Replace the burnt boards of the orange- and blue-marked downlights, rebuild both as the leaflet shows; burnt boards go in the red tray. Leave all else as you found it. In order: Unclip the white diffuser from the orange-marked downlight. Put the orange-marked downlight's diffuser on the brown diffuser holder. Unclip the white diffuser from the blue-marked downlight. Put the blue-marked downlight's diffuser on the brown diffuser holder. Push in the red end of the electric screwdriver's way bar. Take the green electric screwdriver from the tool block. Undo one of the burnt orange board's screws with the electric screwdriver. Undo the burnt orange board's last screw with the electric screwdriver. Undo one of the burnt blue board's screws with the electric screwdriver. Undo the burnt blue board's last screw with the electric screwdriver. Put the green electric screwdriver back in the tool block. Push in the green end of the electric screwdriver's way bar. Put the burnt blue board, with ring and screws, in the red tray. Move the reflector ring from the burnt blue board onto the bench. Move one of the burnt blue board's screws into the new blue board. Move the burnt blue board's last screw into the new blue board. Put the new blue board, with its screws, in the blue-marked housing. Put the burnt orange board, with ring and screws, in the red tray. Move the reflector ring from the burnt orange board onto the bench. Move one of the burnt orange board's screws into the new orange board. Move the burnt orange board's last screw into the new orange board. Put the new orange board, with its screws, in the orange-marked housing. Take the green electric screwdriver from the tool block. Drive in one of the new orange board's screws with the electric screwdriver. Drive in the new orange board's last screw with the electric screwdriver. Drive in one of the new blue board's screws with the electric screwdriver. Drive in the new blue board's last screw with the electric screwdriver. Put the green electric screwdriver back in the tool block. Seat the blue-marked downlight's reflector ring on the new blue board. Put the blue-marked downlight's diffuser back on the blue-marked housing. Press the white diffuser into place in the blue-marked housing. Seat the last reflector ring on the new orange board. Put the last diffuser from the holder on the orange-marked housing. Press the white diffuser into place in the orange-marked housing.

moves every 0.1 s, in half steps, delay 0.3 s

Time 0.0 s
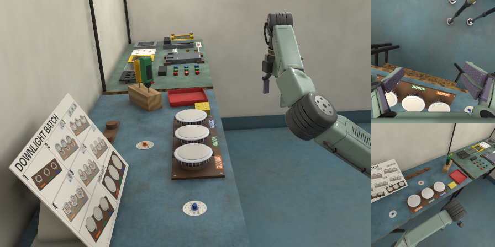C525 R567620542500600500531500405120e570600462

hold
R500496500
R500488500e500488500
R500478500e500476500
R500466500e500466500
R500458500e501460502
R500448500e502454503
R500450500e502454503
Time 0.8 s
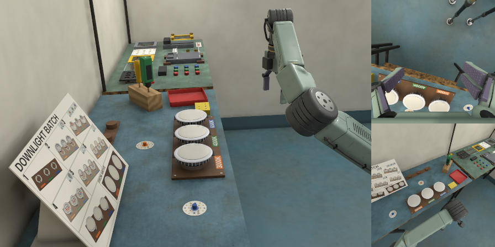C525 R567616542500600500531500405120e570597462

R500456500e500458500
R500460500e500458500
R500460500e500460500
R500462500e500462500
R500464500e499462498
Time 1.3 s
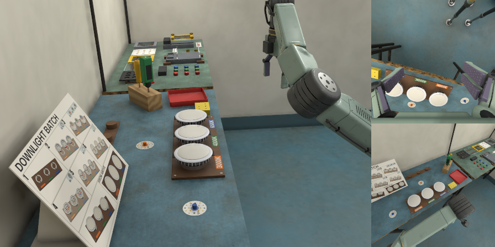C525 R567603542500600500531500405120e571585463

R500462500e499460498
R500458500e500458500
R500458500e500460500
R500458500e500460500
R500460500e500460500
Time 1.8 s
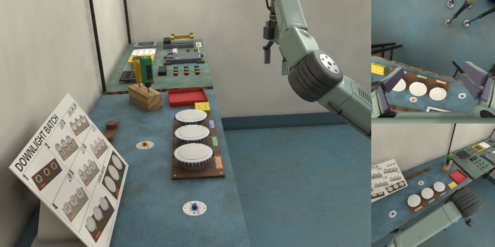C525 R567591542500600500531500405120e571572462

R500460500e500460500
R500462500e500460500
R500462500e499460498
R500462500e499460498
R500466500e498462497
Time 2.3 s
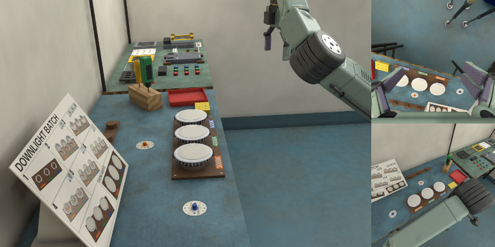C525 R567580542500600500531500405120e571561463

R500474500e497468495
R500486500e498482497
hold
hold
R500498500
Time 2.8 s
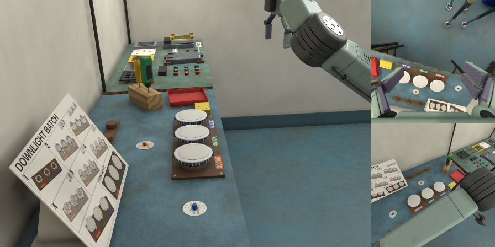C525 R567572542500600500531500405120e570553462

B501498499
B504494497
B507488494
B510484492
B513480490
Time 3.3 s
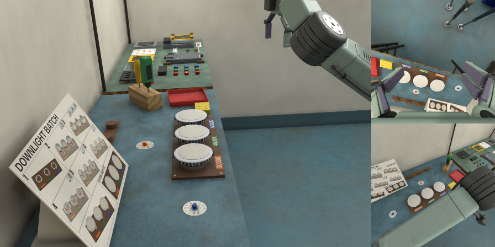C525 R567572543500600500531500405120e569552463

B515476488
B517472487
B519468485
B520465483
B522463482
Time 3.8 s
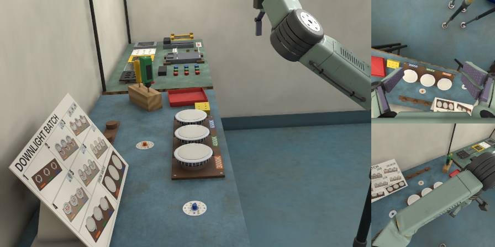C525 R559572558500600500527500404120e558552477

B524460481
B525458479
B526456478
B526457479
B526457479
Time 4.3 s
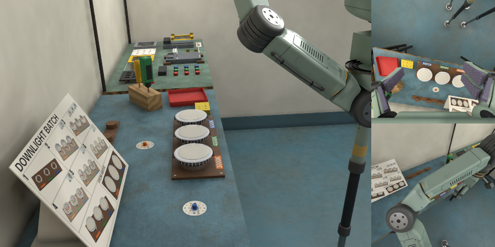C525 R547572583500600500520500402120e540552504

B526456479
B525457479
B524459480
B523461481
B523462482
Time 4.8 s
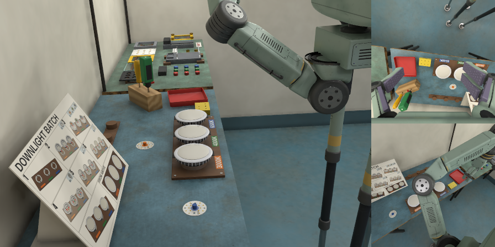C525 R535572614500600500512500401120e522552535

B521465483
B519468484
B517472486
B515476488
B513479490
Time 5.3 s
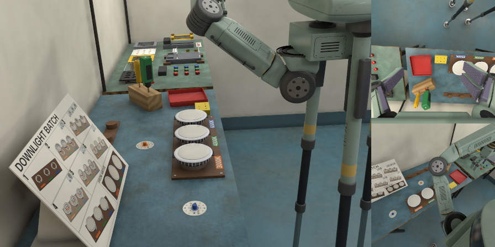C525 R527572641500600500505500400120e509552562

B510484492
B507489494
B504493497
hold
hold
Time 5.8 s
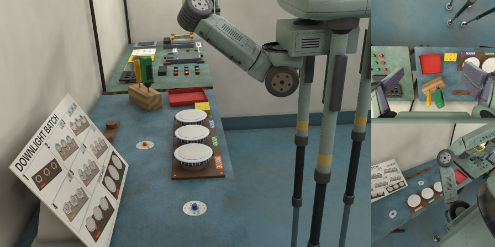C525 R524572655500600500502500400120e503552577

hold
hold
hold
E503501
E519509
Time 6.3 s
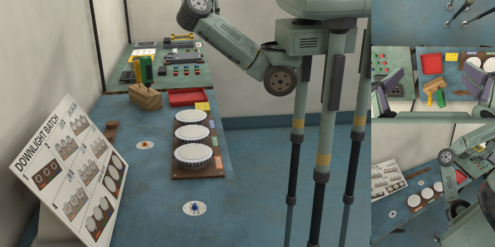C525 R524572655500600500502500400120e503552578

E548523
E582540
E611554
E628563
E632564
E621559
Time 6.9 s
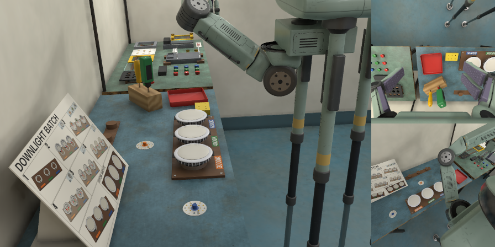C525 R524572655500600500502500400120e503552578

E595546
E559528
hold
hold
hold
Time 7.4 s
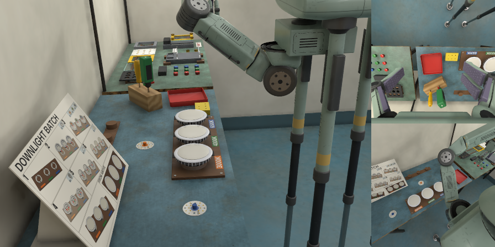C525 R524572655500600500502500400120e503552578

hold
hold
hold
R496506482500498500484
R491514460500494500500
R483522432500490500500
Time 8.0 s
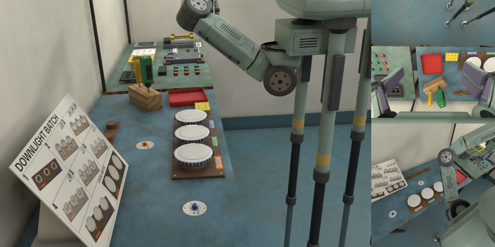C525 R524572655500600500502500400120e503552578

R477528410500486500500
R473536394500484500500
R471538384498482498500
R471538384498482498500
R471538382498482500500
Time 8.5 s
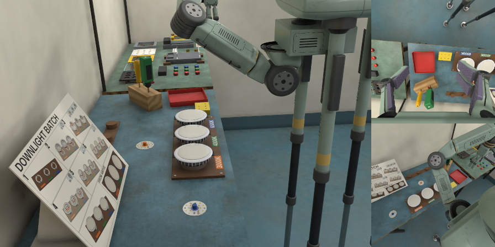C525 R519579636499600501512501401104e497557557

R472538380498484500500e516536374
R472538380498486498500e536526366
R473538382498486498500e558516365
R473540382498488500500e580508367
R473538382498490500500e596508373
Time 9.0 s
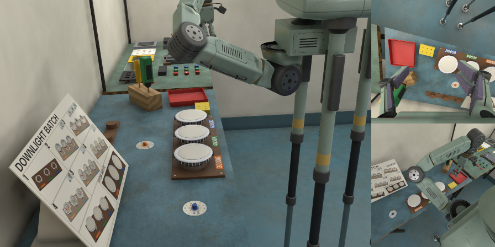C525 R512588607499600501526501403104e496566530

R473538382498490498500e603512385
R475538384498492498500e609514401
R476540380498492500500e621510412
R477538382498494500500e623506428
R477538382498494500500e613516441
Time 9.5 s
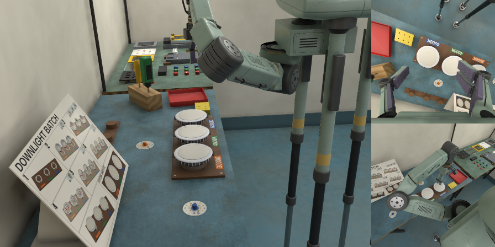C525 R505599575500600501536501407104e518570495

R477540380498492500500e611514455
R477538382498492502500e610500471
R479536384498494502500e594510477
R481538382498494502500e586506487
R480542378498492500500e574512489
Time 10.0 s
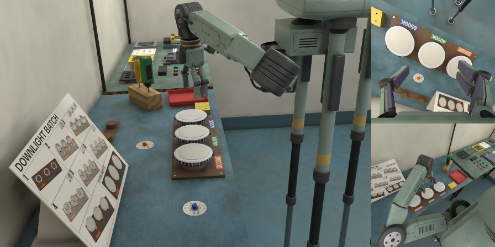C525 R498611539500600501543500410104e556575474

R481540380498492500500e552528489
R481538388498492502500e544516495
R483534402498492502500e536494502
R487530420e524500500
R489534438498496500500
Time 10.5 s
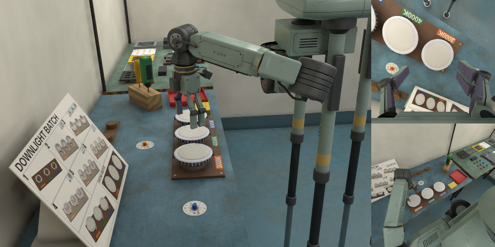C525 R494622507500600501548501412104e574580471

R491544460
R494552476
R498548488
R498538498498498502500
R498520500
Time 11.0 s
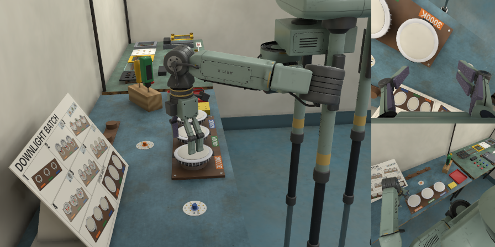C525 R492633492501600501551500414104e578584470

hold
R500500500
hold
hold
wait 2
R498516496
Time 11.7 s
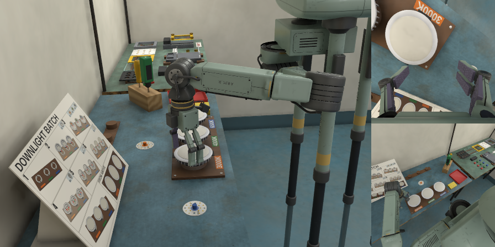C525 R491638492500600500552500414104e579587469

R496534490
R496538492
R498530496
R502520500
R504512504
R508506504
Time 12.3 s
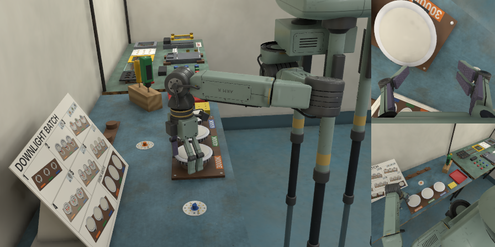C525 R491645490500600500552500414104e578589469

R512506506
R514506506
R514506508
R518506510
R518506510
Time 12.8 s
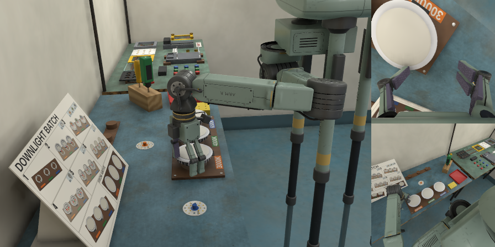C525 R492647491498600501553501415104e580591468

hold
R516508508
hold
hold
hold
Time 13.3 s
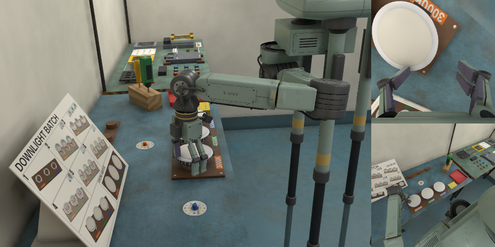C525 R493646491497600500555502416104e582591468

R508506504
R500502500
R500498500
R500492500
R498486500
R496484498
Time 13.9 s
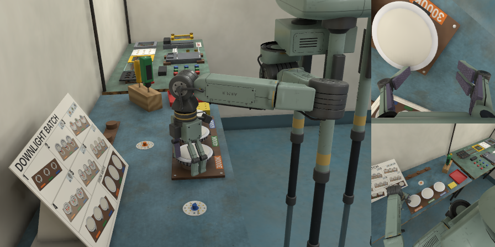C525 R492646491499600501553501415103e581591468

R498480502
R502476510
R506482524
R511494542
R517498562
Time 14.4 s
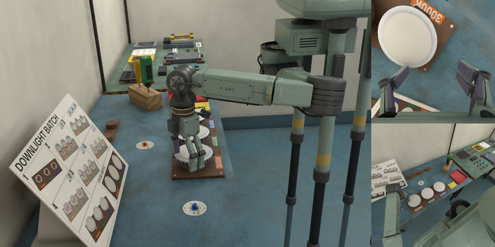C525 R492641492500600500552500414104e579588469

R521498574
R517498562
R511500544
R506500522
hold
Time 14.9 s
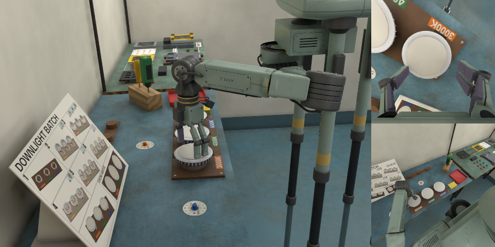C525 R496640507500600499552500414104e578586469

hold
hold
hold
hold
hold
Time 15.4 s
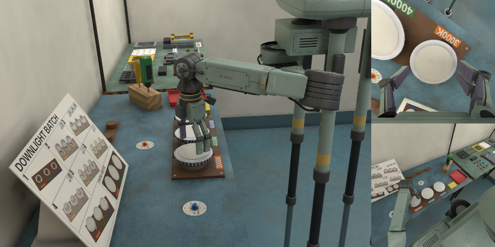C525 R497640510500600500552500414104e578585469

R500516500
R500530500
R500530500
R500522500
hold
R500502500
R500502500
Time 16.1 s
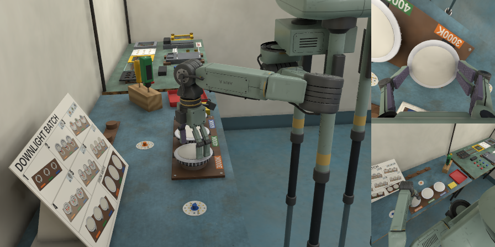C525 R497645510500600500552500414104e577588469

hold
hold
R500502500500500500490
hold
hold
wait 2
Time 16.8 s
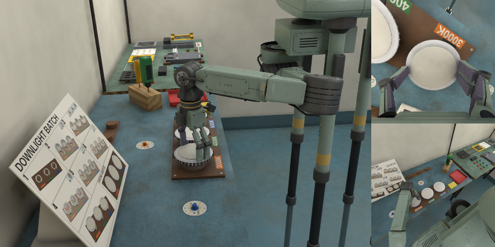C525 R497646510500600500552500414103e577588469

hold
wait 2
R500486500
R496468502
R484458510
R470460520
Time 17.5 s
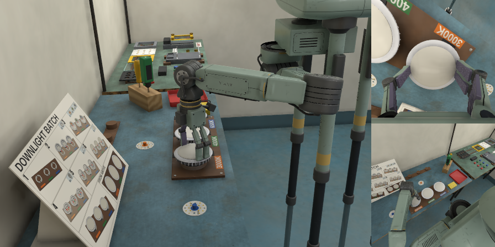C525 R497645510500600500552500414098e577587469

R454476527
R442492535
R421502549
R403504561
R393506565e378488536
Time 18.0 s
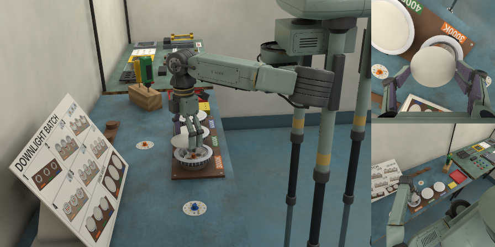C525 R489637515500600500552500414097e565582470

R389504569e377492546
R387504571e381498555
R385506571
R387506569
R389506569
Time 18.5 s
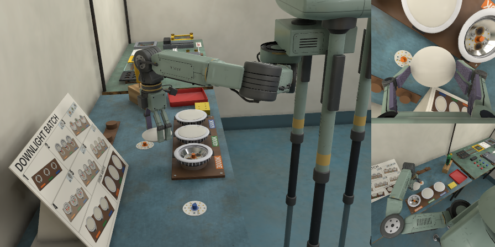C525 R462638532501600500552499414097e531580481

R391504567
R393504565
R411506555
R431508541
R454516527
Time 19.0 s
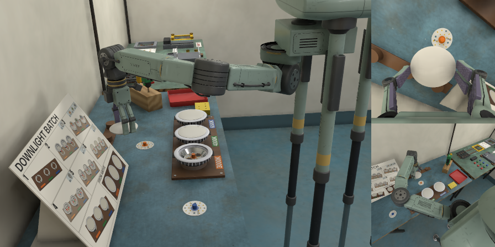C525 R432639550501600500552499414097e504583503

R470528516
R484540508
R494546502
R500538498
R500524498
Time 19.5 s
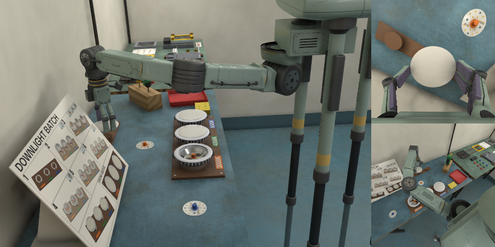C525 R417644559500600500552500414097e495588515

hold
R500502500
R500500500
hold
hold
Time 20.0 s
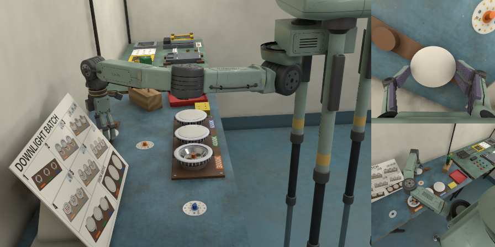C525 R417651559500600500552500414097e495590514

R500500500500500500510
R500500500500500500506
hold
hold
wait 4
R502480500
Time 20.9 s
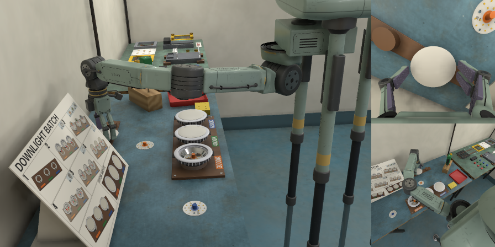C525 R417651559500600500552500414104e495590514

R506462502500504500500
R518456504500510500500
R532462510500516500500
R548476517500524500500
R562490521500532498500
R580496525500542498500
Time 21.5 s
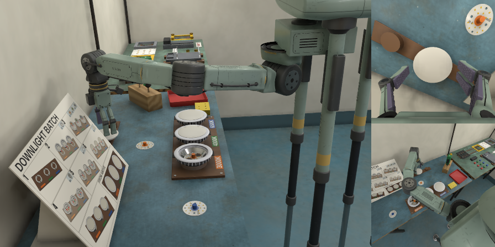C525 R420644560499600500547500412104e497586512

R596498529500548498500
R602498531500552498500
R604498533500554498500
R606498533502554498500
R604498533502552498500
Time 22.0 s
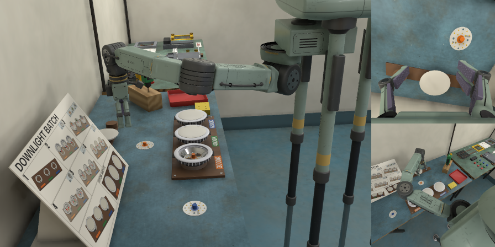C525 R440641567499600499513500401104e505584502

R598498531500550498500
R590498529500546498500
R566498523500534498500
R544500515500522496500
R522500506500512496500
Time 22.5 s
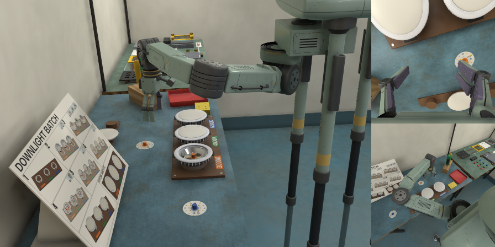C525 R468640575499600500465499406104e511584495

R506500502
hold
hold
hold
hold
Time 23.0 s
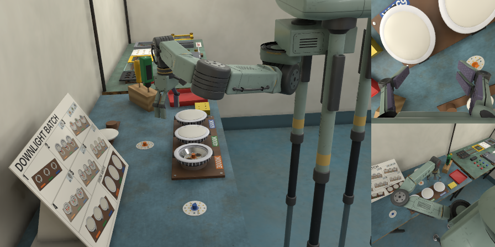C525 R476640578500600500451500413104e511584495

hold
R500516500
R502532500
R502532500
R502522500
R504512498
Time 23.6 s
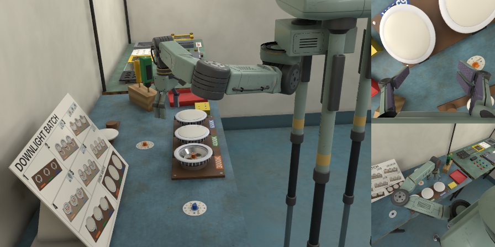C525 R476642578500600500451500413104e511586495

R506506496
R510506494
R512506494
R512506492
R514506492
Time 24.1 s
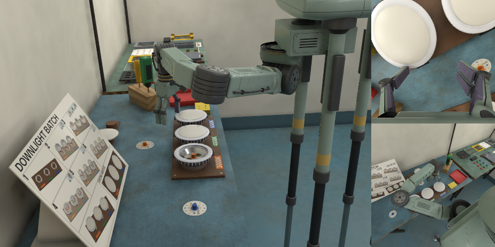C525 R476646578500600501452501412104e511587494

R516506490
R518506490
hold
hold
hold
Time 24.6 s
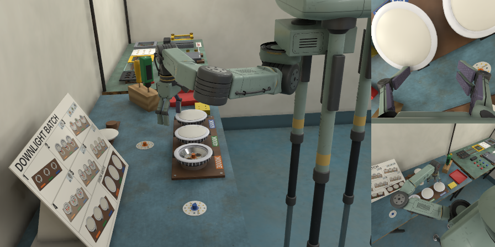C525 R478646577499600502454501411104e513587492

hold
hold
R506506496
R500504500
R500498500
R502490500
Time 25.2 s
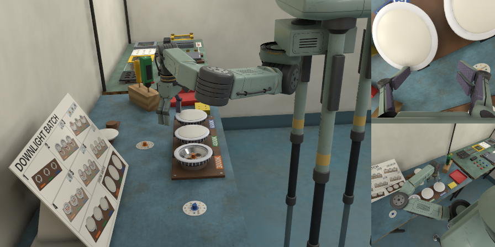C525 R478646577500600502455502411104e513587492

R498486500
R496486502
R500482504
R508476506
R526482508e506480500
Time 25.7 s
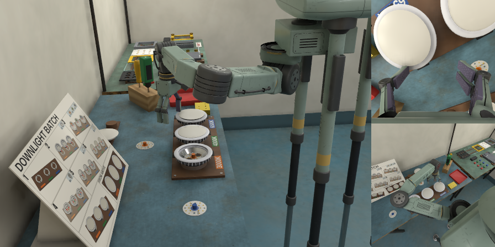C525 R477644577500600500452500412104e512586494

R542494511
R562498517
R574498521
R564498517
R542498511
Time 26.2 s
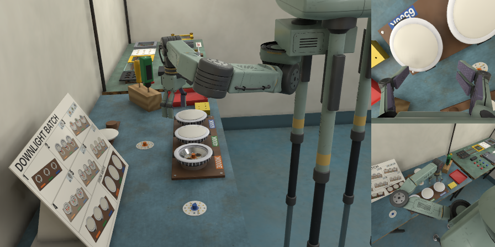C525 R484641579500600500451500413104e513582494

R520500504
hold
hold
R500500500
hold
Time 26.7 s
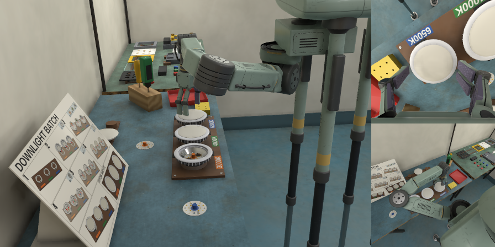C525 R496640583500600500451500413104e514580494

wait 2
R500516500
R500528498
R500530498
R500522498
hold
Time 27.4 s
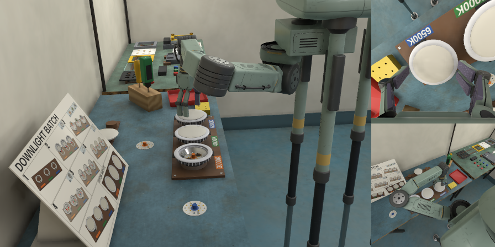C525 R496643582500600500451500413104e513582494

R500502500
hold
hold
R500500500500500500491
hold
hold
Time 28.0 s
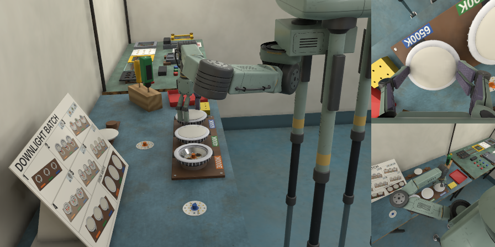C525 R496646582500600500451500413104e513583494

R500504500
hold
hold
R500504500500500500496
hold
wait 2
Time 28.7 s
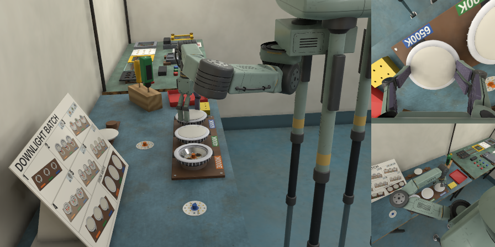C525 R496645582500600500451500413097e513583494

hold
R500488500
R496470500500498500500
R486458502500492500500
R472458504500484500500
R456474503500476500500
R444492503500468500500
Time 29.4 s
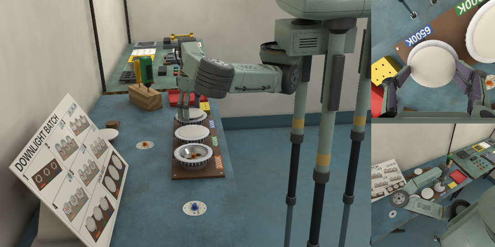C525 R496643582500600500452500412097e513582494

R424500507500456500500
R406504509500446500500
R392506509500440502500
R382506509500434502500
R376506510500432502500
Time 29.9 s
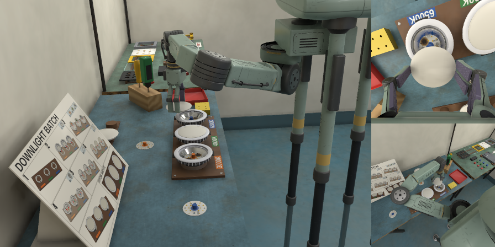C525 R480637584501600500482500402097e509577500

R376506510500432504500
R376506510500430504500
R378506510500430504500
R386506511500436504500
R396506509500442504500
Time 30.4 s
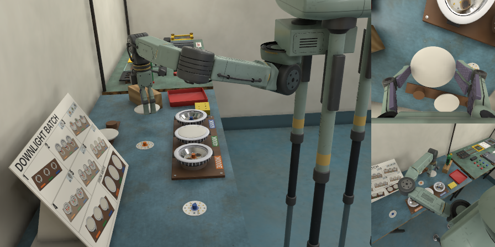C525 R448638586501600500543499410097e498578515

R418506507500454504500
R440508505500466502500
R460520504500478502500
R476532502500486502500
R488540502
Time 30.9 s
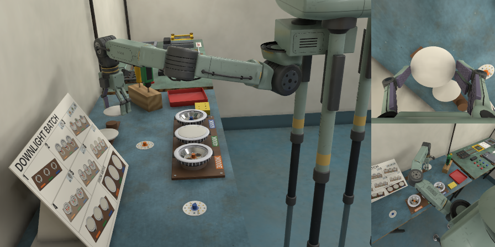C525 R422640588501600500581499441097e491581529

R496542502
R500534500
R500520500
hold
hold
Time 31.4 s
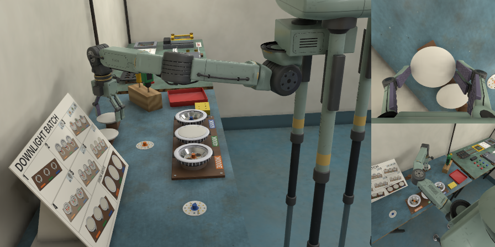C525 R416648589500600500587500451097e488586534

R500500500
hold
hold
R500500500500500500510
R500500500500500500507
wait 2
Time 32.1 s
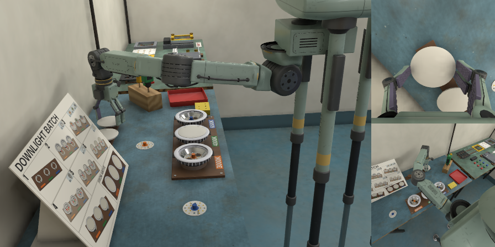C525 R416651589500600500587500451097e488587533

R500496500
R500488500
R500484500
R500484500
R500488500
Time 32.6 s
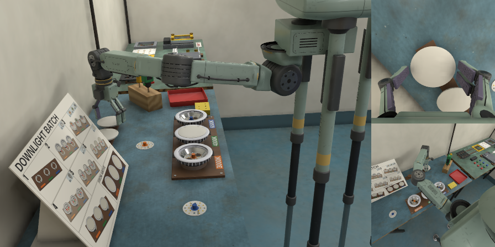C525 R416650589500600500587500451104e488587533

hold
hold
hold
R502482502500498500460
R506464504500498500460
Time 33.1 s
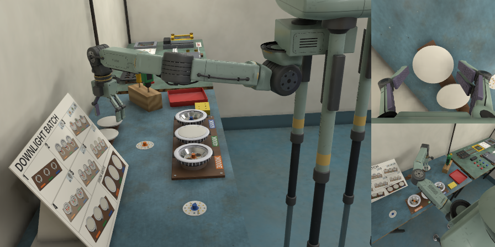C525 R416647589500600500587500451104e488586534

R516454512500494500460
R528454520500490500460e510464500
R540456529500484500460
R552460537500480500460
R567458549500474498460
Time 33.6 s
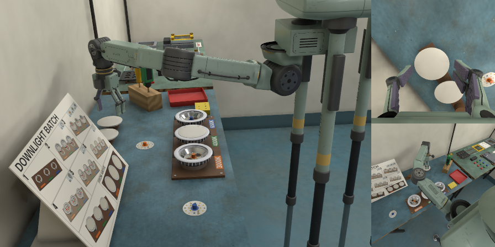C525 R420639591500600500589500455082e490580534

R581452559500470498460e508478498
R589448565500468498460e506480504
R585450563500466498460e502488510
R585448565500466500463e502484518
R587448567500464498500e500486524
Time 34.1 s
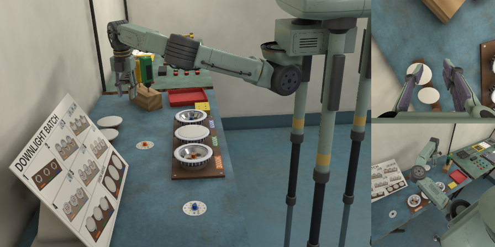C525 R439626605500600500598500479036e493572533

R585446571500454498500e498484536
R579450573500444498500e499478546
R567456571500438498500e495486552
R553460567500438498500e497486554
R533466566500448498500
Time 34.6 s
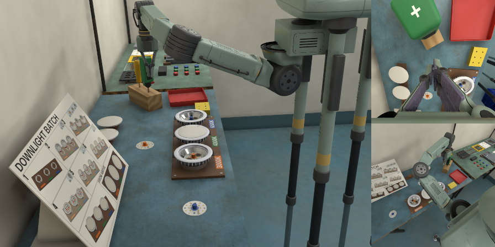C525 R461612624499600500598501519000e493567540

R521466572500462500500e499490572
R507468576502478500500e495506578
R495474572e497508582
R491482556500498500500
R494488538
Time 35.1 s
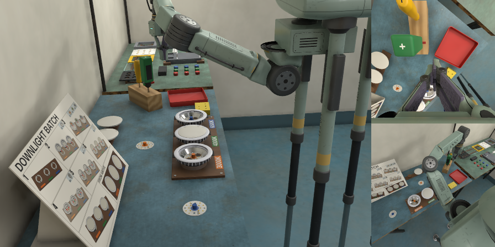C525 R470603641500600500582500557000e493563554

R496494518
hold
hold
hold
hold
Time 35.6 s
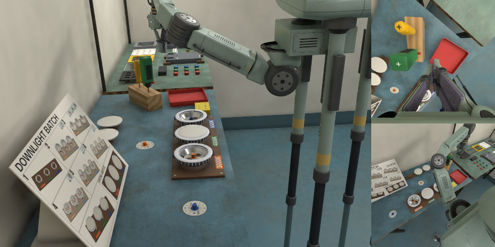C525 R469599652500600500581500558000e493564569

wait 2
R496518498498502504500
R490540496494502510500
R484568492488502516500
R480584490486504520500
R480594490486506522500
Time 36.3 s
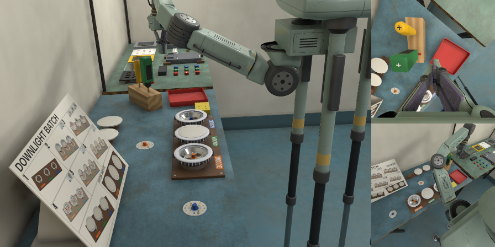C525 R468602652498600499582503558000e493565569

R480592490486504522500
R486578492488502520500
R492560494492502516500
R494540496494500510500
R492522496496500506500
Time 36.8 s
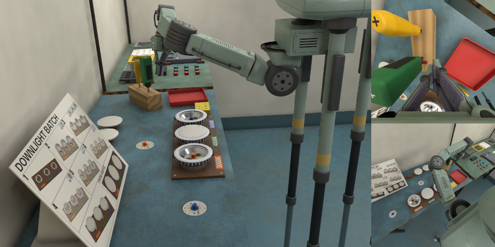C525 R462627649477596485580527553000e490570569

R488510494498500504500
R488502490
R486500490
R488500492
R490500494
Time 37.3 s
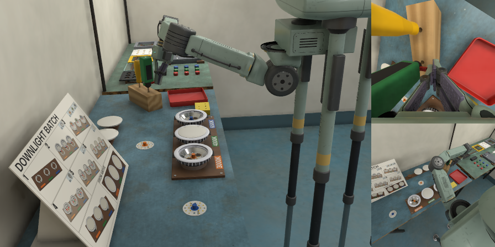C525 R460633647472594481579534551000e490572569

R498500498
R510500506
R520498514
R524494516504500494500
R524492514508500488500
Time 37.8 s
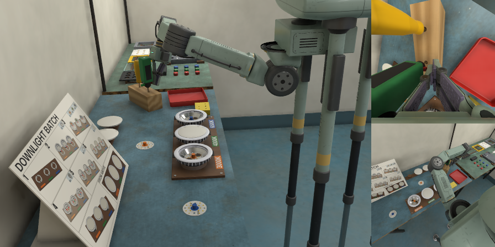C525 R459633646472594482579534552000e490572568

R518490512508500486500
R514492510508500488500
R508496506
hold
R502500500500500498500
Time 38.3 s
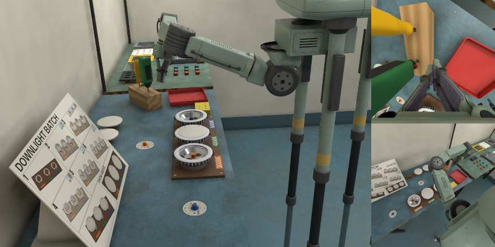C525 R464631650480597487581524553000e489572569

hold
R500498500500500500540
R506482502502500498540
R514462506504500492540
R522436510508500488540
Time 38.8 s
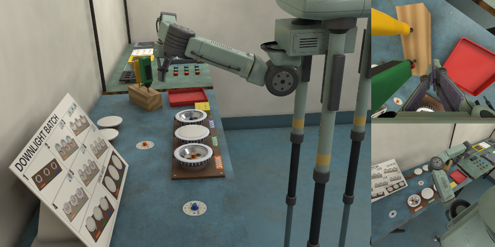C525 R465630650481597488582522553000e489573568

R526416512510500484540
R520402508508500486540
R510400506506500490533
R498402504504500494500
R488412498
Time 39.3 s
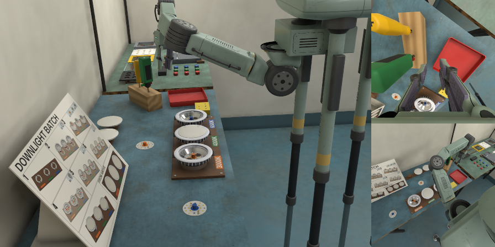C525 R470612653492600495583510554038e492567568

R478428492
R468446486500500498500
R458474477502500496500
R448498469502500496500
R444518463502500496500
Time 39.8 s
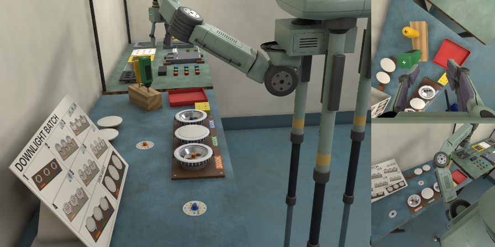C525 R466590651495600497584506554062e496560573

R446530463502500496500
R456528469502500498500
R468520478502500498500
R484510490
hold
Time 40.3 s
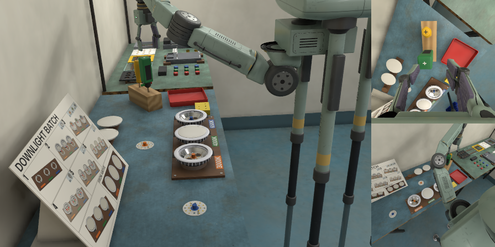C525 R453594642499600499584501554062e493564568

hold
hold
hold
hold
hold
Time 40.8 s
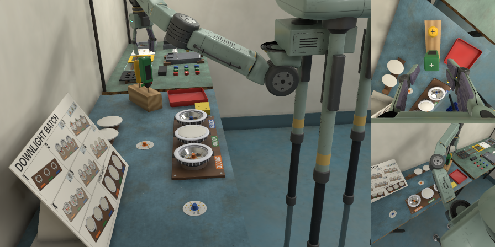C525 R451595641500600500584500554062e493565567

R498514496502498498500
R494530492502498496500
R496548494
R500558500
R500560500
R500558500
R500542500
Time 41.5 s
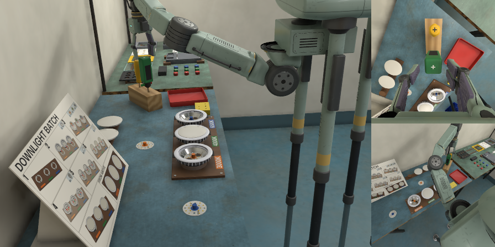C525 R450603640502600500583498555062e490569564

R502528500
R502512500
R500504500
hold
hold
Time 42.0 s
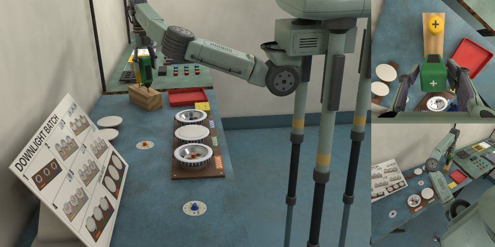C525 R450615640502600500583498555062e488573561

R500500500500500500460
R500500500500500500460
R500500500500500500460
R500500500500500500460
R500500500500500500460
R500500500500500500460
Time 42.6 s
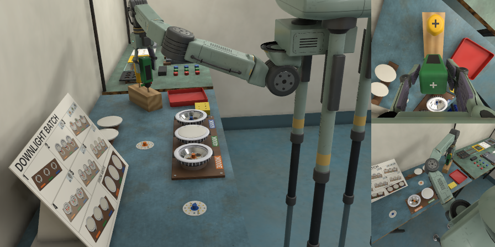C525 R450615640502600501583498555052e488573561

R500500500500500500490
R500500500500500500490
R500500500500500500490
hold
hold
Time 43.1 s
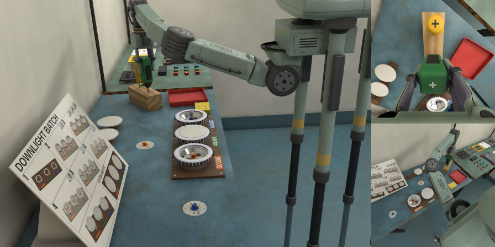C525 R450615640502600500583498555042e488573561

hold
R500478500
R498456500
R498428500
R500418498
R500430498
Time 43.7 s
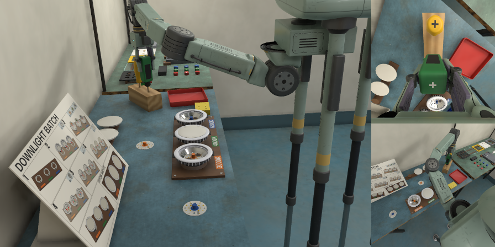C525 R450611640502600500583498555041e489572562

R502452496
R506476484
R510492466
R521496438
R531496412
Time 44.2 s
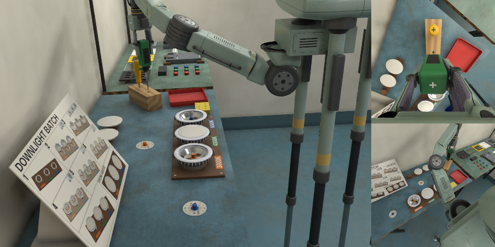C525 R451596639502600500583498555041e492565565

R537496392
R542498381
R544498373
R544496375e537512382
R546498373
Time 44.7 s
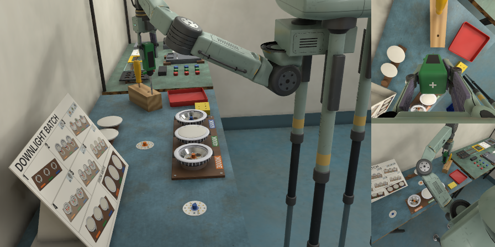C525 R459596614500600501583499555041e496563536

R544498377
R544498375
R544498373498500500500
R546498371e591506405
R546498375e599502415
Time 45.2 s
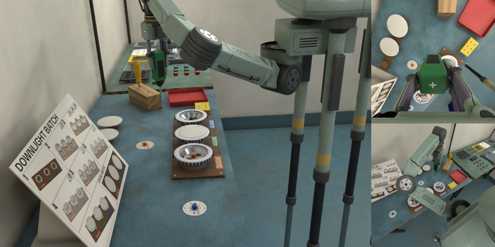C525 R470596584501600501583499555041e506566511

R546496373e615494423
R544498373e615502433
R544498373e621500446
R544498373e621500456
R544496377498500500500e620494470
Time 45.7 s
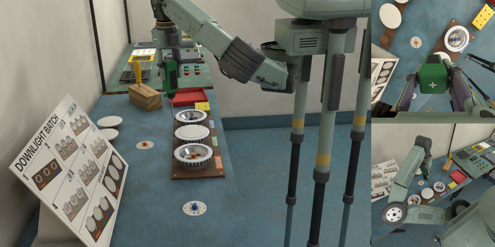C525 R482596550500600500583500555041e531569486

R541496381e616492481
R537498394e598492491
R529500416e570502495
R519512438e552502499
R515524452e544496503
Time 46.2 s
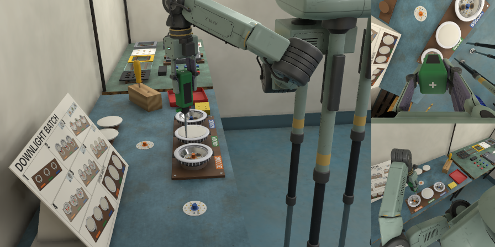C525 R494596514500600500583500555041e568569475

R508532472e530500500
R504530490
R500520498
hold
hold
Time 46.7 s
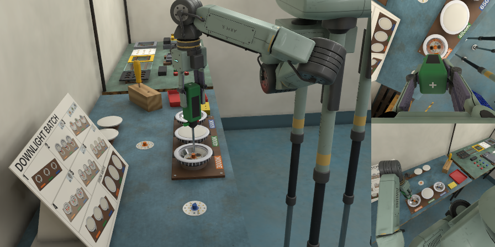C525 R498602503500600500583500555041e578570474

hold
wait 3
R498510502
R498522506
R498524506
R500518502
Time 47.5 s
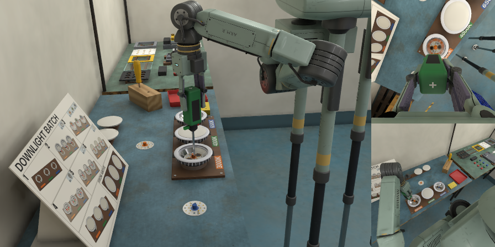C525 R498604504500600500583500555041e578571474

R500514500
R500514500
R500516500
hold
hold
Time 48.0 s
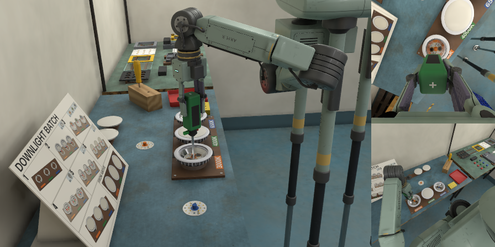C525 R497608504500600500583500555041e578573473

hold
hold
hold
hold
hold
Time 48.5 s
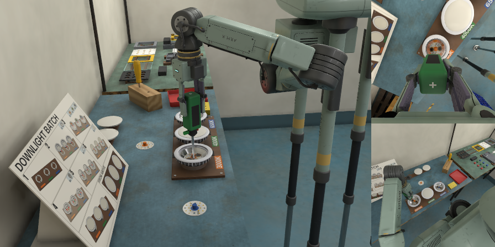C525 R497608504500600500583500555041e578573473

hold
hold
hold
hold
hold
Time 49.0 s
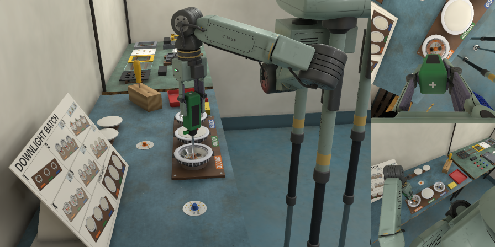C525 R497608504500600500583500555041e578573473

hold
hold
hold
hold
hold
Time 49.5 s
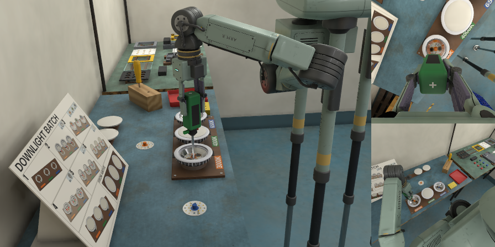C525 R497607504500600500583501555041e578573473

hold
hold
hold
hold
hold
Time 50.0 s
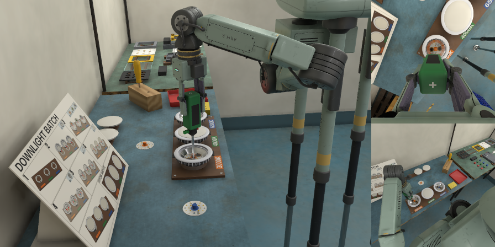C525 R497607504500600500583500555041e578573473

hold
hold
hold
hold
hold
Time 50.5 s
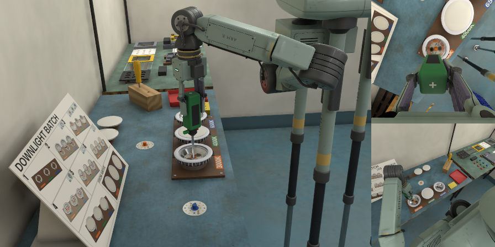C525 R497607504499600500583501555041e578572473

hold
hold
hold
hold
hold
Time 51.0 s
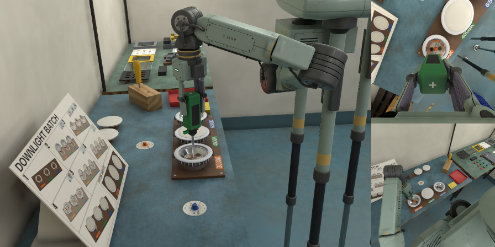C525 R497607504499600500583501555041e578572473

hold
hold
R500502500
R500486500
R500474504
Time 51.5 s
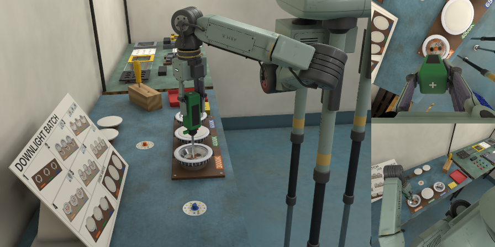C525 R497607504500600500583501555041e578572473

R502472510
R502484524
R502496536
R502500538
R502500534
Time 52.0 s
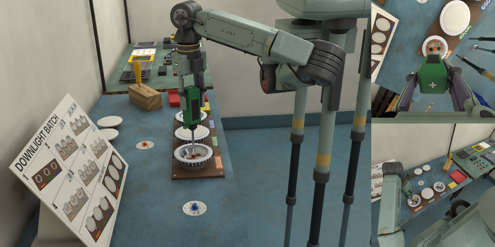C525 R498603507500600500583500555041e577570474

R502500520
hold
hold
hold
hold
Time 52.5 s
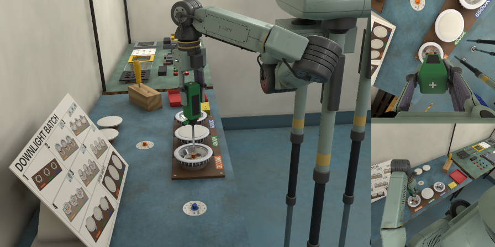C525 R498603514500600500583500555041e575568475

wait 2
R496510504
R494522508
R496524506
R500518502
R502514500
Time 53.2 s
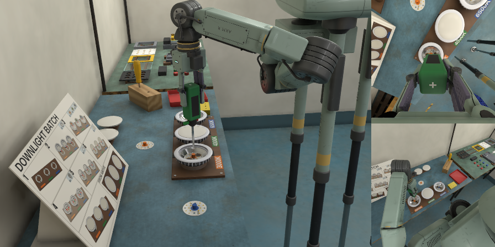C525 R497606514500600500583500555041e574569475

R500514500
R500516500
hold
hold
hold
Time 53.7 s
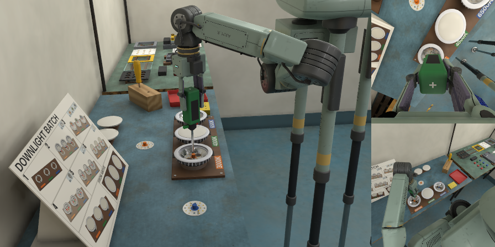C525 R497608515500600500584500555041e574570474

hold
hold
hold
hold
hold
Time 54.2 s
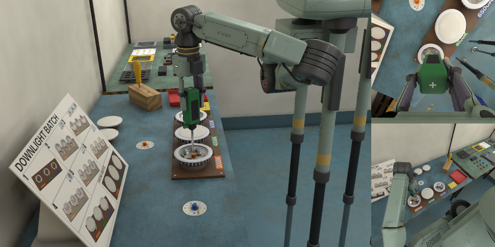C525 R497608515500600500583500555041e574570474

hold
hold
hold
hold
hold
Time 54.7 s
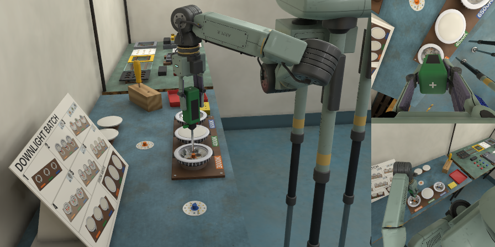C525 R497607515500600500583500555041e574570474

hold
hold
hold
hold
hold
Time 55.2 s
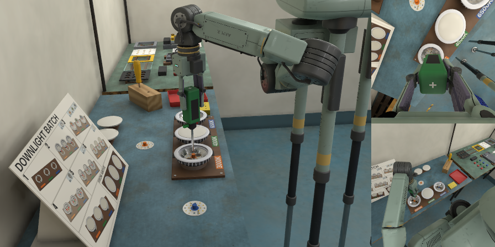C525 R497607515500600500583501555041e574570474

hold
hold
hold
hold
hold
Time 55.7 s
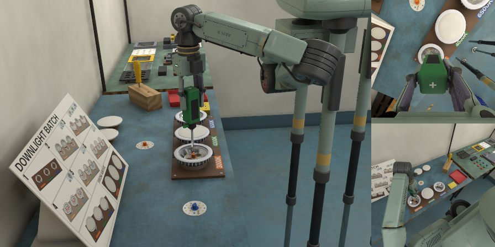C525 R497607515500600500583501555041e574570474

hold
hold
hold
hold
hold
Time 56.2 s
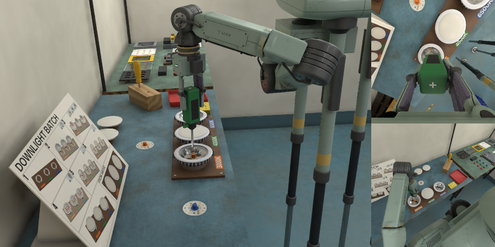C525 R497607515500600500583501555041e574570474

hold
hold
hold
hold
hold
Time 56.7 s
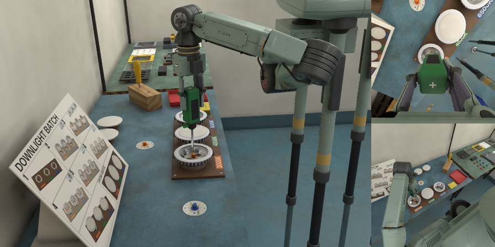C525 R497607515500600500583501555041e574570474

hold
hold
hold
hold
R498500500
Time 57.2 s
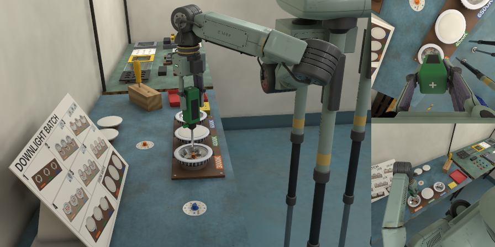C525 R497607515499600500583501555041e574570474

R498480502
R500460514e486488504
R502448530e472494502
R501464546e468490506
R499482562e460492506
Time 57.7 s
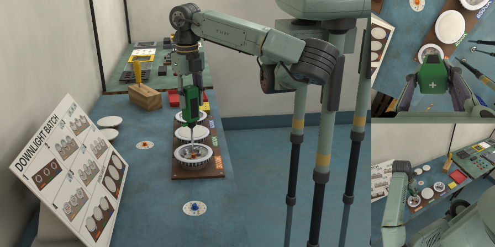C525 R497603516500600500583500555041e573568475

R501490582e444494507
R501492600e428496511
R501494606e426484521
R501494612e422476531
R501492614
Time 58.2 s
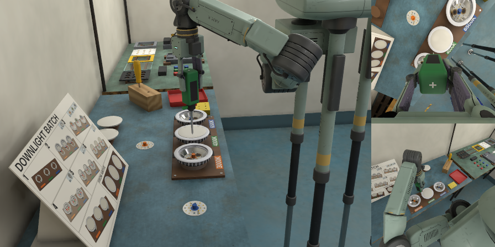C525 R497598535500600499583500555041e559566477

R501492610e425470545
R501492598e421484543
R501498584e424500539
R499510562e436512529
R499522548e454512521
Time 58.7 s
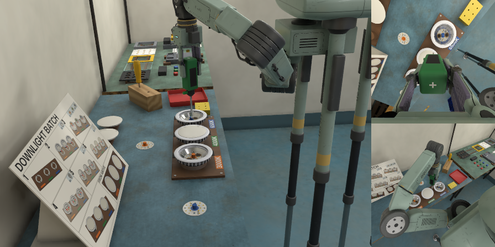C525 R497596565500600499583500555041e538559488

R500532528e476510510
R500532512
R500518502
hold
hold
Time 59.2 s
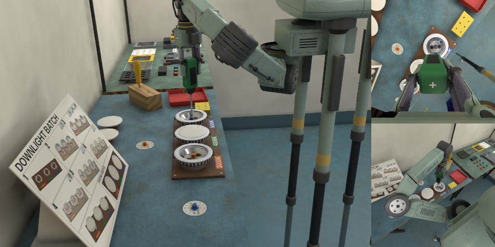C525 R497602576500600499583500555041e527561493

hold
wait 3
R498512502
R494524504
R496526504
R500520502
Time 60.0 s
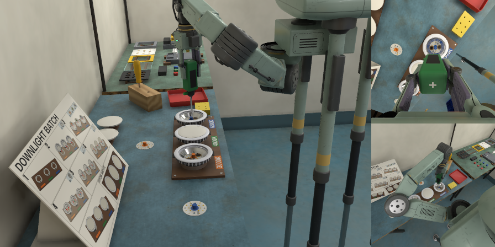C525 R497604576500600500583500555041e527562493

R500514500
R500516498
hold
hold
hold
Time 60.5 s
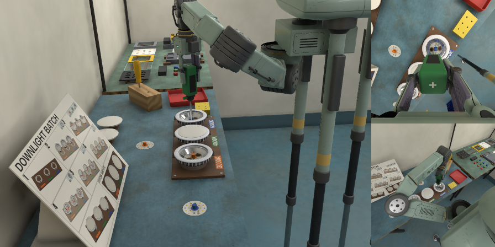C525 R497608576500600500584500555041e526563493

hold
hold
hold
hold
hold
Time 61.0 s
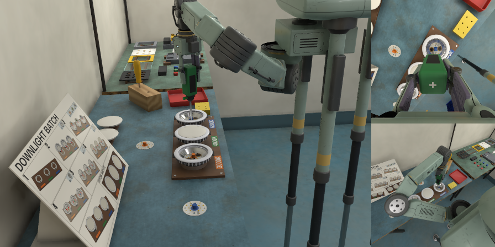C525 R497608576500600500583500555041e526563493

hold
hold
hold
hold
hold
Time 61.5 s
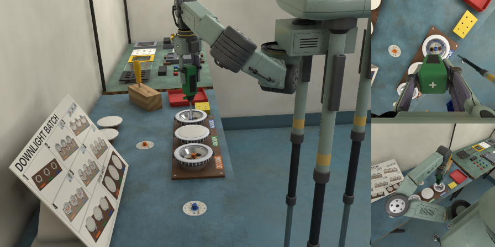C525 R497608576500600500583500555041e526563493

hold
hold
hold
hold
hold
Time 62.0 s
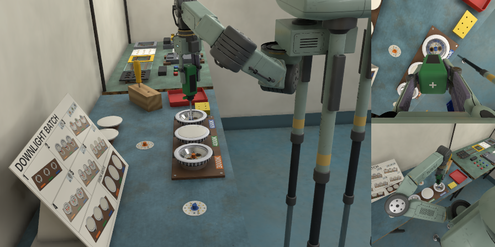C525 R497608576500600500583500555041e526563493

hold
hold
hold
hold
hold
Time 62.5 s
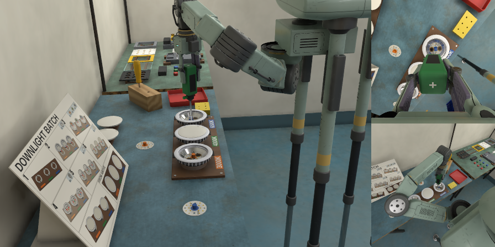C525 R497607576500600500583500555041e526563493

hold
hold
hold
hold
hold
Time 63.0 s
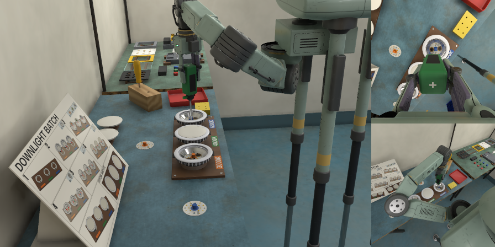C525 R497607576500600500583500555041e526563493

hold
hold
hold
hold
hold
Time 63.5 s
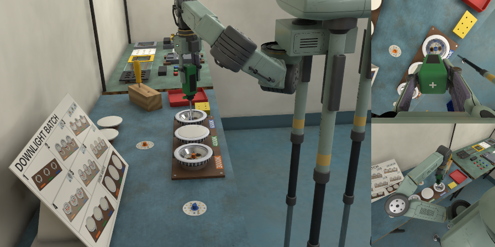C525 R497607576500600500583500555041e526563493

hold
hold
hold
R498504500
R498488500
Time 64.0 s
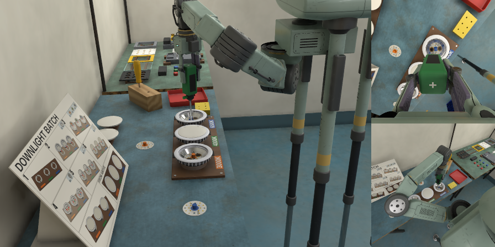C525 R497607576500600500583500555041e526563493

R500476502
R504470510
R504482524e476498518
R502496536e456512525
R501502540e462506528
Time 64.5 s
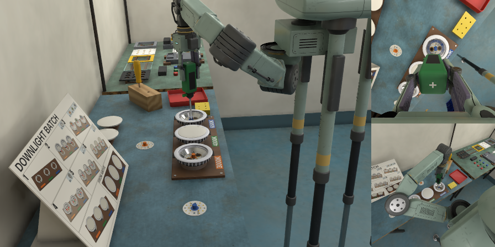C525 R496604577500600500583500555041e526562493

R504500536
R502498520
hold
hold
hold
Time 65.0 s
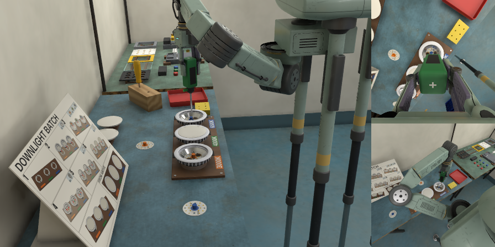C525 R497603586500600499583500555041e518562501

hold
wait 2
R498512504
R496522508
R496524506
R498520502
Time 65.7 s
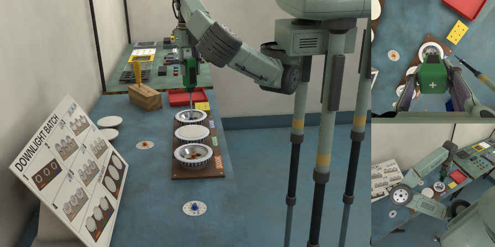C525 R497603586500600500583500555041e518562500

R500516500
R502516498
R500516498
hold
hold
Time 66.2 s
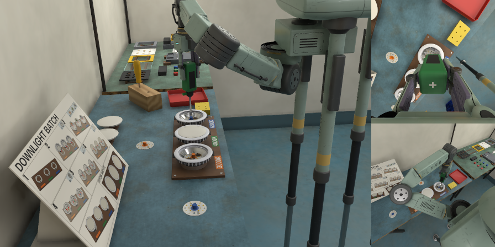C525 R496608587500600500584500555041e517563501

hold
hold
hold
hold
R500516500
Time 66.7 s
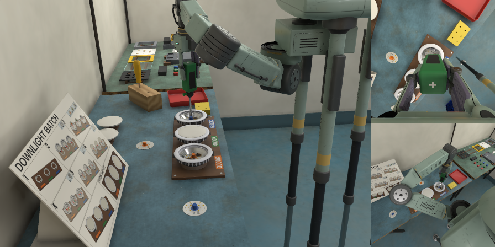C525 R496608587500600500584500555041e517563500

hold
hold
hold
hold
hold
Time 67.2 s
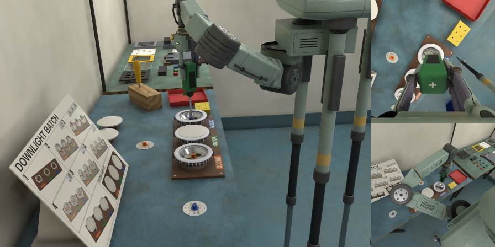C525 R496608587499600500583501555041e517563501

hold
hold
hold
hold
hold
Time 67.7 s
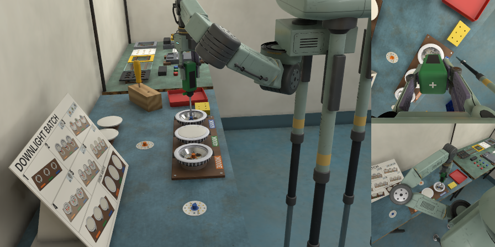C525 R496608587499600500583501555041e517563501

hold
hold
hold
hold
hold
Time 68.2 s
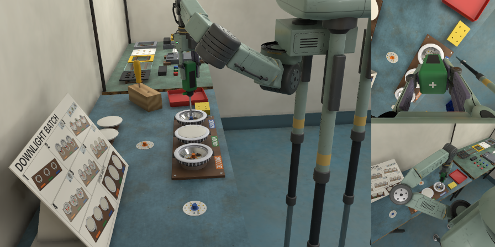C525 R496607587499600500583501555041e517563501

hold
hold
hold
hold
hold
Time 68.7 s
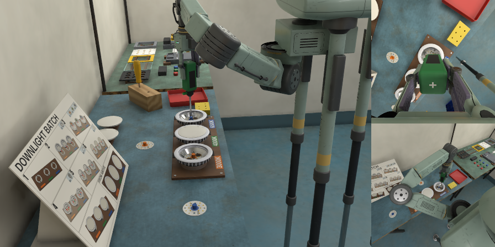C525 R496607587499600500583501555041e517563501

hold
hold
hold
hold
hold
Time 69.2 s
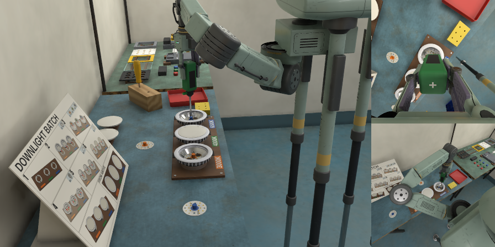C525 R496607587499600500583501555041e517563501

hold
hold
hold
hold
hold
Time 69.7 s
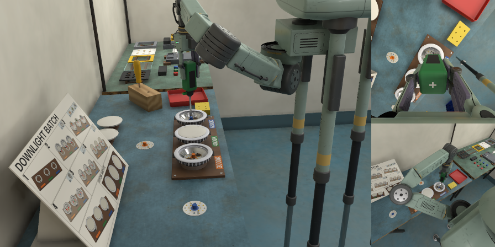C525 R496607587499600500583501555041e517563501

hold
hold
R498500498
R498478498
R498452502
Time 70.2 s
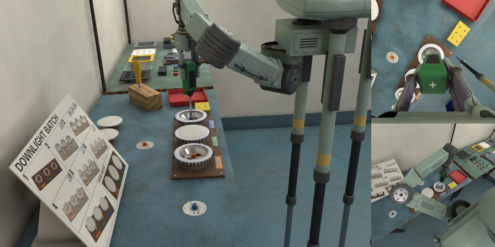C525 R496607587499600500583501555041e517563501

R496438508
R486450520e472498530
R472466534e453510541
R457482547
R451494559
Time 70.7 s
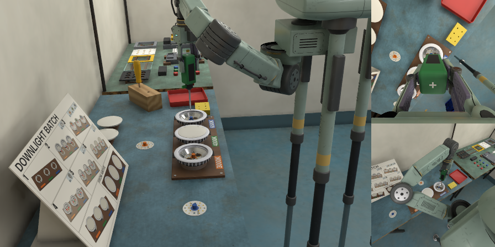C525 R495598588500600500583500555041e515560504

R441498571
R433500579
R429500585
R429498585
R427498587
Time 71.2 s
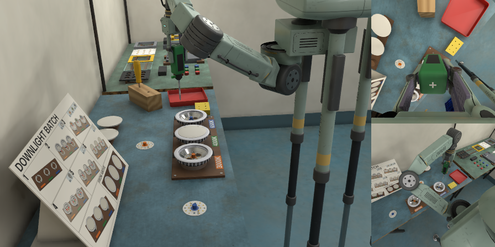C525 R482594604501600499583500555041e503559523

R429500585
R429500585
R433498581502500504500
R445498565
R459500547
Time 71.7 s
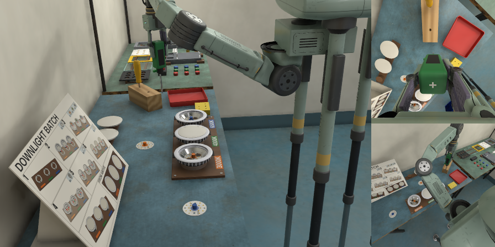C525 R465595624501600499583499555041e496559544

R476508528
R488514516
R494510506500500502500
hold
hold
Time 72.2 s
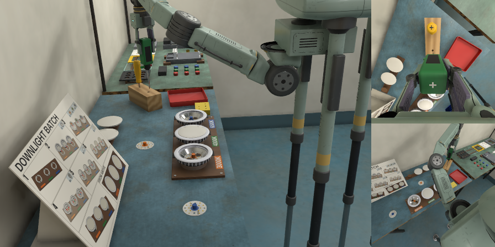C525 R452596640500600500583500555041e494563566

hold
hold
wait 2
R498508498
R498518498
R498522498
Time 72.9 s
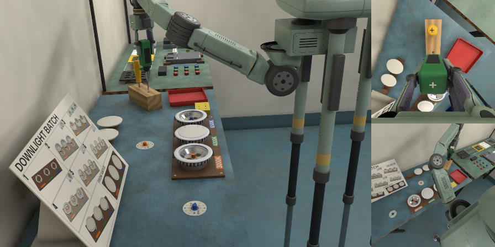C525 R451597641499600499583501555041e493563566

R500524500
R500536500
R500548500
R500548500
R500542498
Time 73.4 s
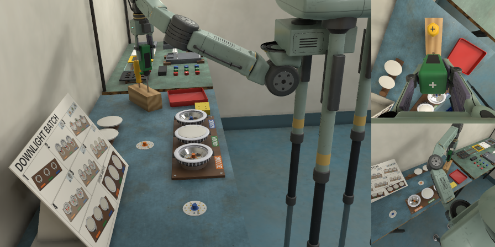C525 R451604640499600499583501555041e492566563

R500530498
R500518500
R500508500
hold
hold
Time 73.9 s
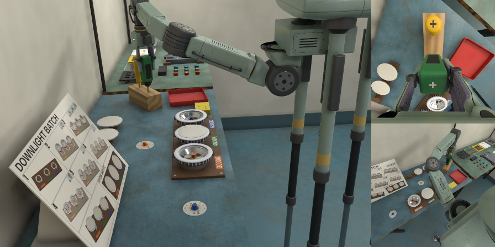C525 R451615640500600500583501555041e490570561

hold
hold
R500500500500500500520
hold
hold
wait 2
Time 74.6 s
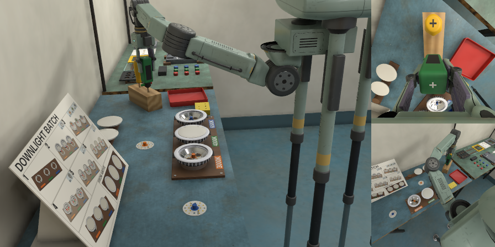C525 R451615640500600500583500555047e490571561

hold
R500492500
R500478500
R502462500
R502446500
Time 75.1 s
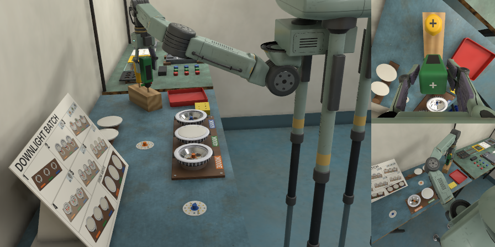C525 R451614640500600500583501555062e490570561

R500440500
R500440500
R500448500
R500462500
R500478500
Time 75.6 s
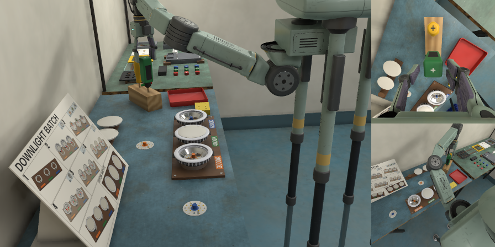C525 R451601640500600500583500555062e492565564

R500492500
hold
hold
R486502488500500500460
R470504474500500500460
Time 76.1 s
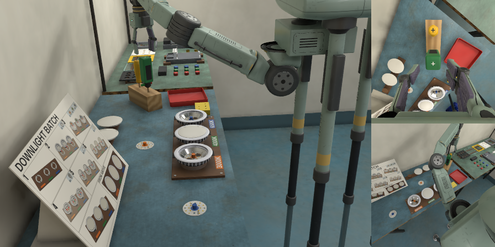C525 R451595640500600500583500555062e494562566

R456508461500498500460
R455510457500500500460
R460516462502500498460
R470524472504500494461
R482538484506500492500
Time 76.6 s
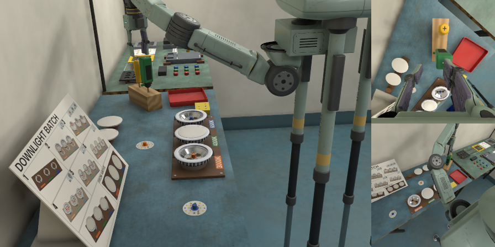C525 R443596633500600500583500555039e493564564

R494550496506500490500
R502570502510500486500
R506584504512500480500
R508592504514500478500
R508590506514500480500
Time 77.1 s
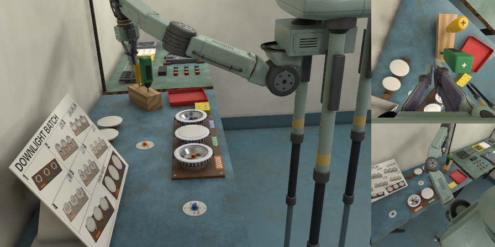C525 R439608629508599506583490555000e489572559

R508576504512500484500
R508558504508500486500
R508538504506500490500
R508520508506500494500
R512508508
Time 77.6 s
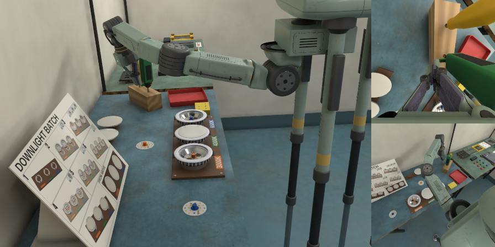C525 R441630630525595517579470553000e485587554

R514502508500500498500
R512500508
R510500508
R508500506
R502500500
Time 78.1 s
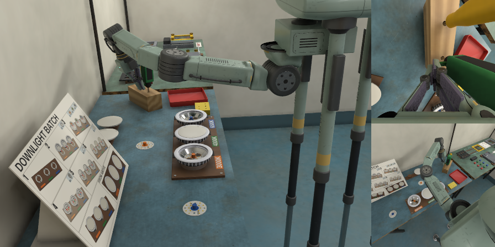C525 R444633632528594519578466552000e484589553

R490500492
R480498486500500502500
R476496486496500508500
R476492486492500512500
R480490488490500512500
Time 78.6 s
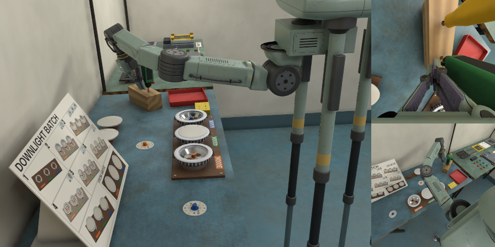C525 R443633632528594519578466552000e484589553

R484492490492500512500
R492494494
hold
hold
hold
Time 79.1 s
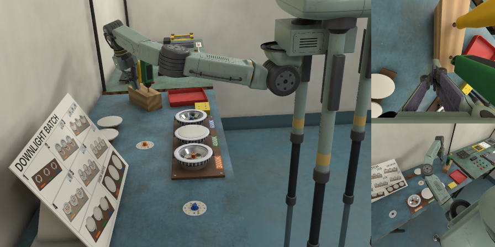C525 R438631629519597513581477554000e485585554

R504500482500500500517
R510498462
R517494442500502502500
R525492434498506502500
R537492438496516504500
R551494445496526508500
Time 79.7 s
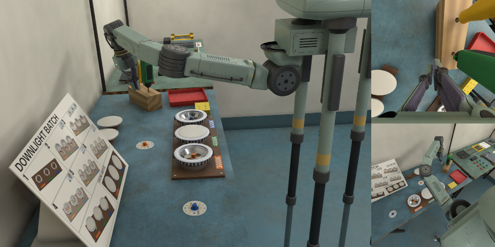C525 R440630623519597513581478554009e486585545

R567496447494538512500
R579498449494544514500
R587500449494544514500
R589500447494542512500
R593500447496534510500
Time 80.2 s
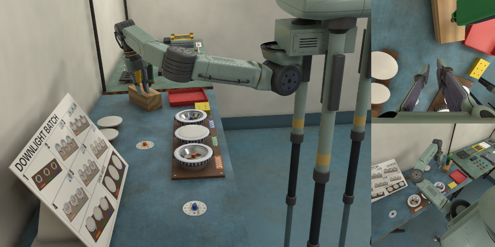C525 R453629607512599505593487534017e492581525

R591500449498526506500
R591502451500518504500
R589504453500512502500
R579506459500508500500
R560508469
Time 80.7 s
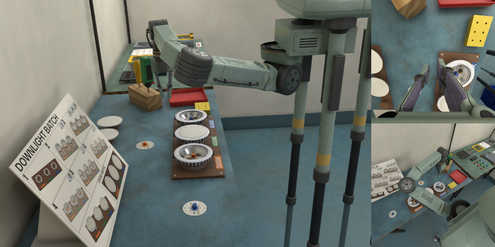C525 R477629593501600500600499504017e504579506

R546522477498504498500
R536536482
R520538490
R506534496
R500520500500500500500
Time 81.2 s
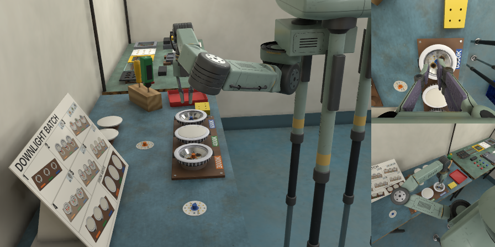C525 R495633584500600500600500498017e512582495

R500506500
hold
hold
hold
hold
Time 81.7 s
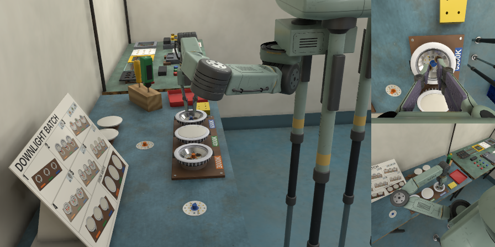C525 R496639583500600500600500498017e512584495

hold
R500514500
R500526500500498500500
R500530500
R500528500
R502520500
R500512500
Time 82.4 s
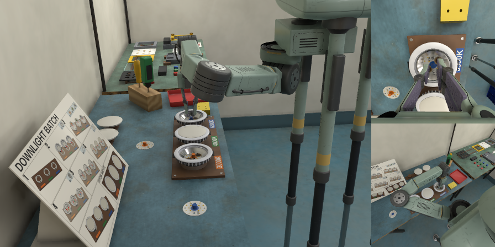C525 R496643583500600500600500499017e511586494

R500506500
hold
hold
hold
R500500500500500500492
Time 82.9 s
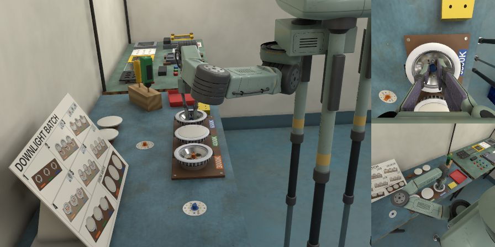C525 R496647583500600500600500498017e511587494

hold
hold
hold
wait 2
R500500500500500500497
hold
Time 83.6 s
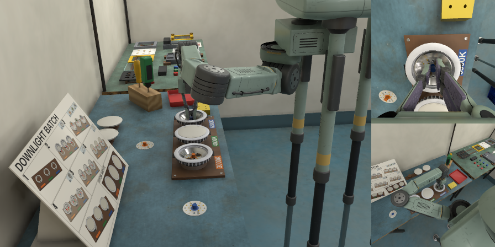C525 R496647583500600500600500498011e511587494

hold
R500492500e498506500
R500488500e500502498
R500490500
hold
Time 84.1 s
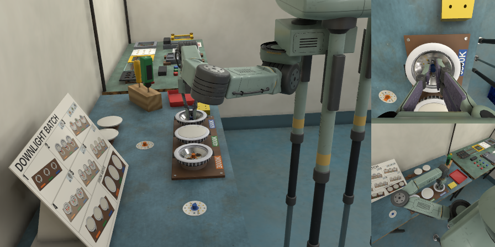C525 R496646583500600500600500498011e511588494

hold
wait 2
R500482500
R500462502
R500452506
R500452514
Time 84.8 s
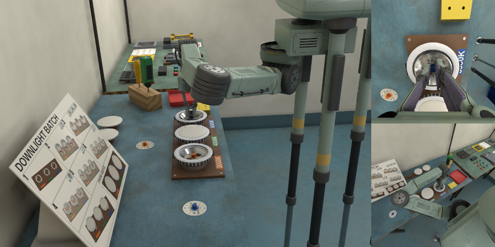C525 R496644583500600500600500498011e511586494

R502462530500502500500
R501476546
R501490560500502500500
R503500576
R505506596500504500500
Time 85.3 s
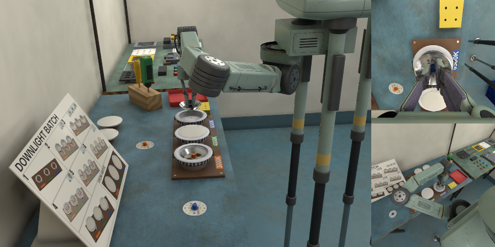C525 R497633588500600500600500498011e508580500

R505506614
R505506620500504500500
R506504624502506500500
R506506624
R505506620502504500500
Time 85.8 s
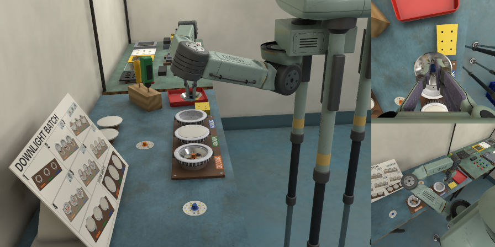C525 R497633613500600499600500495011e494575527

R505504616
R503504608502504502500
R503508586502504502500
R503512566
R501524548
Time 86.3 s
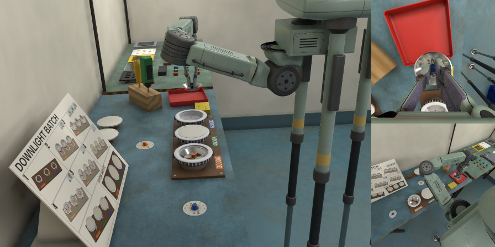C525 R499635645501600499600499491011e488574559

R500538534502502500500
R500540518
R498534506
R500518500
hold
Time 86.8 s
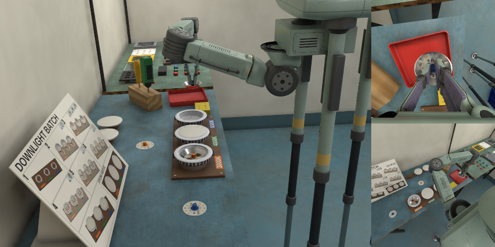C525 R500641660500600499599499489011e488579571

hold
hold
hold
hold
hold
R502514500
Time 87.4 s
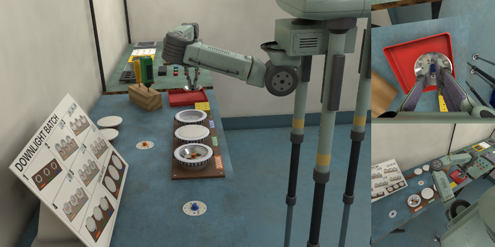C525 R499644660500600500599500489011e487580571

R506526498
R506532498
R502526500
R500520500
R500514500
R500512500
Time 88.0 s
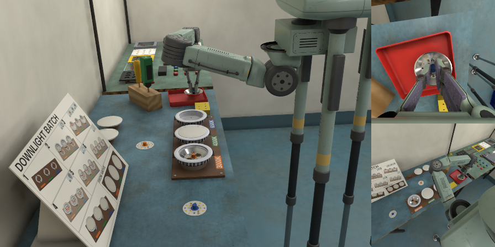C525 R500650660500600500599500489011e487582571

R500510500
hold
hold
hold
hold
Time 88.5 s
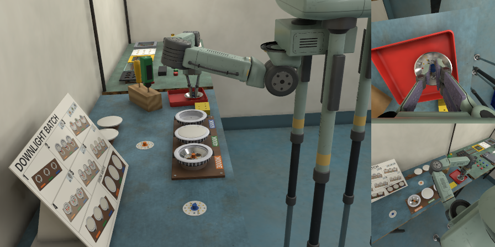C525 R500653660500600500599500489011e486584571

hold
R500500500500500500506
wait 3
R500496500
R500486500
R500480500
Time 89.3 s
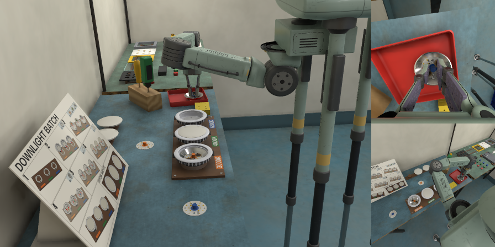C525 R500653660500600500599500489017e486584571

R500480500
R498488500
R498494500
hold
hold
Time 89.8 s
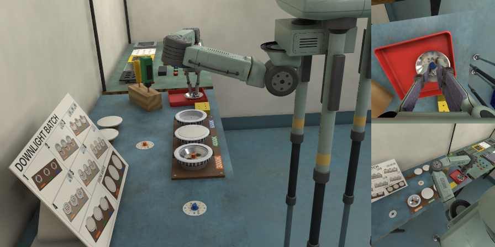C525 R500649660500600500599500489017e487582571

hold
R500500500500514500540
R500500500500530500540
R500498500500550500540
R500496498500564500540
R500496498500574500540
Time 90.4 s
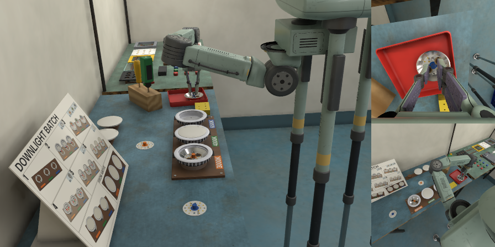C525 R500649660500600500598500481022e487582571

R500496498500576500540
R500496498500578500540
R500496498500578500536
R498496498500572500500
R498496498500566500500
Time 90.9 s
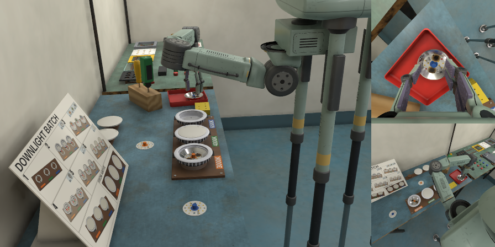C525 R500648660500600500573500432060e486585571

R500498498500550500500
R502498498500534500500
R500500500500516500500
hold
hold
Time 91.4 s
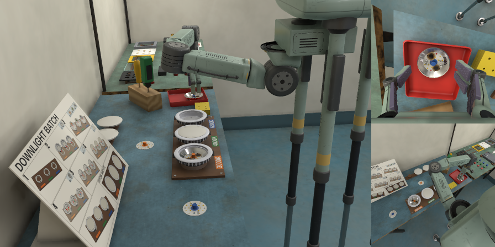C525 R500647659500600500516500401096e485588570

hold
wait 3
R502518498
R502534498
R500534500
R500524500
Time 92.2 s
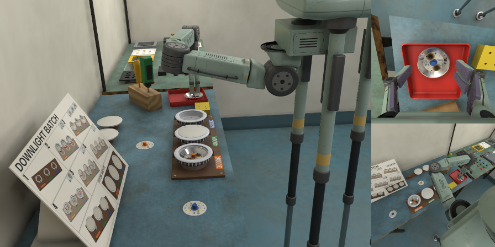C525 R500647659500600500511500401096e485588570

R502514500
hold
hold
hold
R500500500500500500487
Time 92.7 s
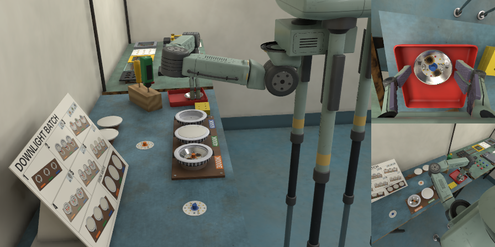C525 R500654659500600500511500401096e485591570

hold
hold
hold
hold
hold
hold
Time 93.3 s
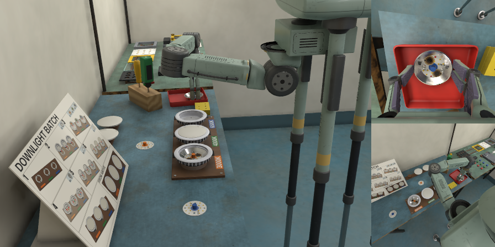C525 R500654659500600500511500401085e485591570

hold
R500482500
R498462498
R494454492500504500500
R490456482500510500500
R482470468500516500500
R475486456500522500500
R465496442500530500500
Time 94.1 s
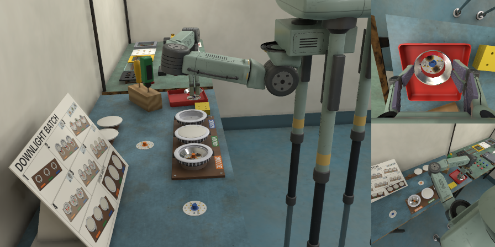C525 R500648658500600500510500401084e485588569

R457504427500538500500
R453508419500542500500
R449508411500546500500
R447508409498548500500
R449508415498546500500
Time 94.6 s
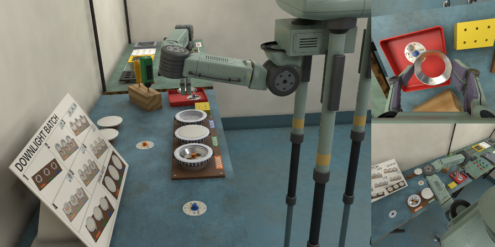C525 R491644643500600501482500402084e484589550

R459506429498538500500
R469506444500528500500e513518450
R478516464500520500500e508518466
R484526476498514500500e504518480
R492534488
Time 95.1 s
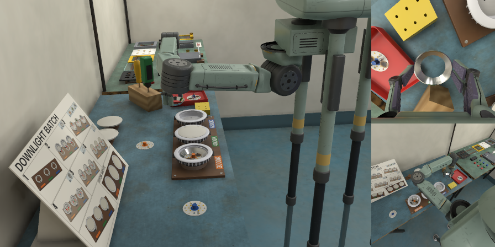C525 R478646621500600500445500417084e488594530

R498538496
R500532500500500502500
R500520500
R500508500
hold
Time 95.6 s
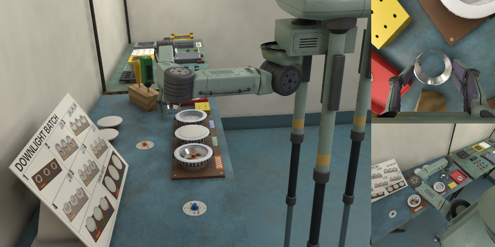C525 R475654616500600500438500422084e488599527

hold
R500502500500500500508
hold
hold
hold
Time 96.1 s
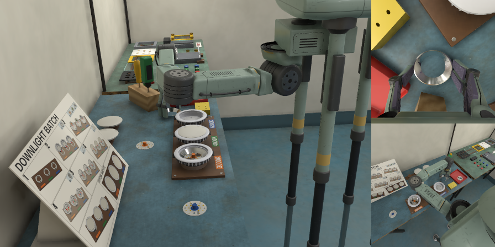C525 R475656616500600500438500422085e488599527

R500494500
R500486500
R500480500
R500482500
R500488500
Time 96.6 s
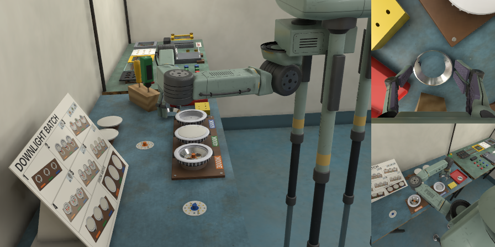C525 R475656616500600500438500422093e488599527

hold
hold
hold
R502484502500496500460
R504470508500488500460
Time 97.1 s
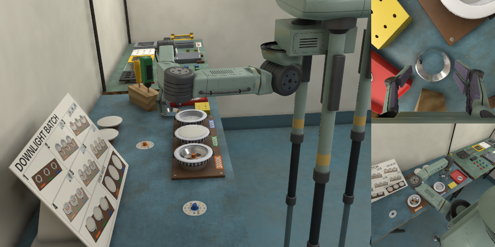C525 R475652616500600500438500422093e488597527

R508474516500476500460
R514488526500464498460
R520496538500446498460
R523498546500432500460
R525500552500426500460
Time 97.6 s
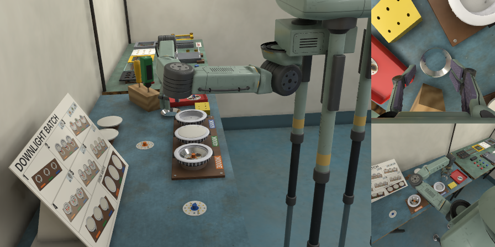C525 R477647619500600500452500412068e488594530

R525500554500422500467
R527500554500422500500
R527500554500422500500
R527500554500420500500
R527500554502420500500e497490552
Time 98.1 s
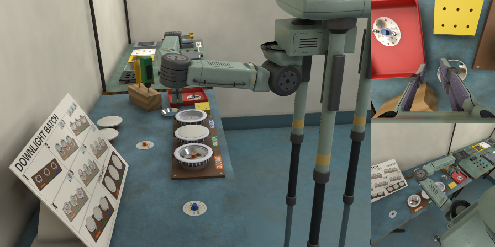C525 R484647633500600500519500402023e485589543

R525500552502422500500e499490550
R527500554500420500500e501488554
R527500554500420500500
R527500554502422500500
R525500554502420500500
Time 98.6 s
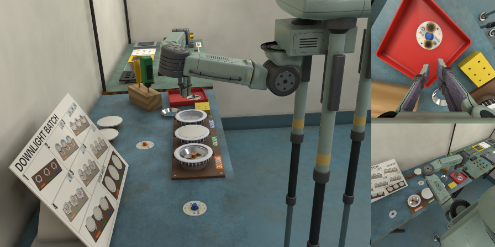C525 R491647648500600499581499441017e485585558

R525500552500424500500
R523500546500432500500
R520500538500444500500
R514502526500462500500
R506508512500480500500
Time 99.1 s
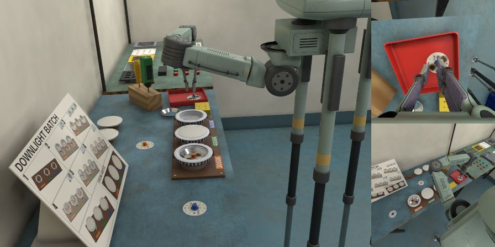C525 R498647662500600499600500507017e487582573

R502508504502490500500
R500502502
hold
hold
hold
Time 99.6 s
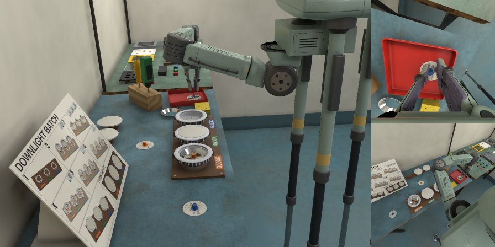C525 R500648666500600500596500527017e488581576

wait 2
R500512498
R502524498
R502524498
R500518500
R498514500
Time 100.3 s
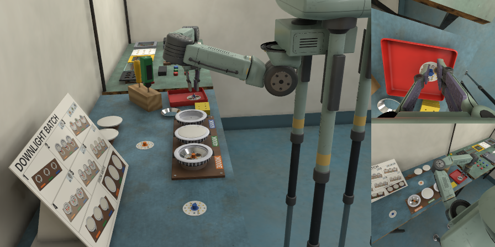C525 R500651666500600500596499527017e488582576

R500510500
hold
R500502500
hold
hold
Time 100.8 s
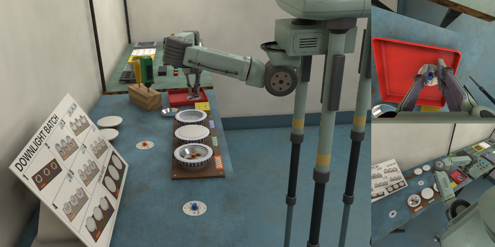C525 R500654666500600500596500527017e487584577

hold
R500498500500500500491
hold
R500500500
hold
hold
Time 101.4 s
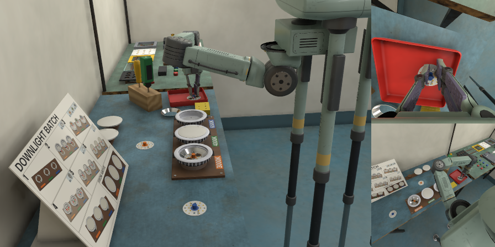C525 R500654666500600500596500527009e487584576

hold
R500480500
R500458500
R500442498
R500440492
R500448476
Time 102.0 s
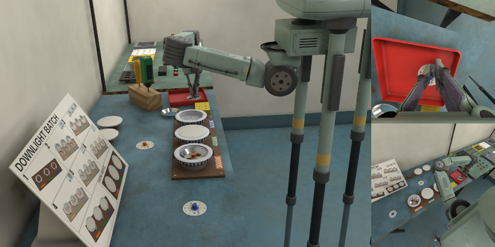C525 R500651666500600500596499527008e488582576

R501462458
R499482442
R497494426
R497500404498500500500
R497500382
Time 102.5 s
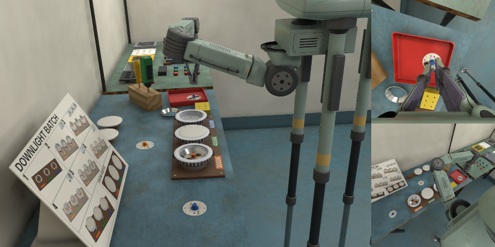C525 R500638659500600501596500527008e488575567

R498500374
R498500370e522506370
R498500370e532512370
R498500366e544516367
R498500368
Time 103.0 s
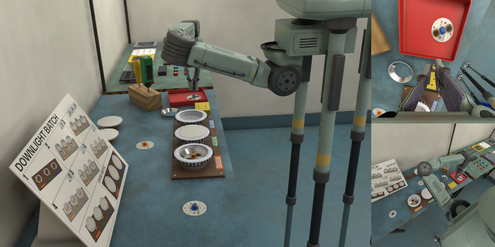C525 R499637630499600501596500527008e491574536

R498502370
R496502370
R496500366
R498500368
R498502368
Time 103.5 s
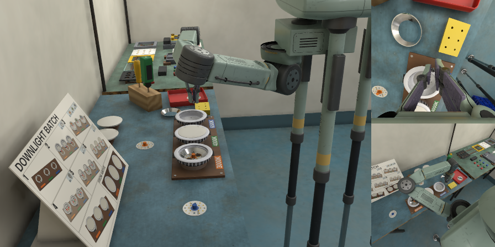C525 R499638594500600500596500527008e508580500

R496502366
R496500368
R498500370e627514448
R496500364e631504460
R496500364e622500474
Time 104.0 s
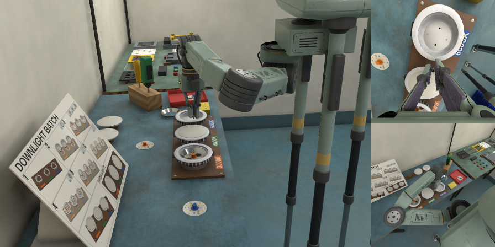C525 R498638558500600501596500527008e539590475

R496500370e608488487
R496500368e596496493
R498498366e580506497
R498500368e568486505
R496500366e558482507
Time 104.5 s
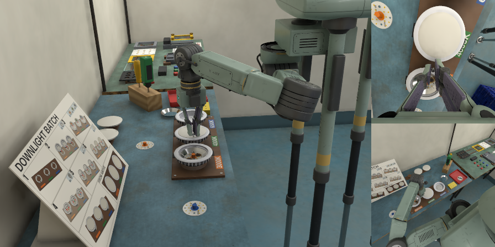C525 R497638522500600501596500527008e571590468

R496500370
R496500372
R495502386
R497502400
R497510422
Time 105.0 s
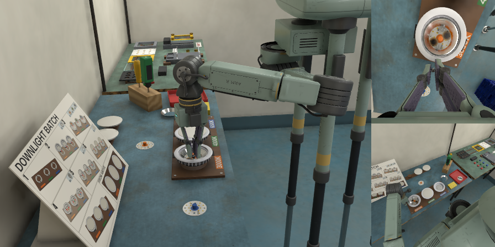C525 R497637486501600501596499527008e585590469

R497522440
R496540466
R498552484
R498550494
R500540498
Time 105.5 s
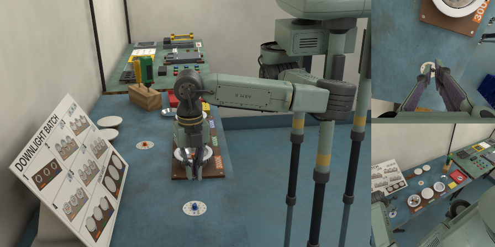C525 R497640465501600501596499527008e585593469

R500522500
hold
hold
hold
hold
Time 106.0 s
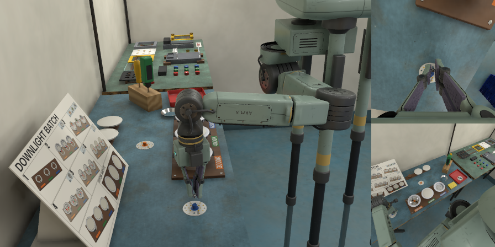C525 R496651463500600500596500527008e586598468

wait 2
R500508496
R500516494
R500516496
R500512498
R500510500
R500508500
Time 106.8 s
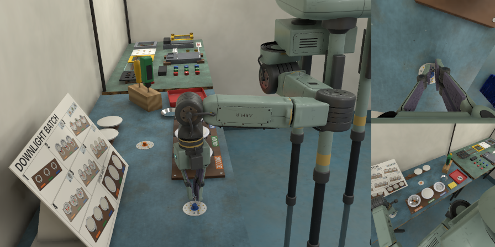C525 R496653462501600500596500527008e586599468

hold
hold
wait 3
R500500500500500500504
hold
hold
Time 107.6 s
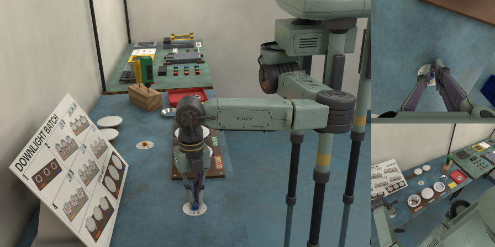C525 R496655462500600500596500527008e586600468

hold
hold
hold
R500480500500500500505
R500458500
R500446502
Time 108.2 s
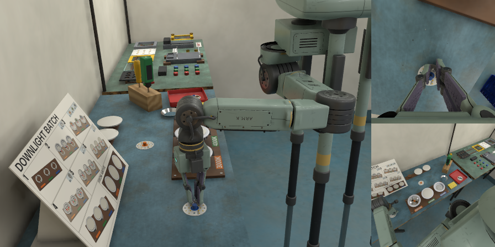C525 R497655462500600500596500527012e586600468

R500442508500502500500
R500448524
R500464540500504500500
R499482554500506500500
R501494572500508500500
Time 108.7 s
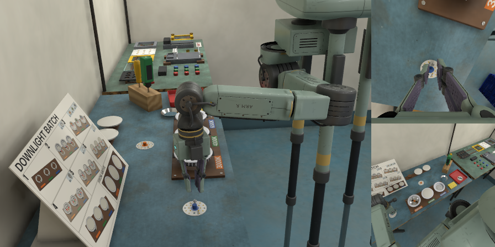C525 R496643463500600500596500526017e586593469

R501498594500510500500
R503500614502512500500
R502500624502514500500
R502500626502514500500
R502500630502514498500
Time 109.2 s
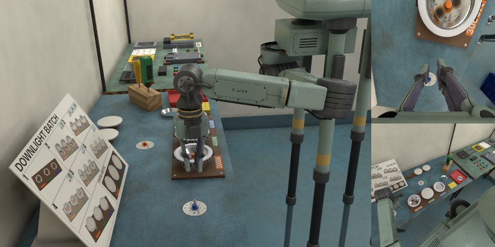C525 R497639480500600499598500521017e585591469

R502502630502514498500
R500500630502514500500
R500500628502514500500
R502500630502514500500
R502500628502512500500
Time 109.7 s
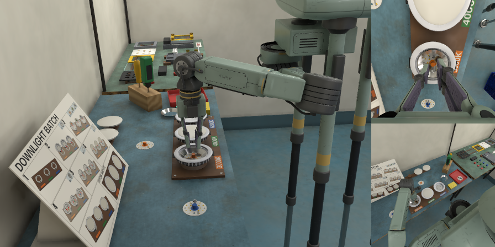C525 R497639518500600499600500506017e570586469

R500500628502512500500
R500500630502514500500
R500500628502514500500
R502500630502514500500
R500500628502514500500e379490582
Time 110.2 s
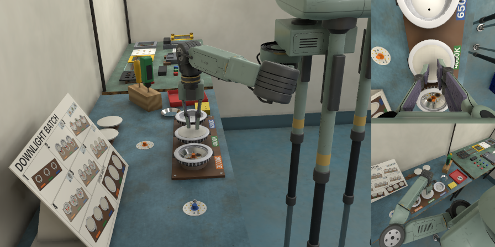C525 R498639553500600499600500494017e541578477

R500500630504514500500e377516592
R500500630502514500500e387514603
R500500628502512500500e409492615
R500498632502512500500e422486623
R500498630502514500500e426512625
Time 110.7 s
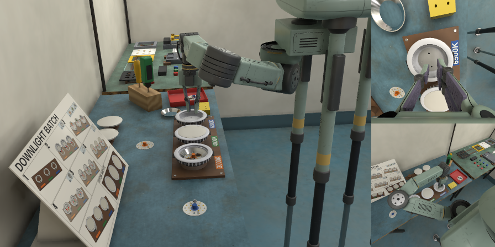C525 R498639588500600499598500481017e508575502

R500500632502514500500e430532629
R500502630502514500500e448524627
R500500626502514502500e466510624
R501500614502512502500
R501502596502510500500
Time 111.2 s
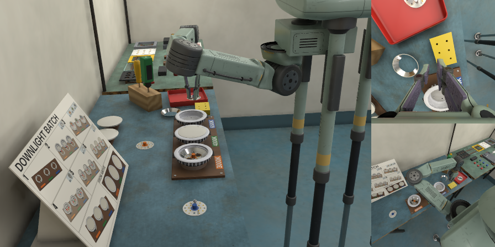C525 R499639623501600499595499469017e489578537

R499508574502508500500
R497520556
R497534542502504502500
R498540522
R500536508
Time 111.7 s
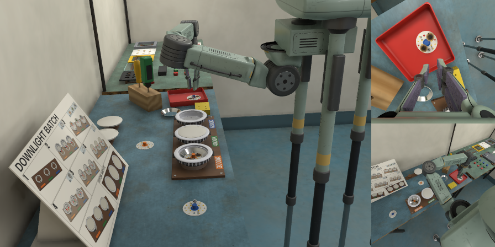C525 R499640648500600499592499460017e486580561

R500520500502500500500
R500506500
hold
hold
hold
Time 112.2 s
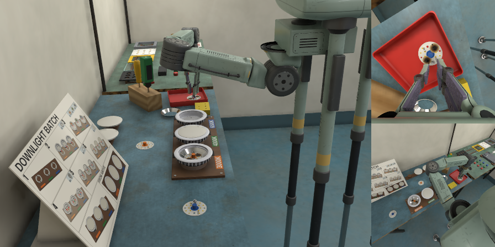C525 R499648653500600500591500459017e486583563

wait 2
R500512500
R498522498
R498524498
R500518500
R500514500
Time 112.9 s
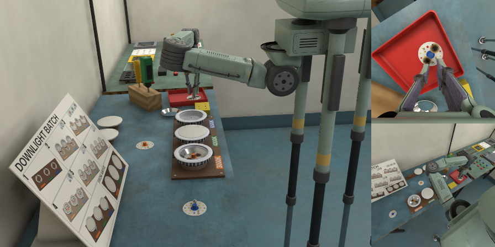C525 R499650653500600500591500459017e485584563

R500510500
hold
hold
hold
R500500500500500500491
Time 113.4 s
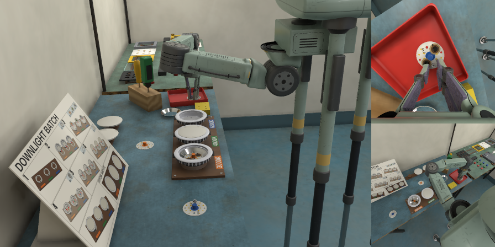C525 R499654652500600500591500459017e485586563

hold
hold
hold
hold
hold
R500480500
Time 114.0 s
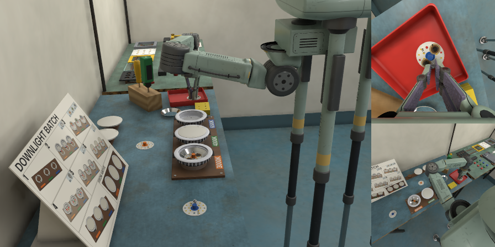C525 R499654652500600500591500459009e485586563

R500458500
R500442498
R500440492
R498448476
R499462458
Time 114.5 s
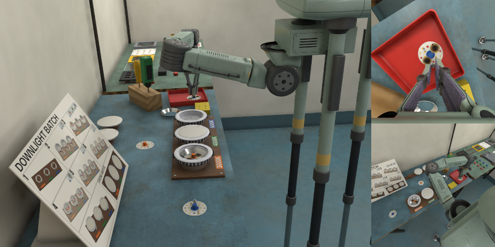C525 R499646652500600500591500459008e486582563

R499482442
R499494424
R497500402
R497500380
R498500370
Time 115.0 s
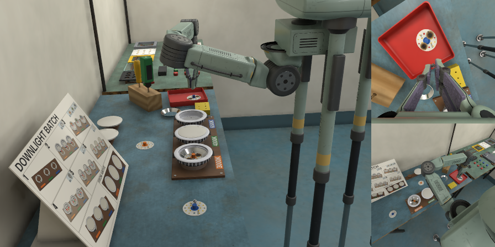C525 R499638640500600500591500459008e487578550

R498500370
R498502368
R498502366
R498500366
R498500366
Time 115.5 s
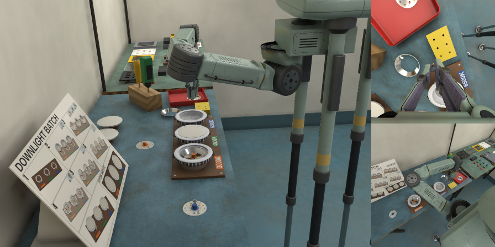C525 R498638605499600501591501459008e498580515

R498500366
R498502368
R496502370e617530417
R496500368e629508432
R496500366e633504444
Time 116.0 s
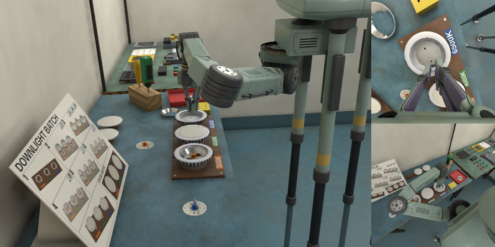C525 R498638569500600501591501459008e524589483

R498500364e635490460
R496500368e622494472
R496500366e606504483
R498500366e600490493
R498500368e584490499
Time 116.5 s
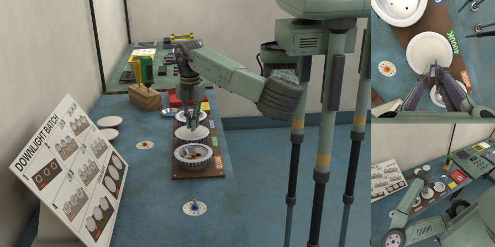C525 R497638534500600501591500459008e559590469

R496500368e562506501
R496500368e550514501
R496500364e542486507
R496500364e534478506
R496500370e518490504
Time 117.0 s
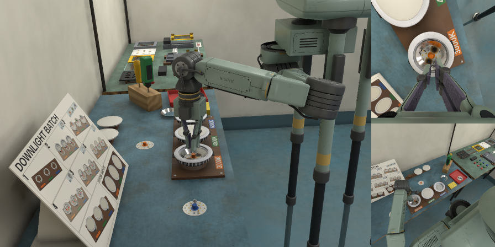C525 R496638498500600501591500458008e580591468

R496502368
R497500384
R497502404
R497512424
R497522442
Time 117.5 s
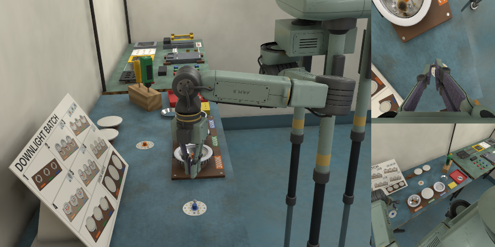C525 R496637463500600501591500459008e585590469

R496538462
R496552482
R498552494
R498542500
R500522500
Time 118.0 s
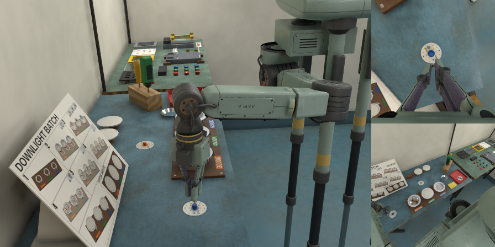C525 R496644450500600501591500459008e583593469

hold
R500500500
hold
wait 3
R500512498
R500522498
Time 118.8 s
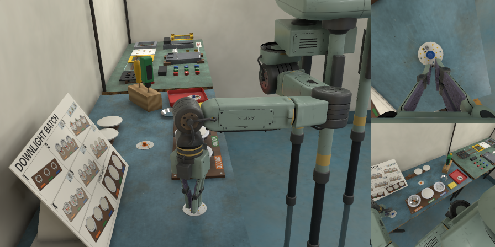C525 R495651449500600500591500459008e583597468

R500522498
R500512500
hold
hold
hold
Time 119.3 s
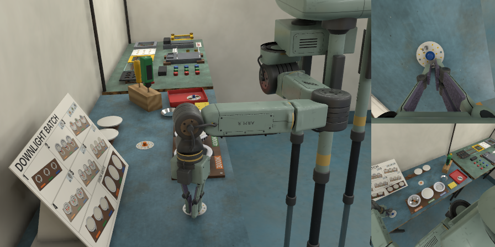C525 R495655449500600500591500459008e583599468

hold
hold
R500500500500500500504
hold
hold
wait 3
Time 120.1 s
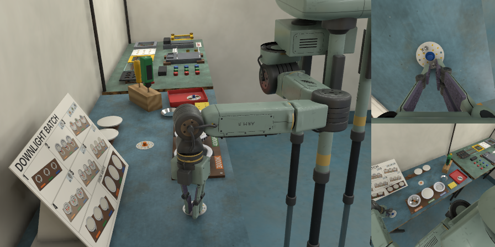C525 R495655449500600500591500459013e584599468

hold
hold
R500486500500500500506
R500472500
R500472506500492500500
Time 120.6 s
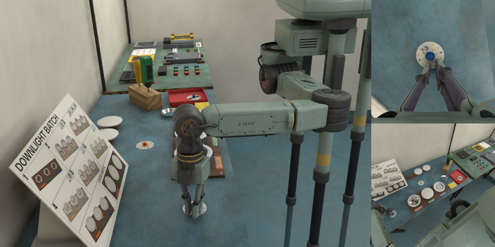C525 R495655449500600500591500459013e584599468

R502478514500484500500
R504484526500472500500
R506490532500464500500
R504494530500466500500
R504494520500476500500
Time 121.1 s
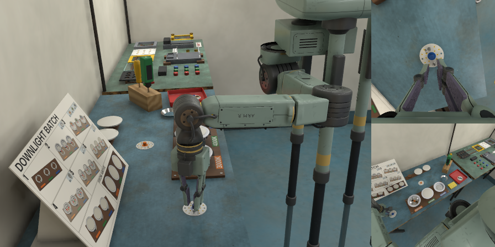C525 R496649452500600500595500470019e584595468

R502496510500486500500
hold
hold
hold
hold
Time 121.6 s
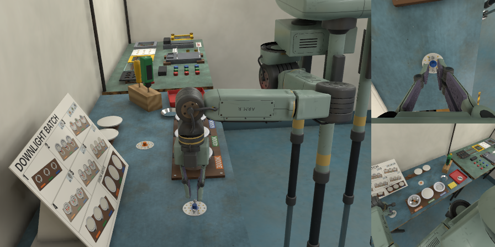C525 R497647457500600499599500489019e586594469

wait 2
R500516500
R500530500
R500530498
R502524498
R502518500
R500514500
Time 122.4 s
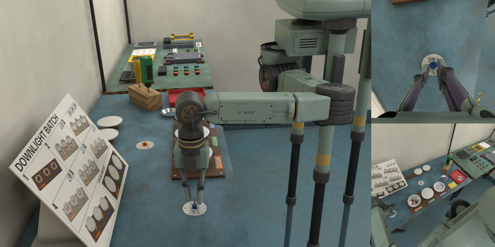C525 R496651457500600500599500489019e586595469

hold
hold
hold
R500500500500502500490
hold
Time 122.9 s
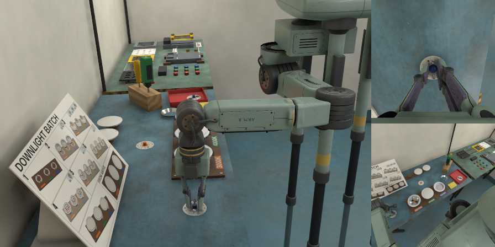C525 R497655457500600500599500489019e586598468

R500500500500500500500
hold
hold
hold
hold
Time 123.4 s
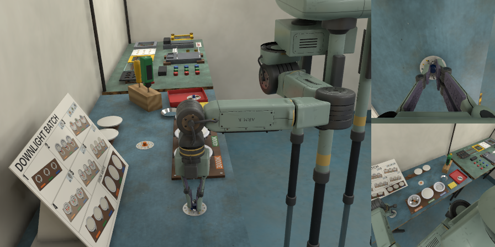C525 R497655457500600500599500488012e586598468

hold
R500480500
R500460500
R500440500
R500432502
R500436512
R500450522
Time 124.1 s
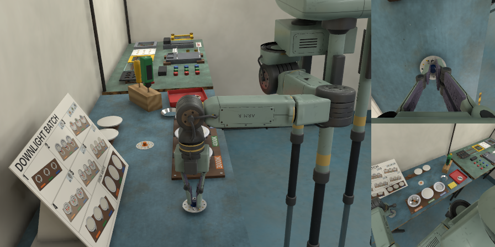C525 R497651457500600500599500488011e586595469

R500466538
R499484554500498500500
R499494574
R501498590502498500500
R501500606502498500500
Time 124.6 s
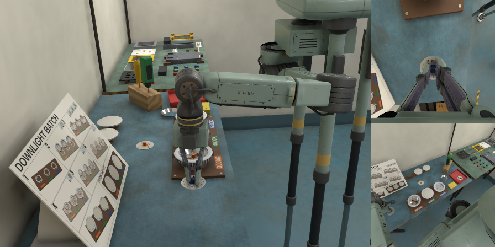C525 R497636463500600499599500489011e586587470

R499500620502496500500
R498500626
R500500624
R500500628502498500500
R498500626502496500500
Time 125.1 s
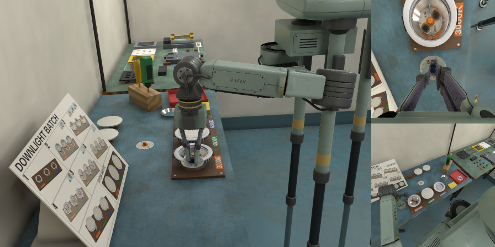C525 R496635491500600499600500491011e583584470

R498500626502496500500
R500500626
R498500624502498500500
R498500624502496498500e396488519
R498500628e380502524
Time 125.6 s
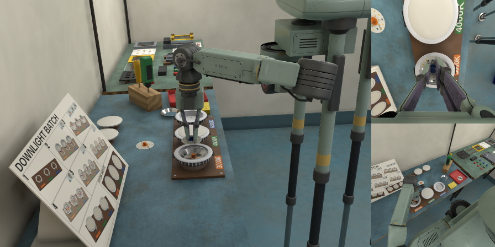C525 R496635525500600499600500494011e567577472

R498500626502498500500e380498536
R498500624e375506548
R501500620502498500500e383500559
R499500604502496500500e401498561
R499500582e417516551
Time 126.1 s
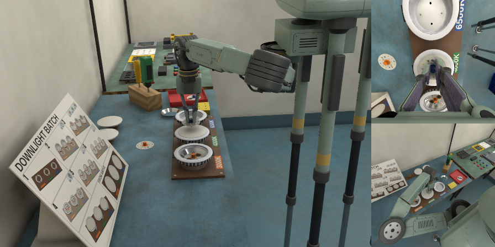C525 R496636555500600499600500496011e542574478

R499506558e440522537
R500516540
R498530524
R498540510
R500538502
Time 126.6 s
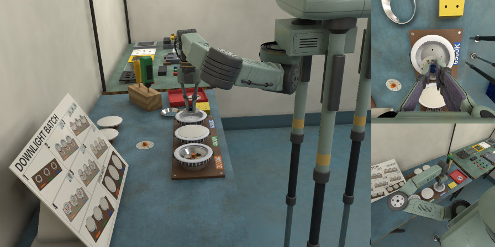C525 R496636580500600499600500498011e517576493

R502526500
R500514500
R500504500
hold
hold
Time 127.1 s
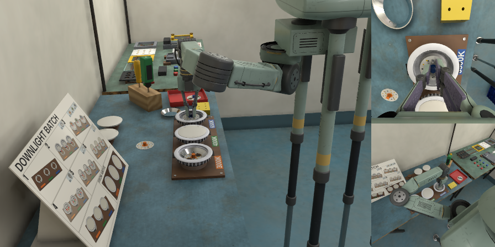C525 R496645584500600499600500498011e513579495

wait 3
R498502498
R498504498500498500500
R500504500
R500504500
hold
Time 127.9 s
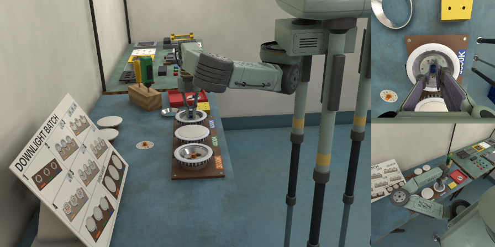C525 R496646583500600500600500498011e513579495

hold
hold
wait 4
R500504500
R502506500
R502506500
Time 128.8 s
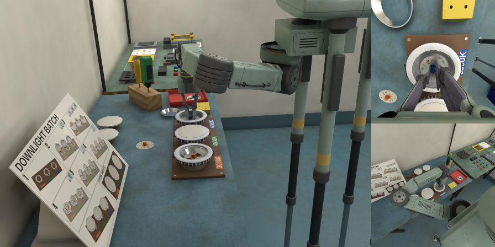C525 R496646583500600500600500499011e513579495

R500504500
hold
hold
hold
hold
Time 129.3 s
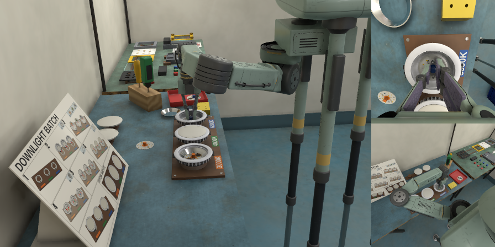C525 R496648583500600500600500499011e513580495

hold
R500502500500500500507
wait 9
R500482500
R500462498
R500452490
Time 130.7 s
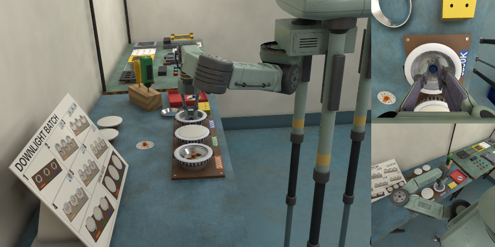C525 R496648583500600500600500499018e513580495

R500452482
R500464466
R501476452
R501488434
R501492420
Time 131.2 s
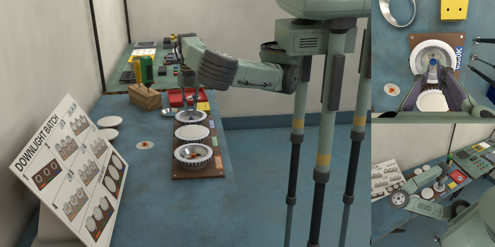C525 R496638581500600500600500499018e516576493

R501494406
R501492400500502500500
R501492398
R501492396
R499492398e592510471
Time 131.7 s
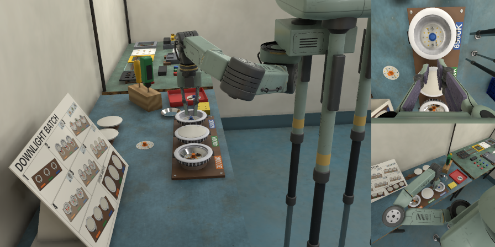C525 R497634560500600500600500499018e538583477

R499492396e594488483
R501492400e586494487
R501494406e574492495
R501496420e564480501
R501502434e544488503
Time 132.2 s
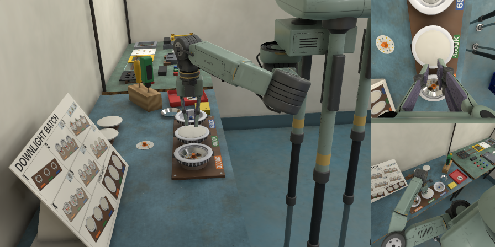C525 R497632534500600501600500498018e559586470

R501516452498502500500
R498532464
R500536480
R500532492
R500518498
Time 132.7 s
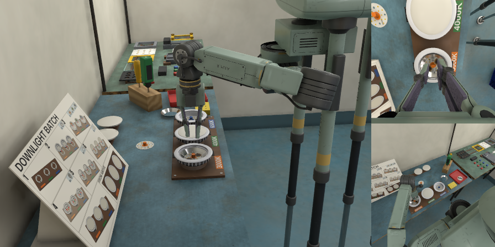C525 R497633514500600501600500497018e575585469

R500506500
hold
hold
hold
hold
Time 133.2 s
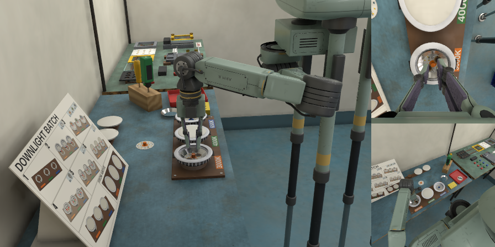C525 R497639511500600500600500497018e576589469

hold
R498514500500498500500
R498526498500496500500
R500530498
R500526500
R500520500
R500514500
R500506500
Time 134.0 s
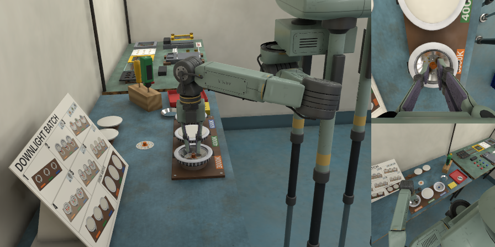C525 R497643511500600500600500499018e576591468

R500502500
hold
hold
R500500500500500500491
hold
hold
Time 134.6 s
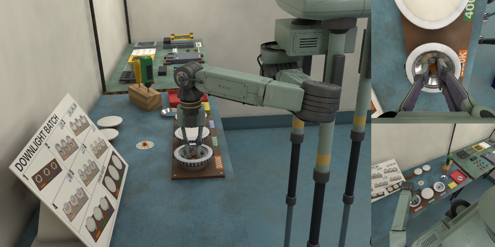C525 R497647511500600500600500499018e576592468

hold
hold
R500500500500500500497
hold
hold
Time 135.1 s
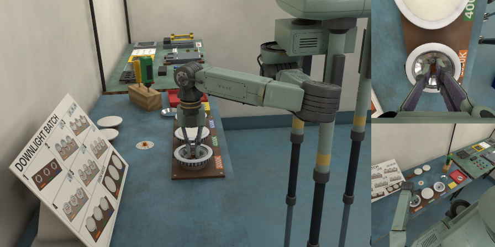C525 R497647511500600500600500499011e576592468

R500492500
R500488500
R500490500
hold
hold
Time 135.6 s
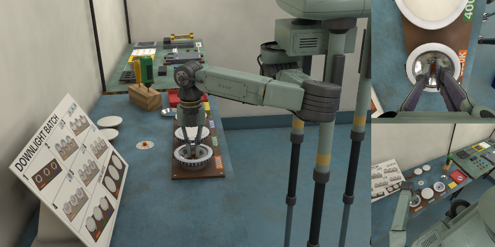C525 R497645511500600500600500499011e576592468

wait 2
R500480500
R500458500
R500448508
R498450518
R496464536500498500500
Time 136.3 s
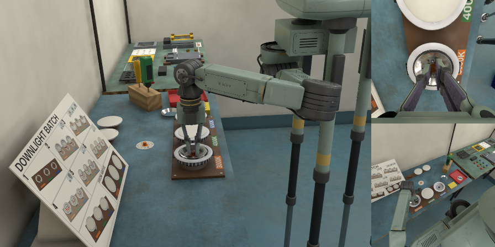C525 R497642511500600500600500499011e576589468

R495480552
R493494574
R491500592500498500500
R491502610
R490504626
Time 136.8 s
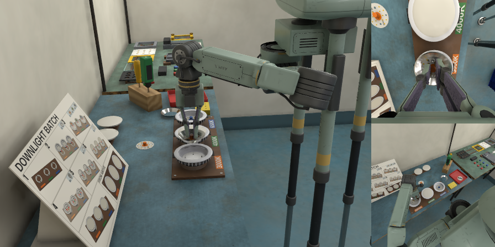C525 R496632521500600500600500500011e568582470

R488504632502498500500
R488504632e379480548
R488502632502498500500e371496558
R488504632502496500500e373498572
R488504634e373510584
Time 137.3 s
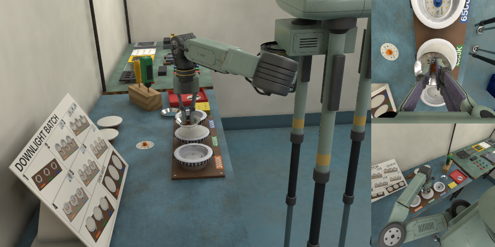C525 R493633552500600499600500502011e540574479

R486504634e383506597
R486504632502498500500e399496605
R488502632e405512613
R488502634502498502500e412522619
R486504630
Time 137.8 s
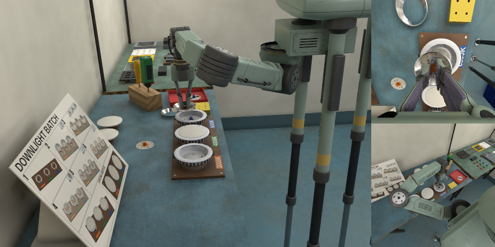C525 R490634588500600499600500503011e508573503

R486504628502498500500
R488504628502496500500
R486504628
R487504620502498502500
R489504598
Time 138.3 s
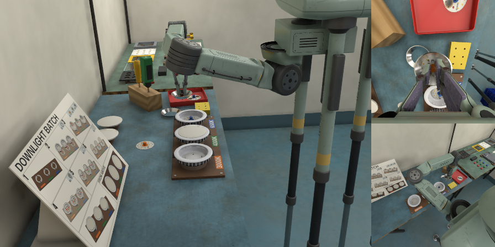C525 R487635624501600499600499506011e490575538

R491508576
R491522556
R493536540
R496542522500498500500
R498536508
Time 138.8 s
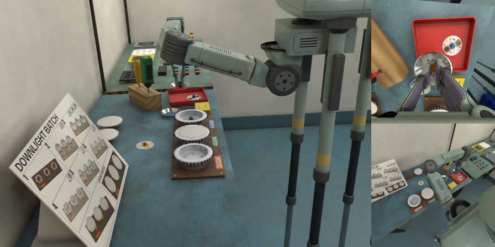C525 R485636651500600500600500507011e487577562

R498522500
R498506500502500502500
hold
hold
hold
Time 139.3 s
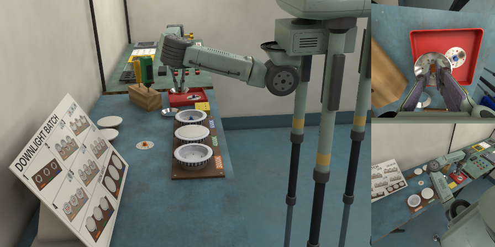C525 R484645655500600499600500508011e486581565

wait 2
R500514498
R502528496
R502532498
R500526500
R500518500
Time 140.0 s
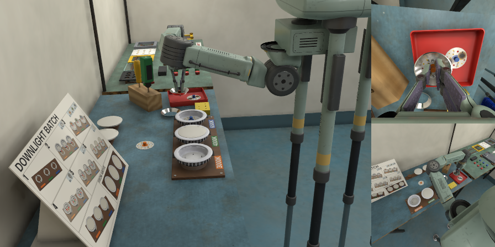C525 R484647655500600500600500508011e486582565

R500512500
R500510500
R500510500
hold
hold
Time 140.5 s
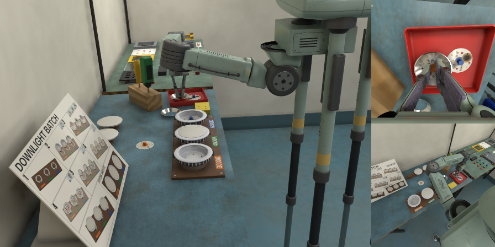C525 R484652655500600500600500508011e485584565

hold
hold
hold
R500500500500500500506
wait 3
R500496500
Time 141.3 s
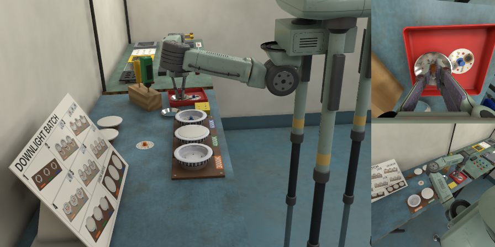C525 R484653655500600500600500508012e485585565

R500486500
R500480500
R500480500
R500488500
hold
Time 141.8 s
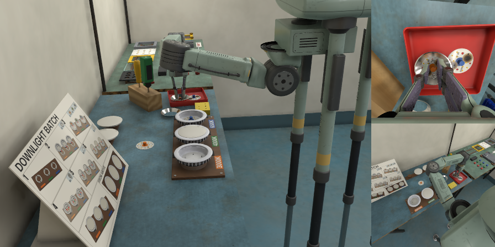C525 R484651655500600500600500508017e486583565

hold
R500498500500514500540
R500498500500530500540
R500498500500546500540
R500498498500558500540
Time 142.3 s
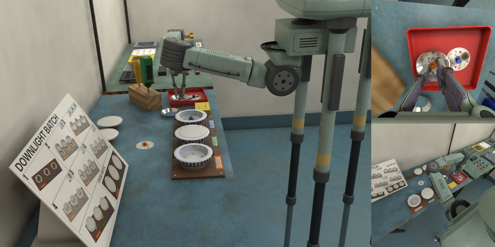C525 R484649655500600500600500507017e486583565

R500498498500568500540
R500496498500574500540
R500496500500576500540
R500498498500574500540
R502498498500574500534
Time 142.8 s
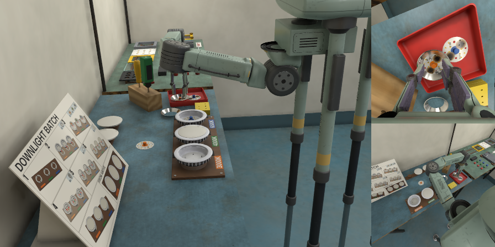C525 R484649655500600500590500456049e485585564

R502496498500574500500
R500496500500568500500
R500498498500560500500
R500498498500546500500
R500498500500528502500
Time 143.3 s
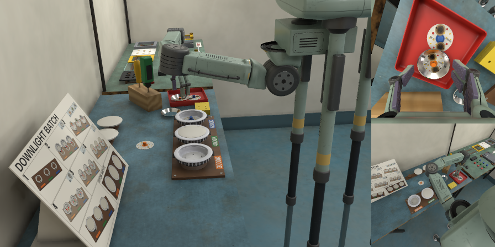C525 R484648654500600500546500411089e485587564

R500500500500514502500
R500500500500504500500
R500500500
hold
hold
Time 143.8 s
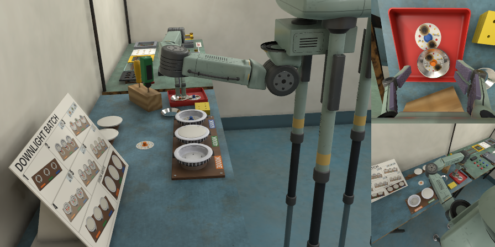C525 R484647654499600500511500401096e484589563

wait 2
R500518500
R500536500
R500536498
R500524498
R500512500
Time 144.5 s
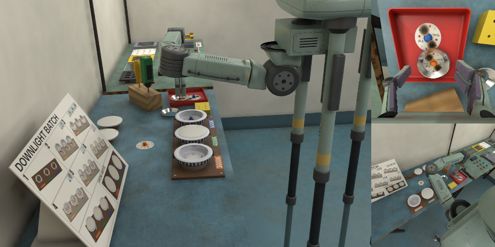C525 R484650654500600500511500401096e484590563

hold
hold
hold
R500500500500500500486
hold
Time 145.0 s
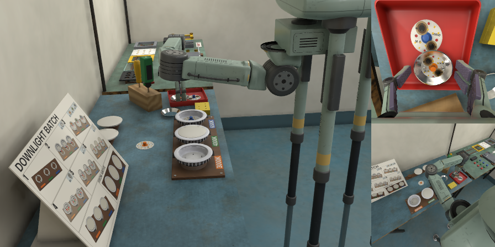C525 R484654654500600500511500401097e484592563

hold
hold
hold
hold
hold
hold
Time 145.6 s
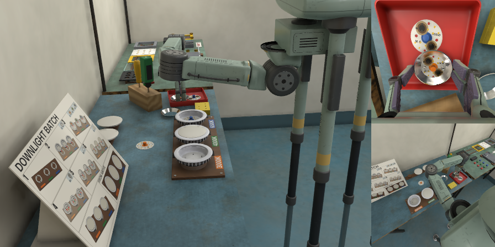C525 R484654654500600500511500401085e484592563

R500480500
R500460498
R498450488
R498452474
R497464458
R495480444
R491488424
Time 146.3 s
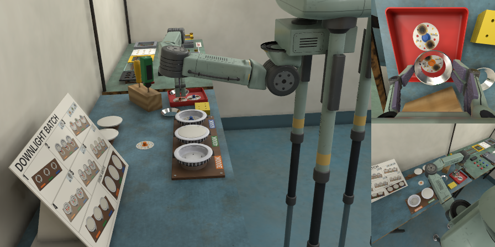C525 R484645651500600500511500401085e484587560

R487492408
R477498400
R465504400
R455510405
R447514405
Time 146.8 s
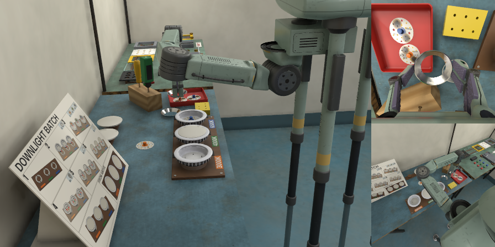C525 R481641629499600501511501401085e487586539

R445516407
R445516409
R451514421
R457514433e521520456
R469518452
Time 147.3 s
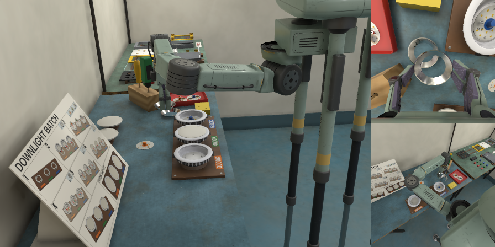C525 R467645604500600501511501401085e494590517

R480524468
R490534484
R498538496
R500532500
R500522500
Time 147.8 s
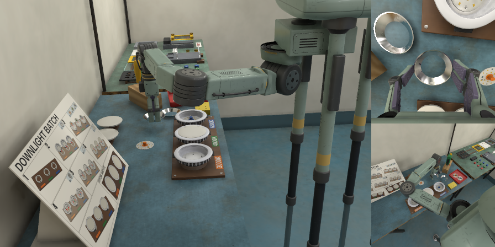C525 R460651592500600500511500401085e497595509

R500510500
hold
hold
R500502500500500500508
hold
hold
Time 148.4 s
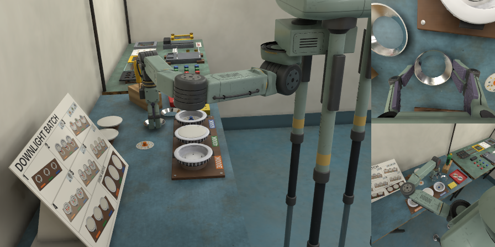C525 R460656592500600500511500401085e497597509

hold
R500494500
R500486500
R500482500
R500482500
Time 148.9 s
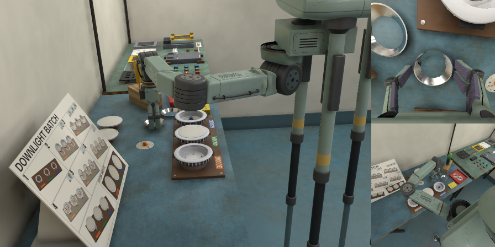C525 R460656592500600500511500401093e497597509

R500488500
R500494500
hold
hold
hold
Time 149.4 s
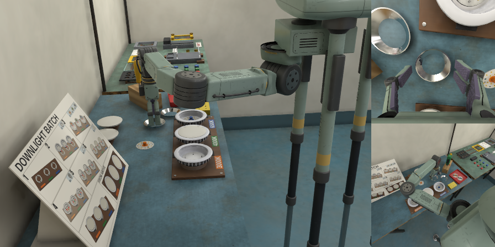C525 R460652592500600500511500401093e497595509

R502482504500498500460
R504466508500494500460
R512464520500482500460
R520472536500468500460
R527478552500454500460
R535484564500444500460
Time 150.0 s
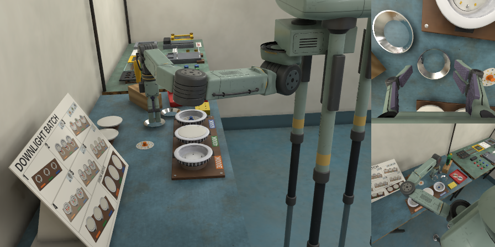C525 R460647593500600500515500401085e497592511

R541486579500434500460
R545486587500424498462
R545484593500422498500
R543486595500424500500
R539492600502422500500
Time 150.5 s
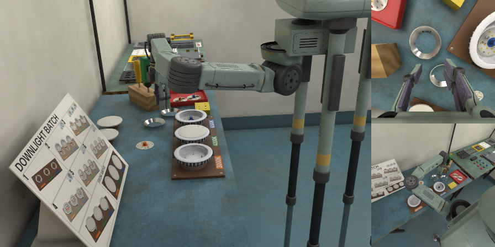C525 R469642610500600500562500421042e491585525

R531500600502420500500
R523504602500420500500
R519508602500422500500
R515508592502430500500
R511508578502440502500
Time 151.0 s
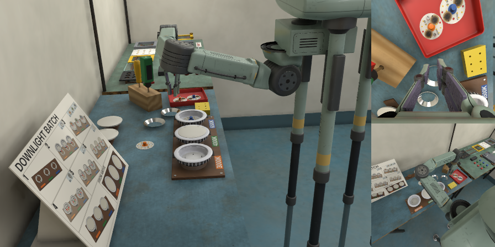C525 R479640634500600499597500476017e488578544

R507514560502452502500
R505524542502466500500
R504530526502480500500
R502530510502492500500
R500518502
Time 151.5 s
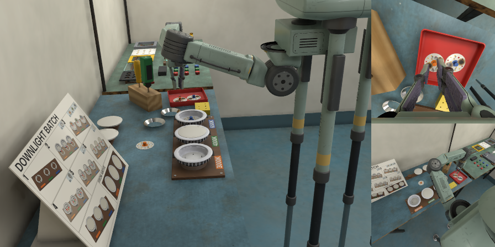C525 R483643658500600499592500539017e488577569

hold
hold
R500500500
hold
hold
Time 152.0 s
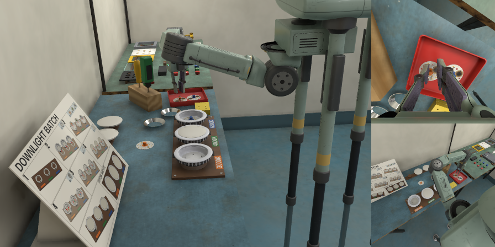C525 R483648661500600500590500544017e487579571

hold
R500512498
R500522496
R500524496
R500518500
R500512500
R500510500
hold
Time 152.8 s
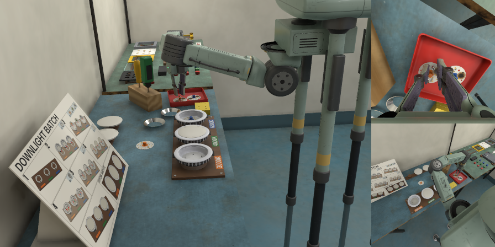C525 R483652660500600500590500544017e487581570

hold
hold
R500500500500500500491
hold
hold
hold
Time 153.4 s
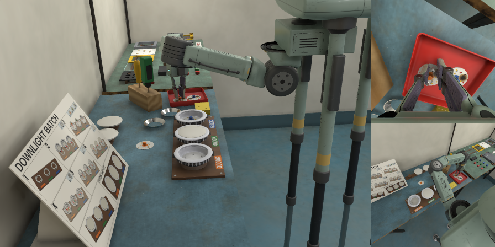C525 R483654660500600500590500544017e487582570

hold
hold
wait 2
R498480500
R498462496
R498454482
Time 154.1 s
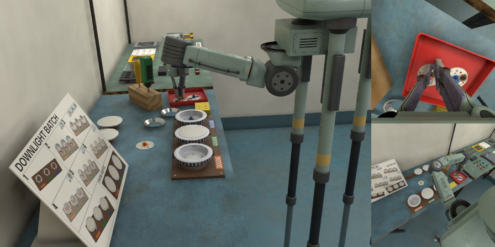C525 R483654660500600500590500544008e487582570

R498460466
R495472450
R495486436
R491492410
R489494390
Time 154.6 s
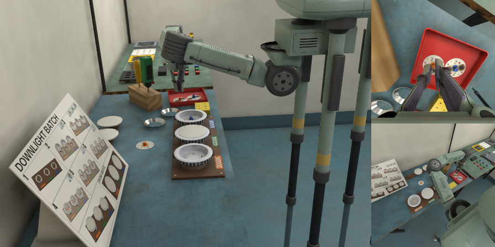C525 R483644653500600500590500544008e488576563

R485496380e511508384
R480496374498500500500e514532380
R472498372e523530382
R466502376e535518392
R458504377
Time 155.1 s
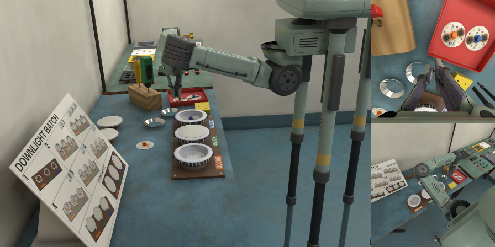C525 R480642628500600501590500544008e489575541

R454504379
R451506381
R450508379
R448508379
R449508383
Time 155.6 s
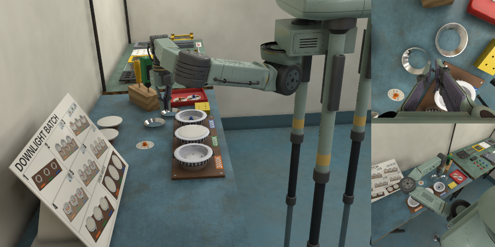C525 R468643591500600501590500544008e502582507

R457506399
R465506416
R473512438
R481518456
R488526476
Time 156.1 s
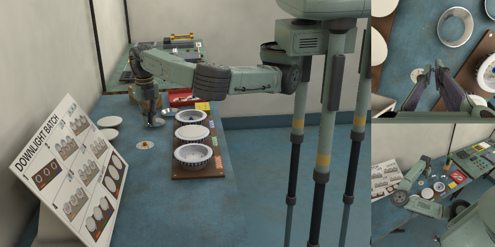C525 R456645562500600500590500544008e513585493

R494528490
R498520498
hold
hold
hold
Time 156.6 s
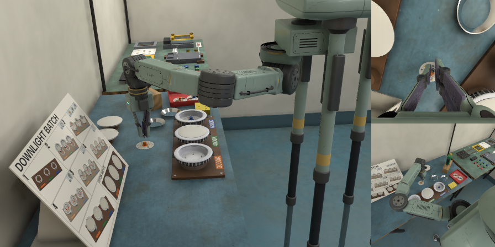C525 R453651556500600500590500544008e515589490

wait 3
R502512498
R502522498
R500520498
R500512498
R500506500
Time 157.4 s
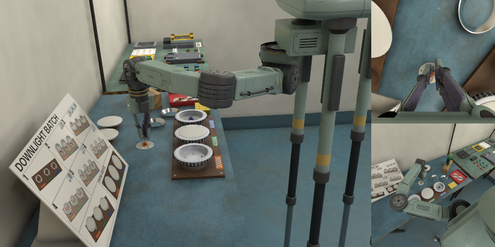C525 R453653556500600500590500544008e515590490

hold
hold
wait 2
R500500500500500500504
hold
hold
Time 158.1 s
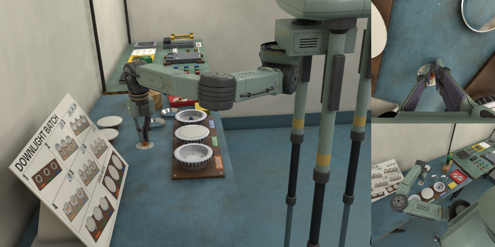C525 R453655555500600500590500544008e515590490

hold
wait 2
R500482502500500500504
R502464504
R506456516500504500500
R510464528500506500500
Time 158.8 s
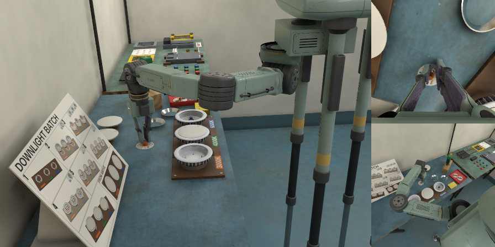C525 R453655555500600500590500544013e515590490

R515476546500510500500
R521490558500512500500
R527498578500516500500
R531502596500522500500
R537502608500524500500
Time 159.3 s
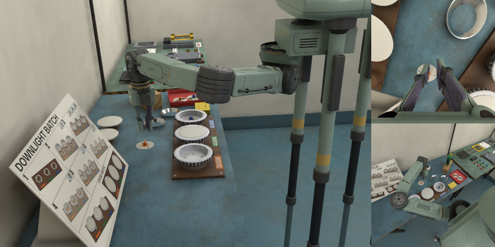C525 R455646561500600500591500540017e513586492

R541502615500524498500
R541502617500526498500
R541502617502526500500
R541502617502526500500e453506583
R541502617502526500500e455508593
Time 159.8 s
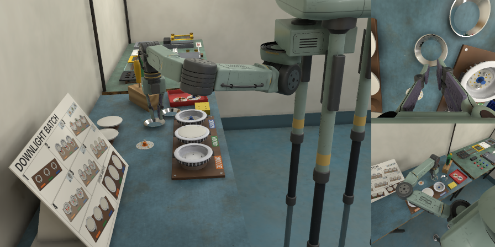C525 R465646591500600499598500520017e499584510

R541502617500524500500
R541502617502524500500
R539502612502524500500
R535502602502524500500
R529502584502520500500
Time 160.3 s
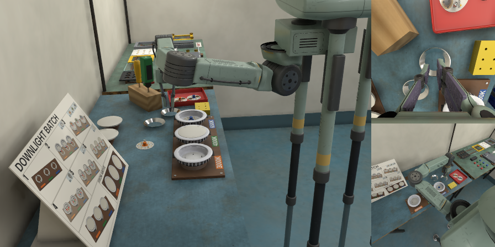C525 R476647623500600499600500495017e488585537

R521502564502514500500
R514504538502508500500
R508508520
hold
hold
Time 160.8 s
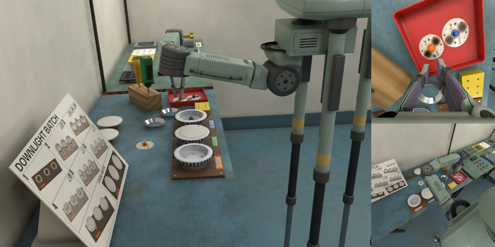C525 R484647646500600500597499478017e485586556

hold
hold
hold
hold
hold
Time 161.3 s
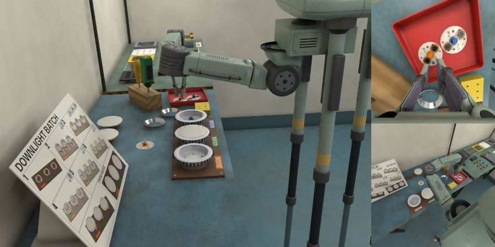C525 R485648647500600500597500477017e485586557

R500512498
R500524498
R500524498
R500518500
R500514500
R500510500
hold
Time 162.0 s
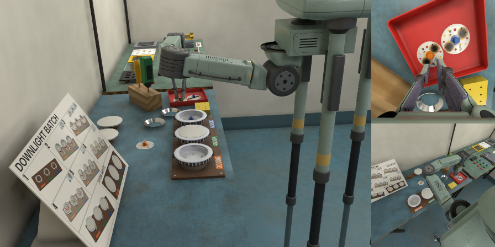C525 R485652647500600500597500477017e484588557

hold
hold
R500500500500500500492
hold
hold
hold
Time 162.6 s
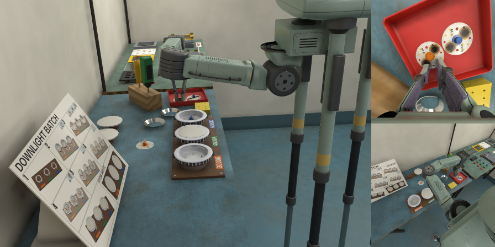C525 R485654647500600500597500477016e484589557

hold
hold
R500482498
R500462496
R494456484
R490460468
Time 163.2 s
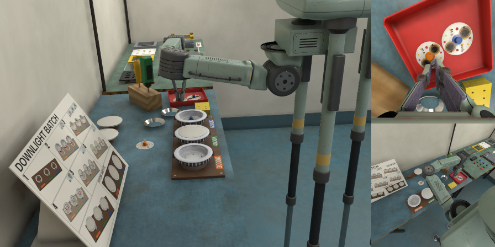C525 R485653647500600500597500477009e484588556

R487476452
R483490438
R475500418
R469502398
R465502384498500500500
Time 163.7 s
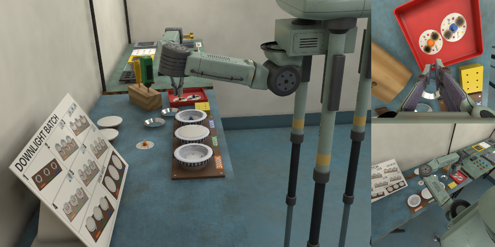C525 R482644637500600500597500477009e486584546

R466502380
R466502380
R464502376e547516399
R464502380
R464502378
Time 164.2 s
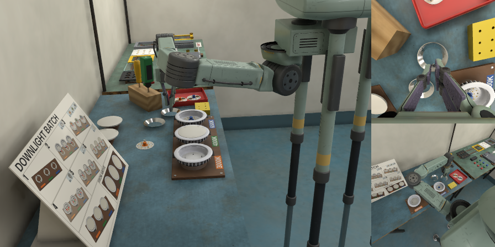C525 R474645609500600500597500477009e492585524

R464502380
R464502378
R466502380
R465502382
R469502396
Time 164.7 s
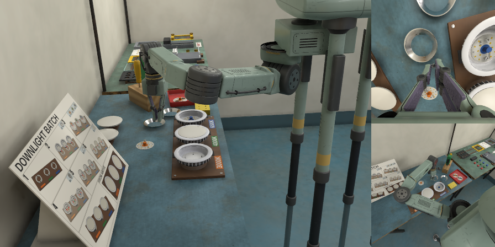C525 R464645576500600500597500477009e506589499

R473504412
R481508434
R487514456
R492522474
R496526488
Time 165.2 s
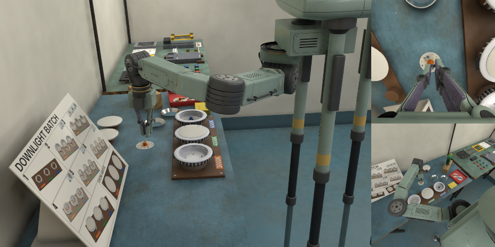C525 R455646546500600500597500477009e521592485

R498518498500502502500
hold
hold
hold
hold
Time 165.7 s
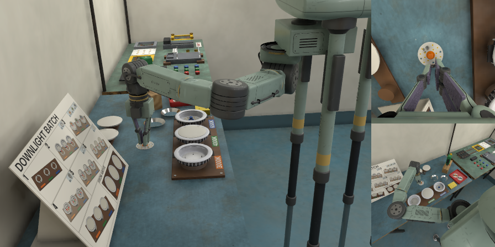C525 R454651543500600500597500476009e522594483

hold
hold
R500512498
R500522496
R500520498
R500512500
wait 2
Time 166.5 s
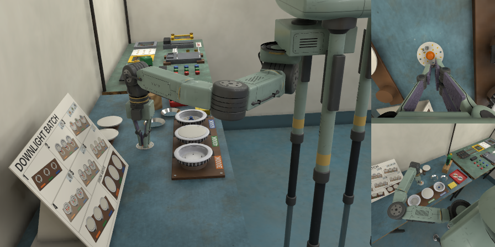C525 R454654542500600500597500476009e523596483

hold
hold
hold
R500500500500500500504
hold
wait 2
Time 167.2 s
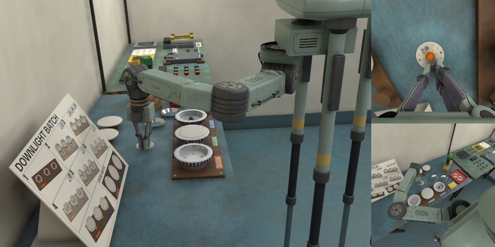C525 R454655542500600500597500476009e523596483

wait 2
R500486500500500500506
R500472500500498500500
R500470506500492500500
R500478514500484500500
R500486526500472498500
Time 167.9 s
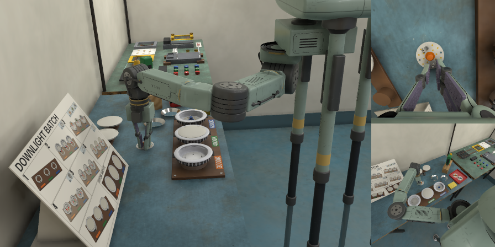C525 R454653542500600500597500476014e523594483

R500490534500464498500
R498492530500466500500
R498496522500474500500
R500498512500486500500
hold
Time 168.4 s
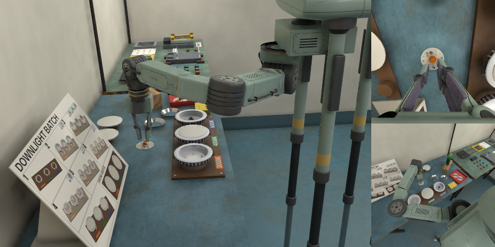C525 R454648548500600500600500499019e519591486

hold
hold
hold
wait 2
R500516500
R500528498
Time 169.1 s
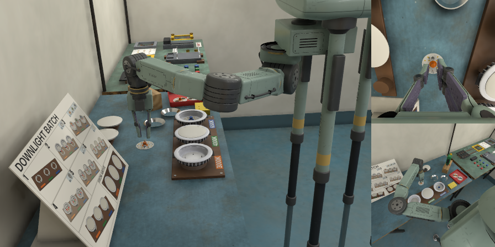C525 R454648550500600500600500508019e518590487

R500530498
R500524500
R500518500
R500512500
R500506500
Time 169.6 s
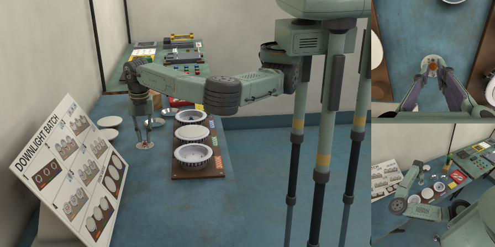C525 R454654550500600500600500508019e518593487

R500502500
hold
hold
R500500500500500500490
hold
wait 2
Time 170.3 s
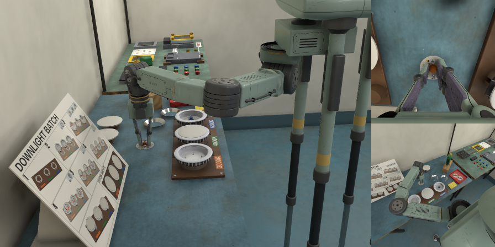C525 R454655550500600500600500508018e518594487

hold
hold
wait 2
R500480500e500498500
R500458500
R500438500
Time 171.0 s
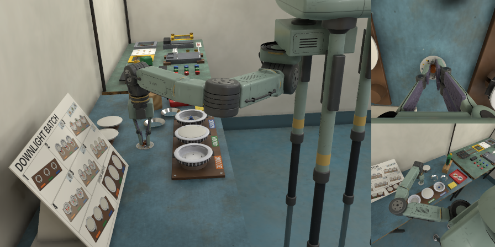C525 R454655550500600500600500508011e518594487

R502430498
R508436492
R518450482
R532468472500502500500
R542486463
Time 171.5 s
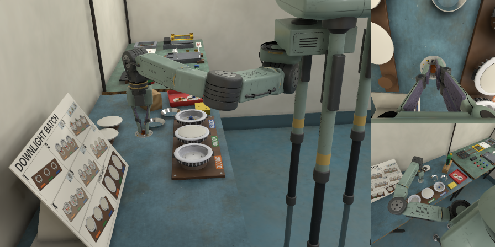C525 R455640549500600500600500508011e519587487

R559494447500504500500
R569498437
R577500429500504498500
R579502429500506498500
R583500427500506498500
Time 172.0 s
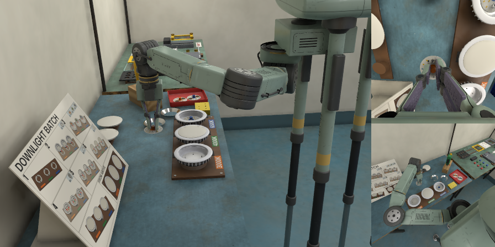C525 R468635537499600500600501505011e535586477

R581500427500504498500
R571500437500504498500e602490485
R563502445e598480493
R549506457
R530514470500502498500
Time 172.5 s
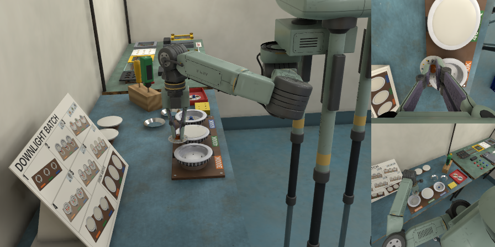C525 R489636519499600500600501501011e564589469

R516530484
R508542494
R502540498
R500528500
R500514500
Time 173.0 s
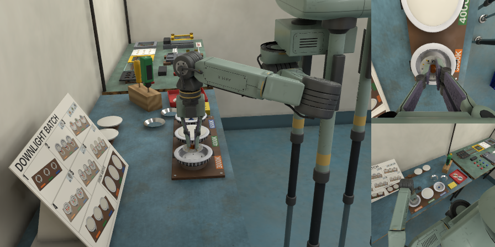C525 R497641511500600500600500499011e576591468

hold
hold
R500500500
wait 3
R498502498
hold
R500504498
R500504500
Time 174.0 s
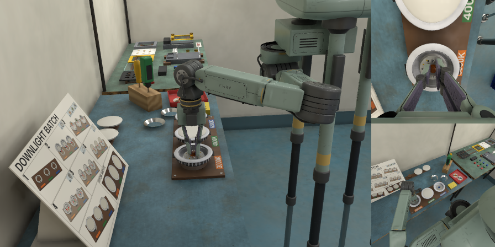C525 R497645511500600500600500499011e576593468

hold
hold
R500500500
hold
hold
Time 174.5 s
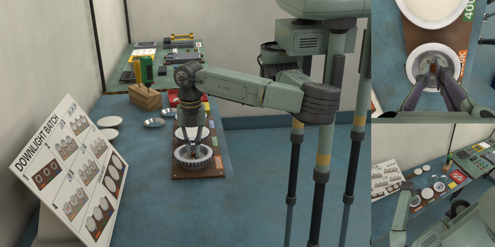C525 R497646511500600500600500499011e576594468

hold
hold
R500502500
R500506500
R500506500
R500504500
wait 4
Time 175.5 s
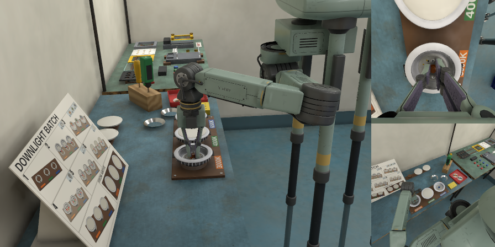C525 R497647511500600500600500499011e576594468

hold
R500502500500500500506
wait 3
R500492500
R500476500
R500468500
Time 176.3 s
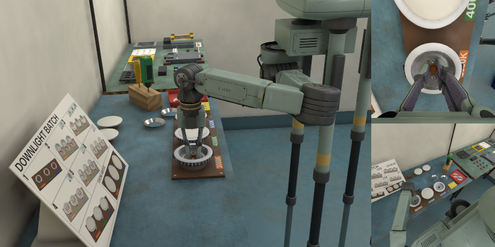C525 R497648511500600500600500499018e576594468

R500470500
R502480500
hold
R500498500
hold
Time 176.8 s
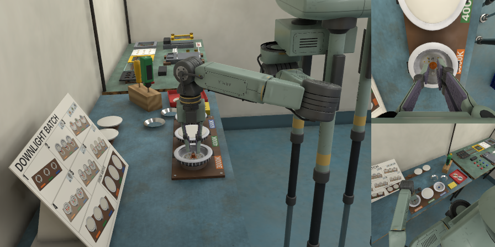C525 R497641511500600500600500499018e576591468

hold
R498482502500498500540
R498464506500498500540
R494456520500494500540
R490456534500490500540
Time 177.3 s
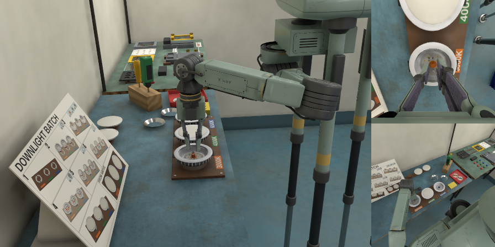C525 R497640511500600500600500500018e576591468

R483462550500486500500
R479470566500482500500
R473470586500476500500
R467464602500472500500
R465460610500470500500
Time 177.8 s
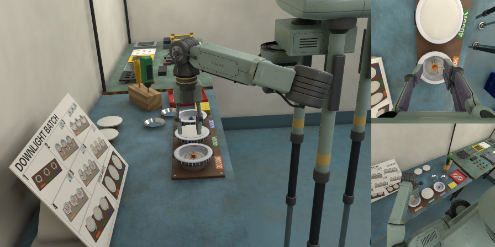C525 R494629520500600500600500509051e570583470

R465460610502470500500e399464543
R463458614502472500500e389484547
R463460610502476500500e391490555
R465460610500478502500e397488563
R465460614500482502500e399488573
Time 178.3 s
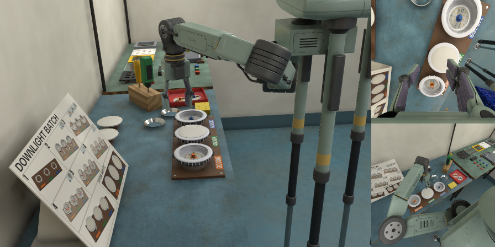C525 R484618551501600499593500537062e540569482

R465462614502486500500e411482581
R463462610502488500500e413494587
R463460612500490502500e419494595
R463464610500494502500
R463462612
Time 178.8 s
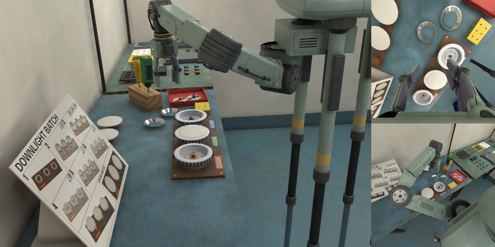C525 R474607582501600499586500552062e513565503

R463462610502500502500e451492607
R463464608e451508609
R463468606502498502500e463504612
R463478598
R461490592
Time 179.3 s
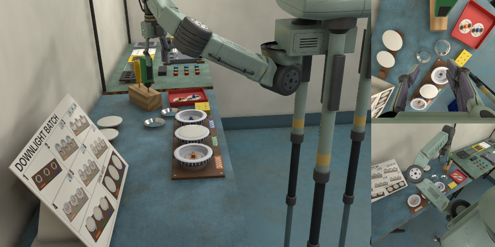C525 R464596612501600499584500554062e497562533

R457502583
R457512571
R465514554
R476512534500500502500
R486506514
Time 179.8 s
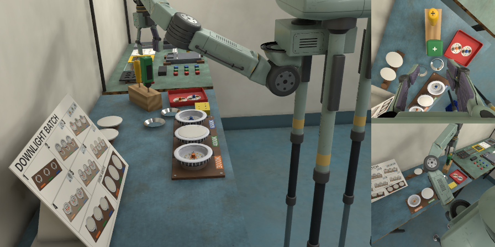C525 R454594636501600500583499555062e493563561

hold
hold
hold
hold
hold
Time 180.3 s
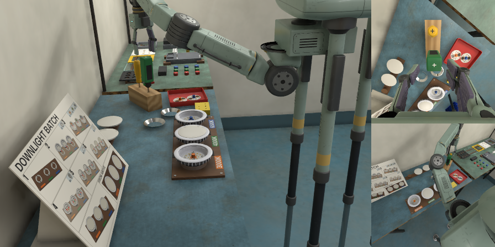C525 R451596641500600499583500555062e493564567

hold
R504514502500500502500
R506532502498500504500
R504548502
R500558500
R498562498
R498556498
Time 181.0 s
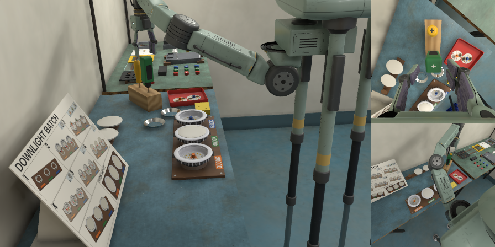C525 R452600641498600499583502555062e492566565

R500542500
R500526500
R500512500
hold
hold
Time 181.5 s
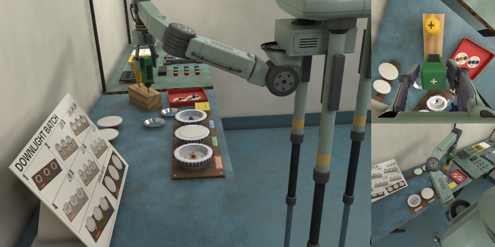C525 R451613641498600499583502555062e489571562

hold
R500500500500500500460
R500500500500500500460
R500500500500500500460
R500500500500500500460
R500500500500500500460
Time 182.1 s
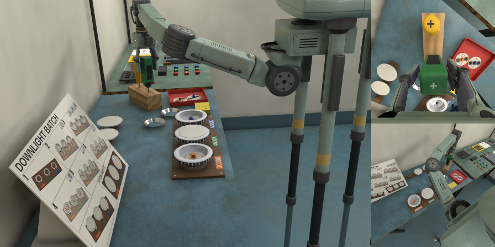C525 R451615641498600499583502555059e489572561

R500500500500500500460
R500500500500500500490
R500500500500500500490
R500500500500500502490
hold
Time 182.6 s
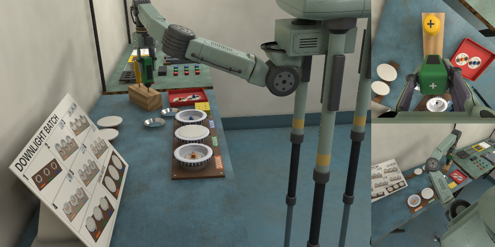C525 R451615641498600499583502555042e489572561

hold
hold
R500478500
R500456500
R502430500
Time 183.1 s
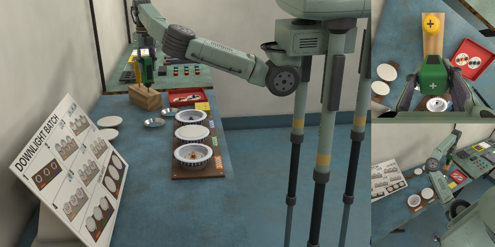C525 R451615641498600499583502555041e489572561

R502418502
R502432500
R504454496
R506478480
R512492460
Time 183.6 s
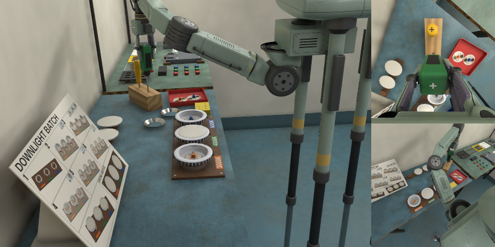C525 R452599641498600499583503555041e493565565

R523498432500500498500
R531496408
R537496388
R542498377
R544498375
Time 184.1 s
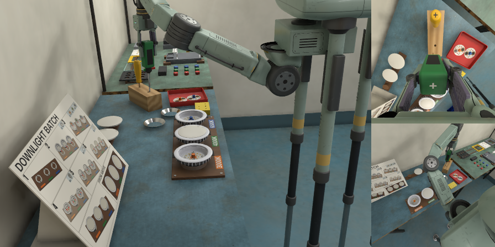C525 R456596628497600499583503555041e494562550

R544498375
R544498373500500496500
R542498375
R542498373
R544498375
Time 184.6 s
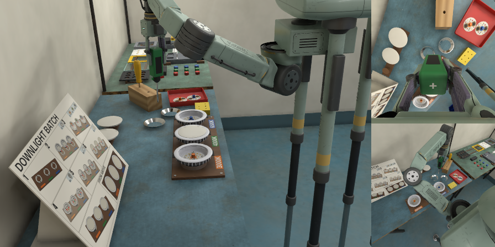C525 R468596594498600500583502555041e505563516

R544498377
R544498371e593514415
R542498373e609500425
R542496375e617496437
R544498373500498498500e621502446
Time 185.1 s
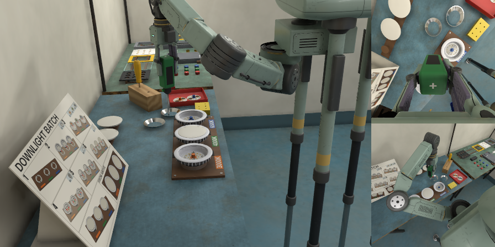C525 R479596560498600500583502555041e526569489

R542498377e615504459
R542498377e618496471
R539496380e610496481
R535496396498500498500e594490493
R527502418e570494499
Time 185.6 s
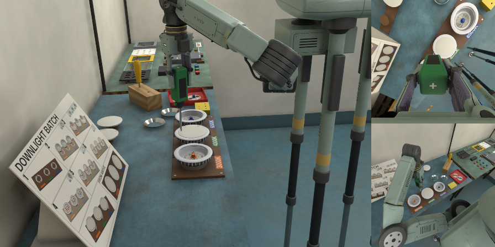C525 R491596526499600500583501556041e558570476

R519514440e548506497
R515524454e540506498
R508532472e536494504
R504532488500500500500e522496502
R500518498e506500500
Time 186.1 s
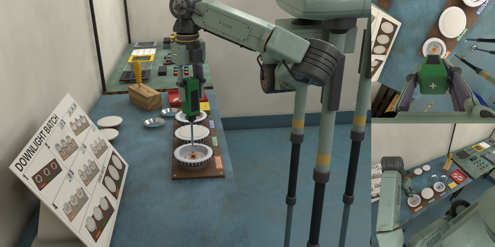C525 R498599505500600500583500556041e576570474

R500504500e502500500
hold
hold
hold
hold
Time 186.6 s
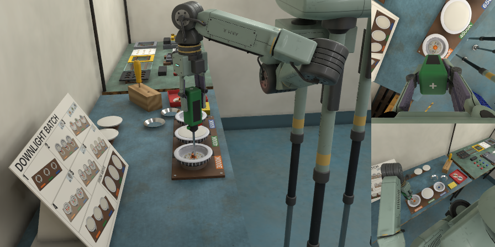C525 R498604504500600500583500556041e579570475

hold
R496504504
R492512508
R494516506
R498514502
R500510500
R500508500
R500510500
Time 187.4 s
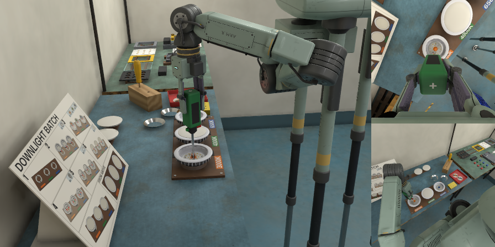C525 R497607505500600500583500556041e578571474

R500514498
hold
hold
R498514500
hold
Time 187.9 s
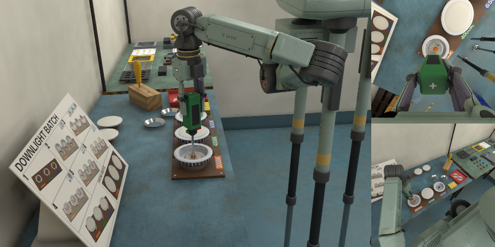C525 R497607505500600500583500556041e578571474

hold
R500514500
hold
hold
hold
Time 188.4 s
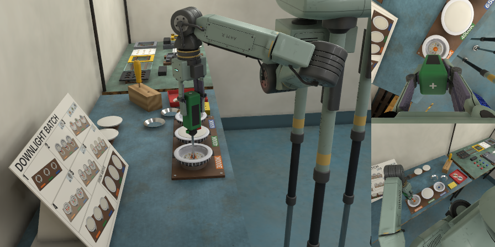C525 R497607505500600500583500556041e578571474

hold
hold
hold
hold
hold
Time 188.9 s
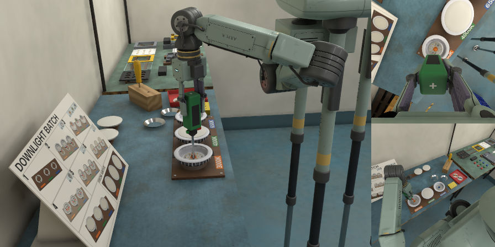C525 R497608505500600500583500556041e578571474

R500512500
hold
hold
hold
hold
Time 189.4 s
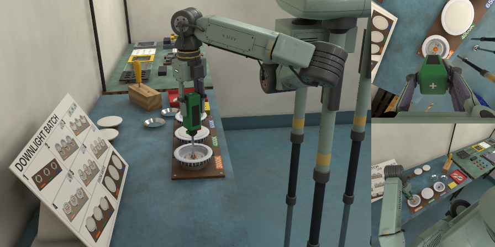C525 R497608505500600499583501556041e579571474

hold
hold
hold
hold
hold
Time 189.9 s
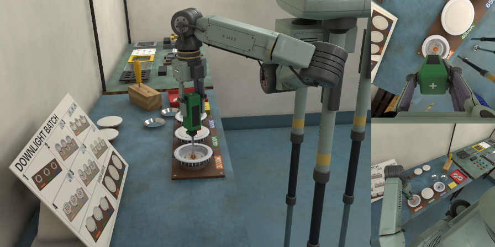C525 R497608505500600500583500556041e579571474

hold
hold
hold
R500510500
hold
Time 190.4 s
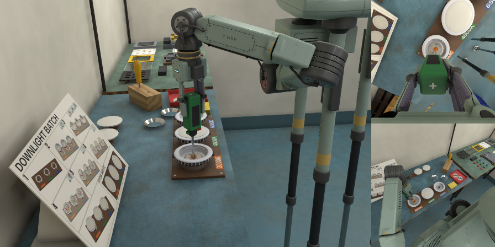C525 R497608505500600500583501556041e579571474

hold
hold
hold
hold
hold
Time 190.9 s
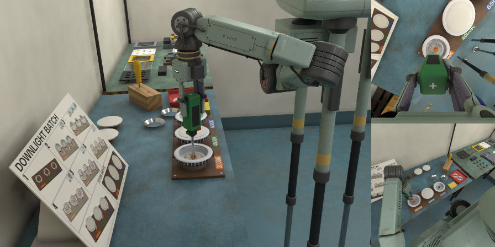C525 R497608505500600500582501558041e579571474

R500506502500498498500
R500504500500490498500
R500502500502486500500
R500500500502484500500
R500496502500486500500
R500494502500488500500
R500494500502492500500
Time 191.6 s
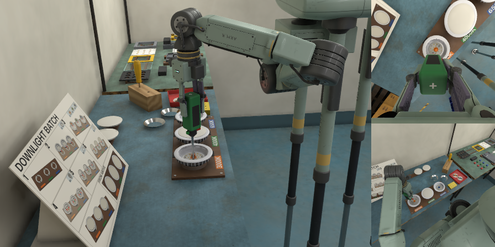C525 R497608505500600500576500565041e579570475

hold
hold
hold
hold
R500486500
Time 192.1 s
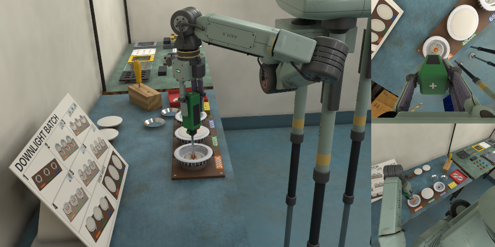C525 R497607505500600500571500570041e580569475

R500474502e492500500
R502476508498504500500e488504498
R502486516498510500500
R504494530500516500500
R504498540500522500500
R504500536500520500500
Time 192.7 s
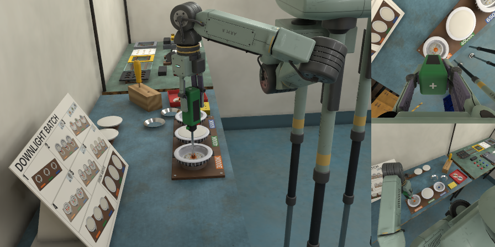C525 R497604506500600500573500569041e578569475

R502500526500516498500
R502500514
hold
hold
hold
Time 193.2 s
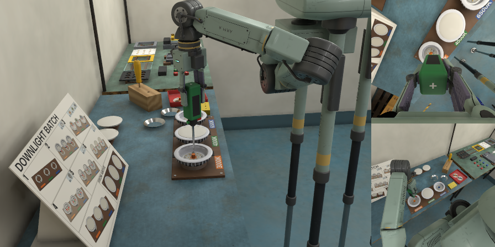C525 R498603514500600499583500556041e574569475

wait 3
R496506502
R494514504
R496516504
R500514502
R500510500
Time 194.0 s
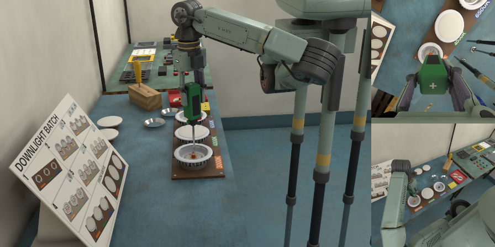C525 R498605515500600500583500556041e574570474

R500508500
R500512500
R500514500
hold
R498516498
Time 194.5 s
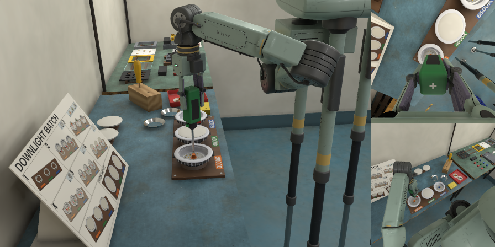C525 R497607515500600500583500556041e574570474

hold
hold
hold
R500516500
hold
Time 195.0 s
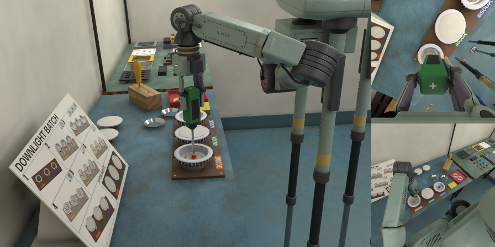C525 R497607515500600500583500556041e574571474

hold
hold
hold
hold
hold
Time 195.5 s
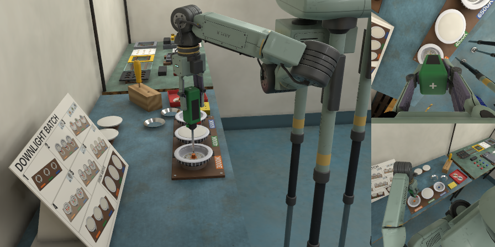C525 R497608515500600499583500556041e574571474

hold
hold
hold
hold
hold
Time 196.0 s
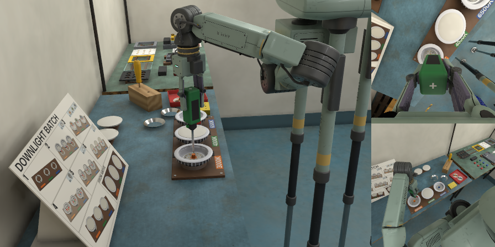C525 R497608515500600500583500556041e574571474

hold
hold
hold
hold
hold
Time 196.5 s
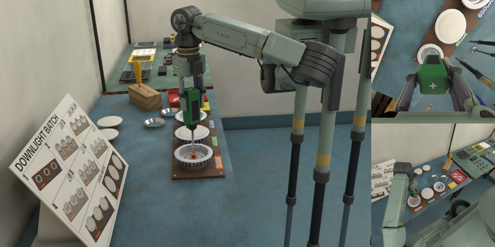C525 R497608515500600500583500556041e574571474

hold
R500510500500502500500
hold
hold
hold
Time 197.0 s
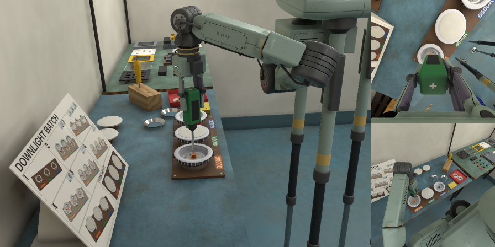C525 R497608515500600500583500556041e574571474

hold
hold
hold
hold
R500506498500498500500
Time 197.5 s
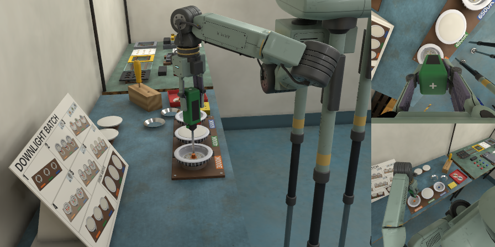C525 R497608515500600500582500558041e574571474

R500504498500490500500
R500502500500486500500
R500500500500484500500
R500496500500484500500
R500494500500488500500
R500494500500492500500
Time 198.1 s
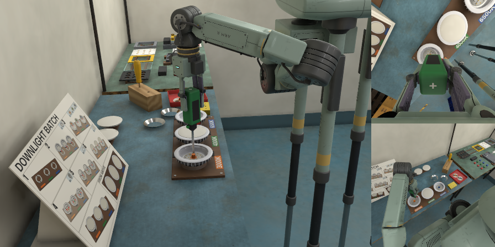C525 R497608515500600500577500563041e575570474

hold
hold
hold
hold
R500478500e492502498
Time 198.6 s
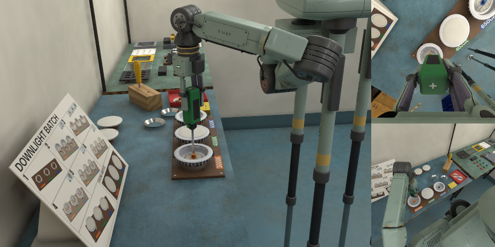C525 R497607515500600500571500571041e575568475

R500458504e486500500
R500450516e478496502
R500454530e468496502
R499468546e460498501
R501484562500498500500e454500503
R501494584500496500500e446492509
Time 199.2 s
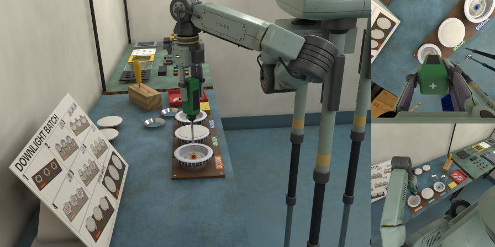C525 R497598518500600500571500571041e571568475

R501498602500496500500e436486515
R501498610500496500500e430478523
R501498612e416486529
R501498610502496500500e420478537
R501498608502496500500e431466545
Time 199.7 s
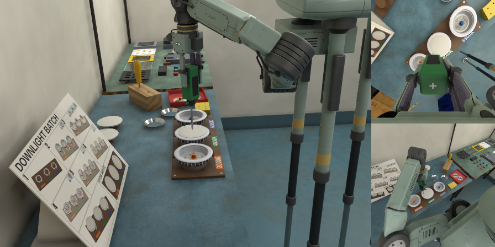C525 R497596542500600499569501573041e555564479

R501496600e427478545
R501500586502498500500e429492541
R499512564e440506531
R501526548502498500500e446520521
R500532528e464522510
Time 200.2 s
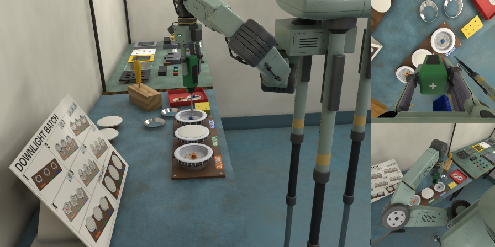C525 R498596569500600499567500574041e534559490

R498532512e484516500
R500520502
hold
hold
hold
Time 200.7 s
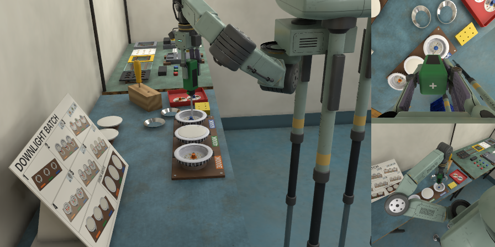C525 R498604576500600500566500575041e526563493

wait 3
R496506504
R494514506
R496516504
R498514500
R500510500
R500510500
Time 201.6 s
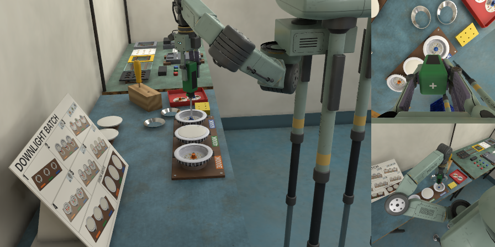C525 R497606577500600500566500575041e525563493

R500512500
R500514500
R500516500
hold
hold
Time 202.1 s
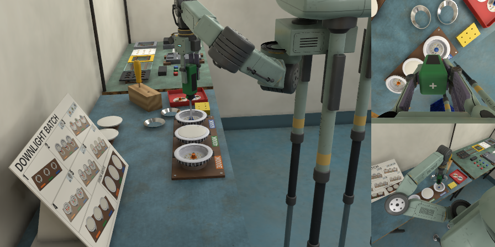C525 R497607577500600500566500575041e525564493

hold
R500516500
hold
R500516500
hold
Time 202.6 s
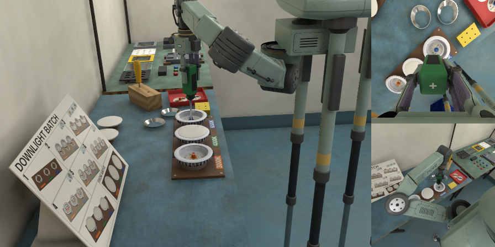C525 R497607577500600500566500575041e525564493

R498516500
hold
hold
hold
R500514500500500500500
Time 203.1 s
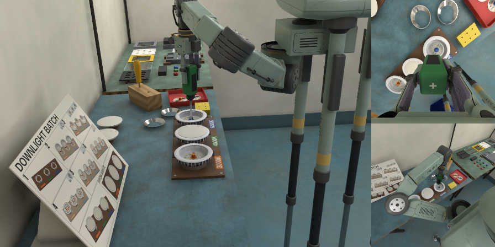C525 R497608577500600500566500575041e525564493

hold
hold
hold
hold
hold
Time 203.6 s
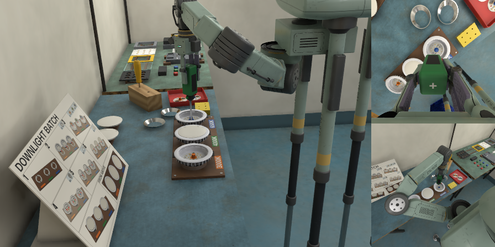C525 R497608577500600500566500575041e525564493

hold
hold
hold
hold
hold
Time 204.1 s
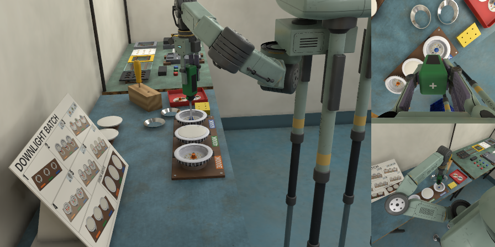C525 R497608577500600500566500575041e525564493

hold
hold
hold
hold
hold
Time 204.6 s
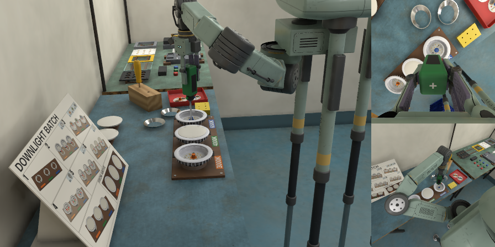C525 R497608577500600500565500576041e525564493

hold
hold
hold
R500508500500498500500e494510498
R500504500500490500500e490514500
R500502500500486500500e490514500
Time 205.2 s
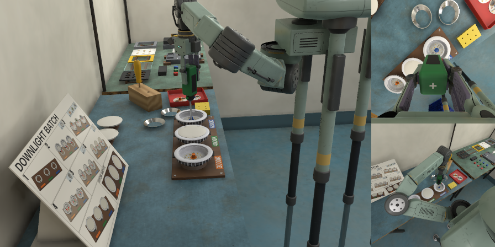C525 R496608577500600500564500577041e525564493

R500500500500484500500e492510500
R500496500500486500500
R500494500500486500500
hold
hold
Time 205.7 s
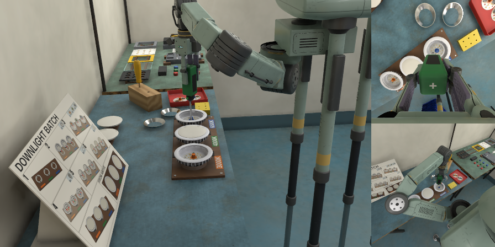C525 R496608577500600500554500584041e523566493

hold
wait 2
R502484500
R502474500
R500478506500504500500
R500488516500510500500
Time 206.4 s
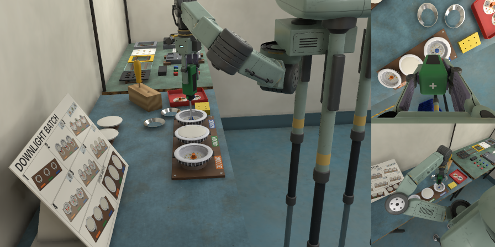C525 R496608577500600500551500586041e524565493

R502494532500516500500
R503498540500522500500
R504500536500522500500
R504500528500516500500
hold
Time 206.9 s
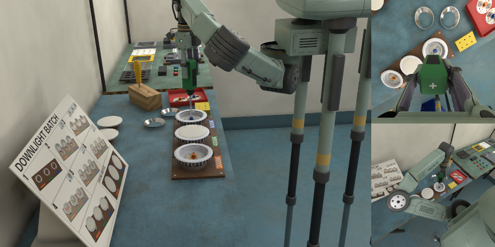C525 R497603582500600500558500581041e520563498

R500498504
R500498500
hold
hold
hold
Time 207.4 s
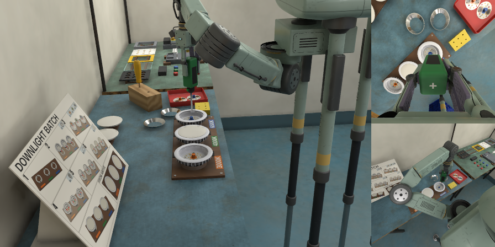C525 R497604587500600500566500575041e517562501

hold
R498506504
R496514506
R496518504
R498514502
R500510500
R500508500
R500512500
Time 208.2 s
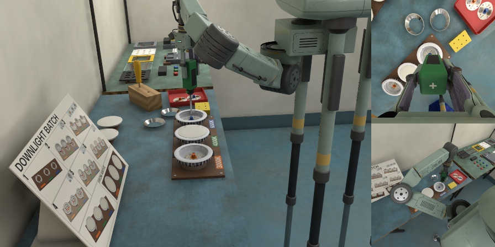C525 R497606587500600500566500575041e516563501

R500514500
R500516500
hold
hold
hold
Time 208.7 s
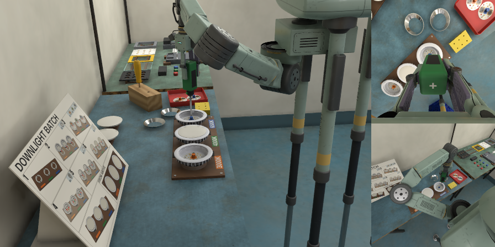C525 R497607588500600500566500575041e516563501

hold
R500516500
hold
R498516500
hold
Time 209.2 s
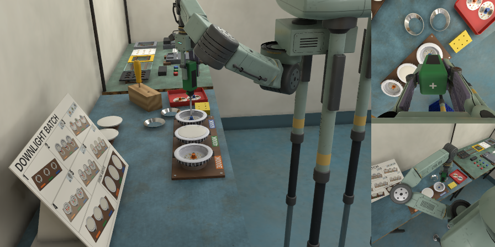C525 R497607588500600500566500575041e516563501

R500516500
hold
hold
hold
hold
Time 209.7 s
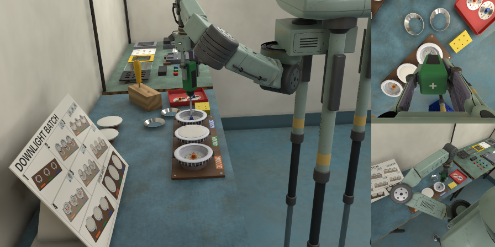C525 R497608588500600500566500575041e516563501

hold
hold
hold
hold
hold
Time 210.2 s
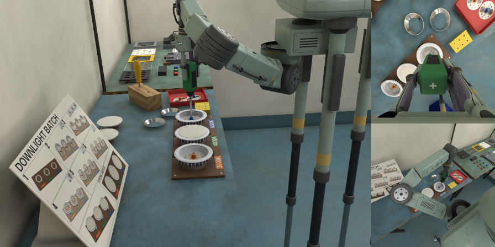C525 R497608588500600500566501575041e516564501

hold
hold
hold
hold
hold
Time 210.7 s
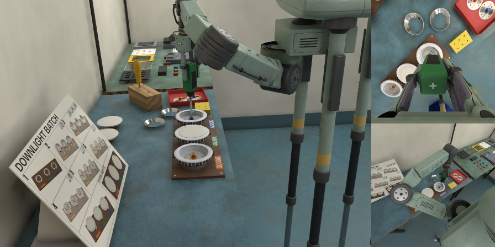C525 R497608588500600500565500576041e516564501

hold
hold
R500510500500504500500
hold
hold
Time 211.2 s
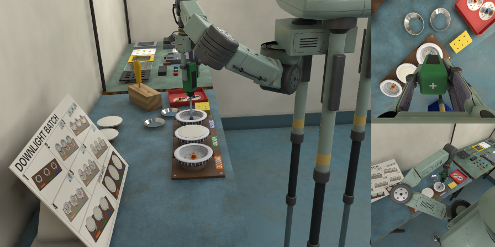C525 R497608588500600500564500577041e516563501

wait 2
R500508500500500500500e492514498
R500504500500492500500e490516500
R500502500500486500500e490514500
R500500500500484500500e492510500
R500496500500486500500
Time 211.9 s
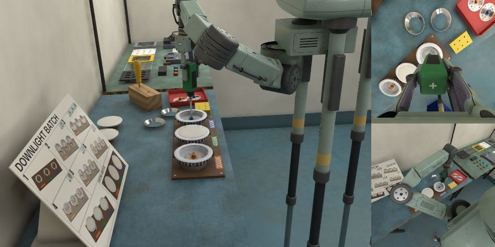C525 R497608588500600500563500578041e516564501

R500494500500488500500
R500494500500492500500
hold
hold
hold
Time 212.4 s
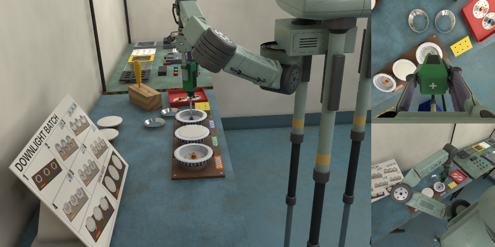C525 R497608588500600500551500586041e515565501

hold
R500478500
R500458500
R496448506500502500500
R490450514
R478462526500506500500
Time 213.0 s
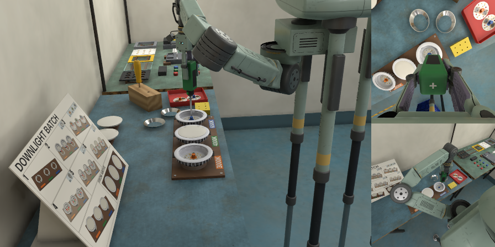C525 R496604588500600500550500586041e515563502

R468478538500510500500
R455490551500512500500
R445496565500516500500
R437498573500518502500
R433500579502518502500
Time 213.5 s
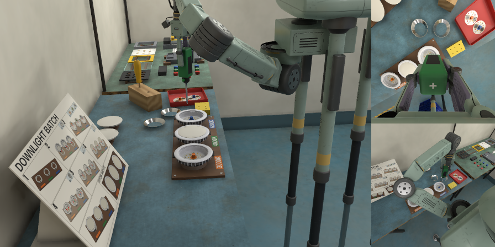C525 R491595594501600500555500583041e510559512

R431500581502520502500
R429500581502520502500
R429498583502520502500
R431498581500520502500
R431498579500520504500
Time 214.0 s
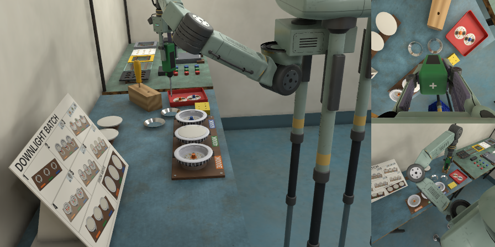C525 R475595613501600499567500574041e500559530

R435500573502518504500
R449500559502514502500
R463502544502512502500
R478508526
R488514512500504502500
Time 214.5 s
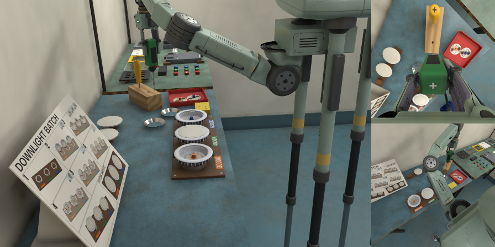C525 R455595636501600499580500559041e493563562

R494510504
hold
hold
hold
hold
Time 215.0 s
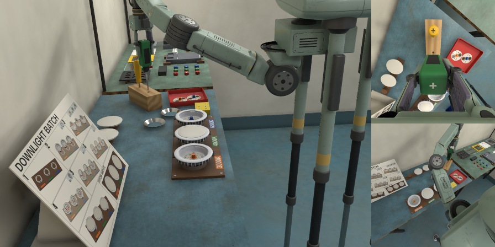C525 R450597641500600500583500555041e492565566

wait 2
R502506498
R502516498
R500522498
R500526498
R500538500
R500546500
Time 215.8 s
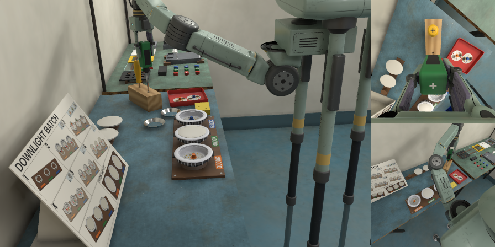C525 R451600641500600500583500555041e492566565

R500546500
R500540498
R502528498
R500516500
R500506500
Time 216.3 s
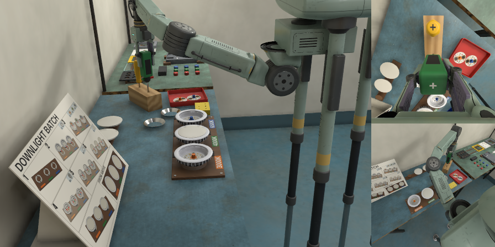C525 R451611641500600500583500555041e489571561

hold
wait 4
R502496498
hold
hold
hold
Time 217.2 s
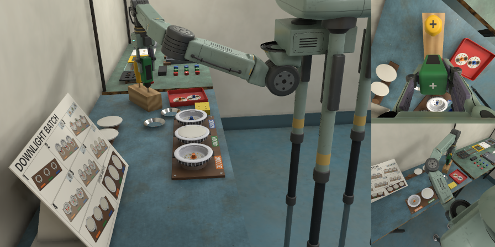C525 R451615641500600500583500555041e489573561

R500500498500500498520
hold
R502498500498500500500
hold
hold
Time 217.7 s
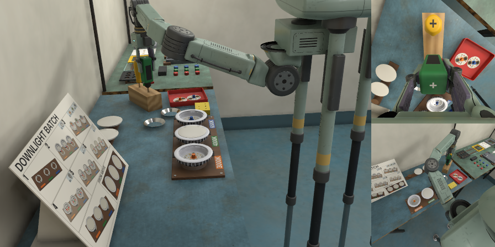C525 R451615640500600501583499555047e489573560

hold
R498494500
R500480500
R500462500
R500446500
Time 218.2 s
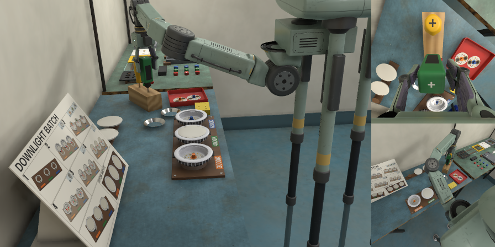C525 R451614640500600500583500555062e489572561

R500438500
R500436500
R500446500
R502464502
R500480500
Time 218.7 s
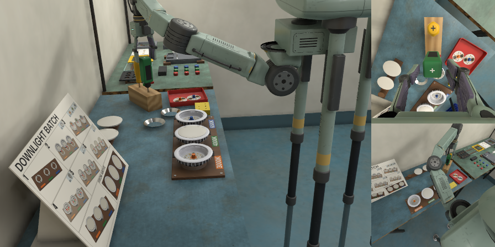C525 R451600640500600500583500555062e492566565

R500492500
hold
hold
hold
hold
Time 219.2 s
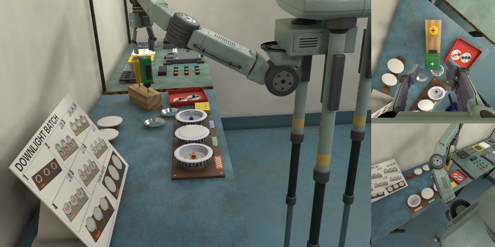C525 R451595640500600500583500555062e493564567

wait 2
R498502500
hold
R500500500
hold
R502500498500500500534
R508510488
R518522474500502500500
R529538458500506500500
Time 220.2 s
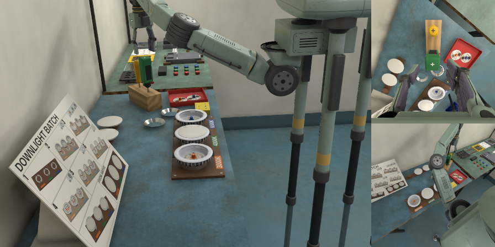C525 R451595640500600500583500555062e493564567

R537548448500508500500
R545558445500512498500e493530412
R549566443500516498500
R549570445500518498500
R547568451500518498500
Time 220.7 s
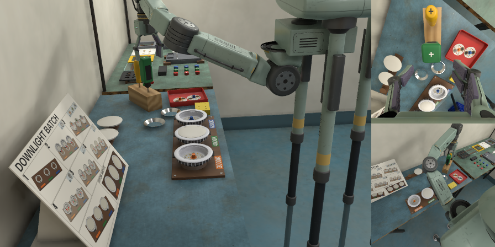C525 R458604631499600499586501551095e491568548

R545570457500516498500
R538572464500514498500
R528578476500510498500
R520584488500508498500
R512584498
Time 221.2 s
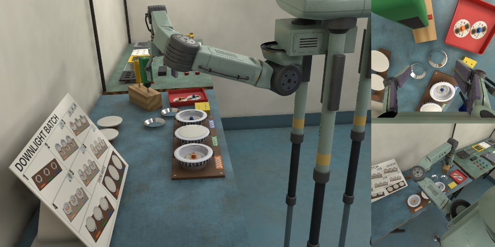C525 R470621618499600500592501538096e492575532

R508578504
R506558506
R504540506
R502518502
hold
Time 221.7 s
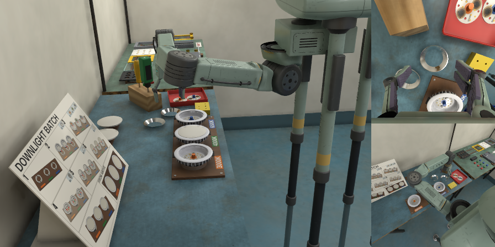C525 R475645615500600500595500532096e490587527

hold
hold
hold
hold
hold
R498518500
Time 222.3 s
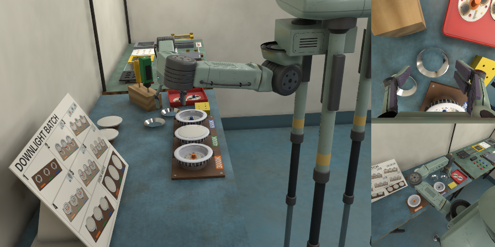C525 R475648616500600500595500532096e490588527

R496534502
R498534502
R500526500
hold
R500504500
hold
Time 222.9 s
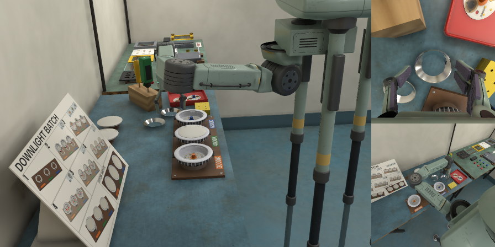C525 R475655616500600500595500532096e489591527

hold
R500500500500500500487
hold
hold
hold
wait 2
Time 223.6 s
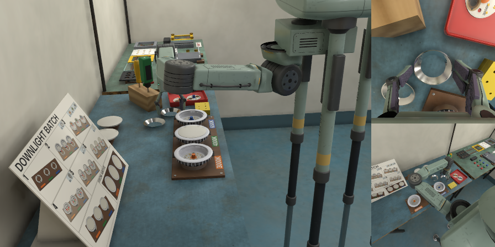C525 R475655616500600500595500532086e489591527

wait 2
R500482500
R500462500
R500446498
R500440496
R506446490
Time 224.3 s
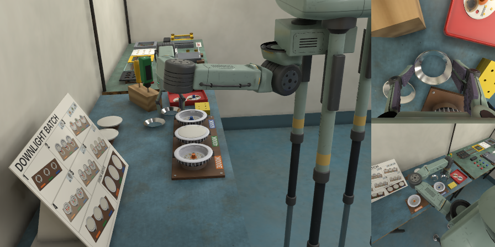C525 R475651616500600500595500532085e489589527

R512458480
R520474468
R529488454
R539496440e527508440
R547500427e537508428
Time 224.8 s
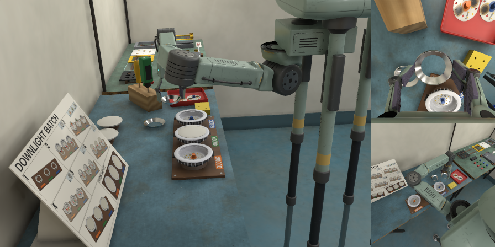C525 R477639613500600500595500532085e492583525

R551500417e549504421
R553500415e555508421
R547502425
R537502440
R525502460
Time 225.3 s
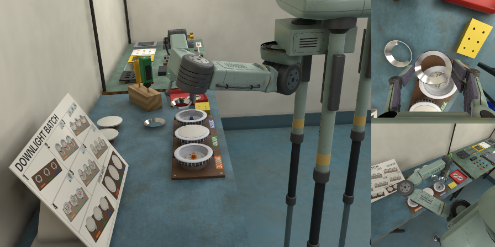C525 R490638592499600500595501532085e504584503

R514504478
R506504492
R502502498
hold
hold
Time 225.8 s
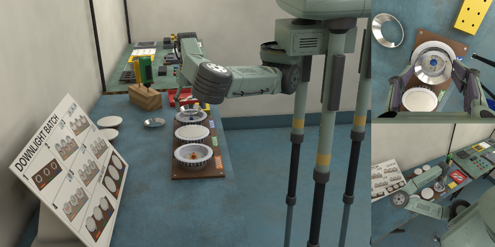C525 R496639582500600500595500532085e512586494

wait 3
R500512500
R500522500
R500520500
R500514500
R500512500
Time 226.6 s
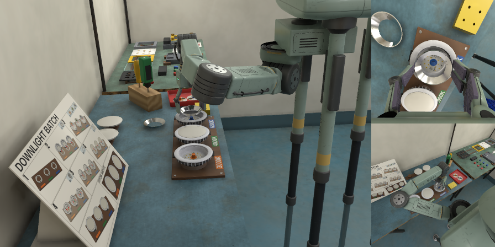C525 R496641582500600500595500532085e512586494

R500512500
hold
R500502500
hold
hold
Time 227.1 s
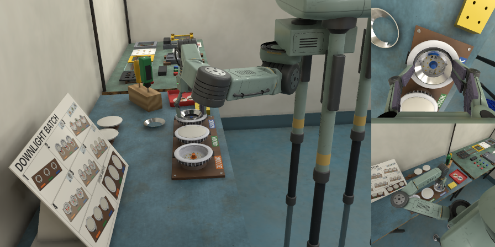C525 R496645582500600500595500532085e511588493

R500500500500500500507
hold
hold
hold
hold
hold
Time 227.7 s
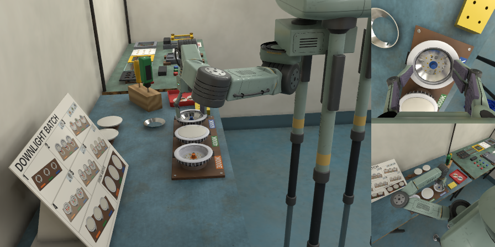C525 R496645582500600500595500532092e511589493

R498482500500500500514
R496464500
R484460502
R470466504
R454480503
R440494503
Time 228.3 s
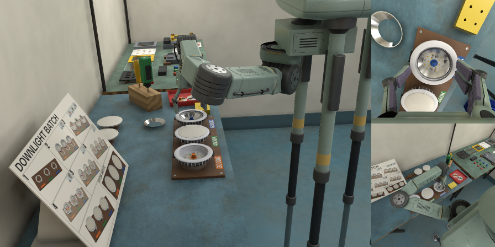C525 R495639582500600500595500532105e512586494

R420504507
R402508509
R386510509
R378510508
R376510510
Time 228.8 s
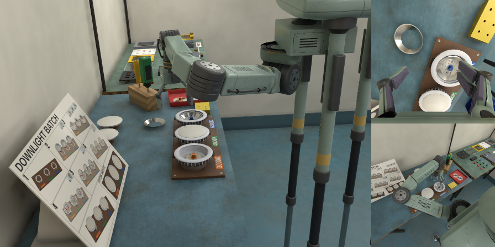C525 R476637584501600500595499532106e506586500

R376512510
R380512511
R380510511
R384510511
R396508509
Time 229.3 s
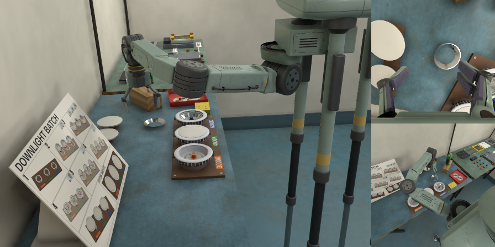C525 R446639586502600500595498532106e497588511

R422508507
R444508505
R466512504
R482516502
R492512500
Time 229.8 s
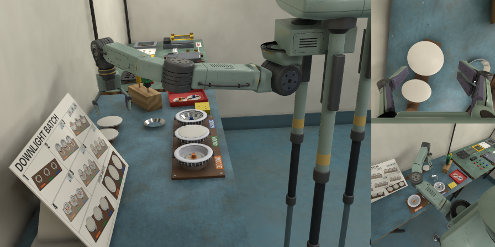C525 R420642588502600500595498532106e488590530

hold
hold
hold
hold
hold
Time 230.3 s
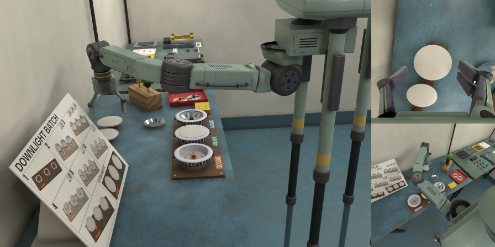C525 R416644589500600500595500532106e487592533

hold
R498518500
R498536502
R500536502
R500526500
hold
R500504500
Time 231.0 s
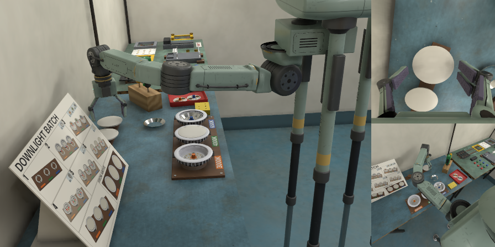C525 R416650589500600500595500532106e487594533

hold
hold
R500500500500500500488
hold
hold
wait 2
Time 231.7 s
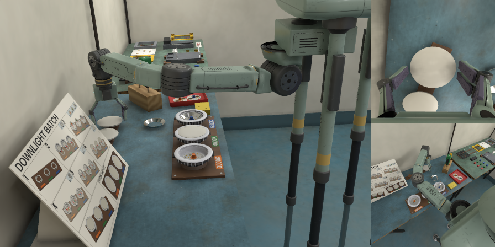C525 R416651589500600500595500532104e487595533

hold
R500482500
R502464500
R510452498
R522454498
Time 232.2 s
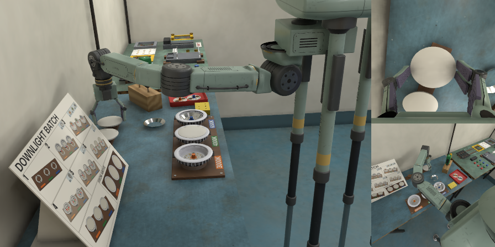C525 R416651589500600500595500532097e487595533

R536466496
R552476495
R570486495e519498450
R586490493
R602490491
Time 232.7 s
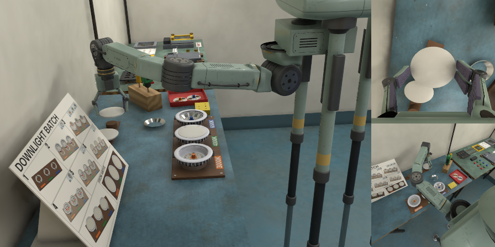C525 R421641588500600500595500532097e489590529

R614488491
R620488491
R620488489
R620490489
R622490490
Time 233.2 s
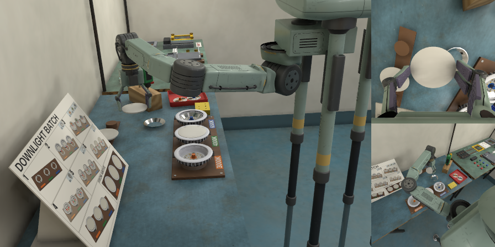C525 R449637586499600500595501532097e499587509

R614488491
R606490493
R588494493
R568500495
R550514497e508510488
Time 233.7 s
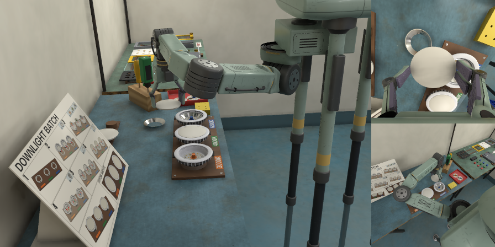C525 R481634584499600500595501532097e509583497

R538530498
R522536498
R508532500
R502518500
hold
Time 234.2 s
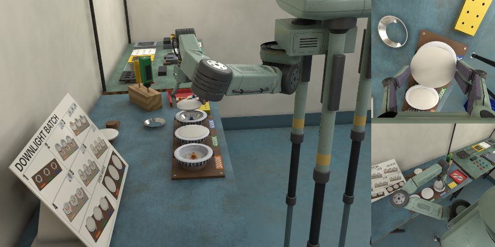C525 R496638582500600500595500532097e512585494

hold
hold
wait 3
R498512500
R498524500
R500524500
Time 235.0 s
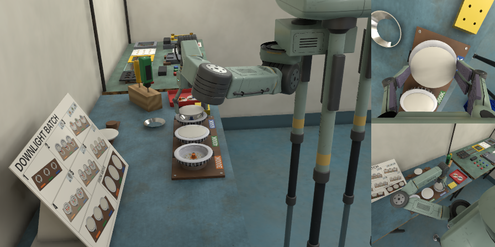C525 R497641582500600500595500532097e512586494

R500514500
R500506500
hold
hold
R500500500500500500510
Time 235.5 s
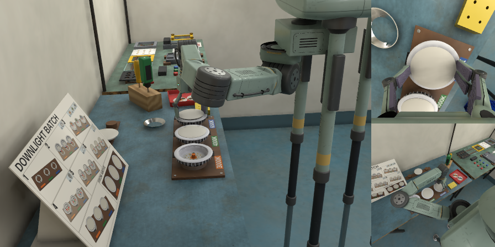C525 R496645582500600500595500532097e511588493

R500500500500500500506
hold
hold
hold
R500492500
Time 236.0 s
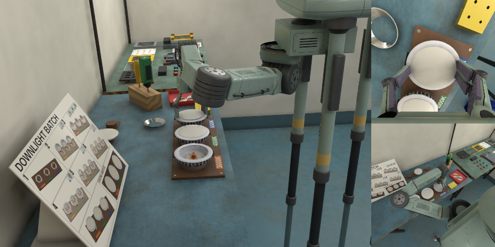C525 R496645582500600500595500532104e511588493

R500484500
R500480500
R500484500
R500492500
hold
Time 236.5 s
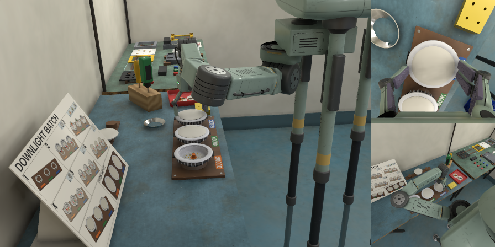C525 R496643582500600500595500532104e512587494

hold
R500500500500500500460
R500500500500500500460
R500500500500500500460
R500500500500500500461
hold
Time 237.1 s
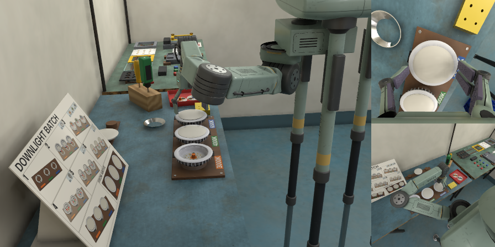C525 R496642582500600500595500532099e512587494

hold
hold
hold
hold
hold
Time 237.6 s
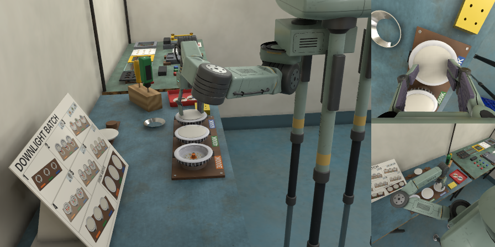C525 R496642582500600500595500532060e512587494

hold
R500504500
R500508500
R500510500
R500510500
R500514498
R500516498
R500520500
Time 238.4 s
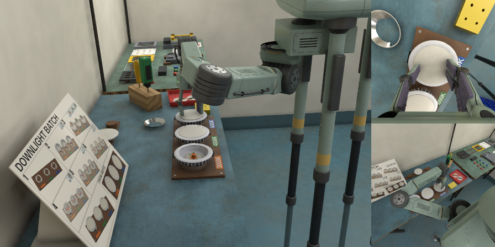C525 R496642582500600500595500532060e512587493

R502522500
hold
R500520500
hold
hold
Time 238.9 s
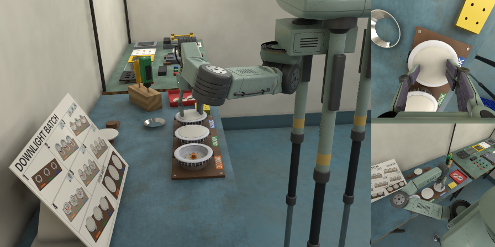C525 R496643582500600500595500532061e512587493

hold
R500504500500500500534
R498490500
R488486502500496500500
R474488506500488500500
R446494515500478500500
R420498521500468500500
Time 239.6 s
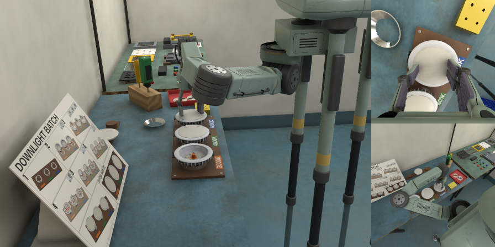C525 R496642582500600500595500532067e512587493

R406500525500462500500
R398500525500458500500
R408500523500462500500e465500544
R424504519500470502500e472504538
R442516515500476502500e478508530
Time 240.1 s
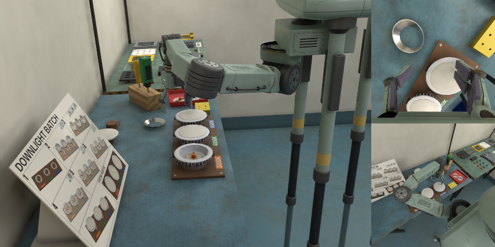C525 R477640587501600500582499557096e504584503

R458528511500482502500
R478534506500490502500
R492534502
R498520500
R500506500
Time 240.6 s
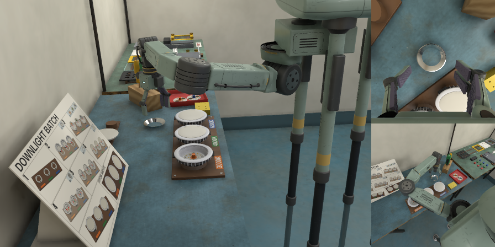C525 R460645592501600500566500575096e498586510

hold
hold
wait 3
R498520500
R498536500
R500534500
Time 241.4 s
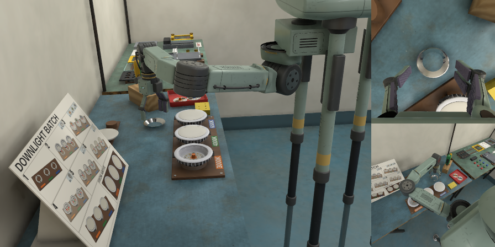C525 R460648592500600500566500575096e498587510

R500524500
R500512500
R500504500
hold
hold
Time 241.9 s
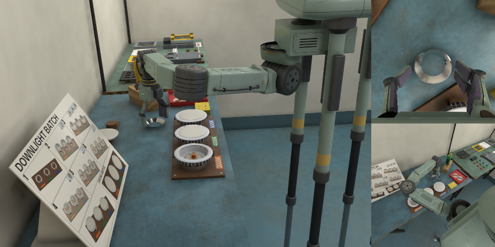C525 R460655592501600500566500575096e497591510

R500500500500500500487
hold
hold
hold
hold
hold
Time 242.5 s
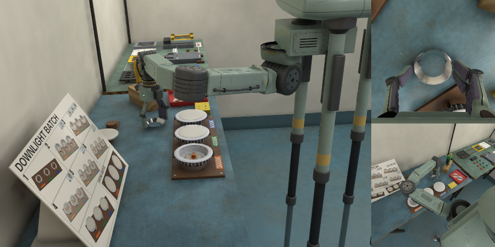C525 R460656592500600500566500575088e497591510

R500500500500500500497
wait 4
R500480500
R500460500
R500444498
R502438496
R508446484
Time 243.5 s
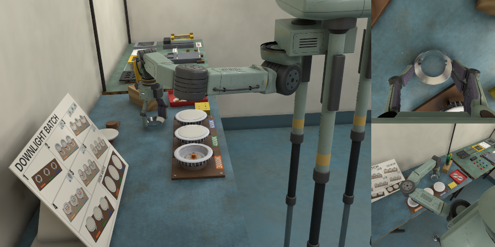C525 R460651592500600500566500575085e498589510

R512458470
R521476454
R527490440500500500500
R535498422
R543500405
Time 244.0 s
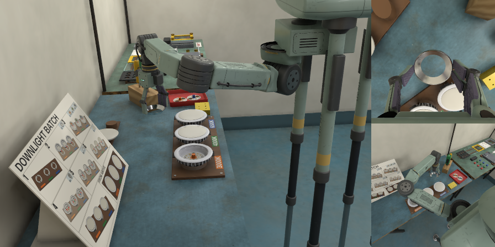C525 R462639585500600500566500575085e503583505

R549500393e585516417
R551500389
R553502385
R553500383
R553500385
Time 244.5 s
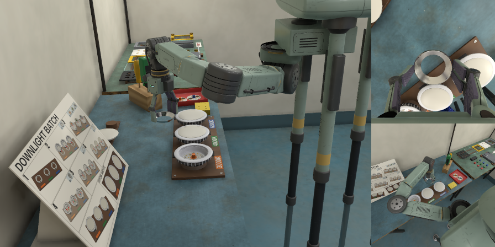C525 R474638560499600500566500575085e524585484

R551502385
R551500387
R549500391e618508477
R543500407e604486491
R535500424e582488497
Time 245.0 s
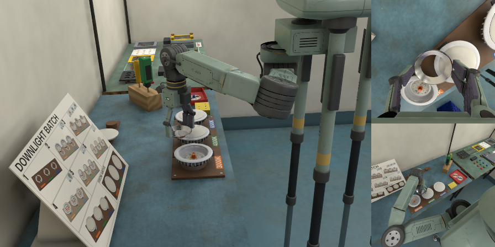C525 R489638528500600501566500575085e557591470

R521502452
R510506472
R504504488
hold
hold
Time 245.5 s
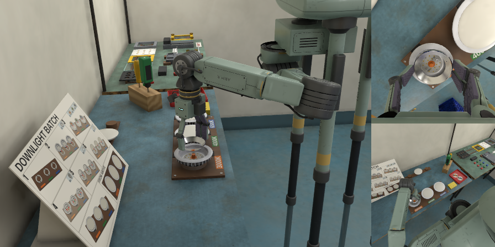C525 R497639511500600501566500575085e576591468

hold
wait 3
R500512496
R500522494
R500522498
R500516500
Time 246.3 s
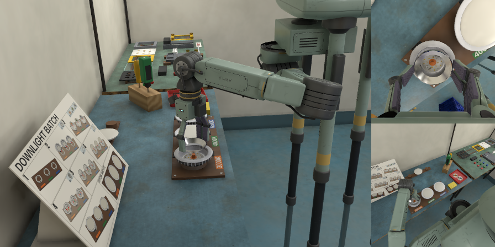C525 R497639510500600500566500575085e576590468

R500512500
R500512500
hold
hold
hold
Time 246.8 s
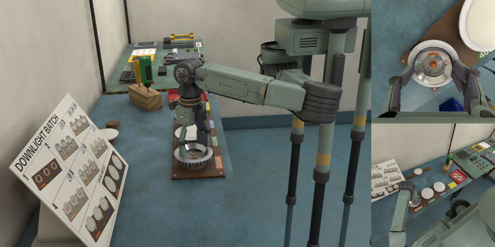C525 R497644510500600500566500575085e577593468

R500500500500500500507
hold
hold
hold
hold
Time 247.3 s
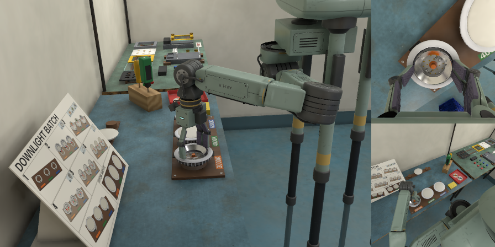C525 R497645510500600500566500575086e577593468

hold
R500482500500500500514
R496466502
R486460510
R472464518
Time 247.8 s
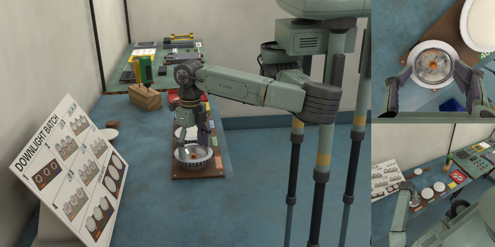C525 R497643510500600500566500575095e577593468

R460478525
R450494531
R431504541
R413506553
R401508561
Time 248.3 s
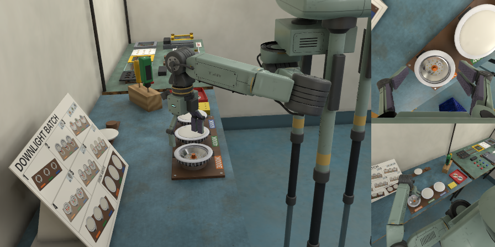C525 R489636515501600500566500575106e565587469

R399508563
R397508565
R393508567
R393510565
R393510567
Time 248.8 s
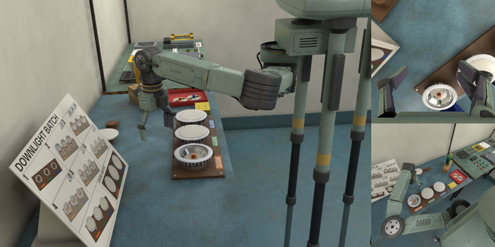C525 R466638529501600500566499575106e541585475

R395510565
R395508565
R403508559
R413508553
R429506543
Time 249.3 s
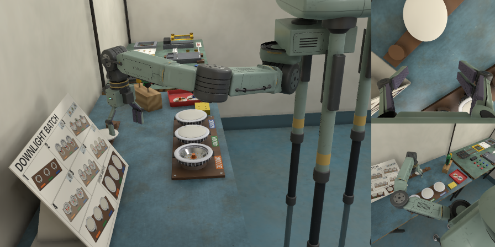C525 R434640549502600500566499575106e508586498

R450506531
R472512516
R484518506
hold
R498504500
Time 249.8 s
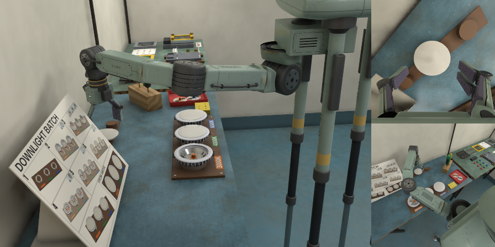C525 R418642559501600500566499575106e496588513

hold
hold
hold
hold
hold
R500518500
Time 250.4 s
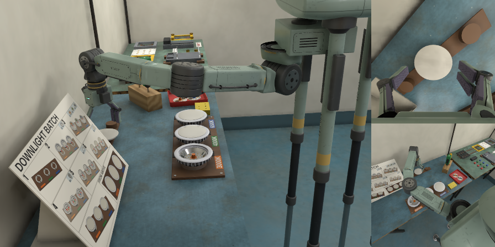C525 R417644559500600500566500575106e495589514

R500536502
R500538500
R500528500
hold
hold
R500500500
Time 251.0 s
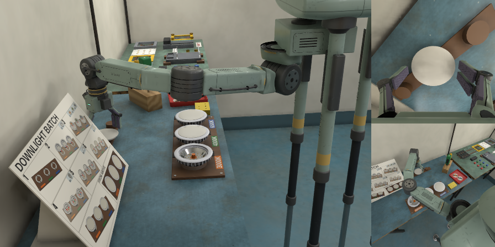C525 R417651559500600500566500575106e495592514

hold
hold
R500500500500500500488
hold
hold
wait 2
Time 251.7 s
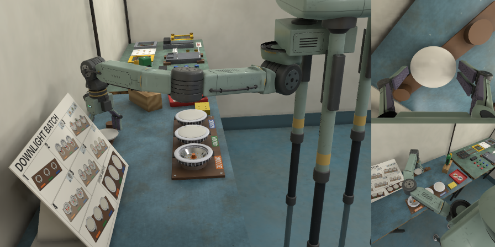C525 R417651559500600500566500575101e495593514

hold
R500500500500500500496
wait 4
R500480500
R502460498
R512450492
R524452484
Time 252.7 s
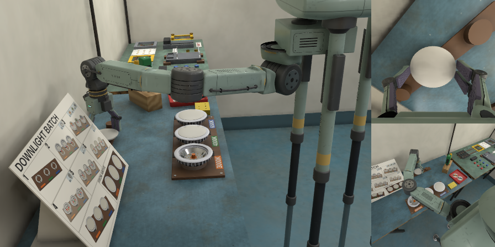C525 R417651559500600500566500575098e495593514

R538466476
R554480467
R575488453e555496429
R593490443
R607490435
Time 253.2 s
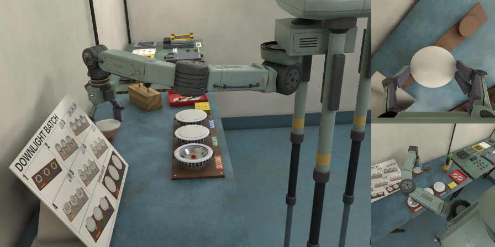C525 R424640555500600500566500575098e501586506

R611488431
R611490429
R613490429
R613490431
R611490431
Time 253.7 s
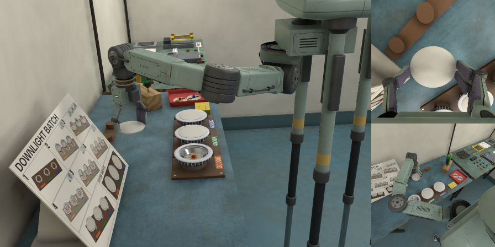C525 R450637539499600500566501575098e526584483

R609490431
R609490433
R591492445
R571498457
R552512465
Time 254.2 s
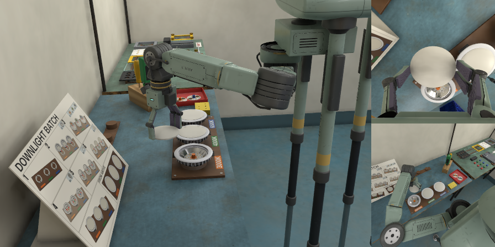C525 R481634520499600500566501575098e560585470

R538526474
R522536484
R510534494
R502522498
R500506500
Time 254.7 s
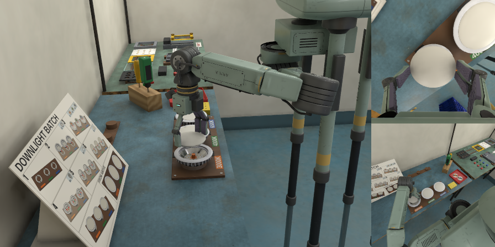C525 R497637510500600500566500575098e576590468

R500500500
hold
hold
hold
hold
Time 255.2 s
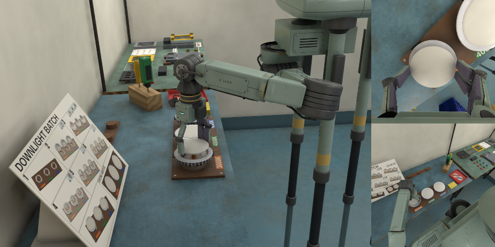C525 R497641510500600500566500575098e577591468

R500512500
R500524498
R500524498
R502516500
hold
R500502500
hold
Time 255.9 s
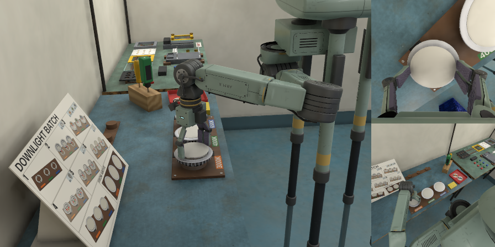C525 R497645510500600500566500575098e577593468

hold
R500500500500500500510
R500500500500500500506
hold
hold
R500496500
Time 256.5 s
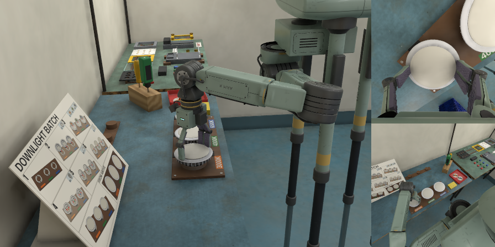C525 R497646510500600500566500575099e577593468

R500488500
R500482500
R500482500e498498500
R500488500
hold
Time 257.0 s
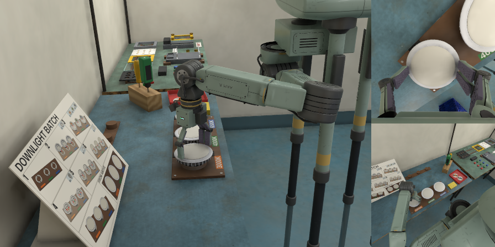C525 R497644510500600500566500575104e577593468

hold
hold
R500500500500500500460
R500500500500500500460
R500500500500500500460
R500500500500500500464
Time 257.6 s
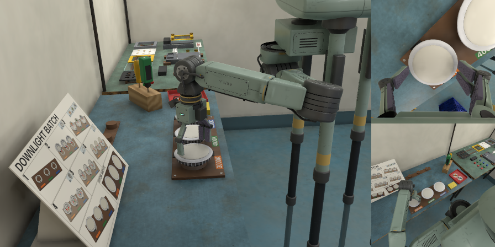C525 R497642510500600500566500575104e577592468

hold
hold
hold
hold
hold
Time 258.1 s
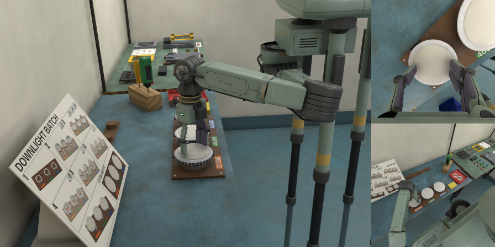C525 R497642510500600500566500575071e577592468

hold
R498502500
R498504500
R498508500
R500508500
R500510500
R500514500
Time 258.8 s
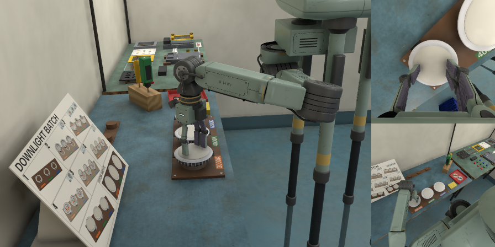C525 R497642510500600500566500575060e576592468

R500518500
R500520500500500500497
R500522502500500500508
R500520500
hold
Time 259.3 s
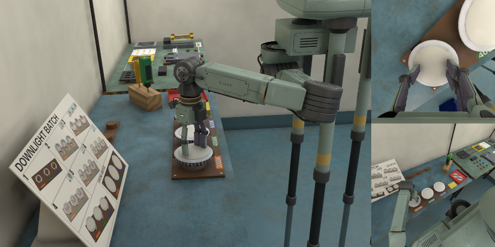C525 R497643510500600500566500575061e576593468

hold
hold
hold
R500502500500500500540
R500480500500500500540
R500446500498500500540
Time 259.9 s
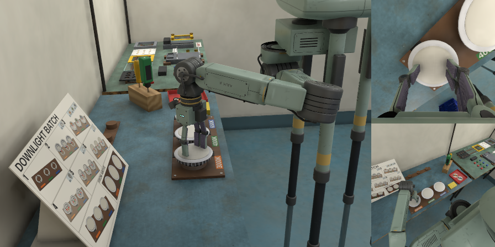C525 R497643510500600500566500575061e577593468

R500416500498500500540e500436512
R500406500500500500540e506416520
R500408500500500500538
R500430500
R500452500
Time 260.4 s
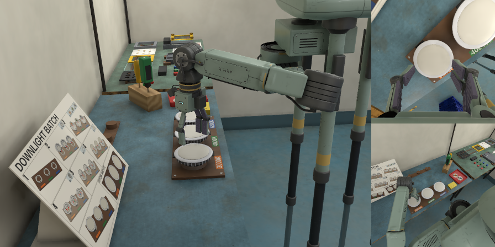C525 R497630510500600500566500575086e577586469

R500478500
hold
hold
hold
hold
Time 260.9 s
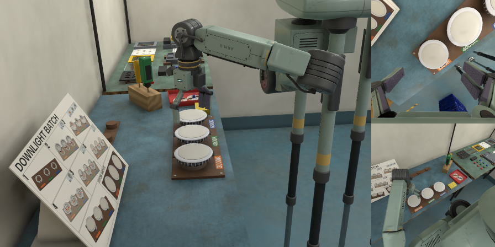C525 R497616510500600500566500575120e577575472

hold
hold
hold
hold
hold
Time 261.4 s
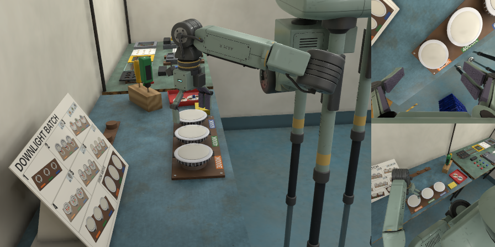C525 R497616510500600500566500575120e577575472

hold
hold
hold
hold
hold
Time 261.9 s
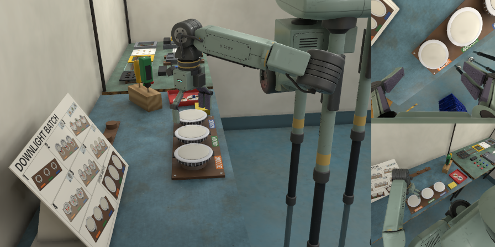C525 R497616510500600500566500575120e577575472

done
